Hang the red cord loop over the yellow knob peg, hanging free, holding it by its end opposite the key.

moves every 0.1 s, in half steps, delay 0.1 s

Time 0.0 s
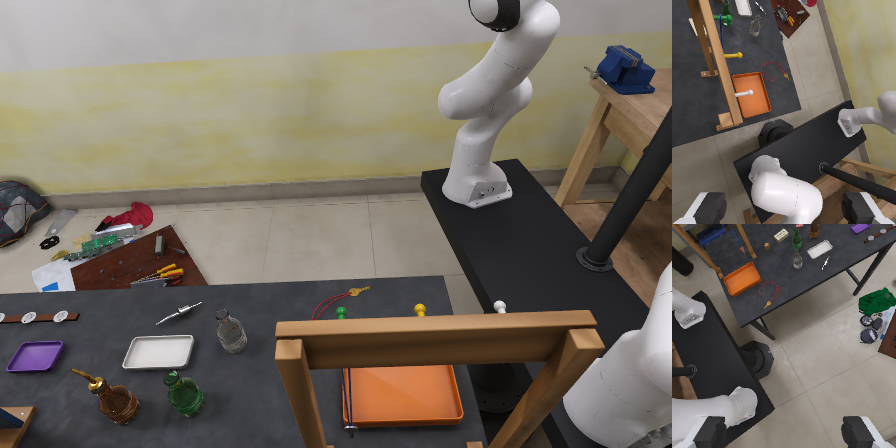C544 R501539505490584448412517544080e587548475 L569539299469583546526461588080e668578276

hold
R500504496
R499510488500498500496
R499520475497494501500
R498534462495492502496
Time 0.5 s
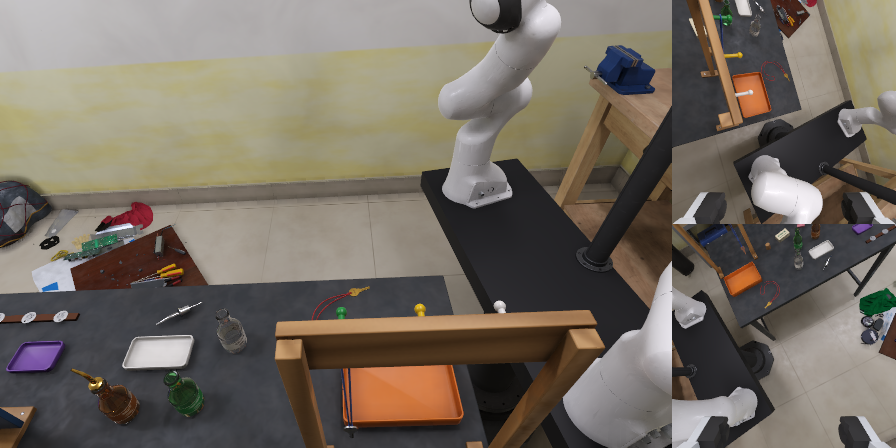C544 R501540503490584447411517543076e588549474 L569539299469583546526461588080e668578276

R497548445495490502500
R497560432495486502496e518524449
R497566423492484503500e519528447
R496570420492484503495e523528451
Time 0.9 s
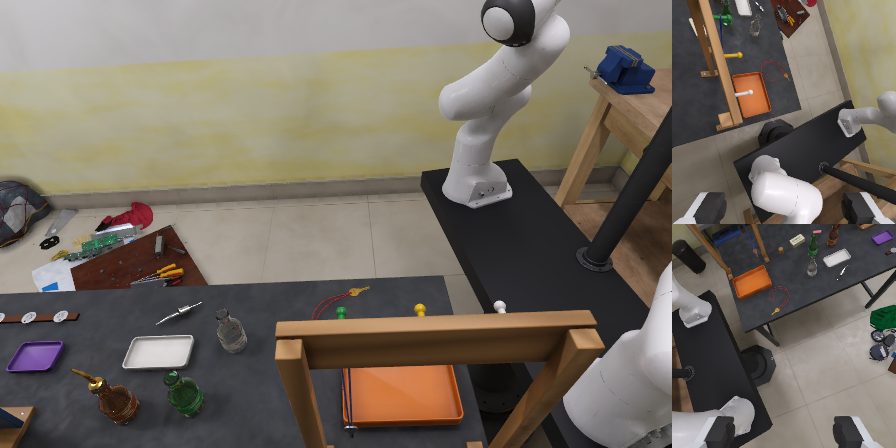C544 R500552490494581442407517533068e591552465 L569539299469583546526461588080e668578276

R498570421492484503500e527526457
R496570420492484503495e527526462
R496570420492484503500e525526466
R496570420494484504496e526526468
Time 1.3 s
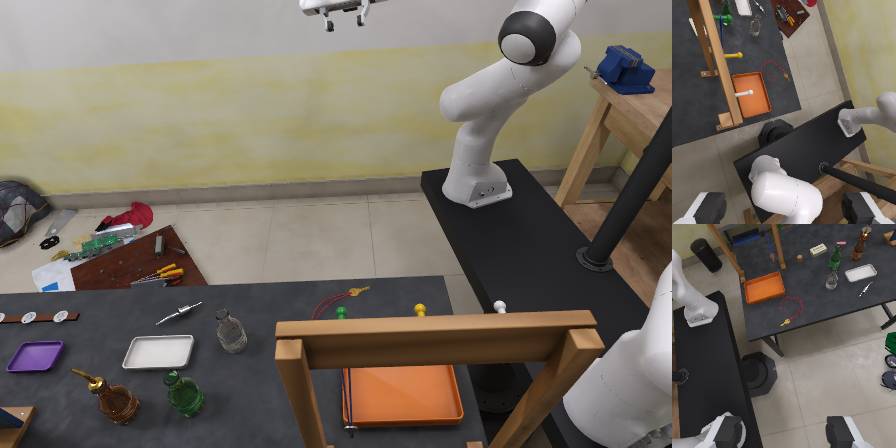C544 R500566474500578437404517521058e597558456 L569539299469583546526461588080e668578276

R496570420494484504500e525524472
R498570421492484503495e522522477
R496570420492486503500e520520481
R496568420491486505496e518518482
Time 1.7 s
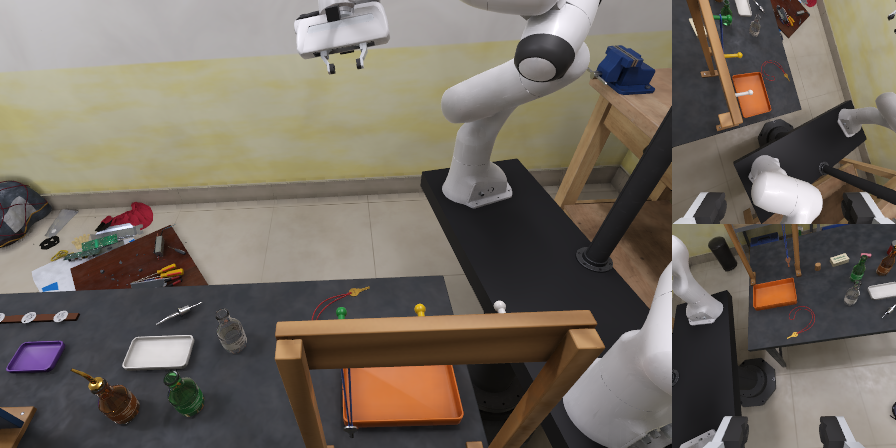C544 R499584454508574433401516506049e602563450 L569539299469583546526461588080e668578276

R496568420491484505500e514516485
R496570420492484503495e510512489
R497570419492484503500e505512489
R496570420491484505496e501510489
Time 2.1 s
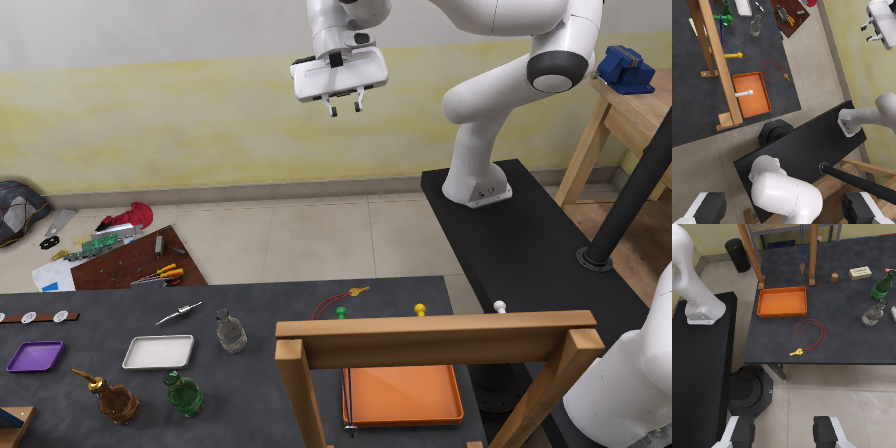C544 R499600436515569429401513492040e605567447 L569539299469583546526461588080e668578276

R496570420491484505500e497508492
R498570421492484503494e491508491
R498572421490484502500e485508490
R497574423489482504494e477508489
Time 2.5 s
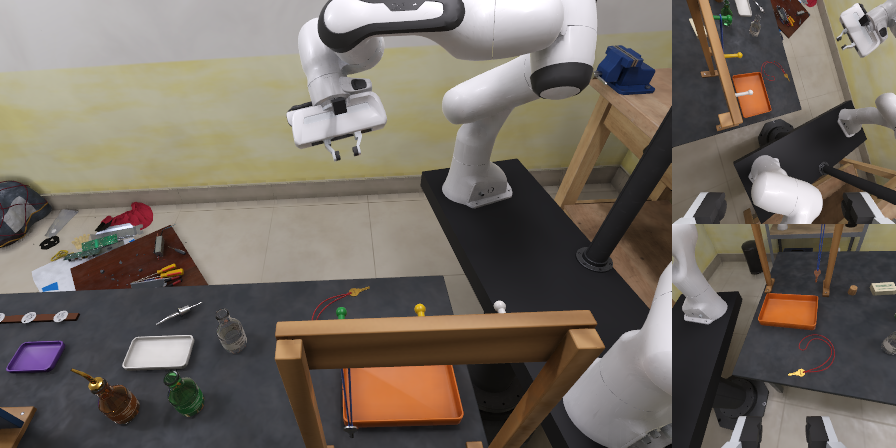C544 R499614420522566428403511480030e604569444 L569539299469583546526461588080e668578276

R498574426488480506500e473512487
R500576427491482505500e473518483
R500578429496486505500e477524478
R501580432498492504496e485530475
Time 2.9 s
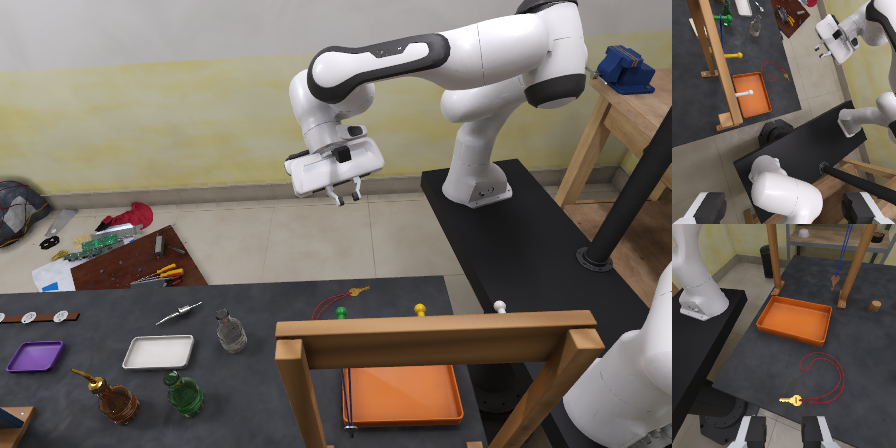C544 R499633402532561427407506463024e598571441 L569539299469583546526461588080e668578276

R503582437500494504500e489536472
R504584440500496504500e491540472
R504584440500496504500e491542472
R505586443502494505496e489546472
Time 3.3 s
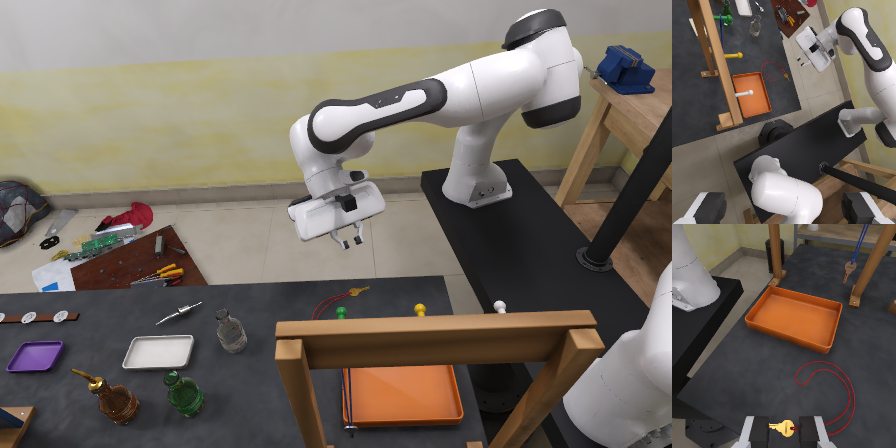C544 R500652388535561429409503458020e595579435 L569539299469583546526461588080e668578276

R506586445502494505500e491548473
R509586449501494503500e490548475
R508578455501494503500e490546480
R505564462500496504500
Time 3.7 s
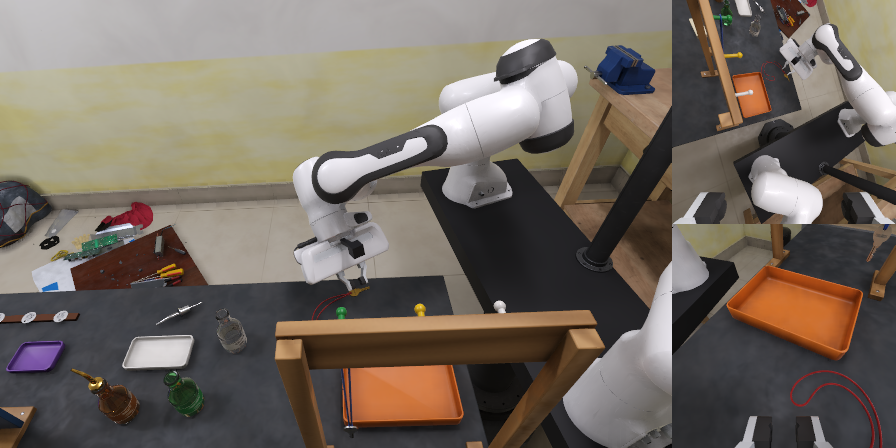C544 R502672376537563432412502453016e592590429 L569539299469583546526461588080e668578276

R504544473500498504500
R501528483501498503497
R501514489
hold
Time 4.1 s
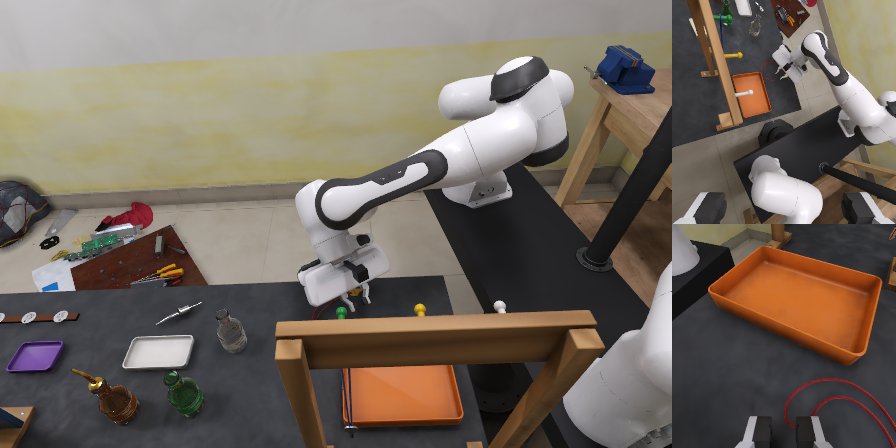C544 R503680371538564433413500451016e591597426 L569539299469583546526461588080e668578276

hold
hold
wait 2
R499504497
R500510496502500501500
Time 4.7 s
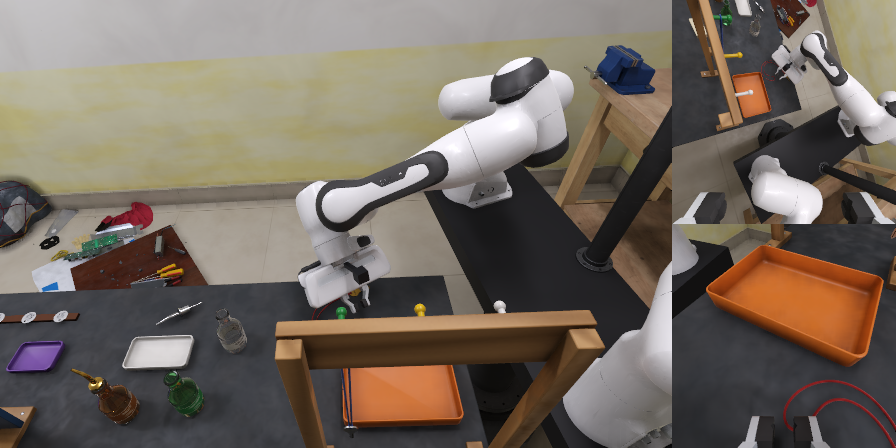C544 R503681371537564433413500451013e591597426 L569539299469583546526461588080e668578276

R503520493504500502500
R506528487505500504500
R505532489505500503500
R503528493504502502500
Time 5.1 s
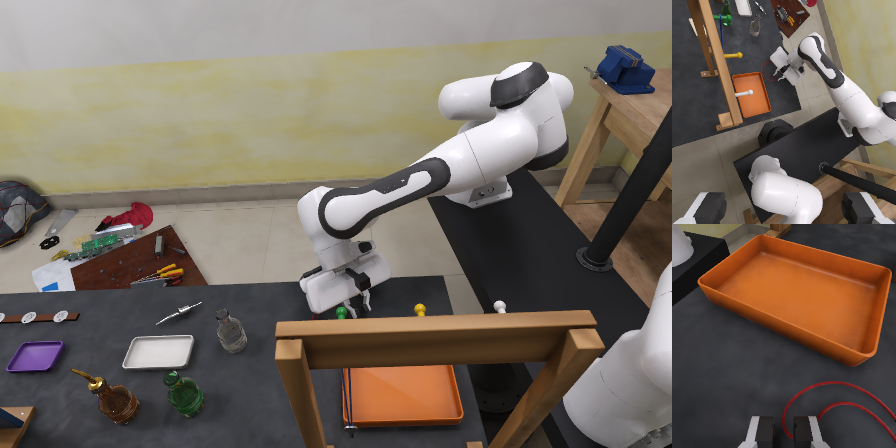C544 R503684369537566435413500451013e591599425 L569539299469583546526461588080e668578276

R499522497
R501514498
R500510500
R500508500
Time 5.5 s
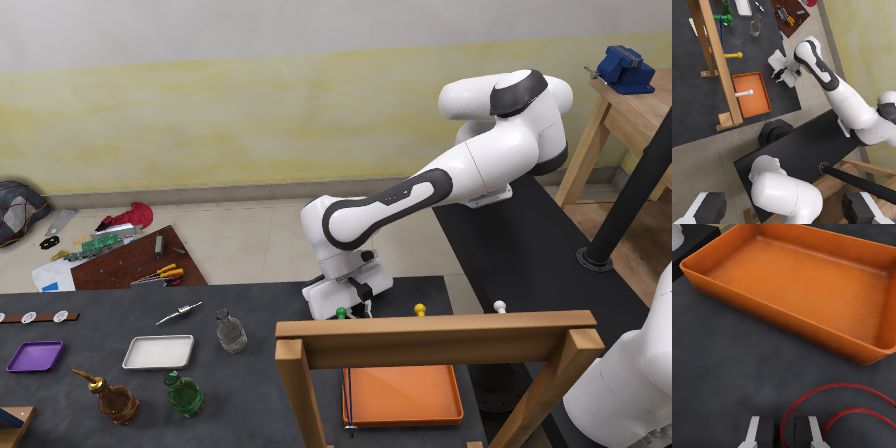C544 R504690368536568436412500452013e591602425 L569539299469583546526461588080e668578276

R500506500
R500504500
R500504500
R500504500500500500496
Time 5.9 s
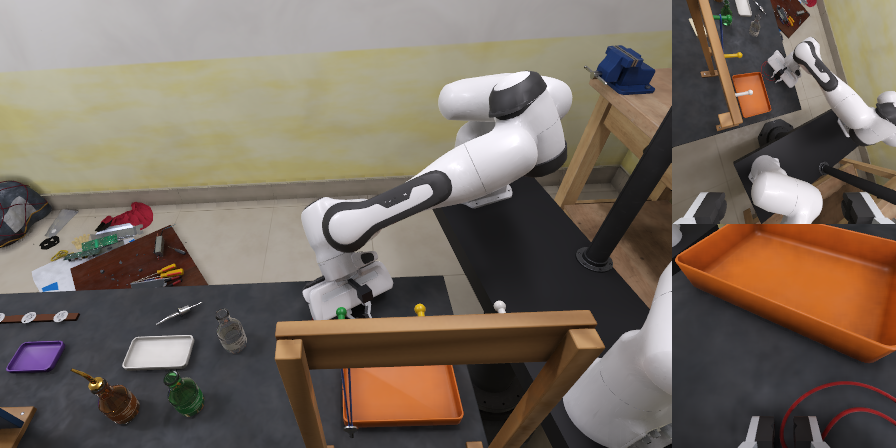C544 R504691368535568436412500452013e591603424 L569539299469583546526461588080e668578276

hold
hold
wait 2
R500506500502500501497
hold
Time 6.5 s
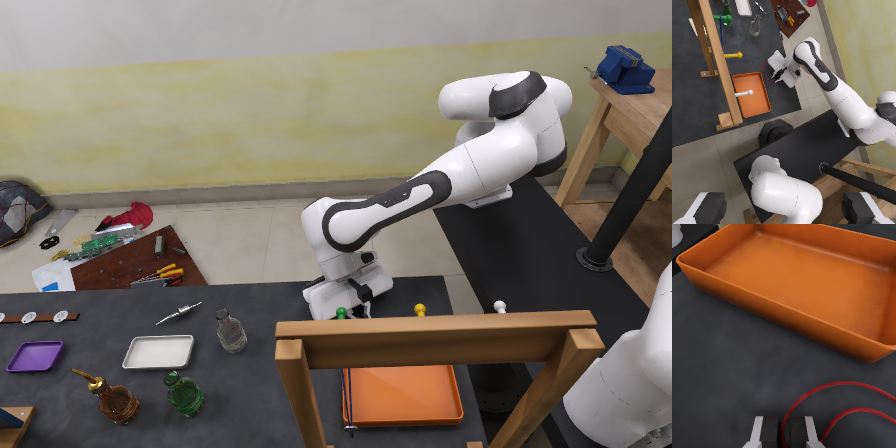C544 R504691368535568436412500452008e591603424 L569539299469583546526461588080e668578276

R500506500500500500497
hold
hold
hold
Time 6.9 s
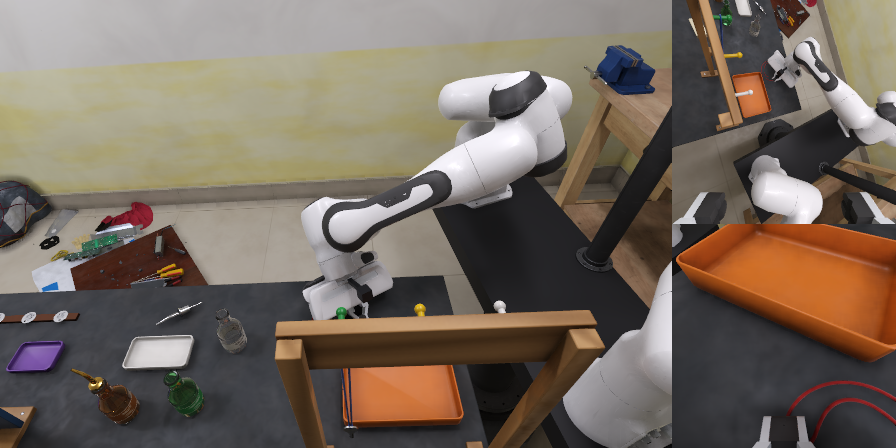C544 R504691368535568436412500452000e591603424 L569539299469583546526461588080e668578276

hold
hold
R501496498
R500482500
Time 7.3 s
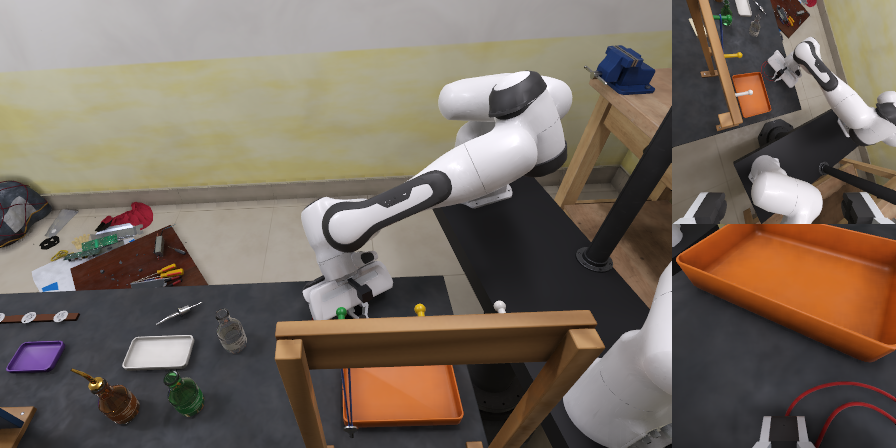C544 R504691368535568436412500452000e591603424 L569539299469583546526461588080e668578276

R499460502498500499500e506484505
R498440504495500497500e506474507
R497432505491498496500
R497434507491498496500
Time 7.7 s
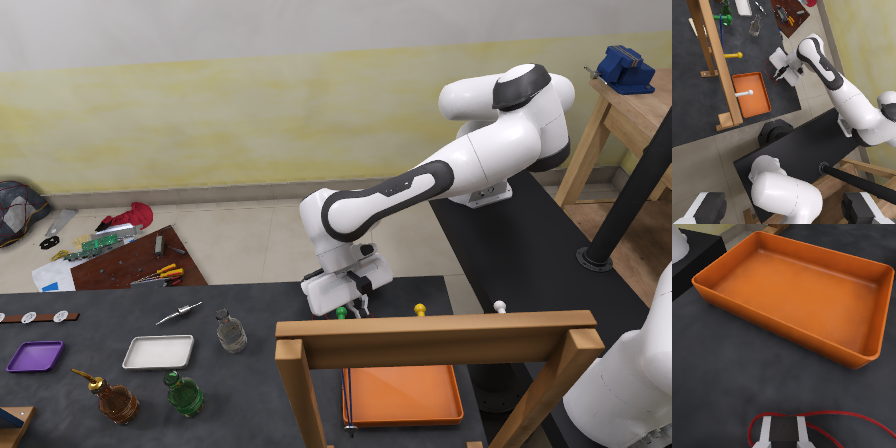C544 R504685368536567435412500452000e592599426 L569539299469583546526461588080e668578276

R497452507494500495500
R498470504
R497488501498500499500
R500496500
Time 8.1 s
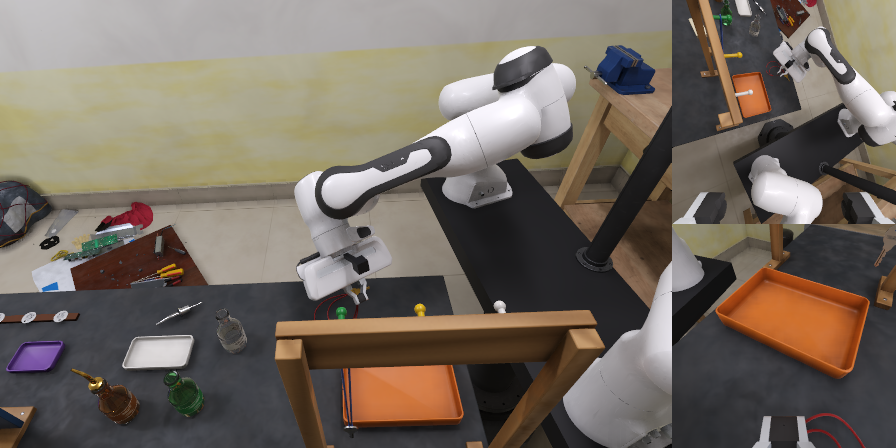C544 R504673370538562431412500452000e591592428 L569539299469583546526461588080e668578276

hold
hold
hold
hold
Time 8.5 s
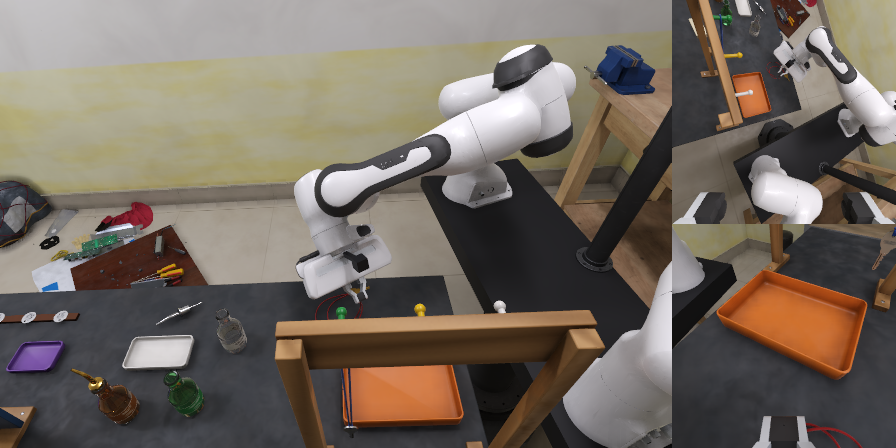C544 R503672370538562431413500452000e591592428 L569539299469583546526461588080e668578276

hold
hold
hold
hold
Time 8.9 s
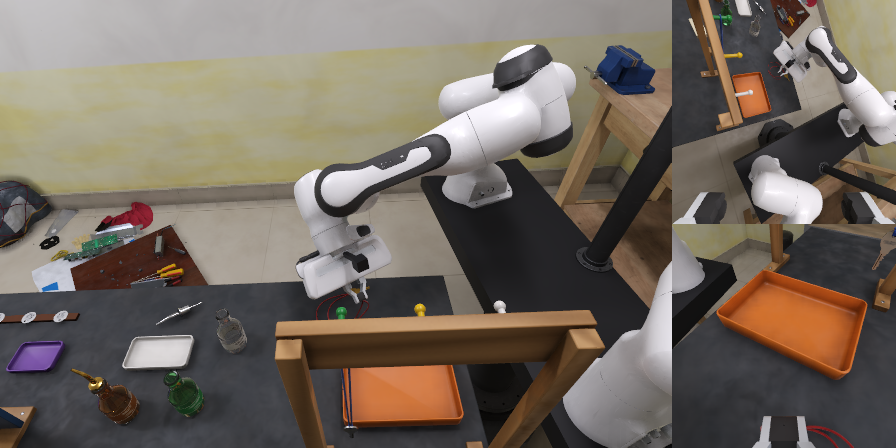C544 R503672370538562431413500452000e591592428 L569539299469583546526461588080e668578276

hold
hold
hold
hold
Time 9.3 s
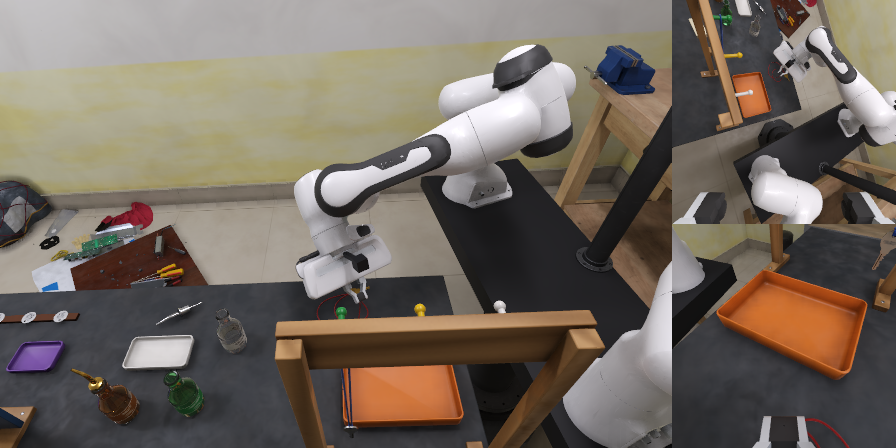C544 R503672370538562431413500452000e591592428 L569539299469583546526461588080e668578276

hold
hold
hold
hold
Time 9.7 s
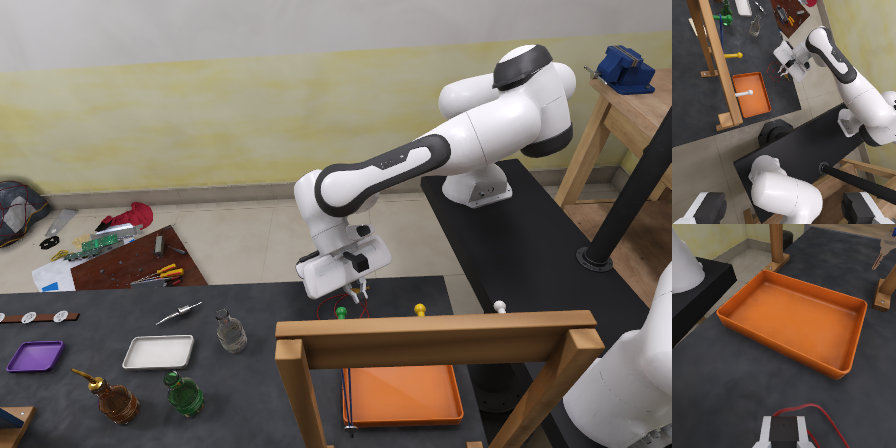C544 R503672370538562431413500452000e591592428 L569539299469583546526461588080e668578276

hold
hold
hold
hold
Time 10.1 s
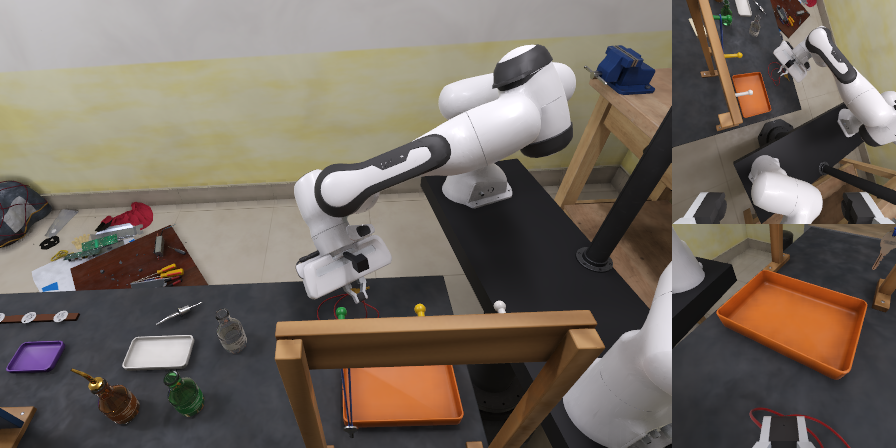C544 R503672370538562431413500452000e591592428 L569539299469583546526461588080e668578276

hold
R500488504
R499474511496498503500
R498450519495496506500
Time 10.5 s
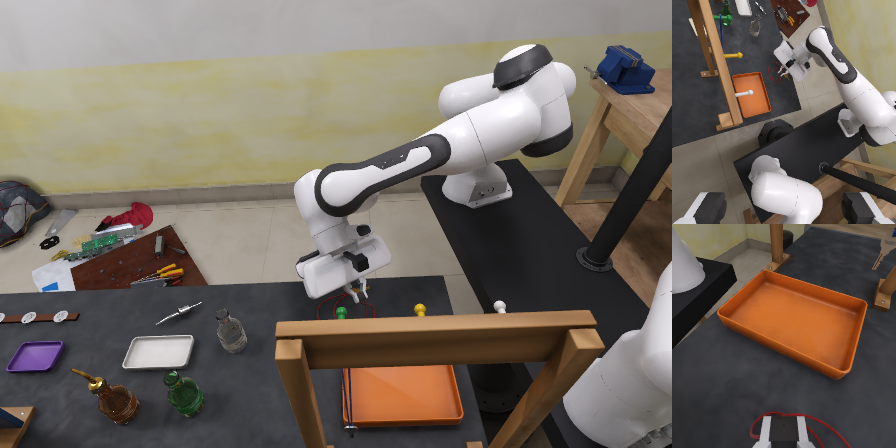C544 R503671370538562431413500452000e592592428 L569539299469583546526461588080e668578276

R499432526495494506500e515468516
R500414533493490510500e517462519
R499404539490488513500e517456526
R498398541487488514500e513454528
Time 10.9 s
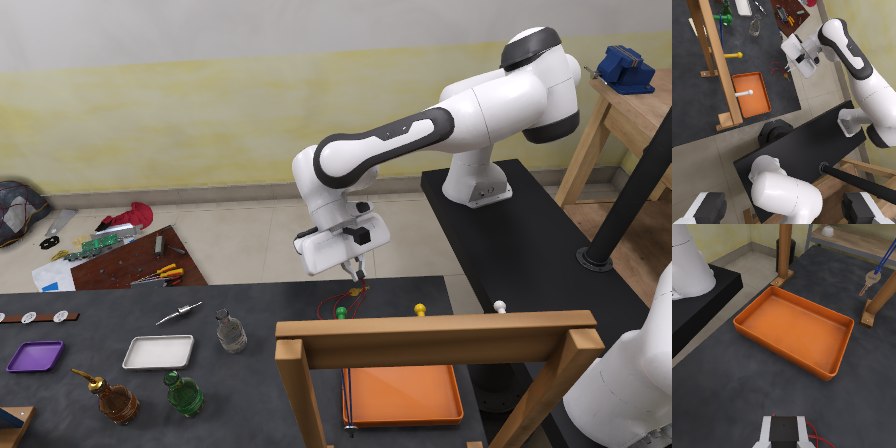C544 R503659375538561430414494449000e594585432 L569539299469583546526461588080e668578276

R500400542489488515500e513458528
R499402539489486515500e511460528
R500400538487486514500e509464528
R499400530487486514500e507466528
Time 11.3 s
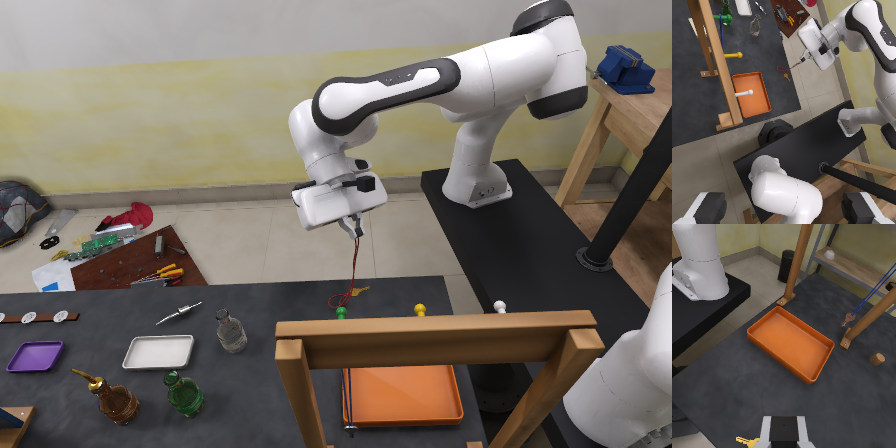C544 R503637384537558427421479443000e598575438 L569539299469583546526461588080e668578276

R500400524488486516500e507470528
R500402513488486516500e506472525
R503402504486486515500e502476523
R504410491486486515500e499480520
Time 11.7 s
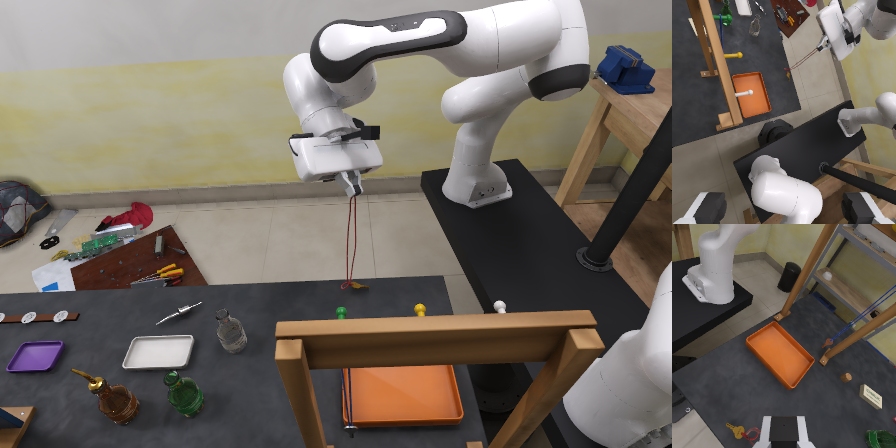C544 R502615390537555425430464438000e600568444 L569539299469583546526461588080e668578276

R503418484486486515500e499484515
R507428472487488514500e498488513
R508436464487488514500e500492509
R512448452486486515500
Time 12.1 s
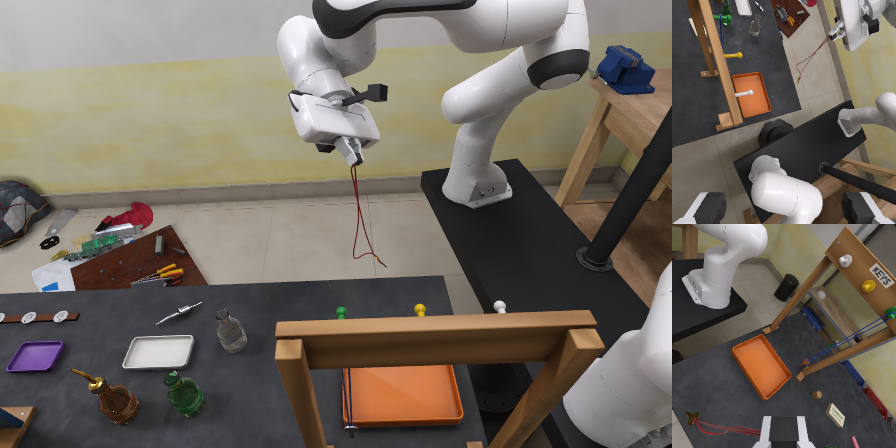C544 R503594387538552423443448436000e600565448 L569539299469583546526461588080e668578276

R511456445486488515500
R513466435486488515500
R516474425486488515500e497510488
R516486415486488515500e496518480
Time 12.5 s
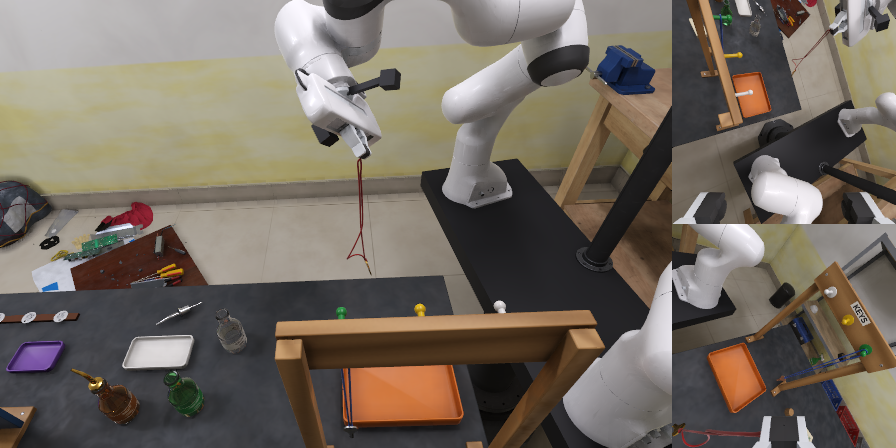C544 R506584377540549422455437437000e599564449 L569539299469583546526461588080e668578276

R519494405486490515500e494520480
R519498400486490515500e491522476
R520502399489490515500e488526474
R518502402490494511500e485528475
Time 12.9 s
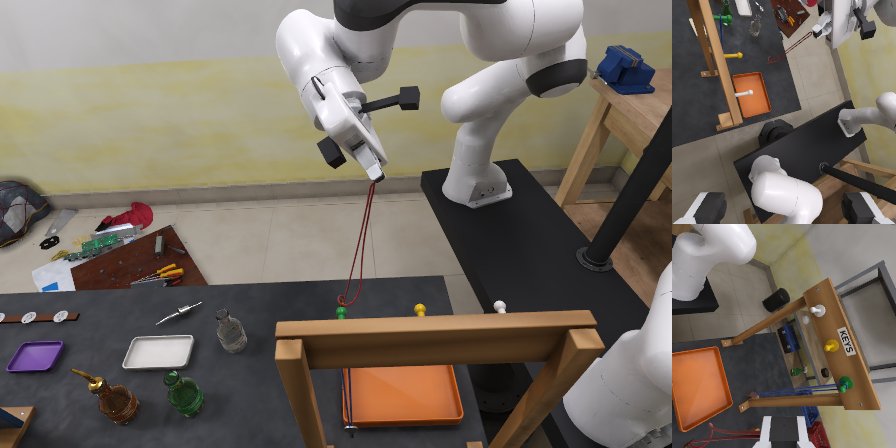C544 R510581357542546422470426440000e597568444 L569539299469583546526461588080e668578276

R516502410492496507500e484528477
R516502421493498506500e483526479
R511504430496500505500e484526482
R511502441
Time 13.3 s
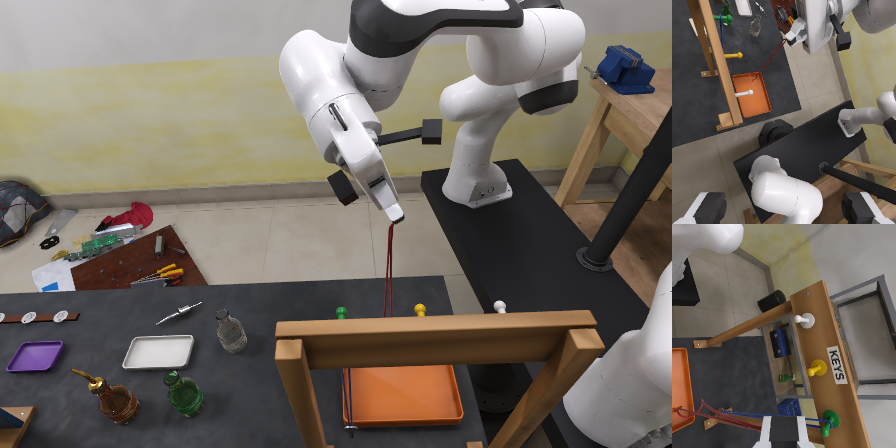C544 R515581334544544422480420444000e593575439 L569539299469583546526461588080e668578276

R508502451
R506500461
R504500469
R503500479498500499500
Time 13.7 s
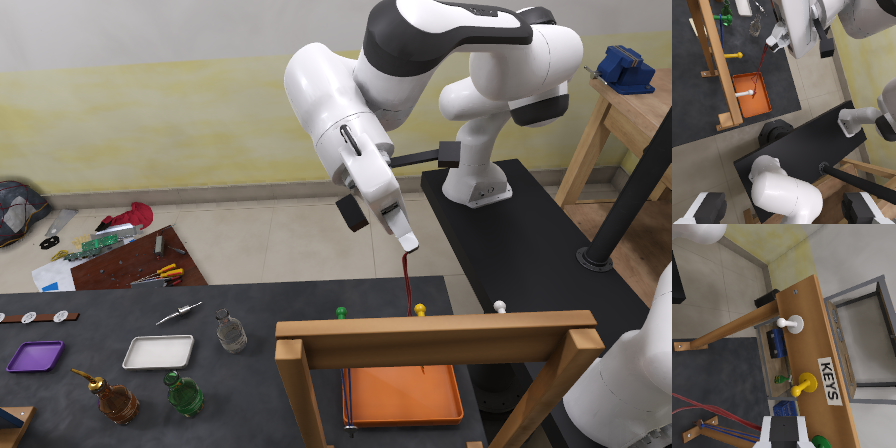C544 R517582324543544421481419444000e589579436 L569539299469583546526461588080e668578276

R501500489
R498502495
hold
hold
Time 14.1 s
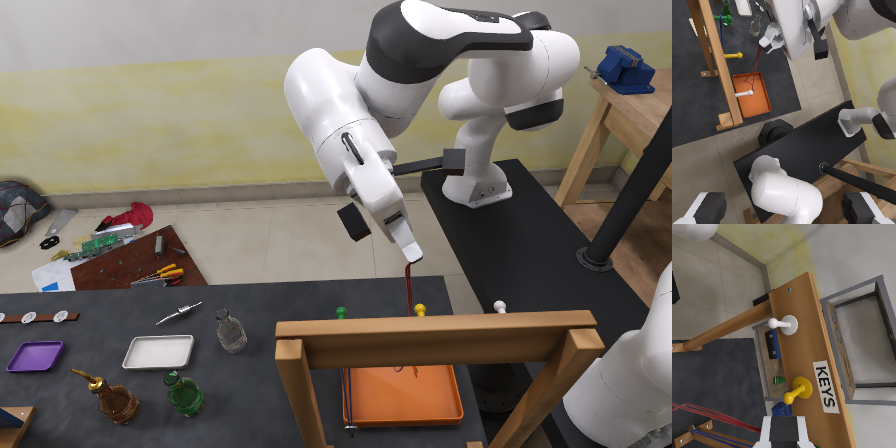C544 R518581320543543421481419445000e587580435 L569539299469583546526461588080e668578276

hold
hold
hold
hold
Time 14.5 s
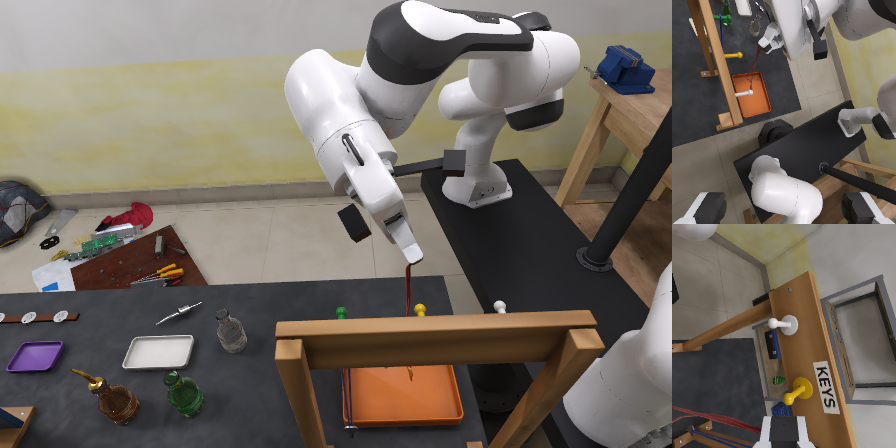C544 R518582320543543421480419445000e587580435 L569539299469583546526461588080e668578276

hold
hold
hold
hold
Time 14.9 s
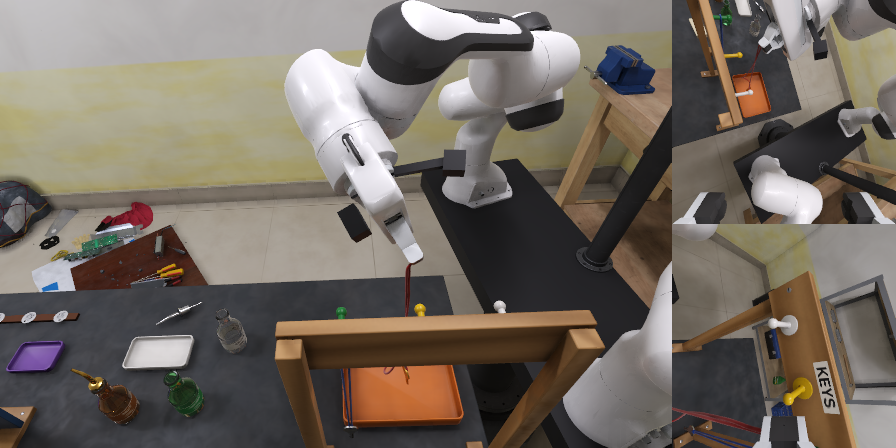C544 R518582320543543421480419445000e588580435 L569539299469583546526461588080e668578276

hold
hold
hold
hold
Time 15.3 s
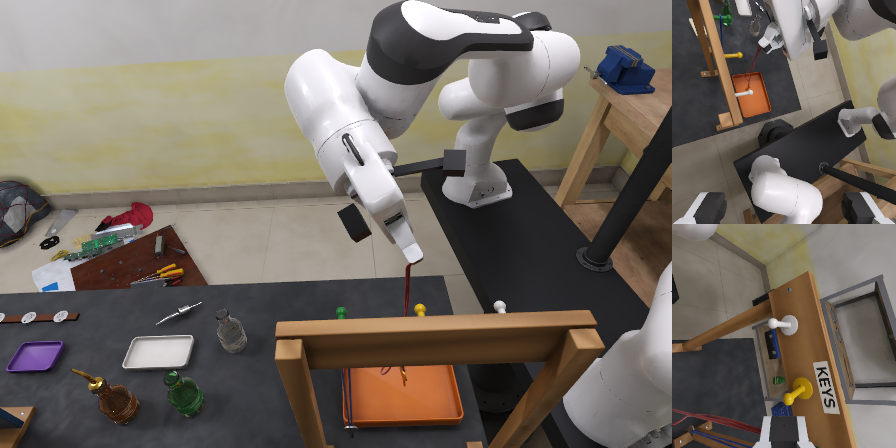C544 R518582320543543421480419445000e588580435 L569539299469583546526461588080e668578276

hold
hold
hold
hold
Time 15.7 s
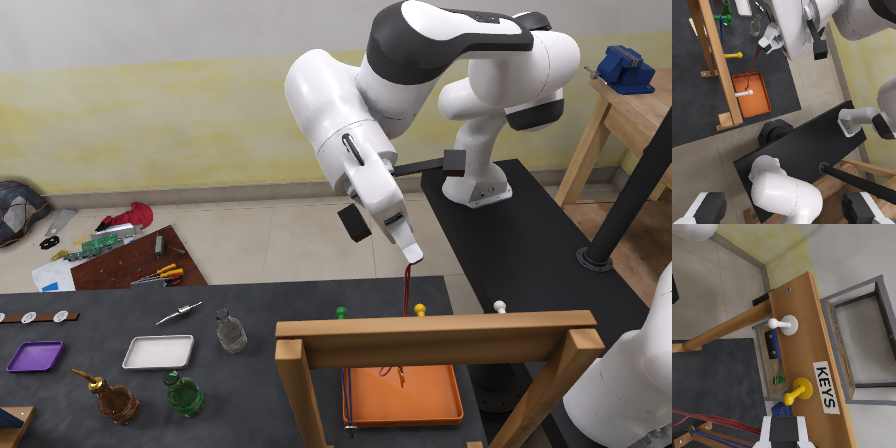C544 R518582320543543421480419445000e588580435 L569539299469583546526461588080e668578276

hold
hold
hold
hold
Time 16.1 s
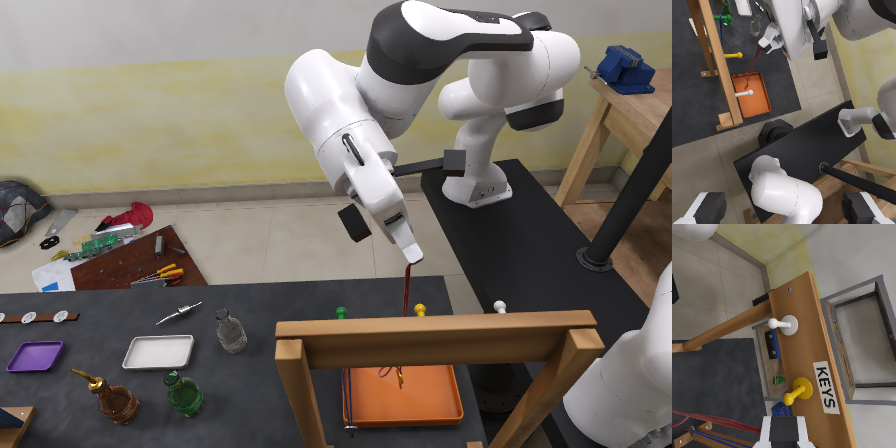C544 R518582320543543421480419445000e588580435 L569539299469583546526461588080e668578276

hold
hold
hold
hold
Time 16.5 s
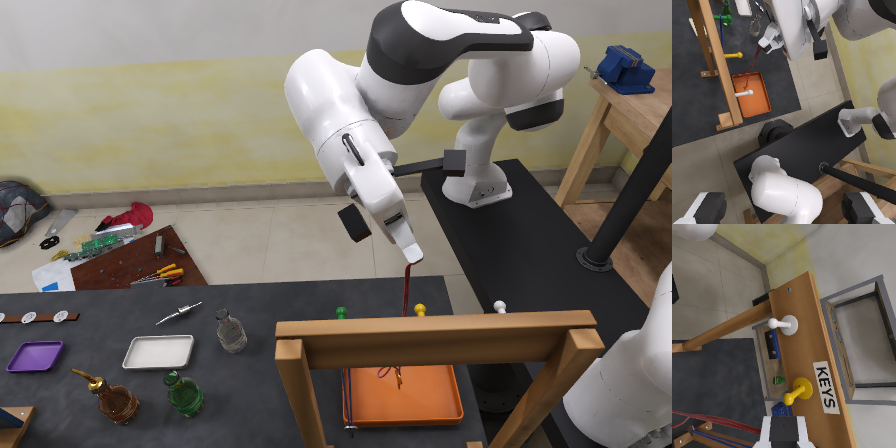C544 R518582320543543421480419445000e588580435 L569539299469583546526461588080e668578276

hold
hold
hold
hold
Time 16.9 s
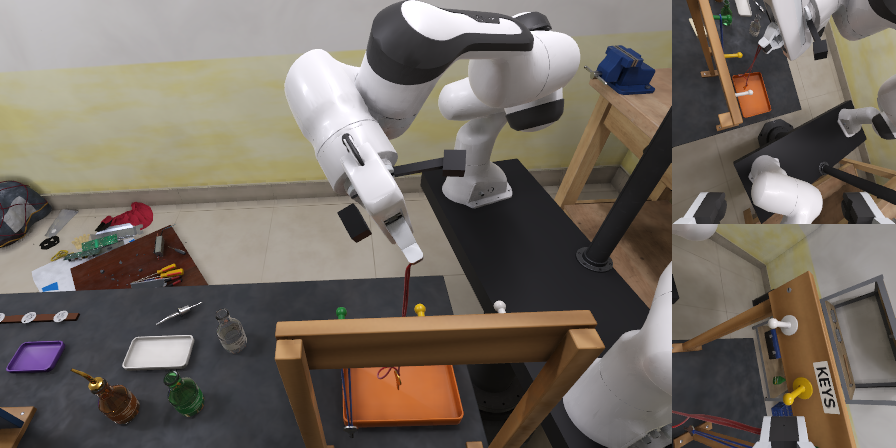C544 R518582320543543421480419445000e588580435 L569539299469583546526461588080e668578276

hold
hold
hold
hold
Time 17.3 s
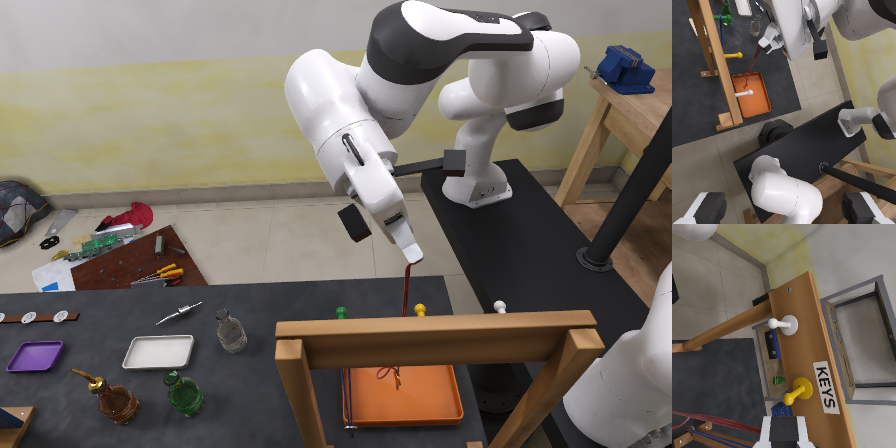C544 R518582320543543421480419445000e588580435 L569539299469583546526461588080e668578276

hold
hold
hold
hold
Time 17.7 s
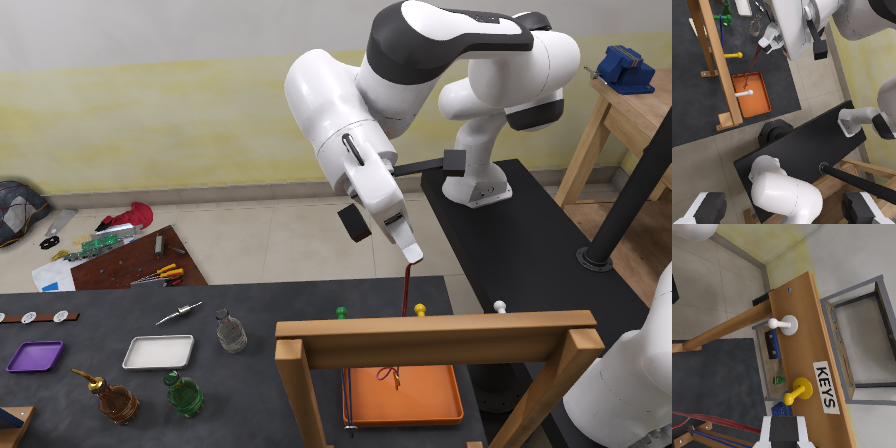C544 R518582320543543421480419445000e588580435 L569539299469583546526461588080e668578276

hold
hold
hold
hold
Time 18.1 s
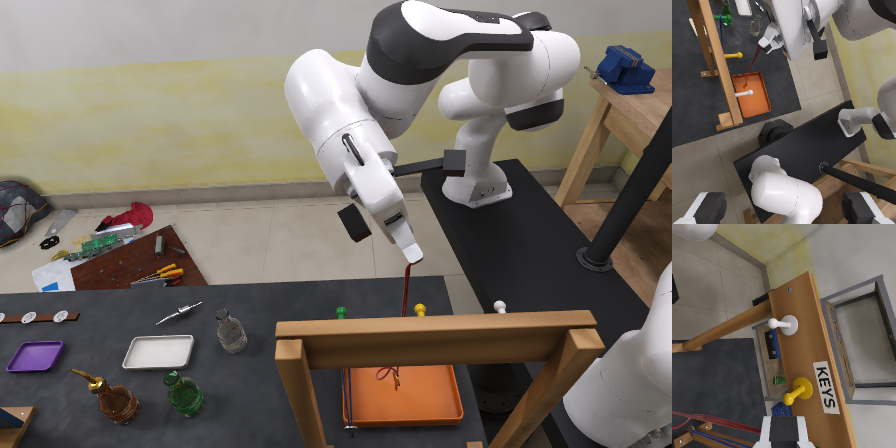C544 R518582320543543421480419445000e588580435 L569539299469583546526461588080e668578276

hold
hold
hold
hold
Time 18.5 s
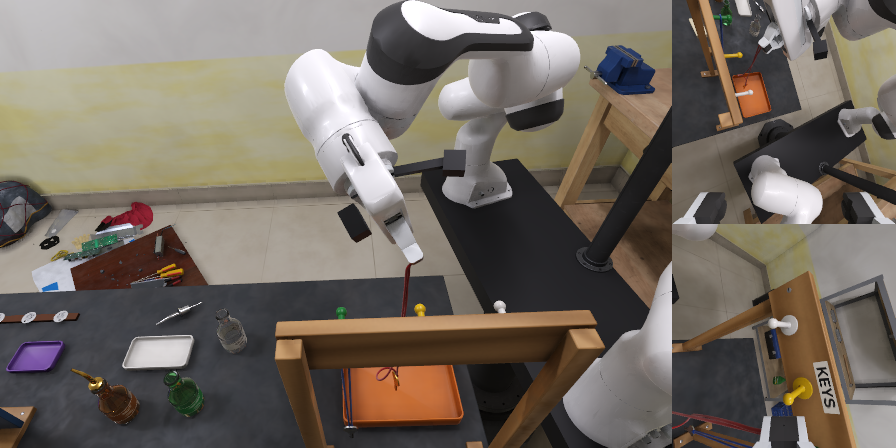C544 R518582320543543421480419445000e588580435 L569539299469583546526461588080e668578276

hold
hold
hold
hold
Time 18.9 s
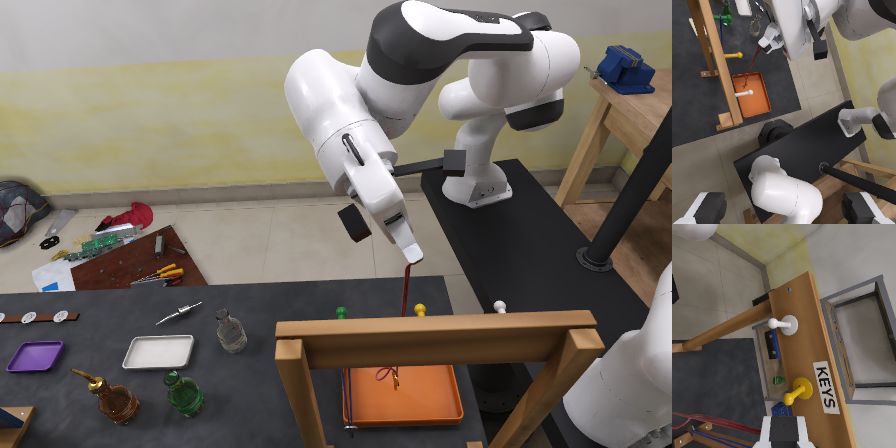C544 R518582320543543421480419445000e588580435 L569539299469583546526461588080e668578276

hold
hold
hold
hold
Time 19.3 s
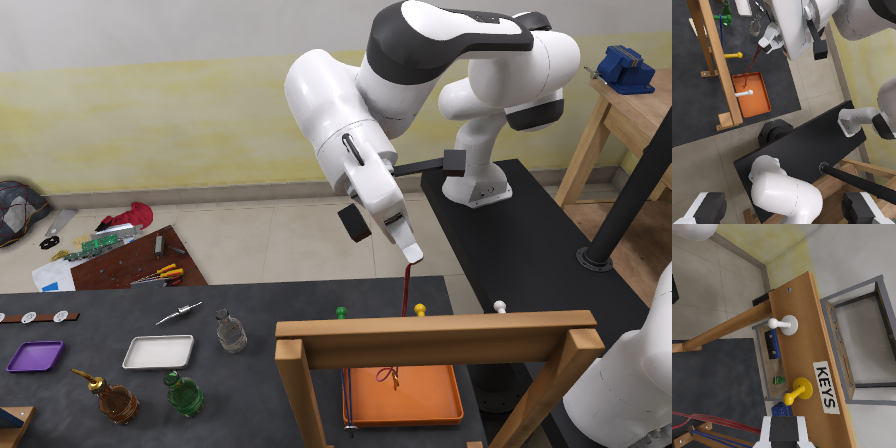C544 R518582320543543421480419445000e588580435 L569539299469583546526461588080e668578276

hold
hold
hold
hold
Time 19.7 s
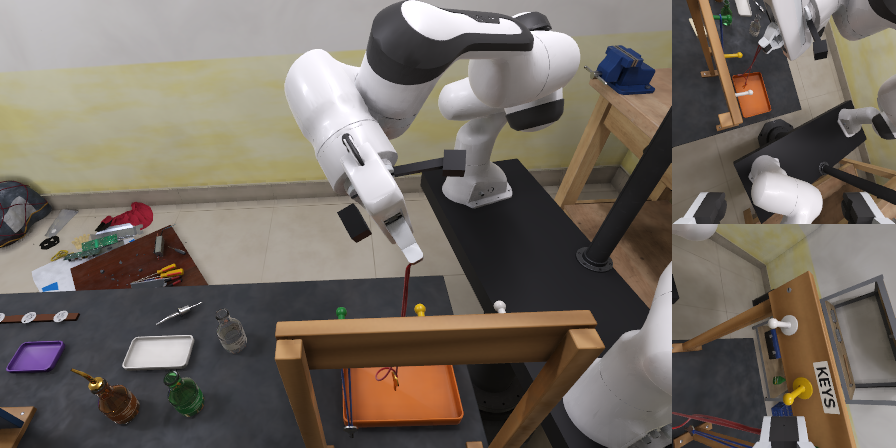C544 R518582320543543421480419445000e588580435 L569539299469583546526461588080e668578276

hold
hold
hold
hold
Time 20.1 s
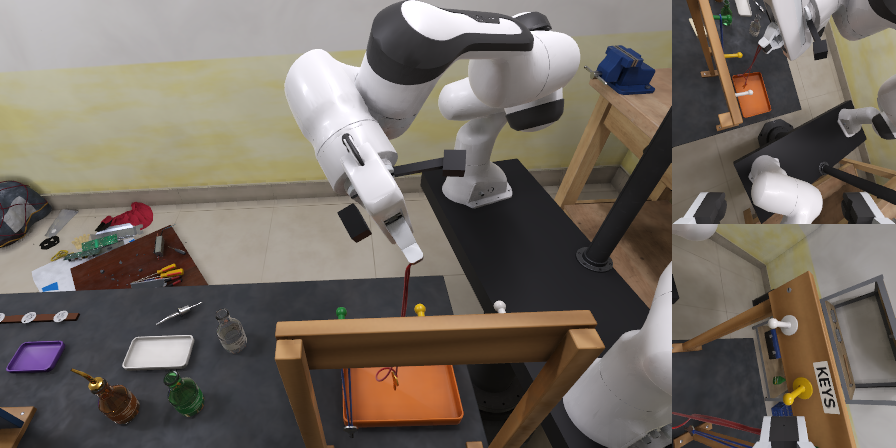C544 R518582320543543421480419445000e588580435 L569539299469583546526461588080e668578276

hold
hold
hold
hold
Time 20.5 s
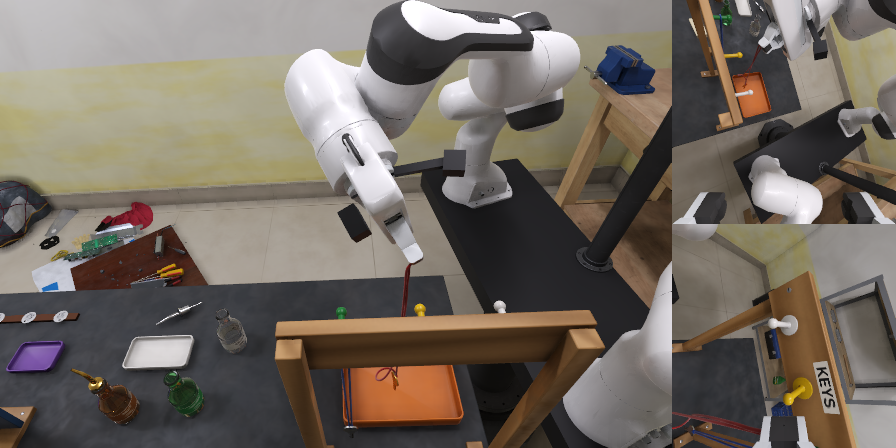C544 R518582320543543421480419445000e588580435 L569539299469583546526461588080e668578276

hold
hold
hold
hold
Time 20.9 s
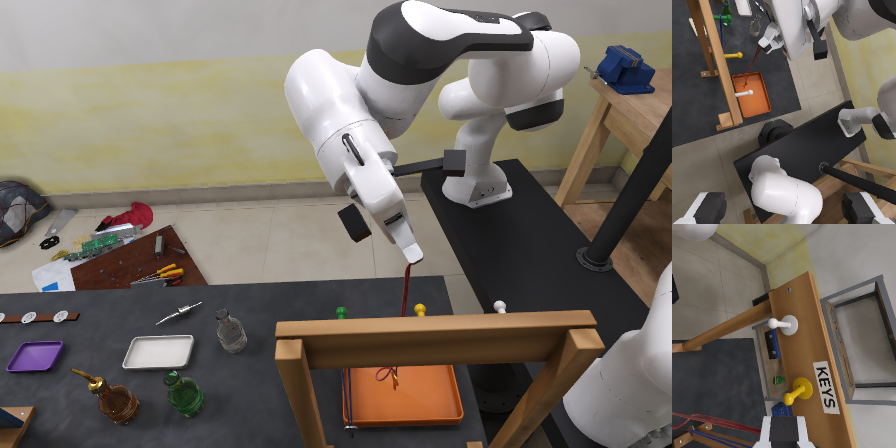C544 R518582320543543421480419445000e588580435 L569539299469583546526461588080e668578276

hold
hold
hold
hold
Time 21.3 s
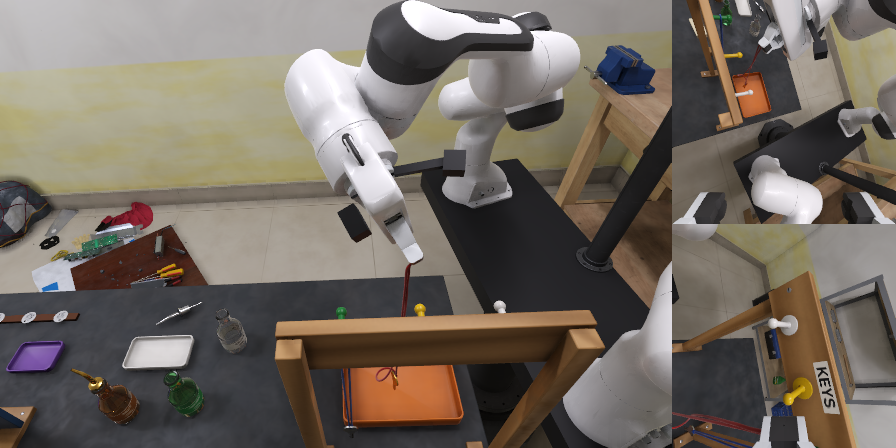C544 R518582320543543421480419445000e588580435 L569539299469583546526461588080e668578276

hold
hold
hold
hold
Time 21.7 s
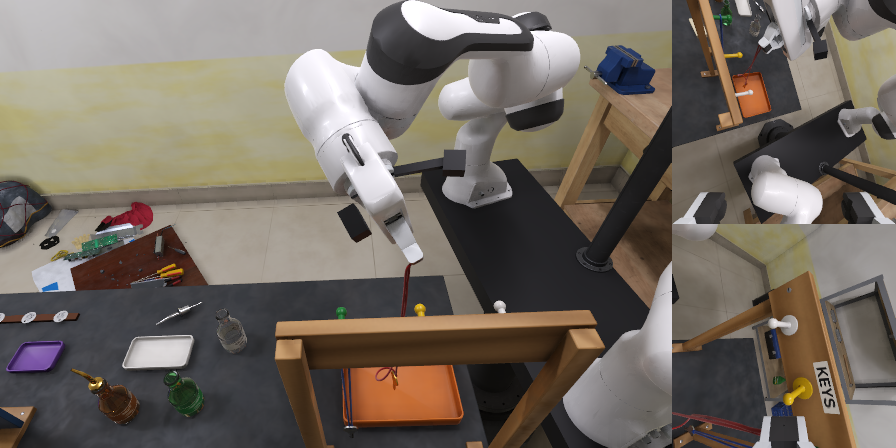C544 R518582320543543421480419445000e588580435 L569539299469583546526461588080e668578276

hold
hold
hold
hold
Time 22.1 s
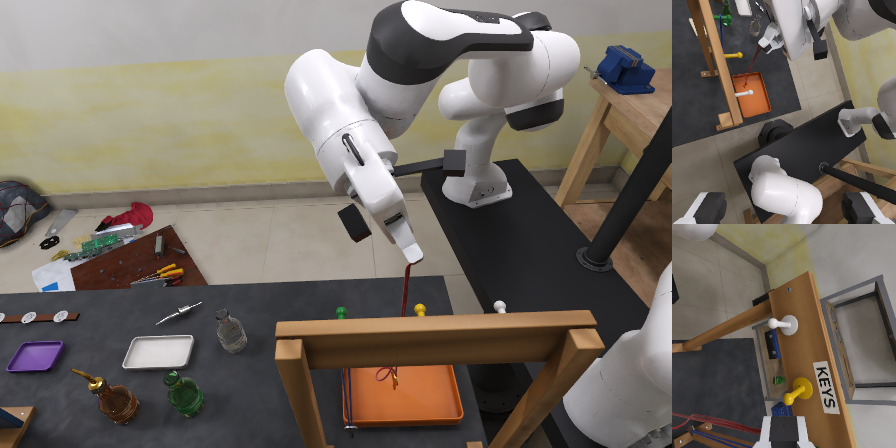C544 R518582320543543421480419445000e588580435 L569539299469583546526461588080e668578276

hold
hold
hold
hold
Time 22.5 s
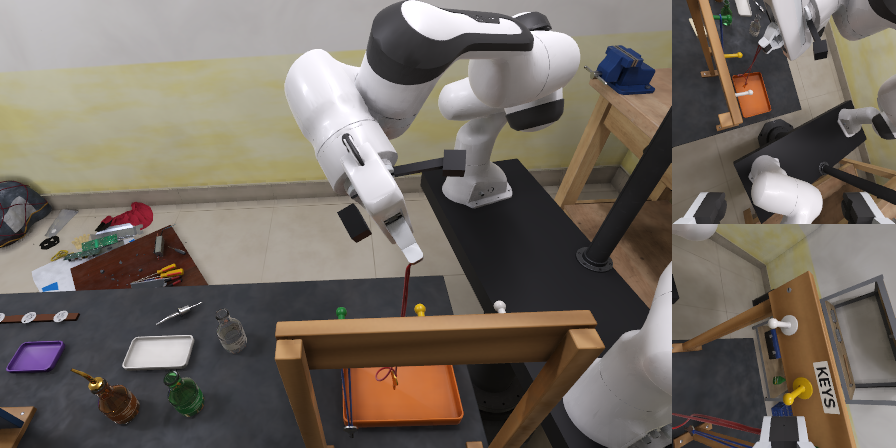C544 R518582320543543421480419445000e588580435 L569539299469583546526461588080e668578276

hold
hold
hold
hold
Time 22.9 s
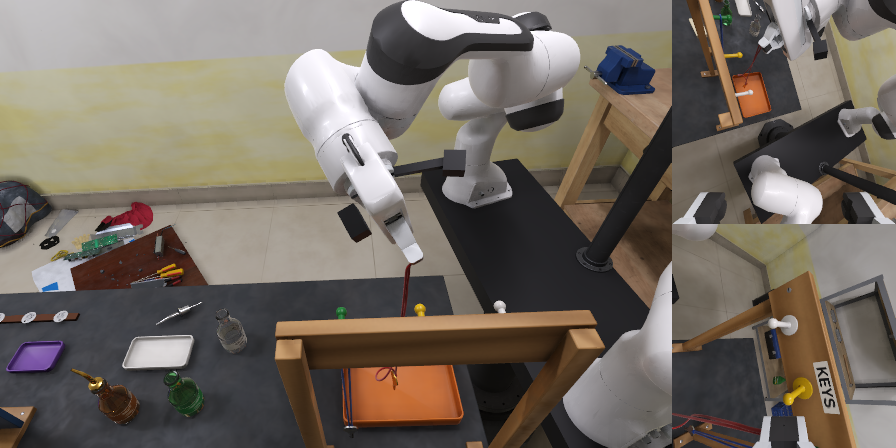C544 R518582320543543421480419445000e588580435 L569539299469583546526461588080e668578276

hold
hold
hold
hold
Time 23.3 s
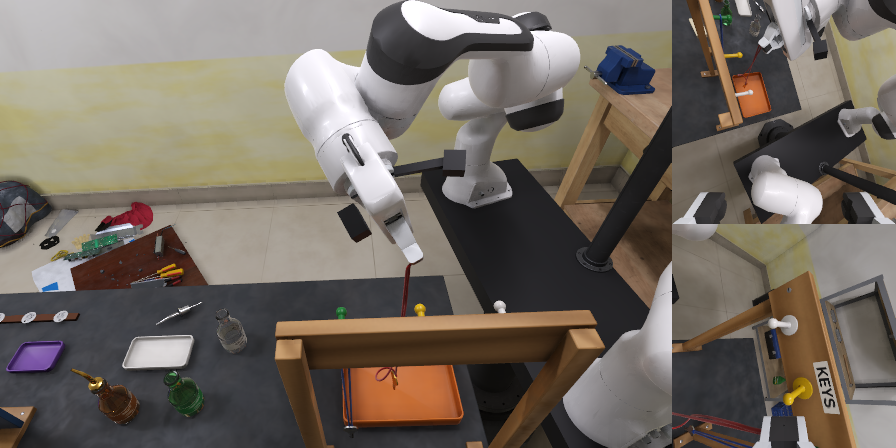C544 R518582320543543421480419445000e588580435 L569539299469583546526461588080e668578276

hold
hold
hold
hold
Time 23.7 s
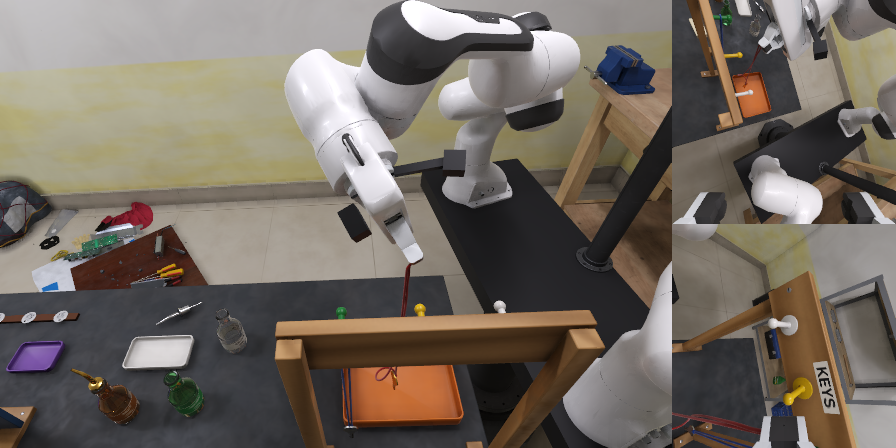C544 R518582320543543421480419445000e588580435 L569539299469583546526461588080e668578276

hold
hold
hold
hold
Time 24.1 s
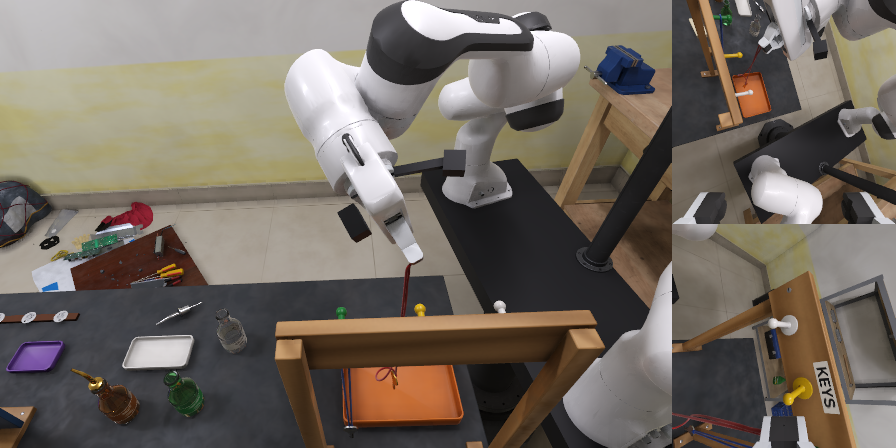C544 R518582320543543421480419445000e588580435 L569539299469583546526461588080e668578276

hold
hold
hold
hold
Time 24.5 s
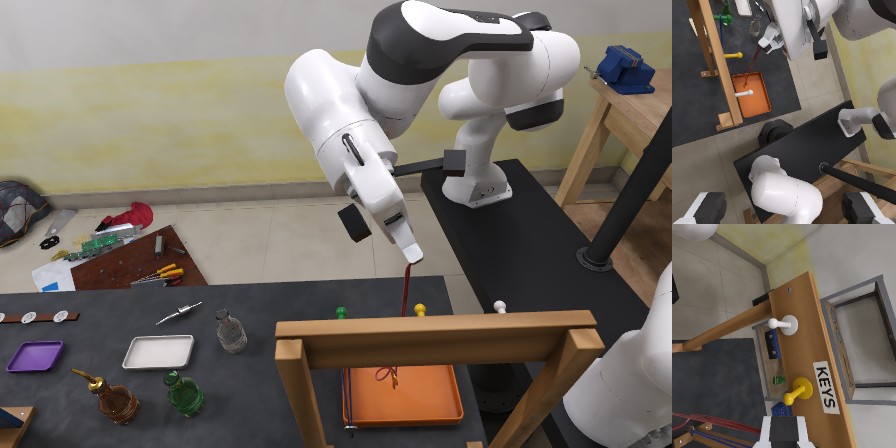C544 R518582320543543421480419445000e588580435 L569539299469583546526461588080e668578276

hold
hold
hold
hold
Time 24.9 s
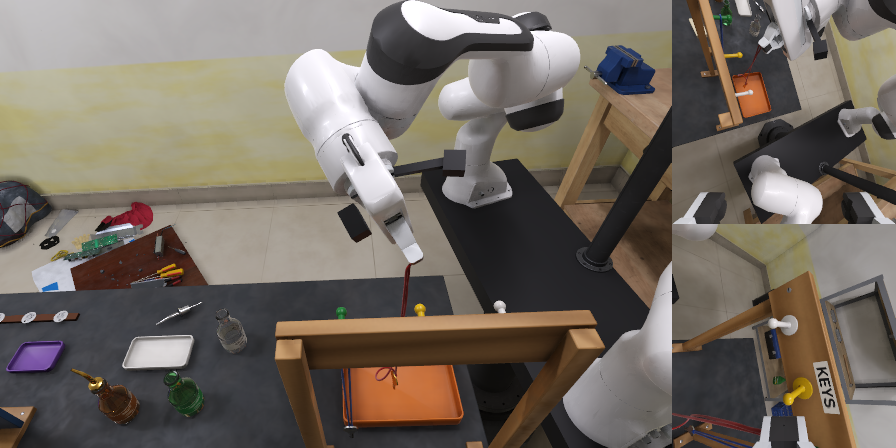C544 R518582320543543421480419445000e588580435 L569539299469583546526461588080e668578276

hold
hold
hold
hold
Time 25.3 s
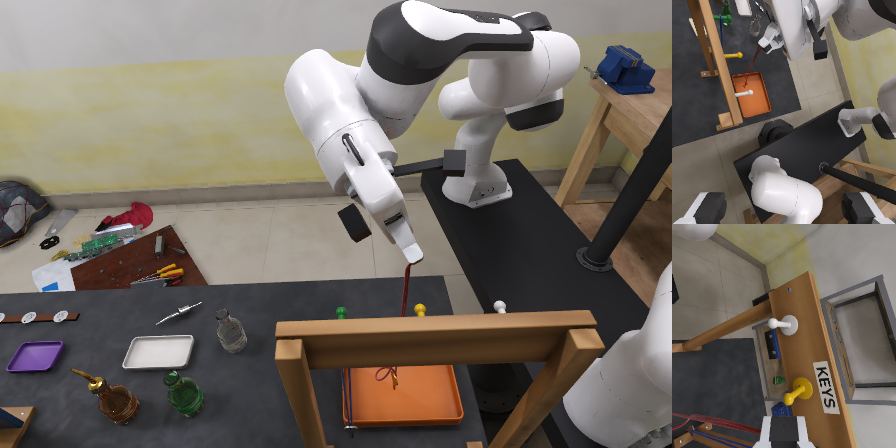C544 R518582320543543421480419445000e588580435 L569539299469583546526461588080e668578276

hold
hold
hold
hold
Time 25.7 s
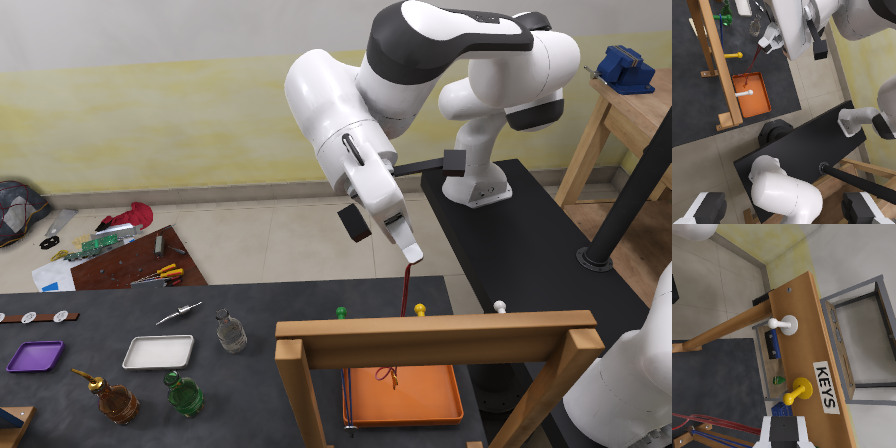C544 R518582320543543421480419445000e588580435 L569539299469583546526461588080e668578276

hold
hold
hold
hold
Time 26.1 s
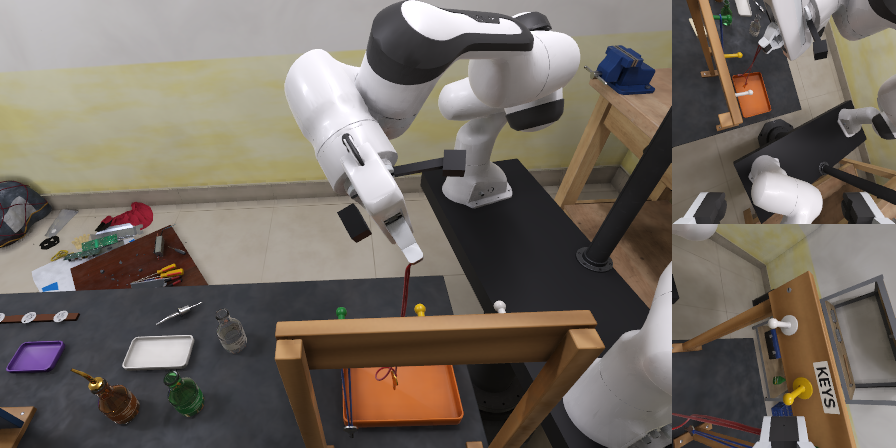C544 R518582320543543421480419445000e588580435 L569539299469583546526461588080e668578276

hold
hold
hold
hold
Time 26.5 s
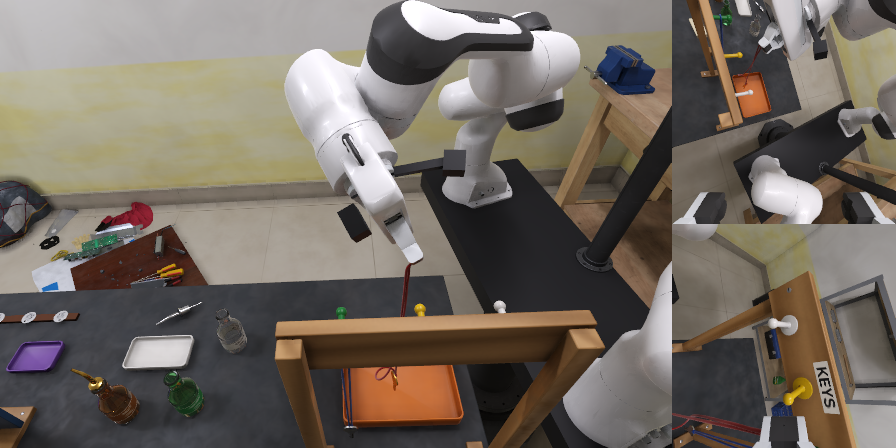C544 R518582320543543421480419445000e588580435 L569539299469583546526461588080e668578276

hold
hold
hold
hold
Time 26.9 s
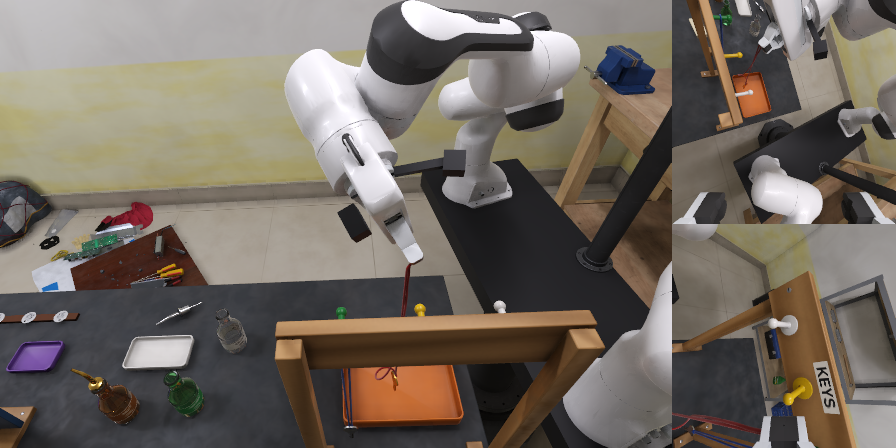C544 R518582320543543421480419445000e588580435 L569539299469583546526461588080e668578276

hold
hold
hold
hold
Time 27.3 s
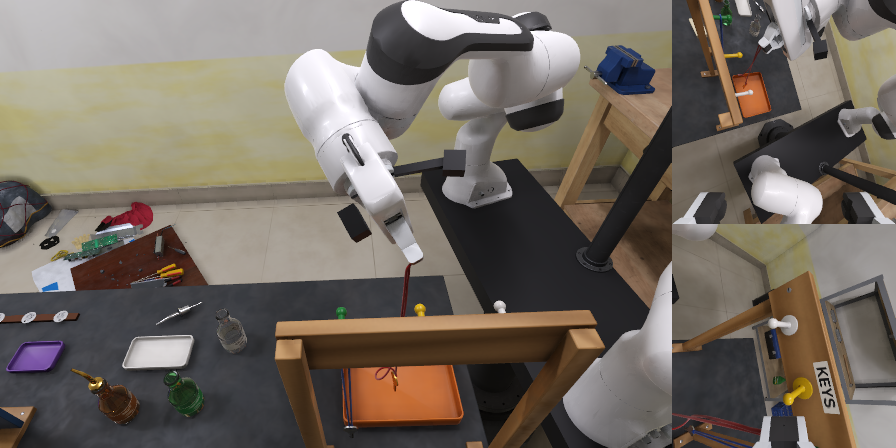C544 R518582320543543421480419445000e588580435 L569539299469583546526461588080e668578276

hold
hold
hold
hold
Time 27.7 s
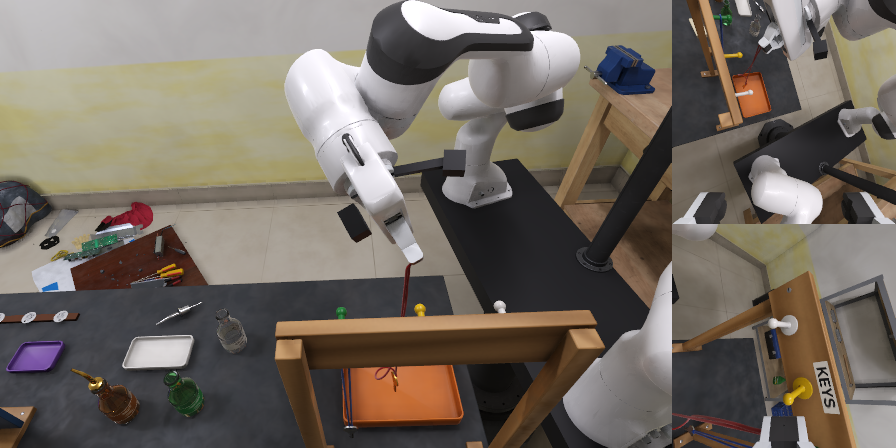C544 R518582320543543421480419445000e588580435 L569539299469583546526461588080e668578276

hold
hold
hold
hold
hold
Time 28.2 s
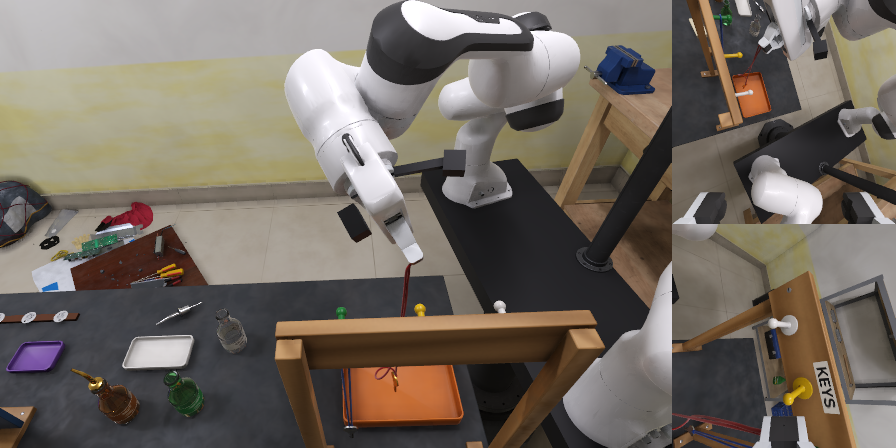C544 R518582320543543421480419445000e588580435 L569539299469583546526461588080e668578276

hold
hold
hold
hold
hold
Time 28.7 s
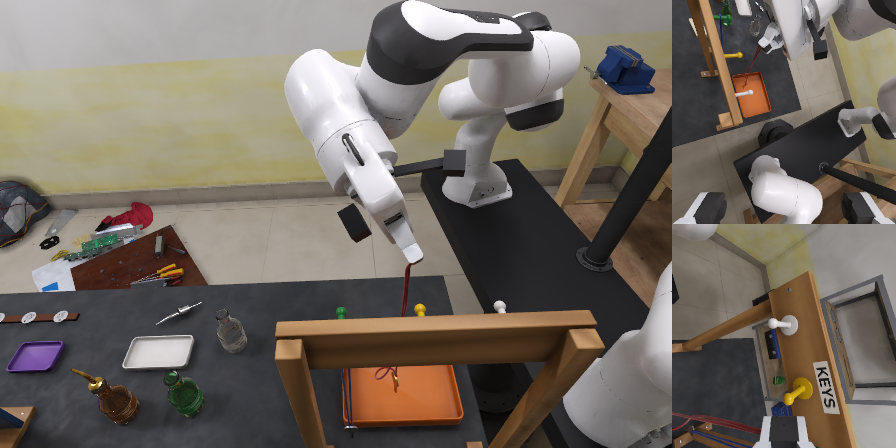C544 R518582320543543421480419445000e588580435 L569539299469583546526461588080e668578276

hold
hold
hold
hold
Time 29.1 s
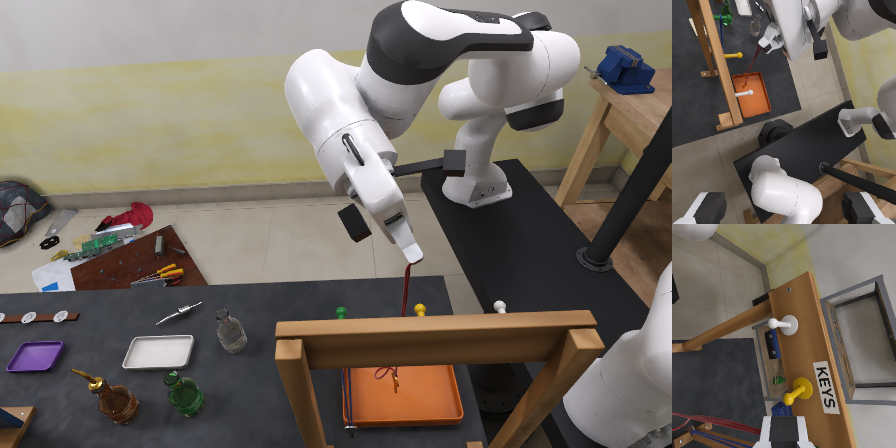C544 R518582320543543421480419445000e588580435 L569539299469583546526461588080e668578276

hold
hold
hold
hold
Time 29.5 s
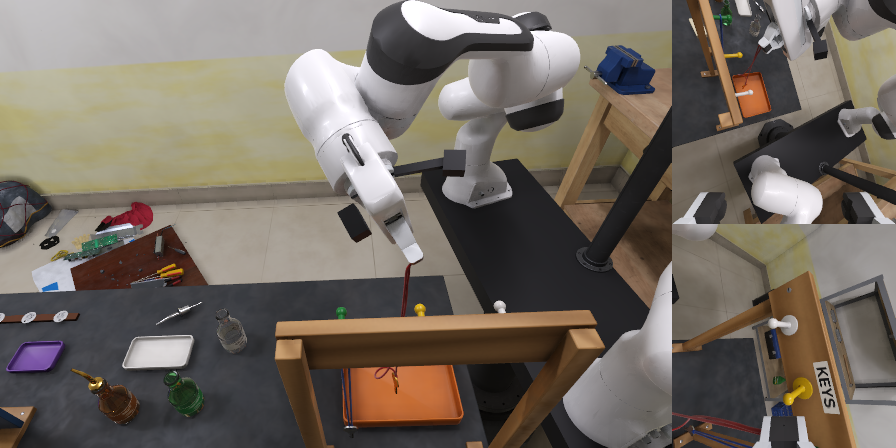C544 R518582320543543421480419445000e588580435 L569539299469583546526461588080e668578276

hold
hold
hold
hold
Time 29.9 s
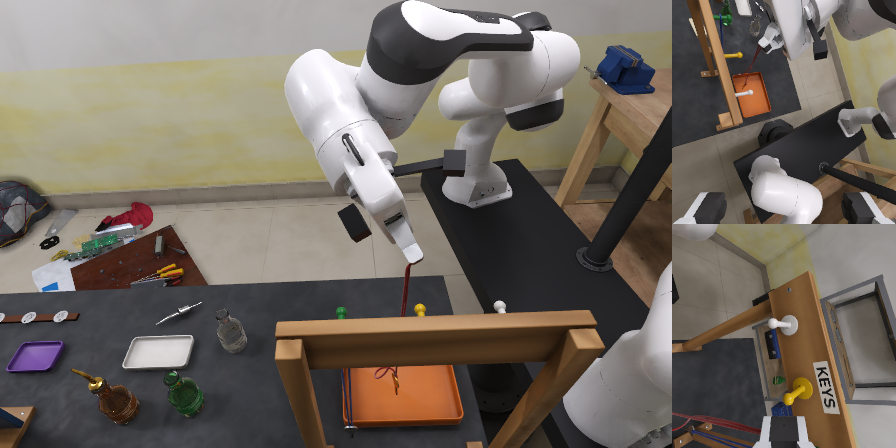C544 R518582320543543421480419445000e588580435 L569539299469583546526461588080e668578276

hold
hold
hold
hold
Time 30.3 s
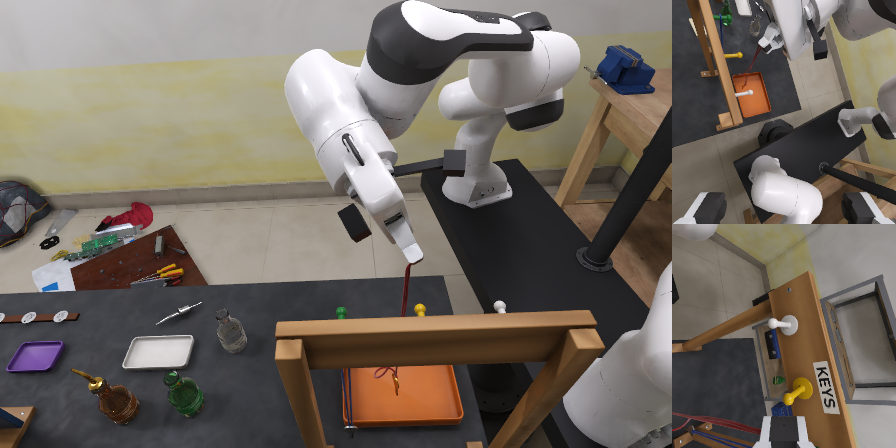C544 R518582320543543421480419445000e588580435 L569539299469583546526461588080e668578276

hold
hold
hold
hold
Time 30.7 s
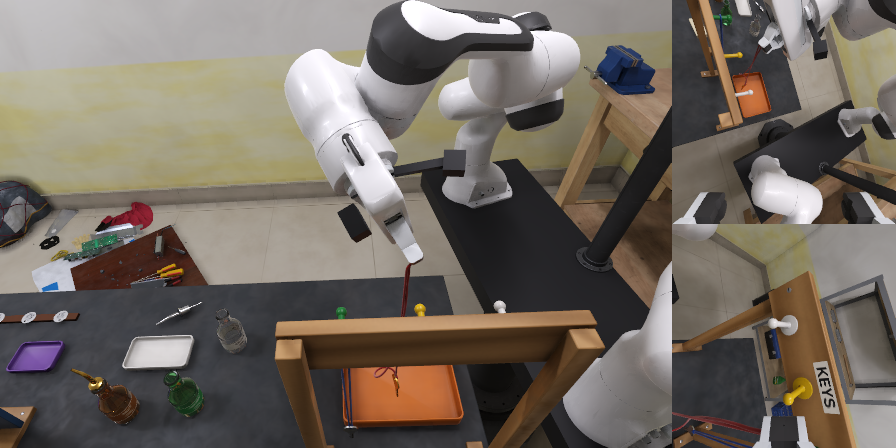C544 R518582320543543421480419445000e588580435 L569539299469583546526461588080e668578276

hold
hold
hold
hold
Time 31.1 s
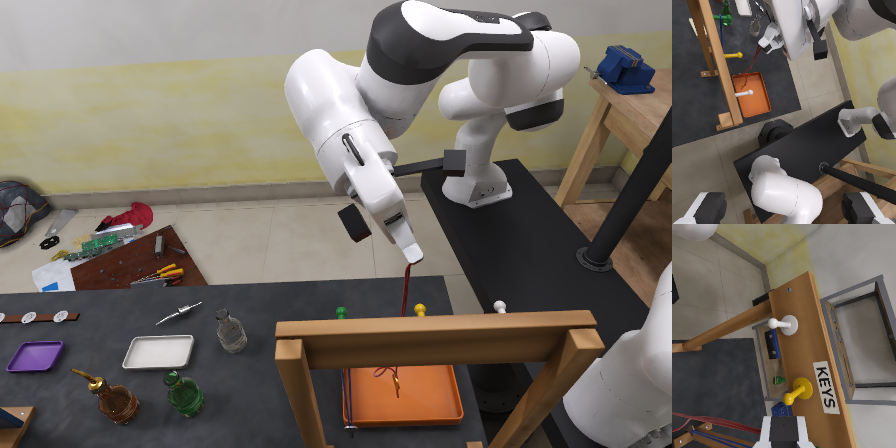C544 R518582320543543421480419445000e588580435 L569539299469583546526461588080e668578276

hold
hold
hold
hold
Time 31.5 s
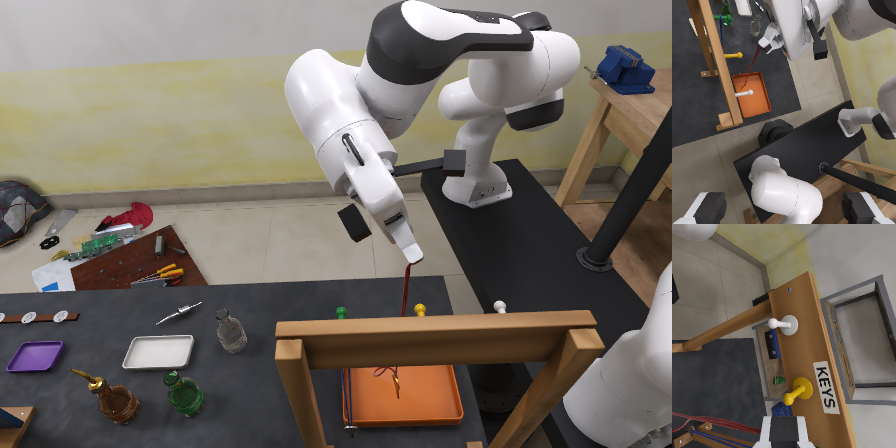C544 R518582320543543421480419445000e588580435 L569539299469583546526461588080e668578276

hold
hold
hold
hold
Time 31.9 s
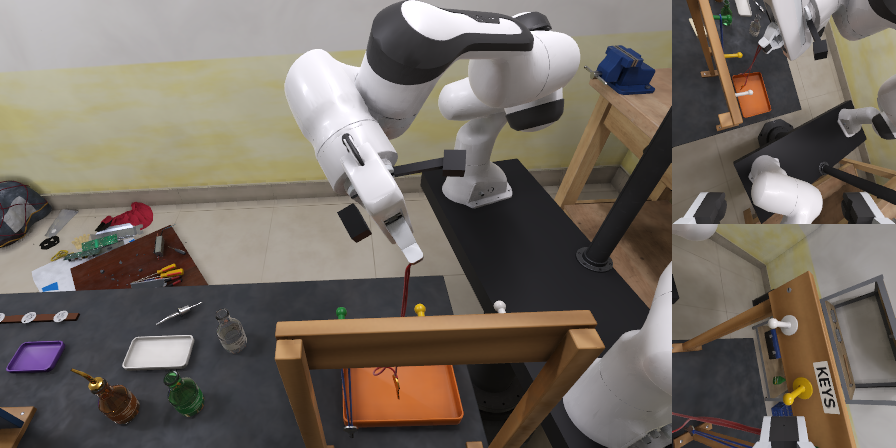C544 R518582320543543421480419445000e588580435 L569539299469583546526461588080e668578276

hold
hold
hold
hold
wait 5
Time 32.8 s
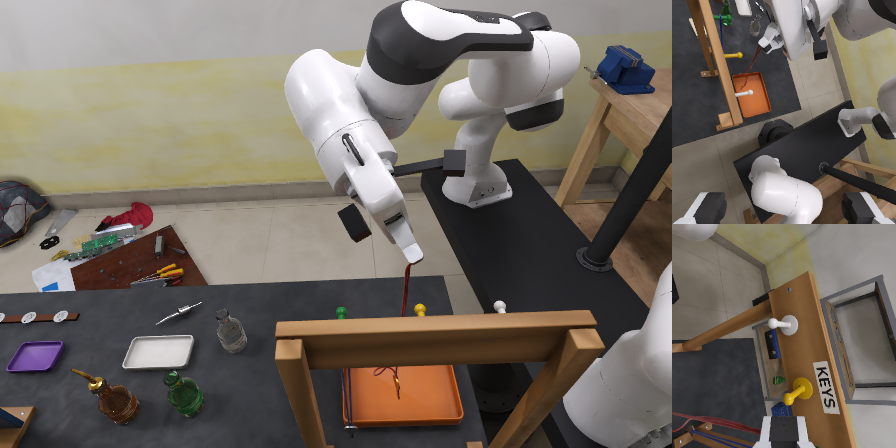C544 R518582320543543421480419445000e588580435 L569539299469583546526461588080e668578276

hold
hold
hold
hold
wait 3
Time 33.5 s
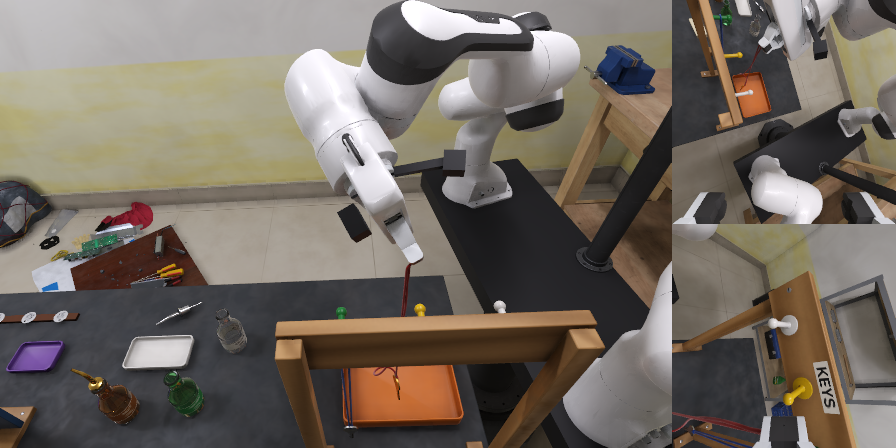C544 R518582320543543421480419445000e588580435 L569539299469583546526461588080e668578276

hold
hold
hold
hold
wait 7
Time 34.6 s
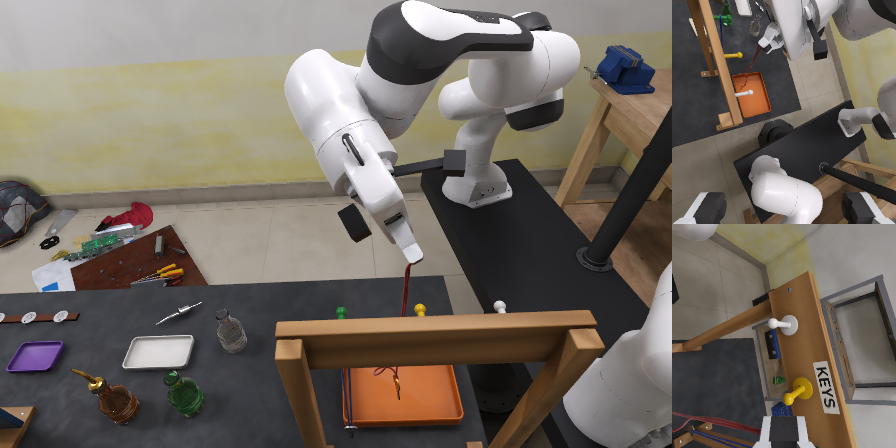C544 R518582320543543421480419445000e588580435 L569539299469583546526461588080e668578276

hold
hold
hold
hold
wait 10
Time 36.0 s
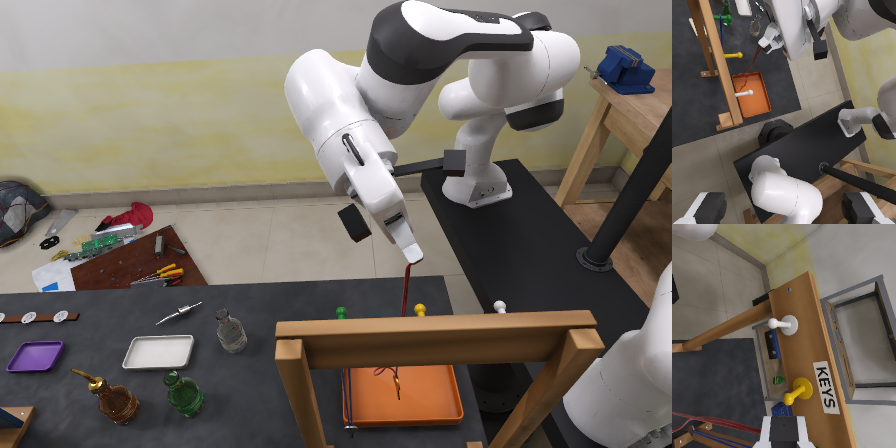C544 R518582320543543421480419445000e588580435 L569539299469583546526461588080e668578276

hold
hold
hold
hold
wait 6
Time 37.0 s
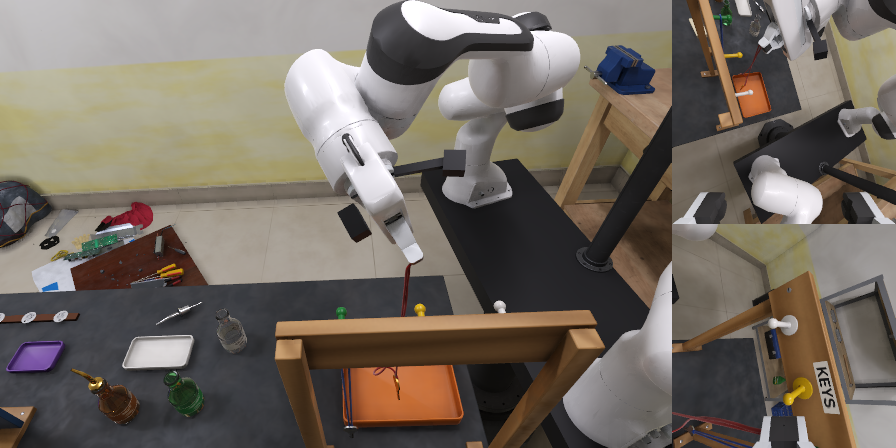C544 R518582320543543421480419445000e588580435 L569539299469583546526461588080e668578276

hold
hold
hold
hold
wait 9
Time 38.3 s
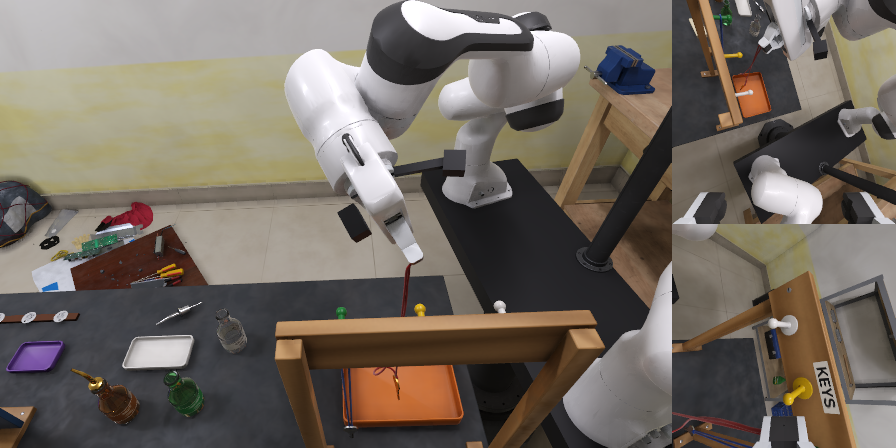C544 R518582320543543421480419445000e588580435 L569539299469583546526461588080e668578276

hold
hold
hold
hold
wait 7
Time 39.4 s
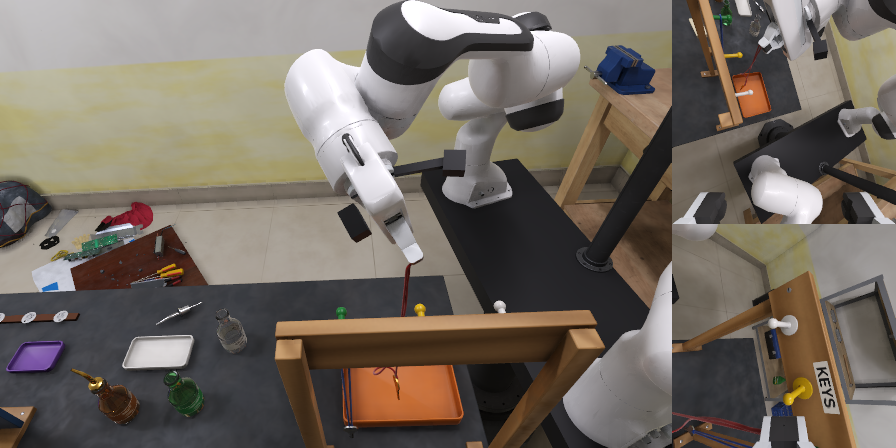C544 R518582320543543421480419445000e588580435 L569539299469583546526461588080e668578276

hold
hold
hold
hold
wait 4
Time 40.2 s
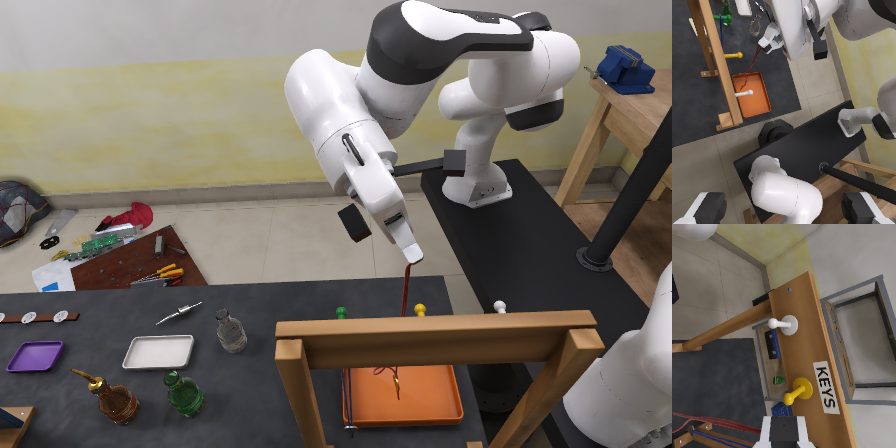C544 R518582320543543421480419445000e588580435 L569539299469583546526461588080e668578276

hold
hold
hold
hold
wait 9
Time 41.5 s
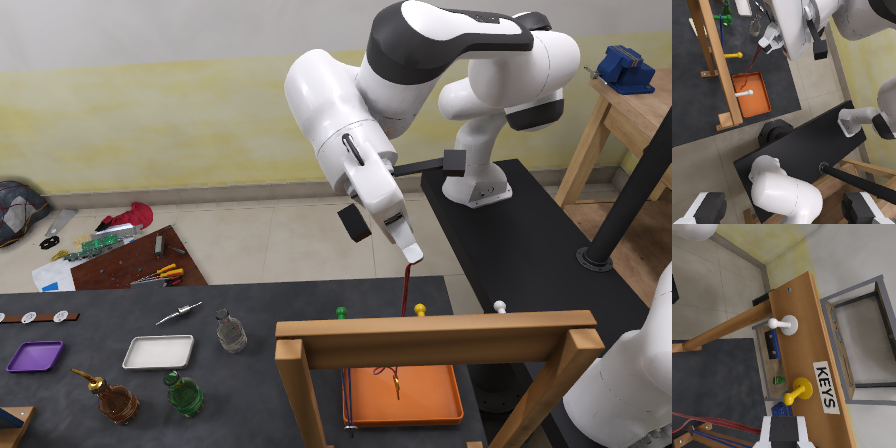C544 R518582320543543421480419445000e588580435 L569539299469583546526461588080e668578276

hold
hold
hold
hold
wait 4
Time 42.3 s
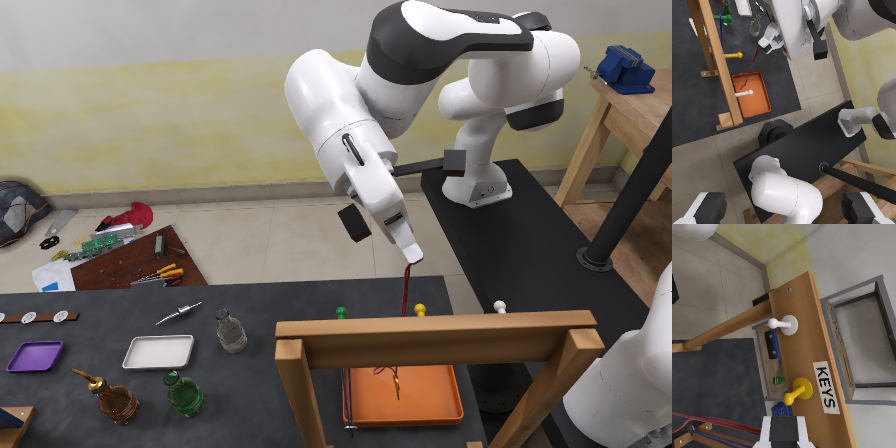C544 R518582320543543421480419445000e588580435 L569539299469583546526461588080e668578276

hold
hold
hold
hold
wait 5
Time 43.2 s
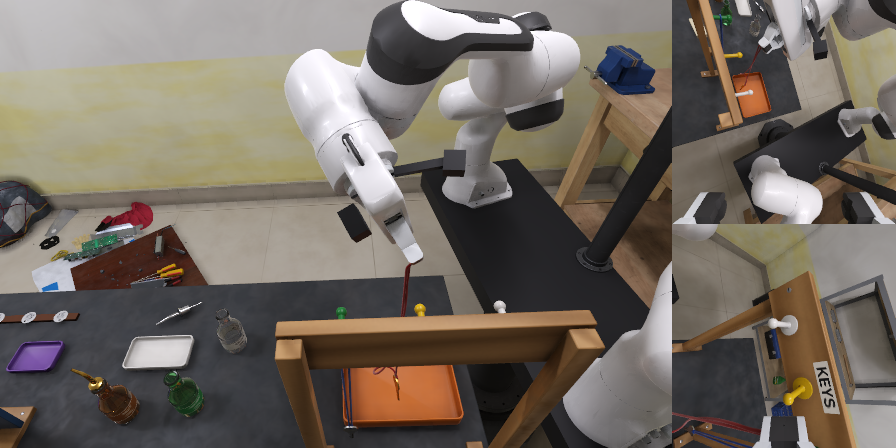C544 R518582320543543421480419445000e588580435 L569539299469583546526461588080e668578276

hold
hold
hold
hold
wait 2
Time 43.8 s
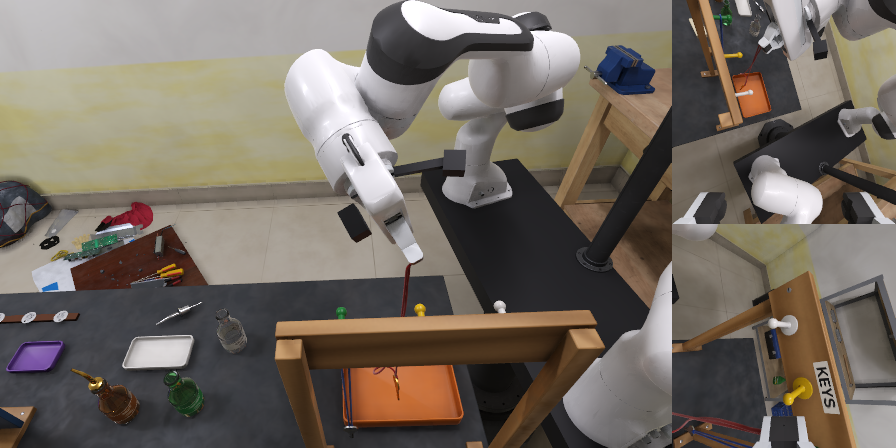C544 R518582320543543421480419445000e588580435 L569539299469583546526461588080e668578276

hold
hold
hold
hold
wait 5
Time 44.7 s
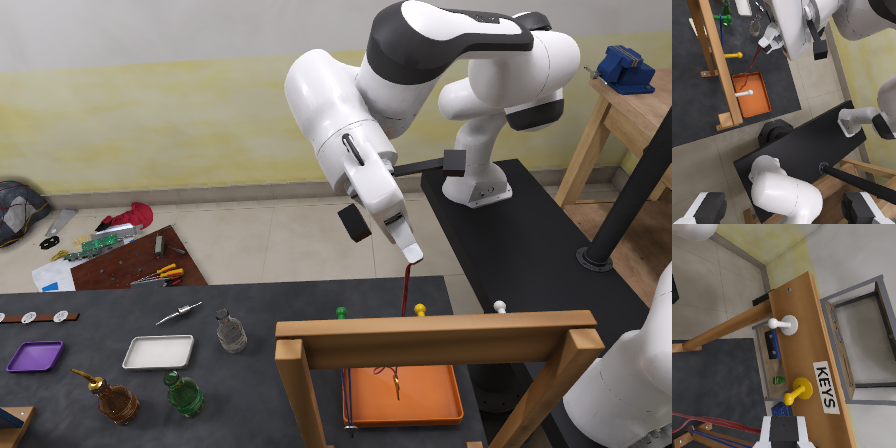C544 R518582320543543421480419445000e588580435 L569539299469583546526461588080e668578276

hold
hold
hold
hold
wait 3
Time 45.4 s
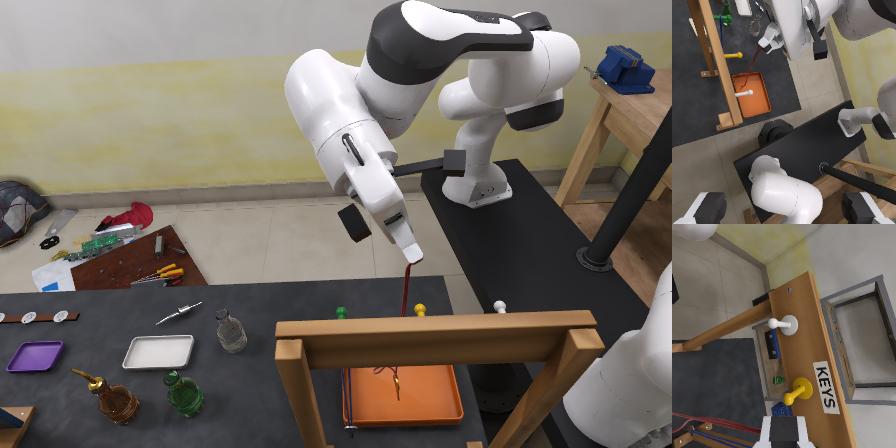C544 R518582320543543421480419445000e588580435 L569539299469583546526461588080e668578276

hold
hold
hold
hold
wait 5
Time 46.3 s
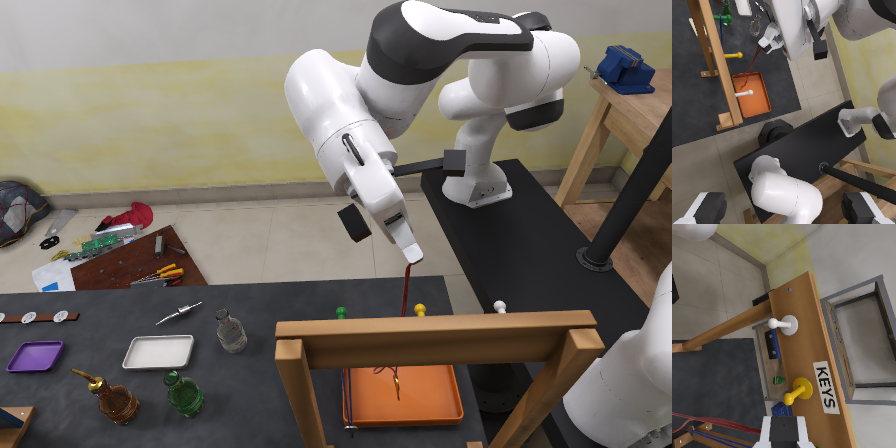C544 R518582320543543421480419445000e588580435 L569539299469583546526461588080e668578276

hold
hold
hold
hold
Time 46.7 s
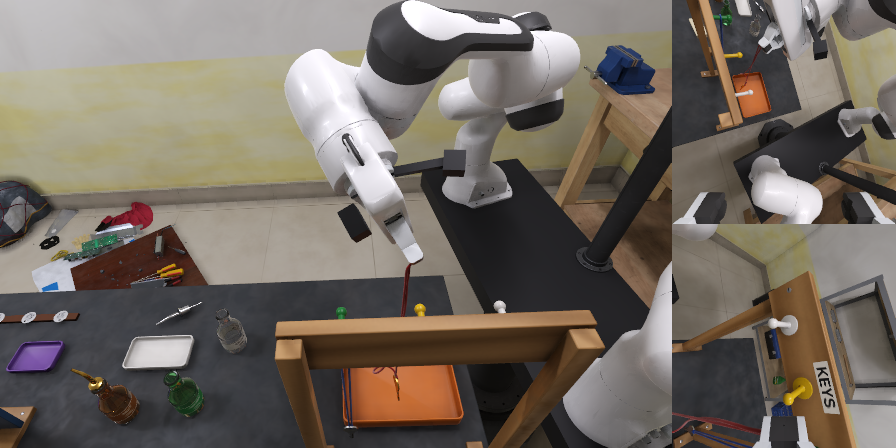C544 R518582320543543421480419445000e588580435 L569539299469583546526461588080e668578276

hold
R500496500500502500500
R502488501499504502500
R504478500496506503500
R504468497494510504500
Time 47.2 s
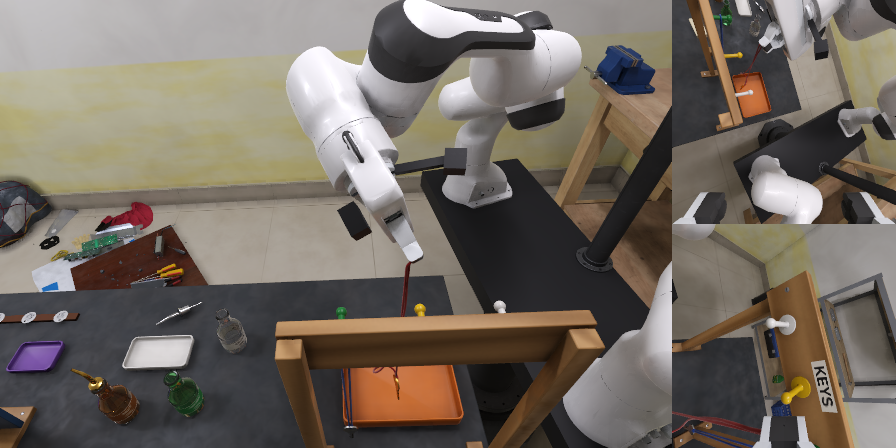C544 R518580320542543420480419445000e588580435 L569539299469583546526461588080e668578276

R503458499493514506500
R504446500490516506500
R508436497489520508500e539490506
R508430497489524510500e542494505
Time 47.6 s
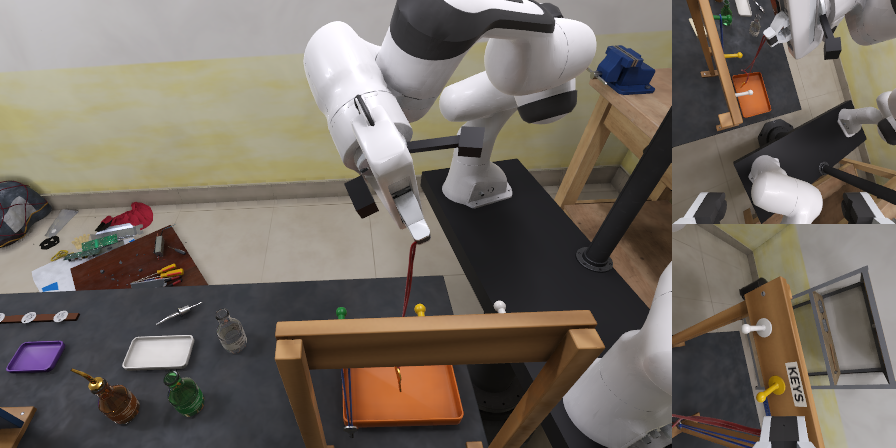C544 R519573320534540415478416451000e594577437 L569539299469583546526461588080e668578276

R511424496486524511500e539494506
R508422497487524509500
R506424496487524509500
R509426495487524509500
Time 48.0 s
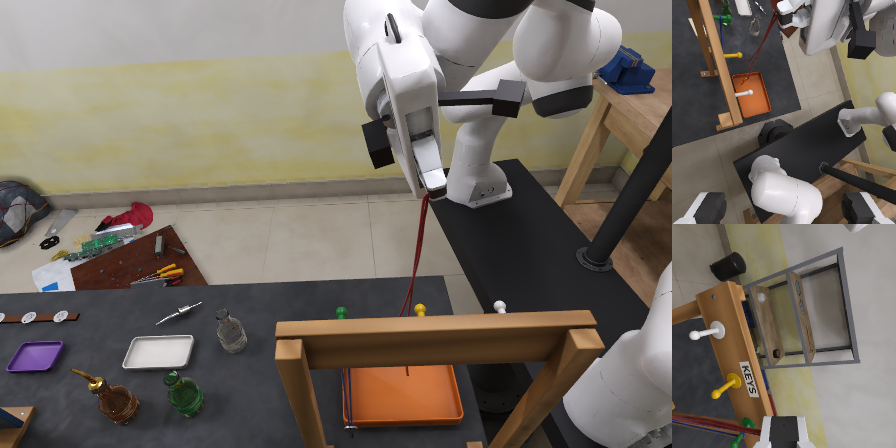C544 R520555319514533407477409465000e602575438 L569539299469583546526461588080e668578276

R509434495487522509500
R508442497489518508500
R504454497490514506500
R504464497493512506500
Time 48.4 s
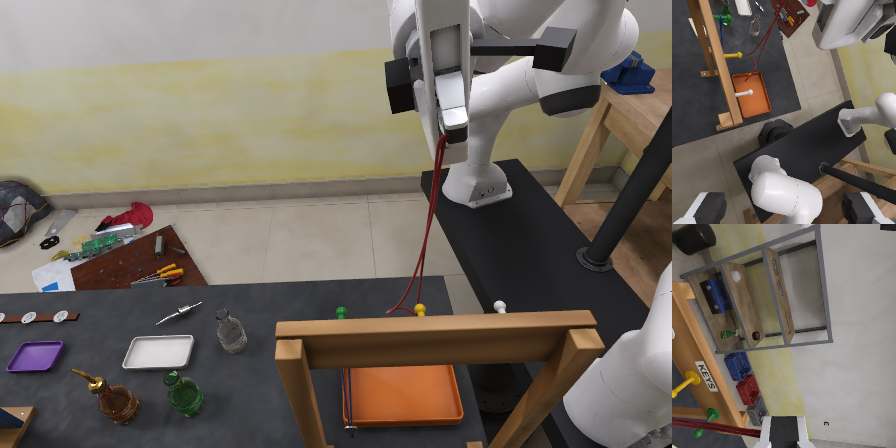C544 R522540319497525403478405477000e606575439 L569539299469583546526461588080e668578276

R504480497496508503500
R504488497496504503500
R498494499
R500498500
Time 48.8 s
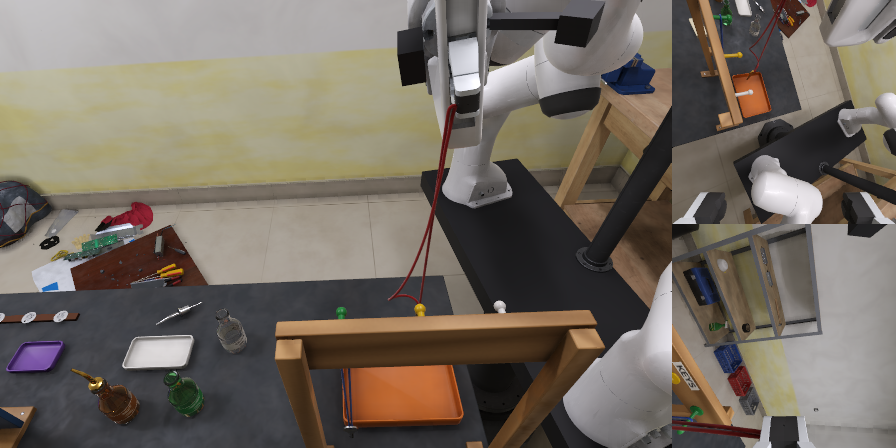C544 R523534318490521403479404482000e606576438 L569539299469583546526461588080e668578276

hold
hold
hold
hold
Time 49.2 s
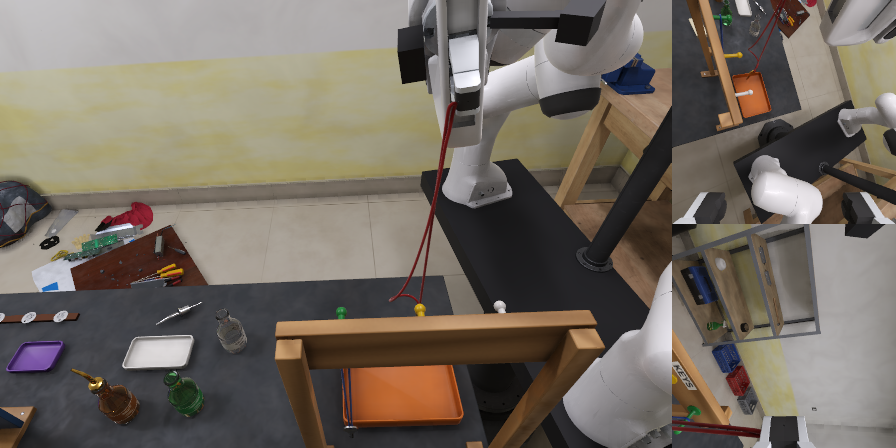C544 R523534318490520403479404482000e606576439 L569539299469583546526461588080e668578276

hold
hold
hold
hold
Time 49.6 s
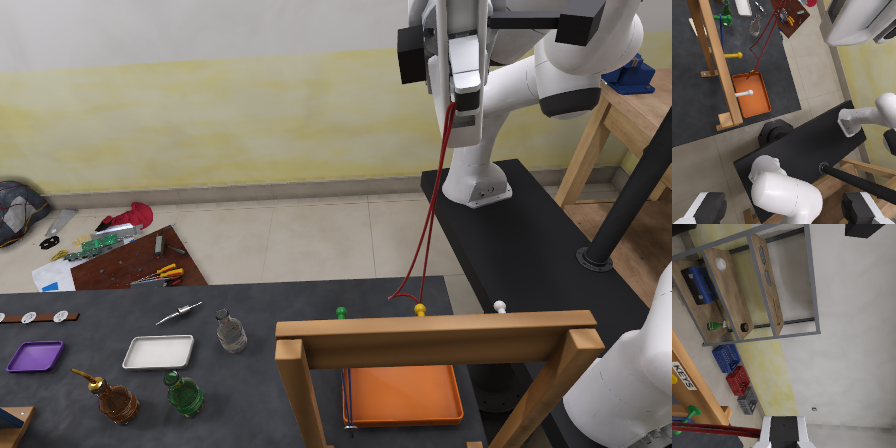C544 R523534318490520403479404482000e606576439 L569539299469583546526461588080e668578276

hold
hold
hold
hold
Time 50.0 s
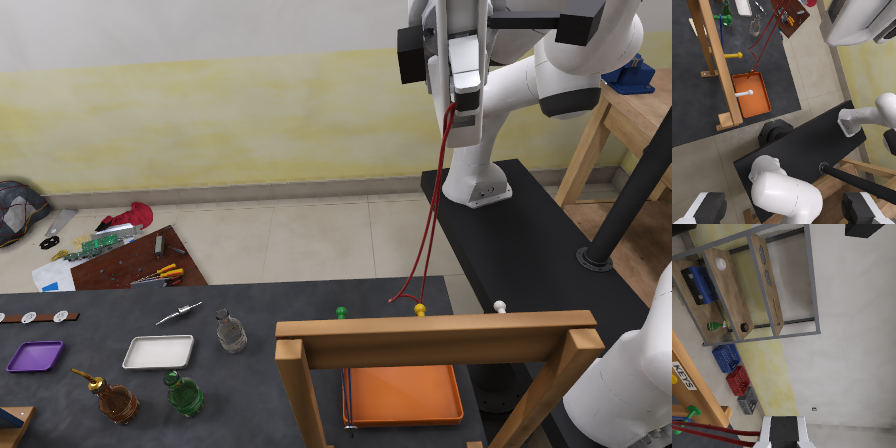C544 R523534318490520403479404482000e606576439 L569539299469583546526461588080e668578276

hold
hold
hold
hold
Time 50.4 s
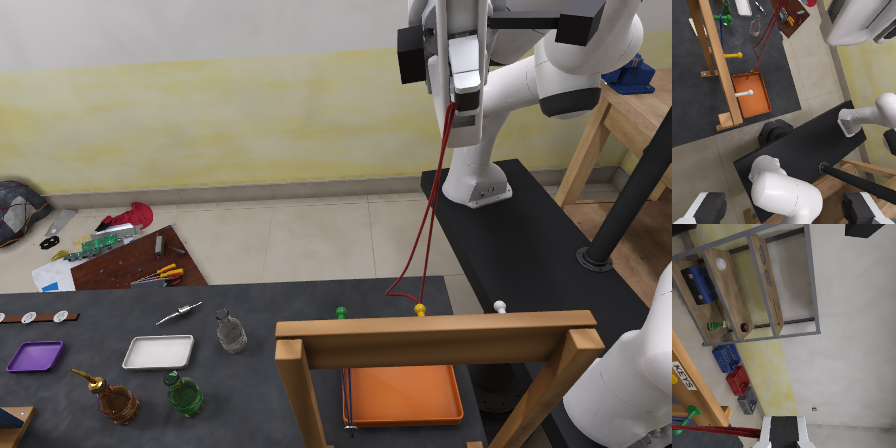C544 R523534318490520403479404482000e606576439 L569539299469583546526461588080e668578276

hold
hold
hold
hold
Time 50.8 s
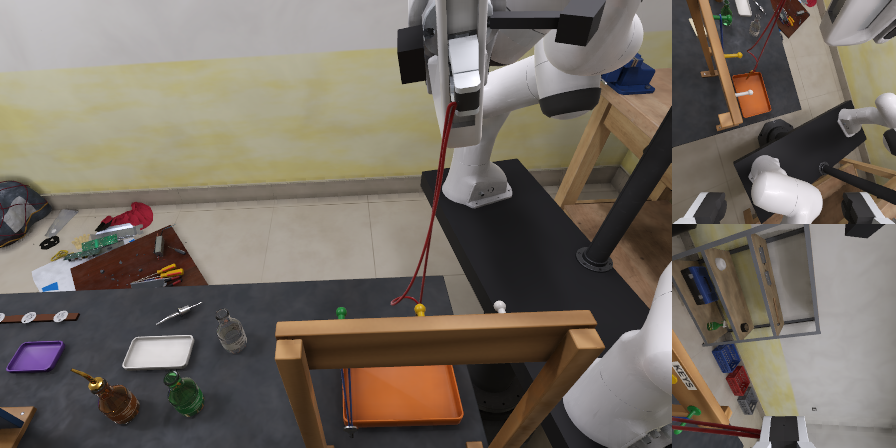C544 R523534318490520403479404482000e606576439 L569539299469583546526461588080e668578276

hold
hold
hold
hold
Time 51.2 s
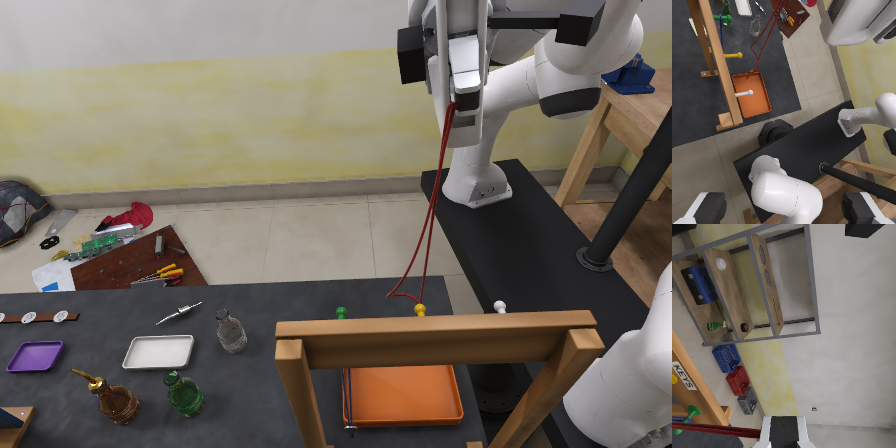C544 R523534318490520403479404482000e606576439 L569539299469583546526461588080e668578276

hold
hold
hold
hold
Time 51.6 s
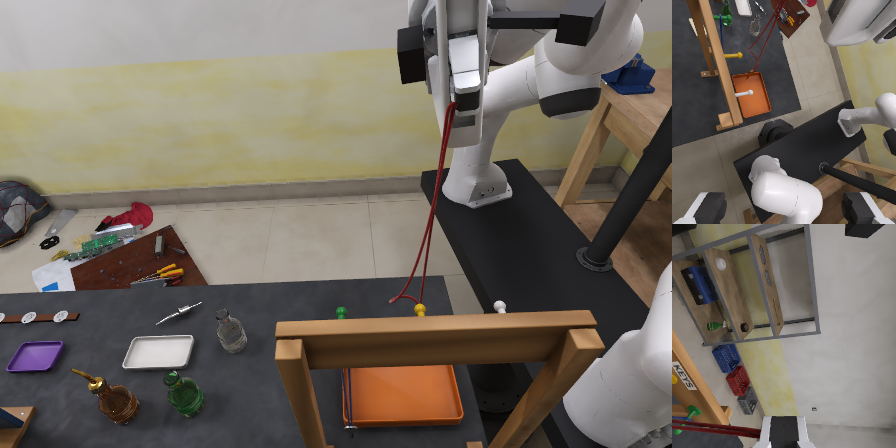C544 R523534318490520403479404482000e606576439 L569539299469583546526461588080e668578276

hold
hold
hold
hold
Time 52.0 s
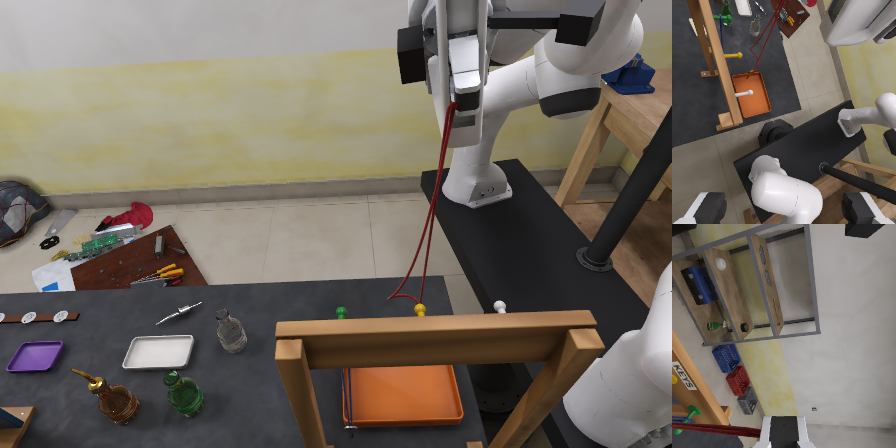C544 R523534318490520403479404482000e606576439 L569539299469583546526461588080e668578276

hold
hold
hold
hold
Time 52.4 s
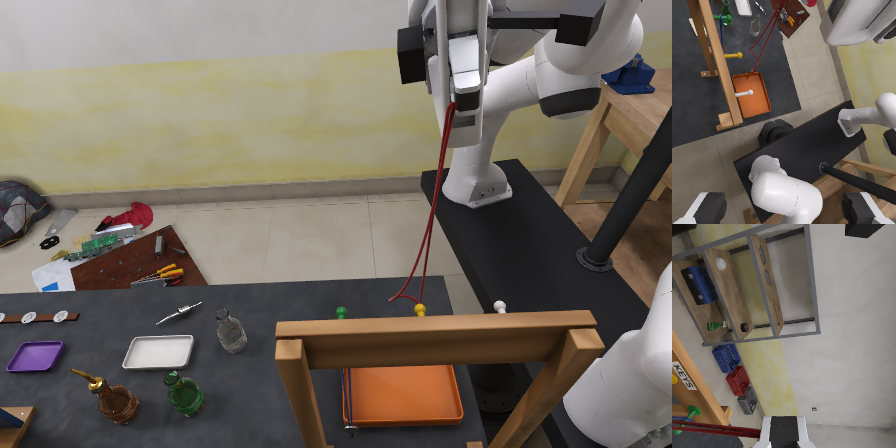C544 R523534318490520403479404482000e606576439 L569539299469583546526461588080e668578276

hold
hold
hold
hold
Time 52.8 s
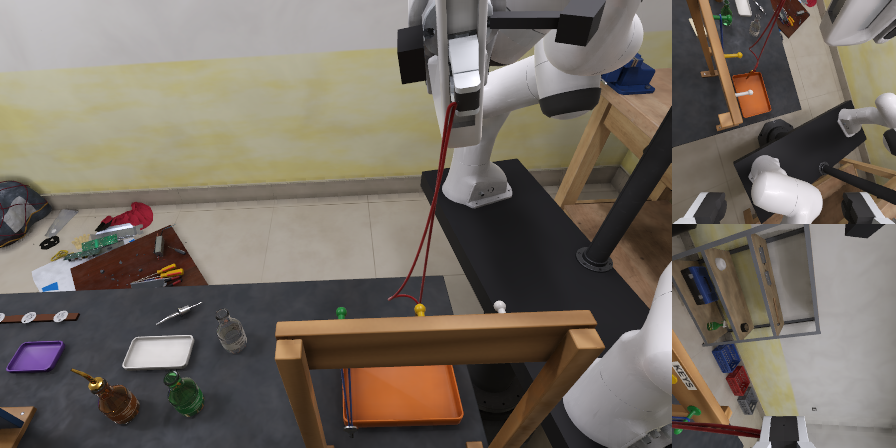C544 R523534318490520403479404482000e606576439 L569539299469583546526461588080e668578276

hold
hold
hold
hold
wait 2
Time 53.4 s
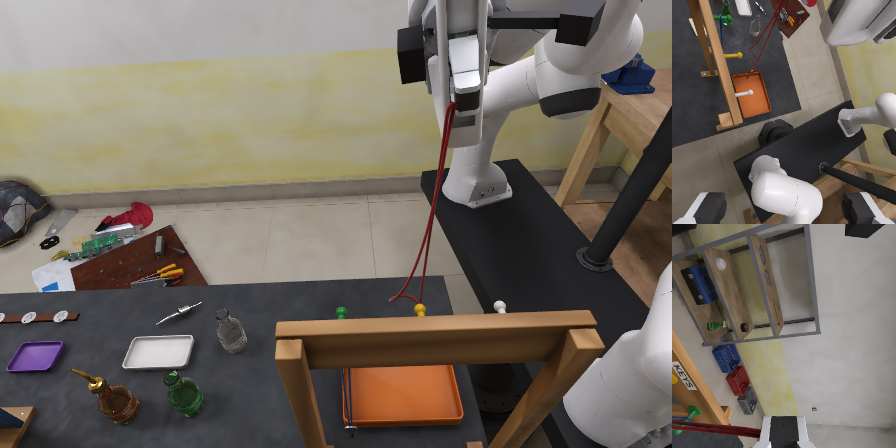C544 R523534318490520403479404482000e606576439 L569539299469583546526461588080e668578276

hold
hold
hold
hold
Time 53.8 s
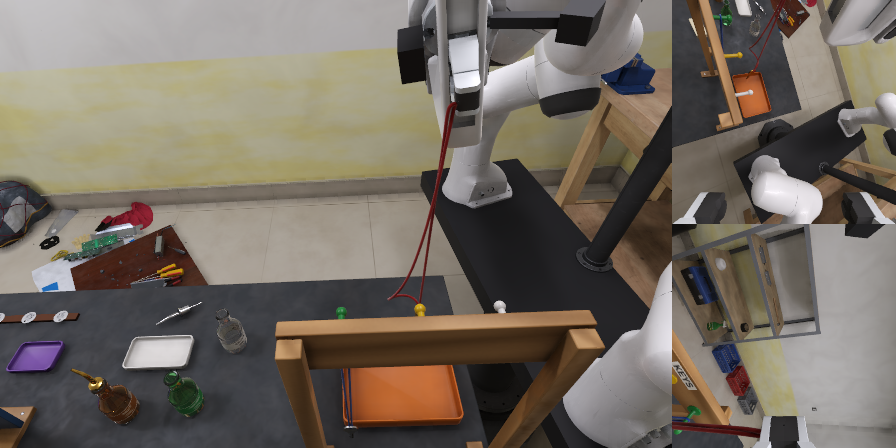C544 R523534318490520403479404482000e606576439 L569539299469583546526461588080e668578276

hold
hold
hold
hold
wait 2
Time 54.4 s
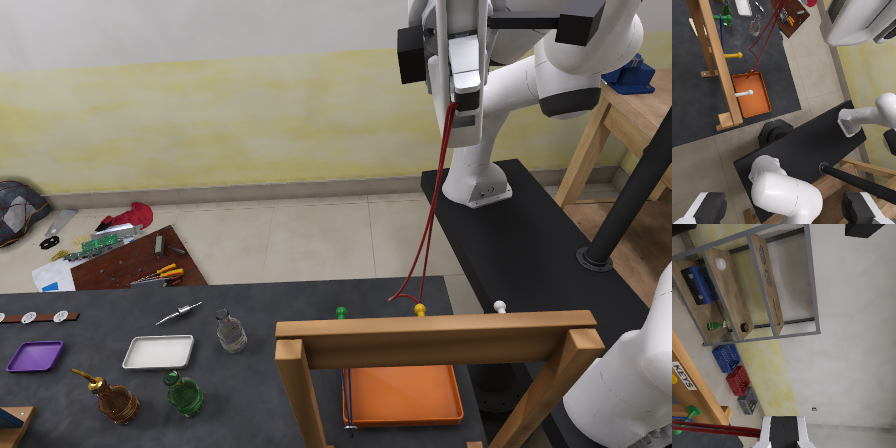C544 R523534318490520403479404482000e606576439 L569539299469583546526461588080e668578276

hold
hold
hold
hold
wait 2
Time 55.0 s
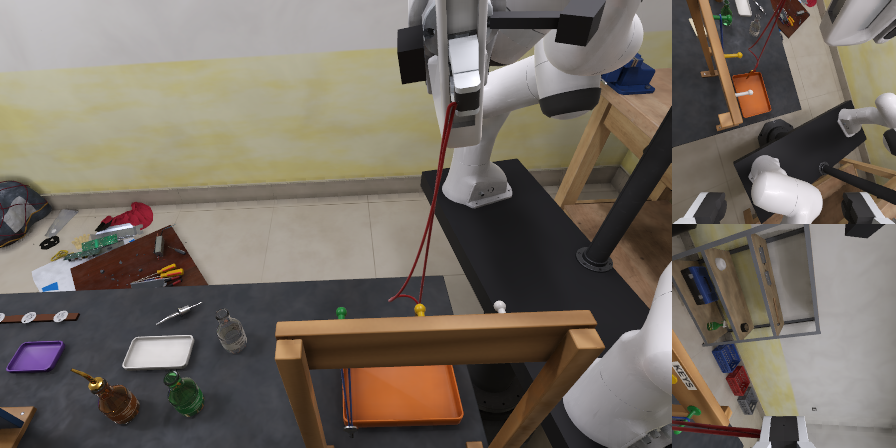C544 R523534318490520403479404482000e606576439 L569539299469583546526461588080e668578276

hold
hold
hold
hold
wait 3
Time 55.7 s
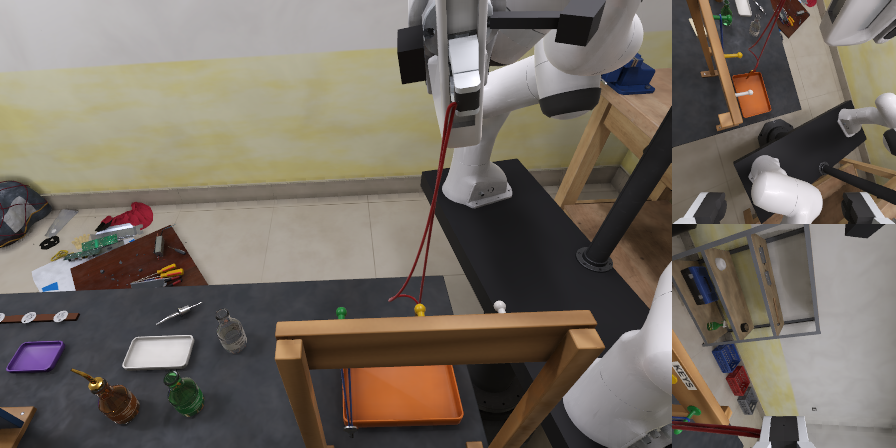C544 R523534318490520403479404482000e606576439 L569539299469583546526461588080e668578276

hold
hold
hold
hold
hold
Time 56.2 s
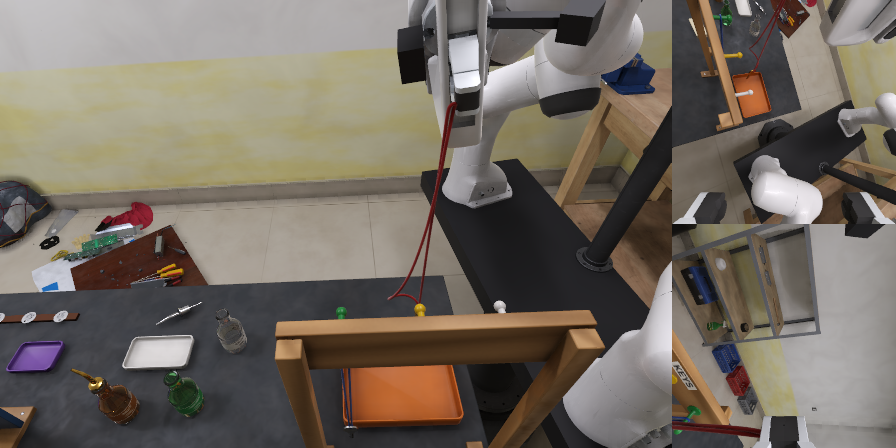C544 R523534318490520403479404482000e606576439 L569539299469583546526461588080e668578276

hold
hold
hold
hold
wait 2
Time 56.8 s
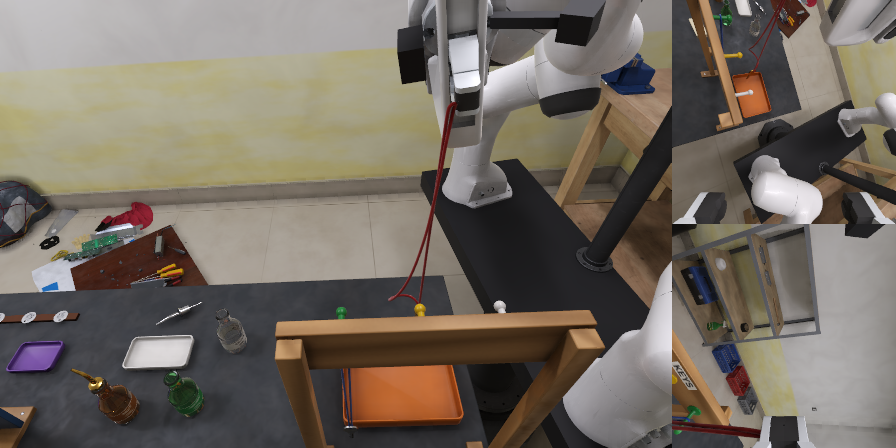C544 R523534318490520403479404482000e606576439 L569539299469583546526461588080e668578276

hold
hold
hold
hold
hold
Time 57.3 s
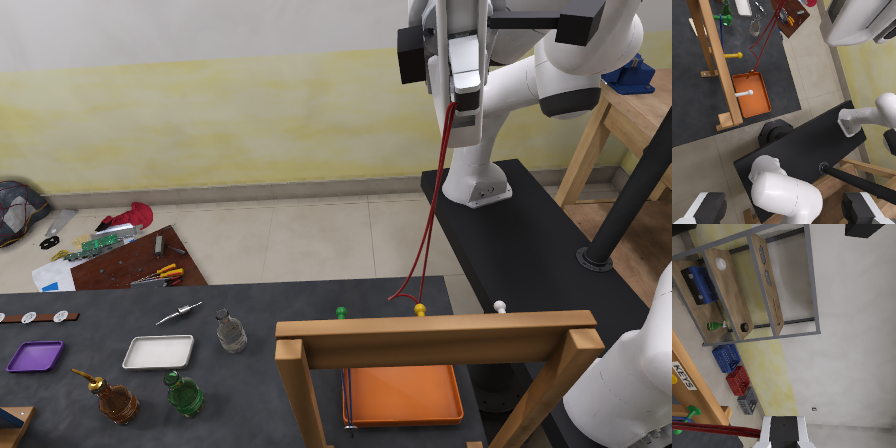C544 R523534318490520403479404482000e606576439 L569539299469583546526461588080e668578276

hold
hold
hold
hold
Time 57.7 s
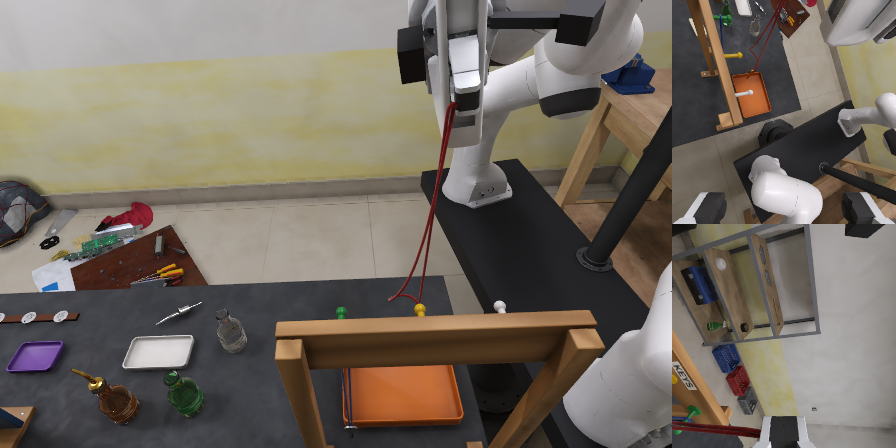C544 R523534318490520403479404482000e606576439 L569539299469583546526461588080e668578276

hold
hold
hold
hold
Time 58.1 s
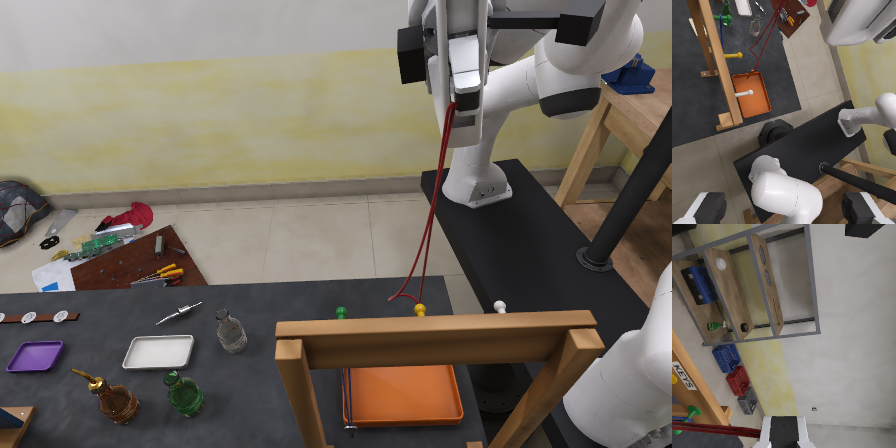C544 R523534318490520403479404482000e606576439 L569539299469583546526461588080e668578276

hold
hold
hold
hold
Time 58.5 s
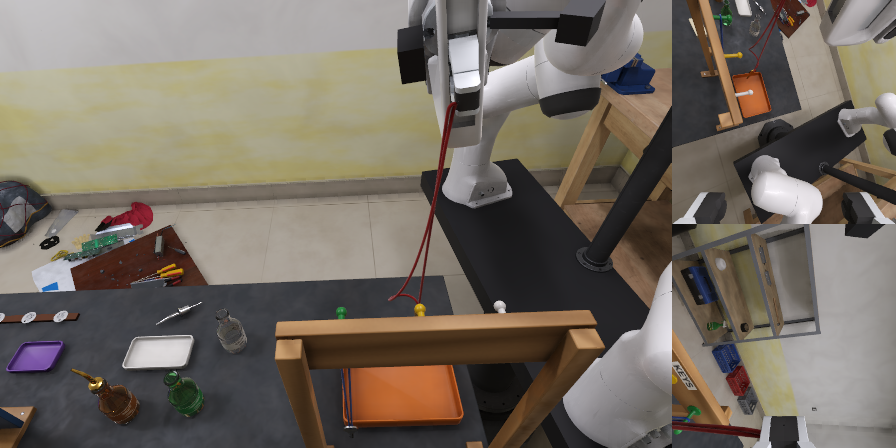C544 R523534318490520403479404482000e606576439 L569539299469583546526461588080e668578276

hold
hold
hold
hold
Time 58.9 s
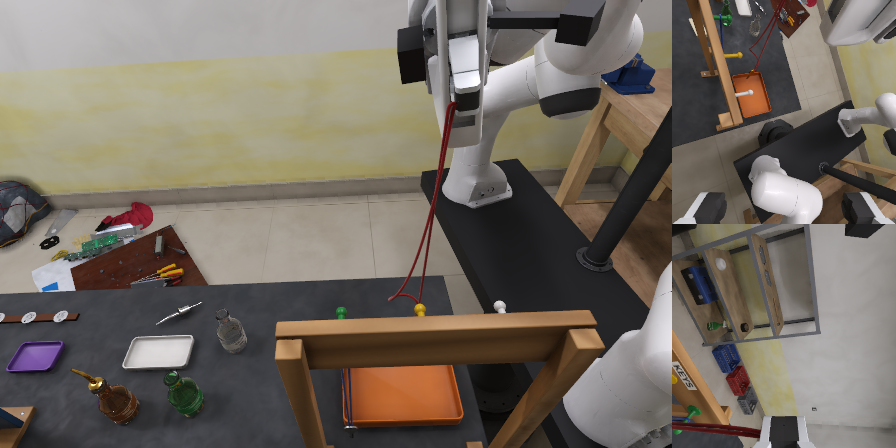C544 R523534318490520403479404482000e606576439 L569539299469583546526461588080e668578276

hold
hold
hold
hold
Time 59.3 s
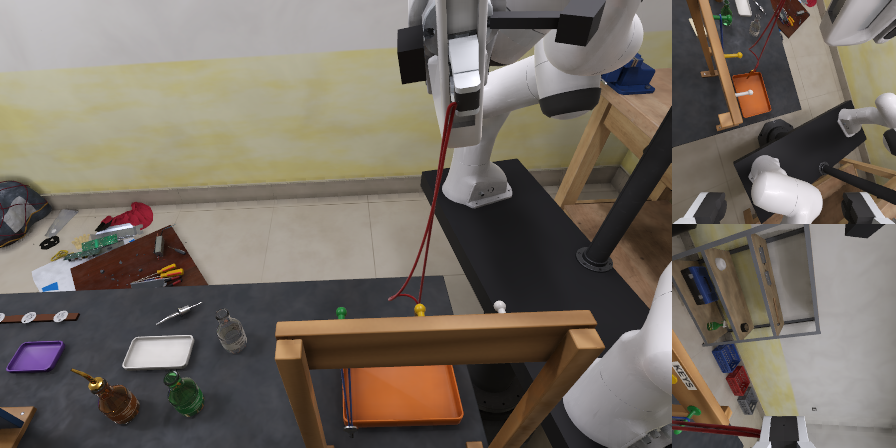C544 R523534318490520403479404482000e606576439 L569539299469583546526461588080e668578276

R500500496
R500500491
R499500484e487512490
R499498479
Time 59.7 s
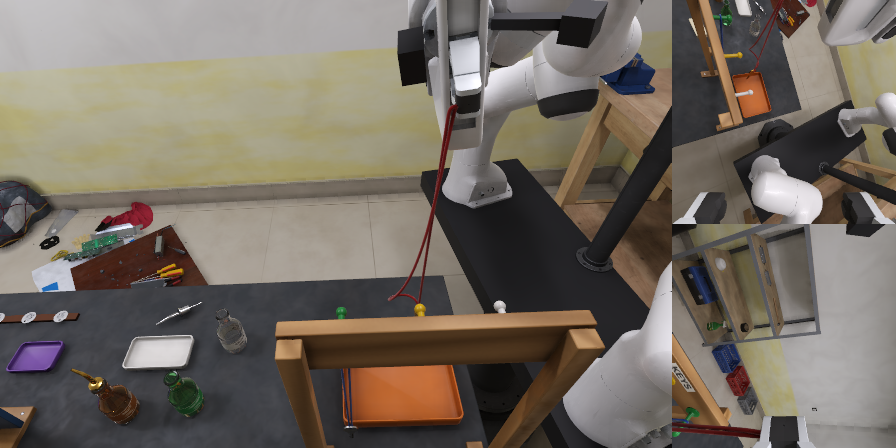C544 R523534317490520403479404482000e605576438 L569539299469583546526461588080e668578276

R499498475
R499498475
R499498475
R499500475
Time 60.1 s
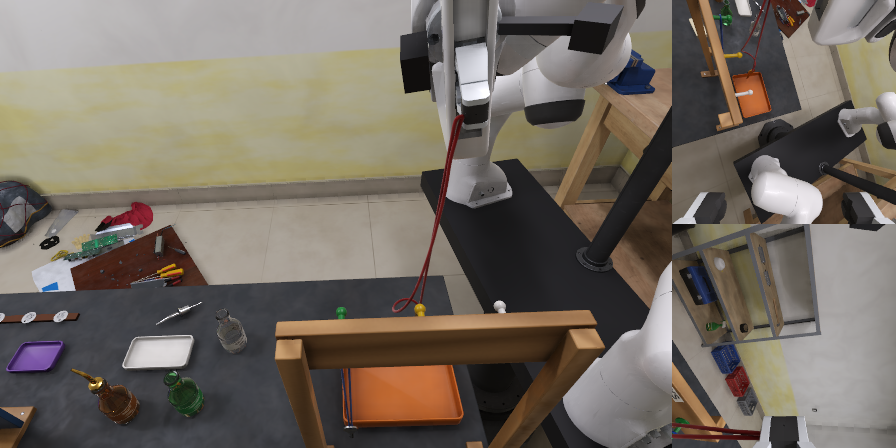C544 R523533312490521403479404482000e600579436 L569539299469583546526461588080e668578276

R500498476
R501498474
R499498475
R497500479
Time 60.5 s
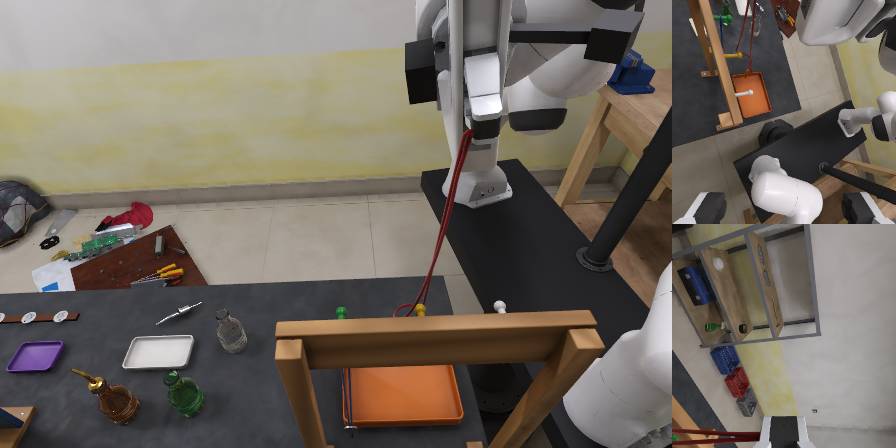C544 R523533306489521403479404482000e593581434 L569539299469583546526461588080e668578276

R499500484
R501500489
hold
R500500500
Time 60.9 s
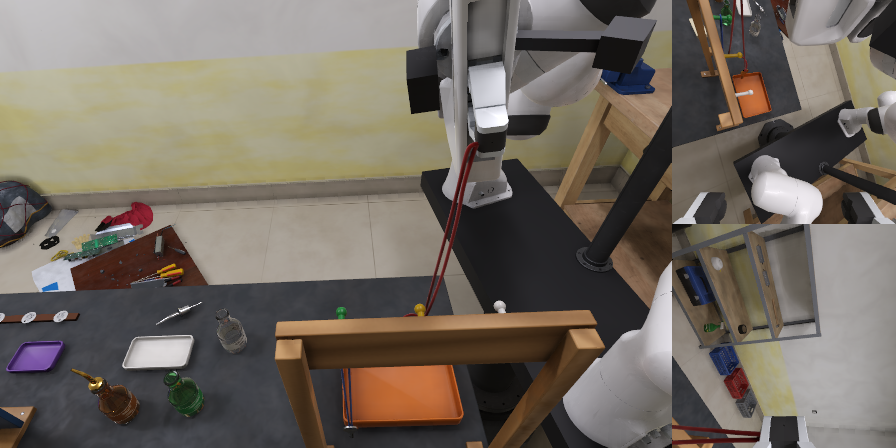C544 R523533302489521403479404482000e586583433 L569539299469583546526461588080e668578276

hold
hold
hold
hold
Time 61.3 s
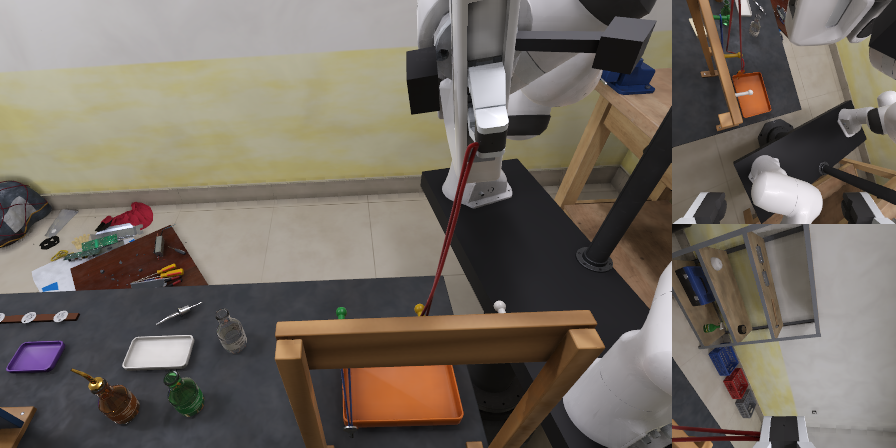C544 R523533302490520403479404482000e586583433 L569539299469583546526461588080e668578276

hold
hold
hold
hold
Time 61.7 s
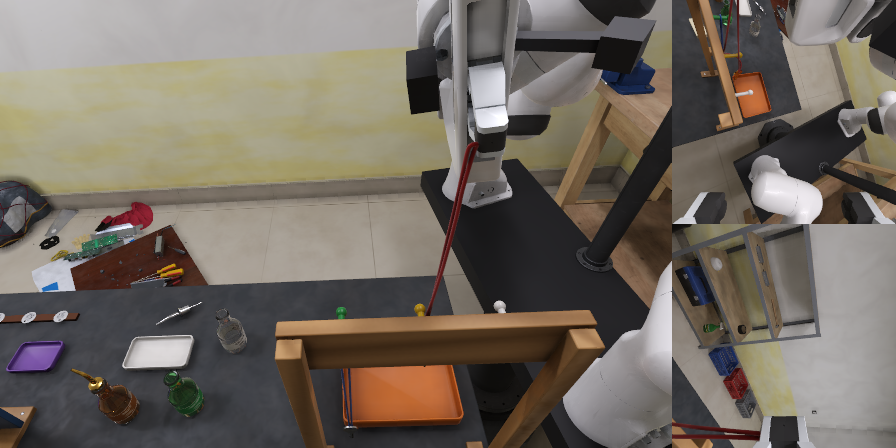C544 R523533303490520403479404482000e586583433 L569539299469583546526461588080e668578276

hold
hold
hold
hold
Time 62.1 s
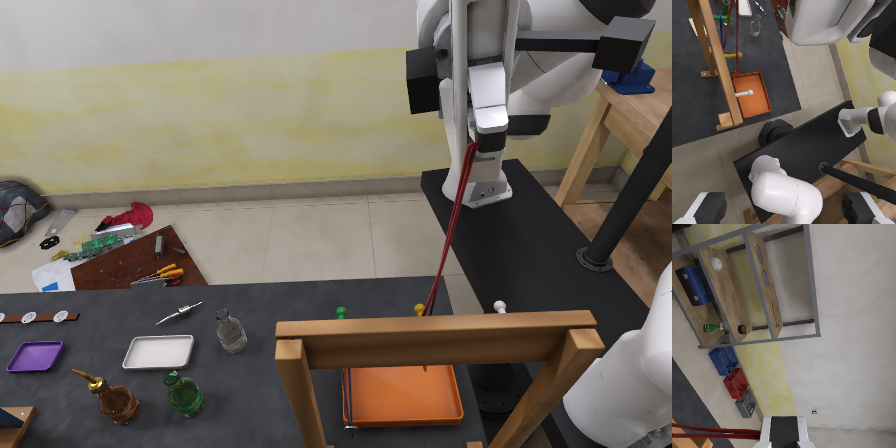C544 R523533303490520403479404482000e586583433 L569539299469583546526461588080e668578276

hold
hold
hold
hold
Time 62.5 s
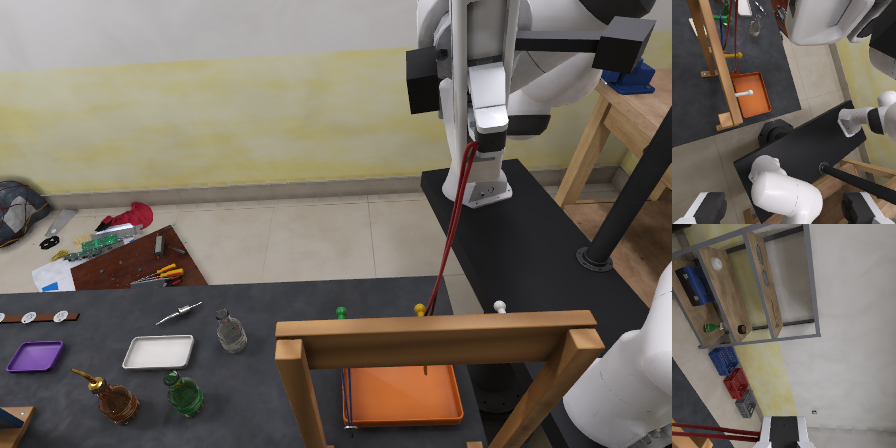C544 R523533303490520403479404482000e586583433 L569539299469583546526461588080e668578276

hold
hold
hold
hold
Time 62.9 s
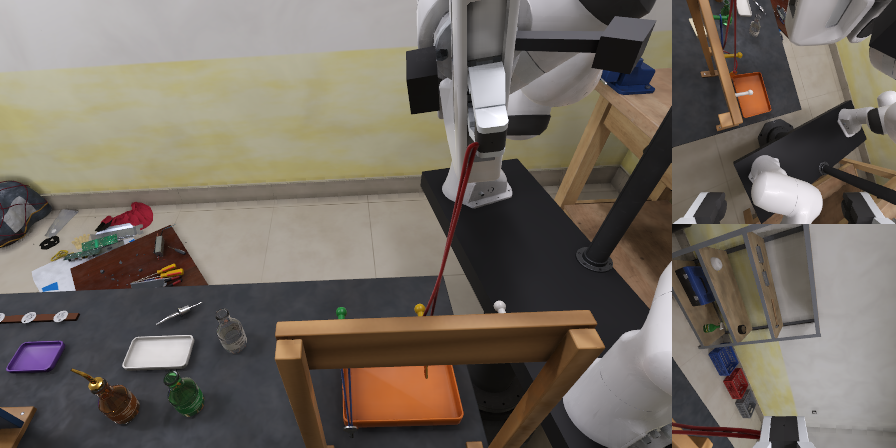C544 R523533303490520403479404482000e586583433 L569539299469583546526461588080e668578276

hold
hold
hold
hold
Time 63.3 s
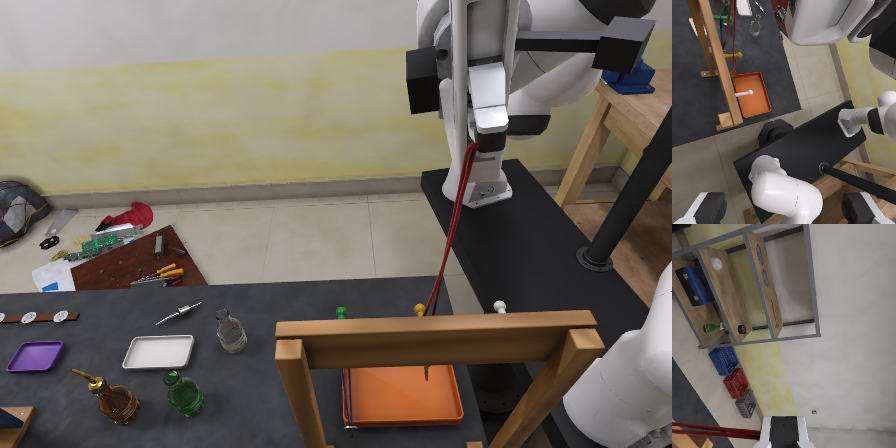C544 R523533303490520403479404482000e586583433 L569539299469583546526461588080e668578276

hold
hold
hold
hold
hold
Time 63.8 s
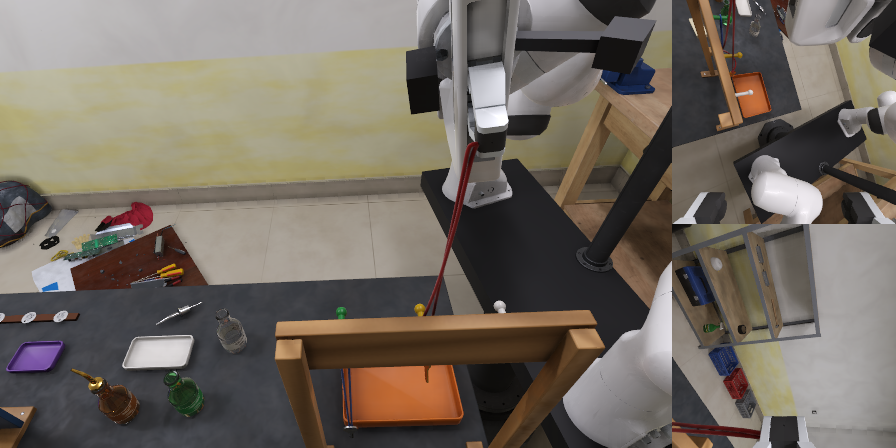C544 R523533303490520403479404482000e586583433 L569539299469583546526461588080e668578276

hold
hold
hold
hold
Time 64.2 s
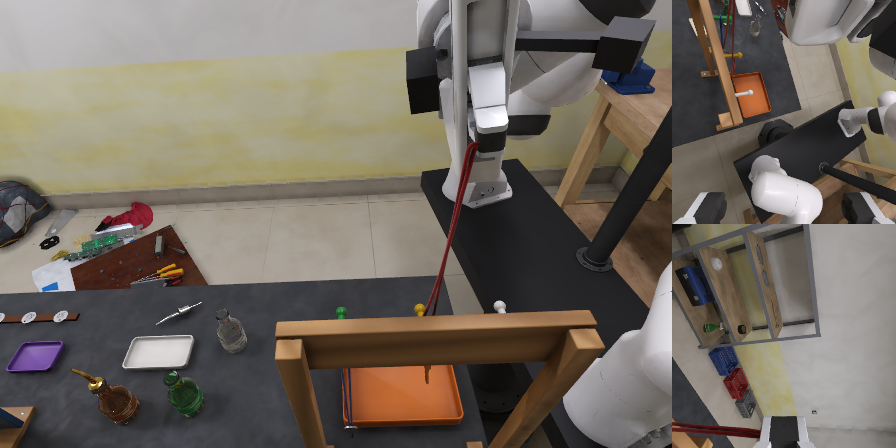C544 R523533303490520403479404482000e586583433 L569539299469583546526461588080e668578276

hold
hold
hold
hold
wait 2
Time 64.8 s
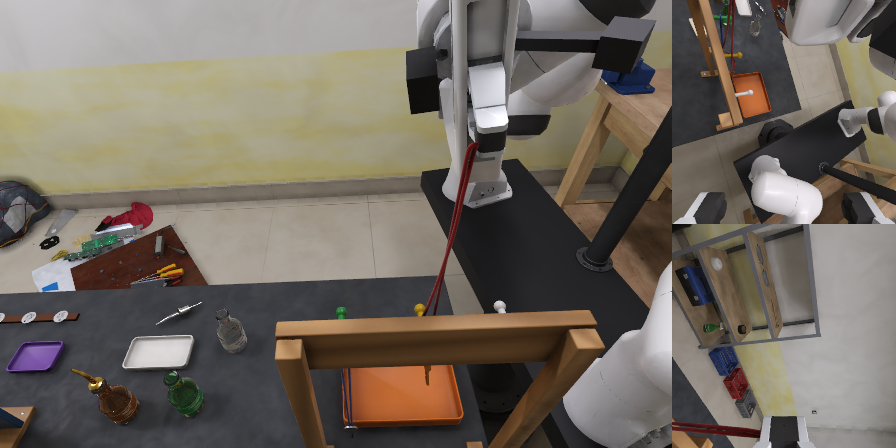C544 R523533303490520403479404482000e586583433 L569539299469583546526461588080e668578276

hold
hold
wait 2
R500504500501500498500
R500510500502500496500
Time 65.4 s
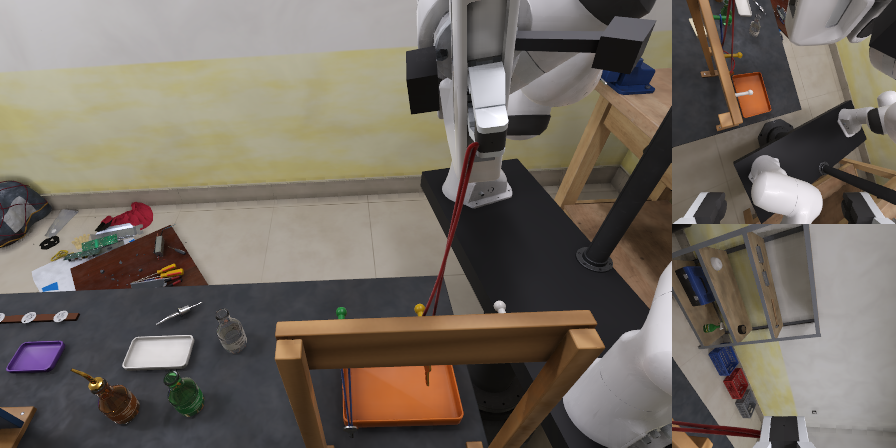C544 R523533303490520403479404482000e586583433 L569539299469583546526461588080e668578276

R500520500503500495500
R497532501505500494500
R497544501508500493500
R498554499509500491500
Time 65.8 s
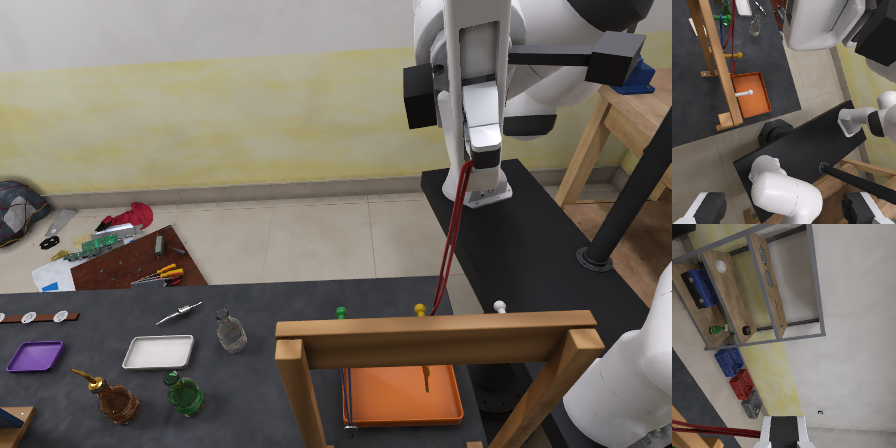C544 R522537303491523403476405480000e589583433 L569539299469583546526461588080e668578276

R498562499510502487500
R497568501513502486500
R497568501512500488500
R497568501510500487500e517514493
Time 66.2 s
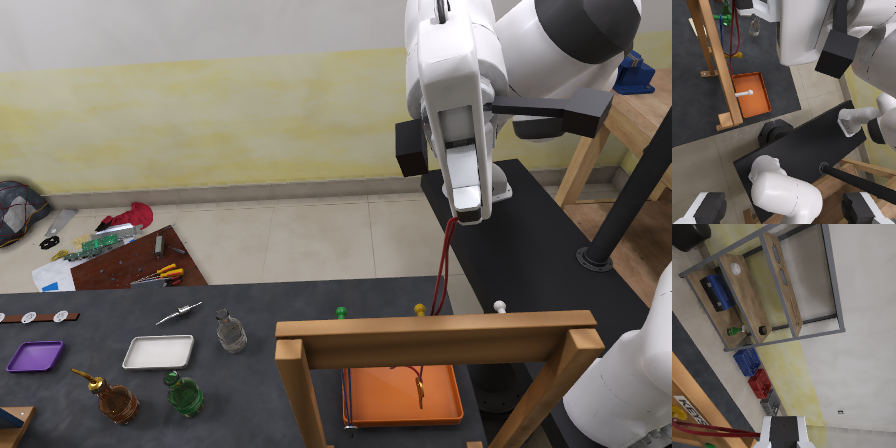C544 R522549303492530405469409474000e595585432 L569539299469583546526461588080e668578276

R496566500510500487500
R498560499512500488500
R497550501510500487500
R497542501509500491500
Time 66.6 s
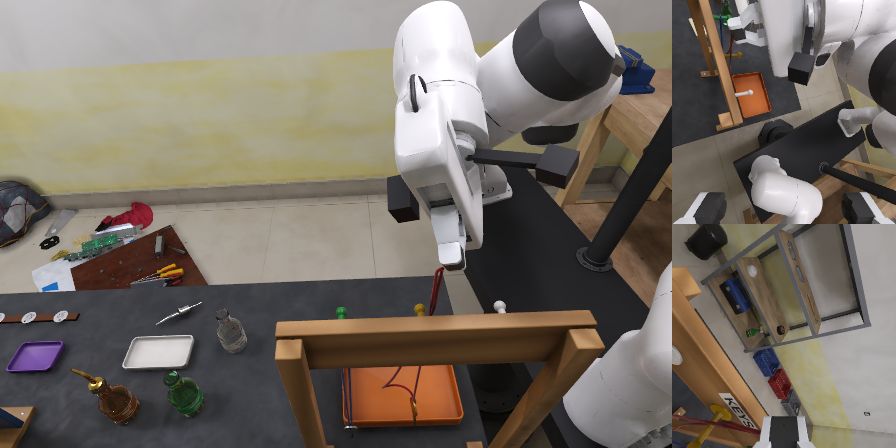C544 R521565303496539408459415466000e599587431 L569539299469583546526461588080e668578276

R497534501504500495500
R500530500
R498528499503500499500
R498528499
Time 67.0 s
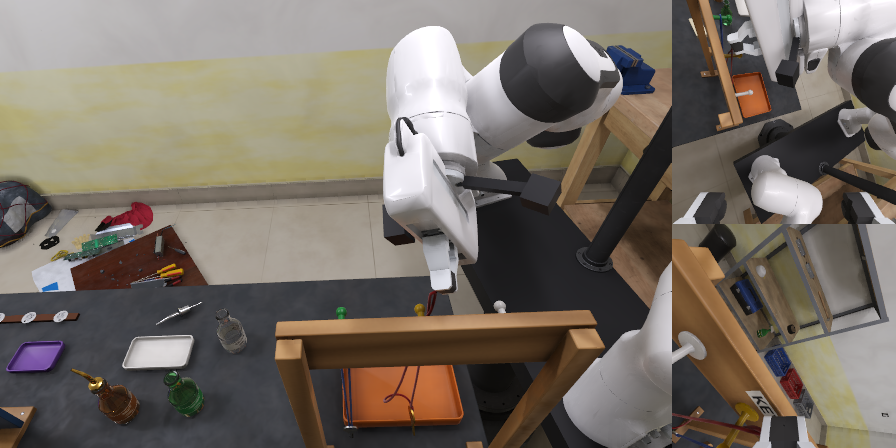C544 R521574303498543410455419463000e600588430 L569539299469583546526461588080e668578276

R498528499
R500528500
R500520500
R497512501
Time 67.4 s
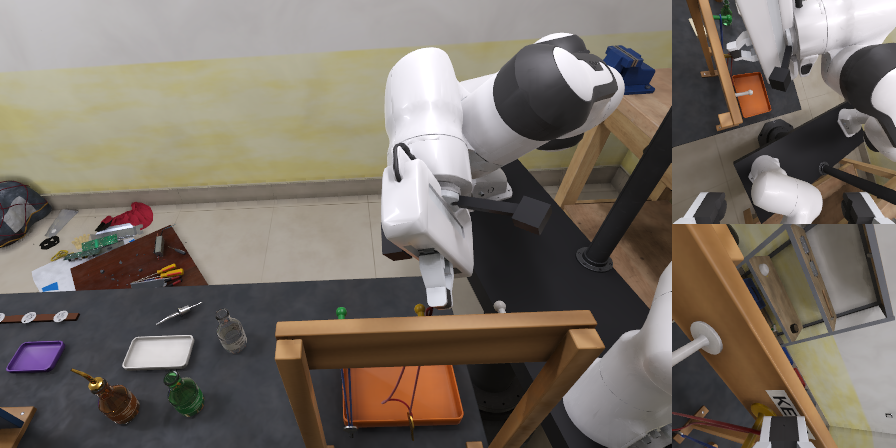C544 R521580303498544410455419462000e602589430 L569539299469583546526461588080e668578276

R500506500
hold
hold
hold
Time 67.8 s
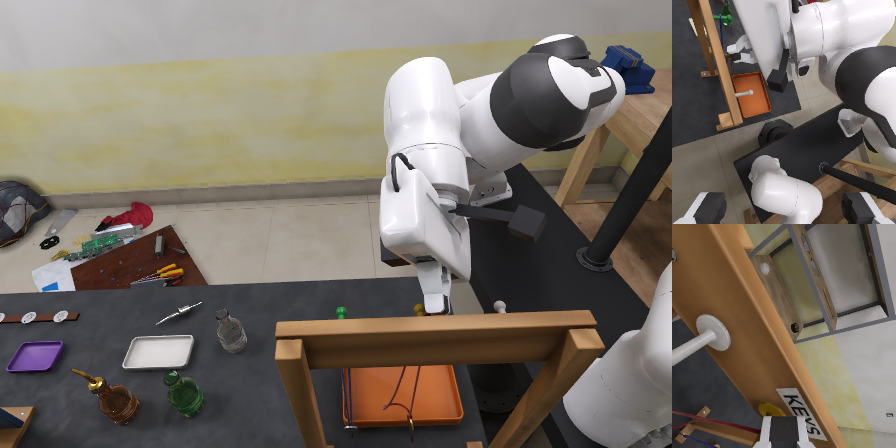C544 R520582303498544410455419462000e602590430 L569539299469583546526461588080e668578276

hold
hold
hold
hold
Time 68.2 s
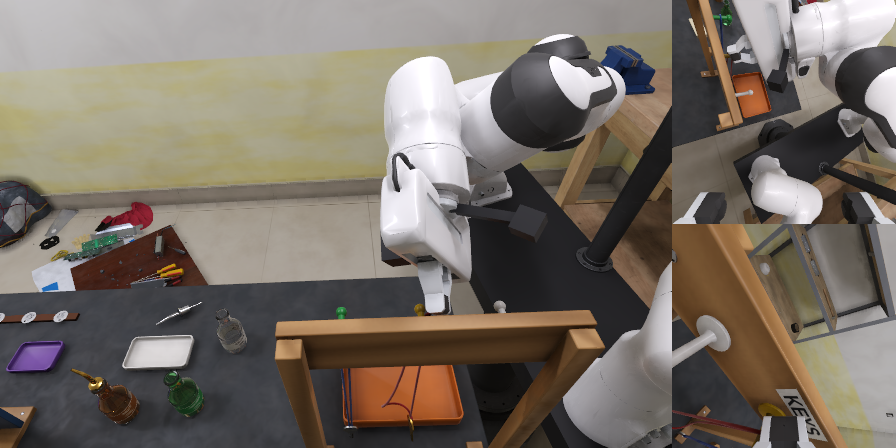C544 R521582303498544410455419462000e602590430 L569539299469583546526461588080e668578276

hold
hold
hold
hold
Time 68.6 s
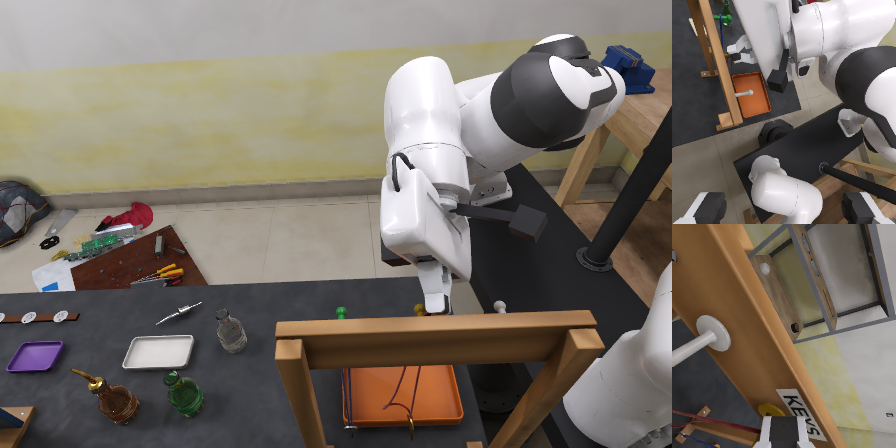C544 R521582303498544410455419462000e602590430 L569539299469583546526461588080e668578276

hold
hold
hold
hold
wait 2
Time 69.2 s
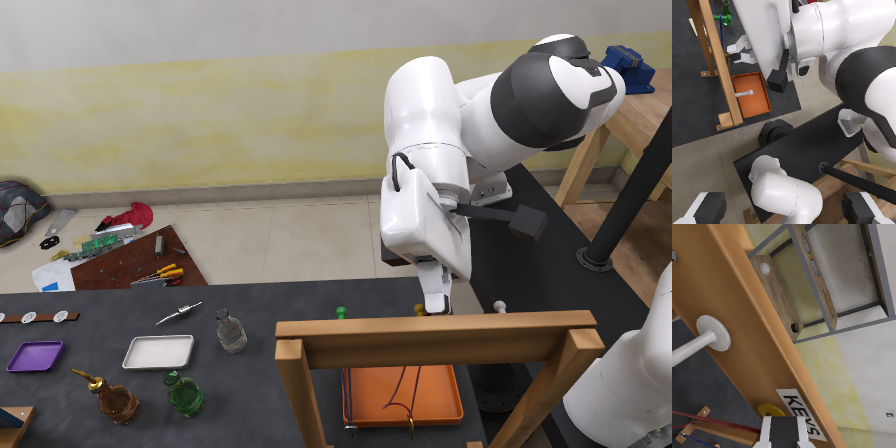C544 R521582303498544410455419462000e602590430 L569539299469583546526461588080e668578276

hold
hold
hold
hold
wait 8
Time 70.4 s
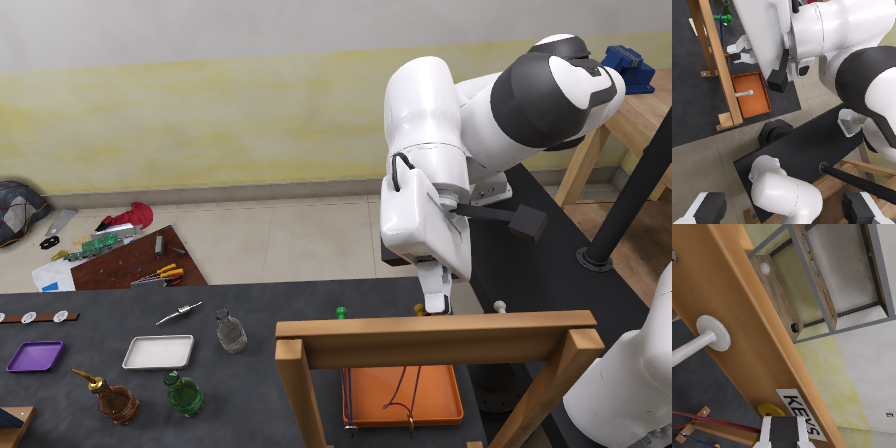C544 R521582303498544410455419462000e602590430 L569539299469583546526461588080e668578276

hold
hold
hold
hold
hold
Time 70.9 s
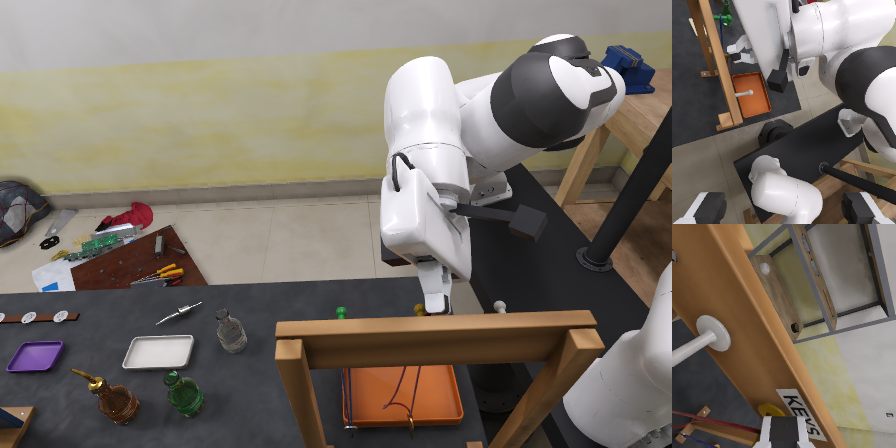C544 R521582303498544410455419462000e602590430 L569539299469583546526461588080e668578276

hold
hold
hold
hold
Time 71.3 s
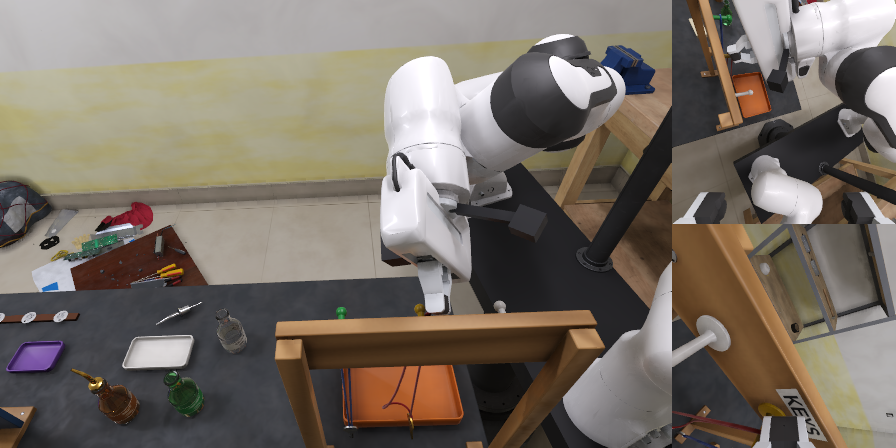C544 R521582303498544410455419462000e602590430 L569539299469583546526461588080e668578276

hold
hold
hold
hold
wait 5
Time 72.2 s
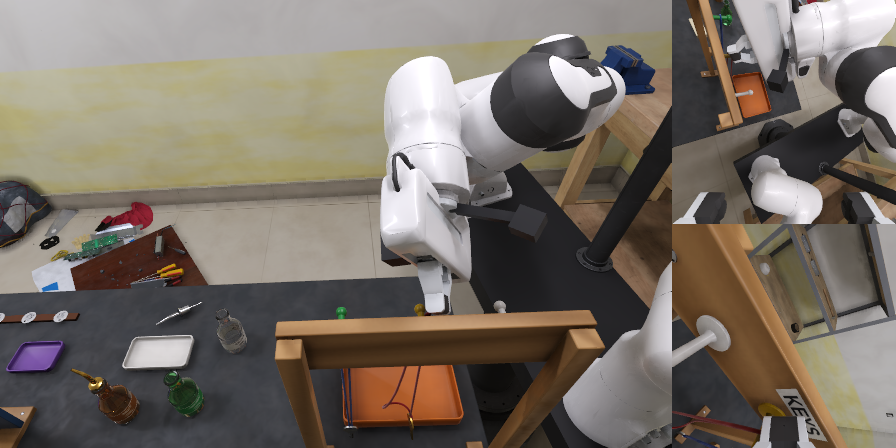C544 R521582303498544410455419462000e602590430 L569539299469583546526461588080e668578276

hold
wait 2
R500500500500500500512
hold
hold
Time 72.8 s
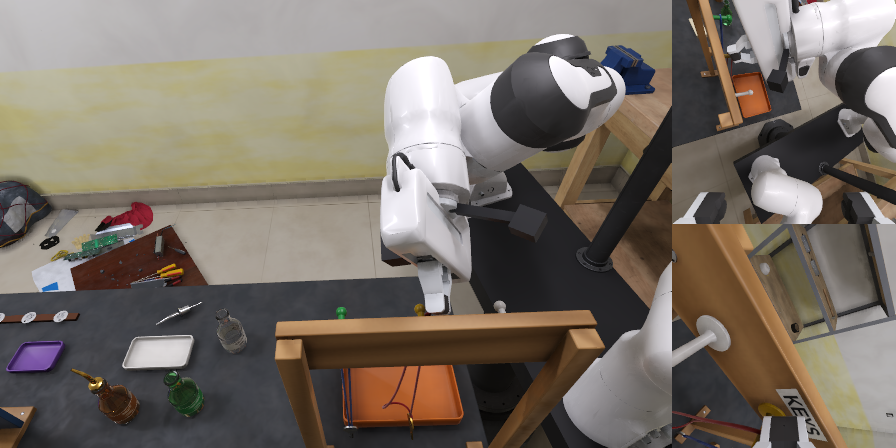C544 R521582303498544410455419462000e602590430 L569539299469583546526461588080e668578276

hold
hold
R500496504
R499492511500500500507
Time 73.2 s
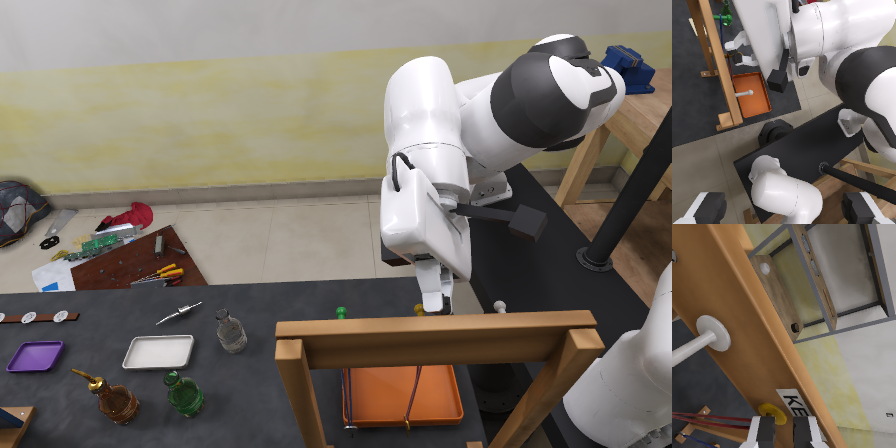C544 R521582303498544410455419462012e602590430 L569539299469583546526461588080e668578276

R501482521
R501476529500500500515
R501470540e527482513
R500472551500500500517
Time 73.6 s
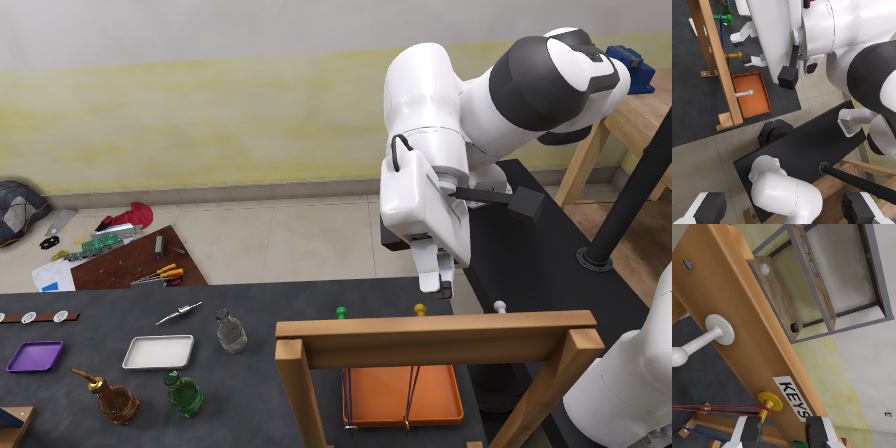C544 R521578307498543410455419462034e605587432 L569539299469583546526461588080e668578276

R501472563
R502472574500500500516
R501472578
R502472574503500499510e535472530
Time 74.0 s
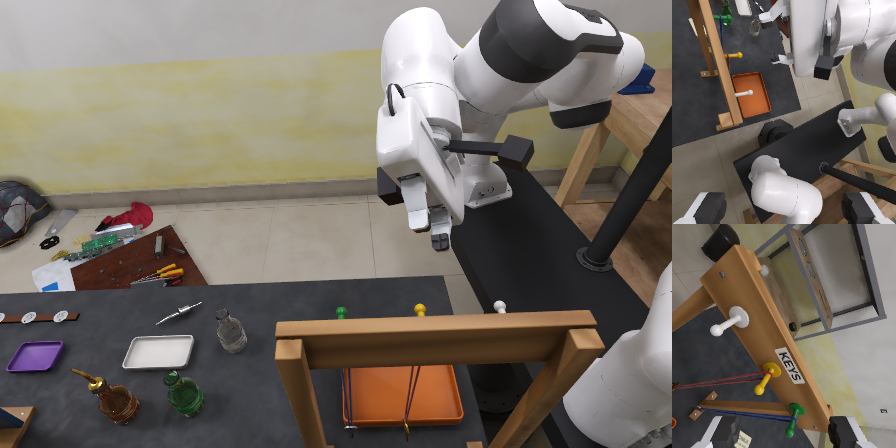C544 R521572321498543410456419463067e613580437 L569539299469583546526461588080e668578276

R500476564e526480524
R503482550502500501503
R502488534
R499492520
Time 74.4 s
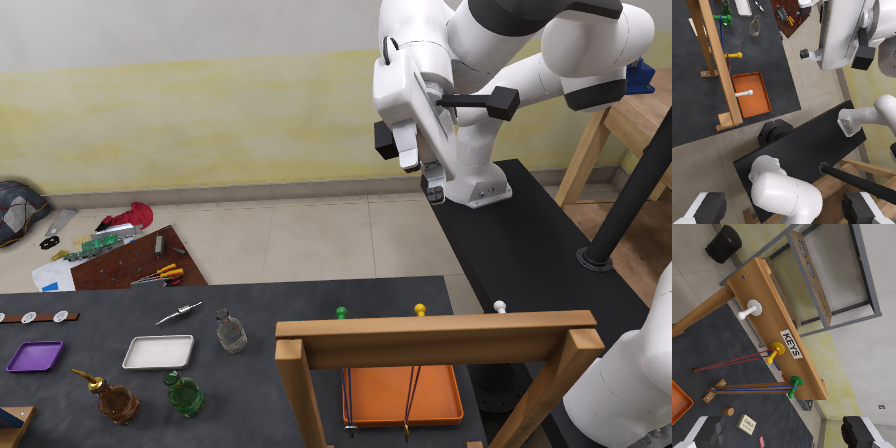C544 R521566335498543410456419462080e619575443 L569539299469583546526461588080e668578276

R498496508501500498500
R501500503
hold
hold
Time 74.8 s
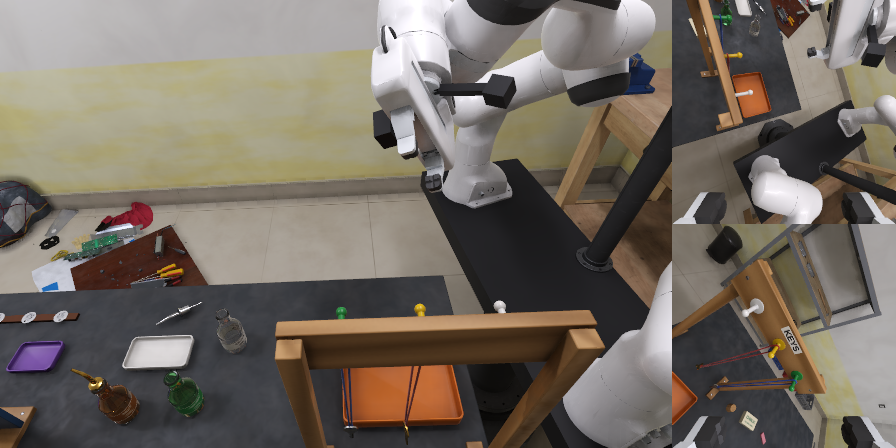C544 R521565338498543410455419462080e620574445 L569539299469583546526461588080e668578276

hold
hold
hold
hold
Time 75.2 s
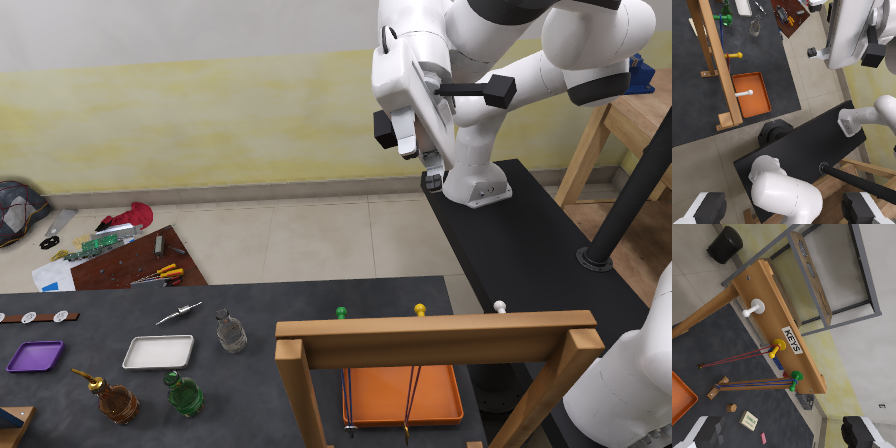C544 R521565338498543410455419462080e620574445 L569539299469583546526461588080e668578276

hold
hold
hold
hold
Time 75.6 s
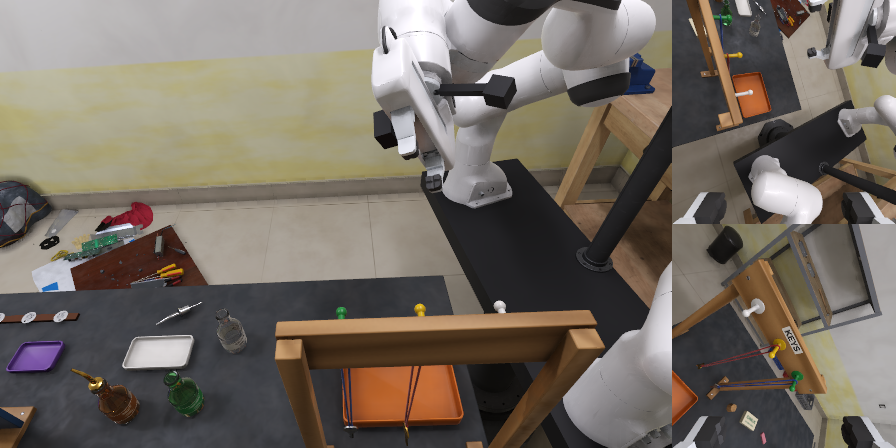C544 R521565338498543410455419462080e620574445 L569539299469583546526461588080e668578276

done
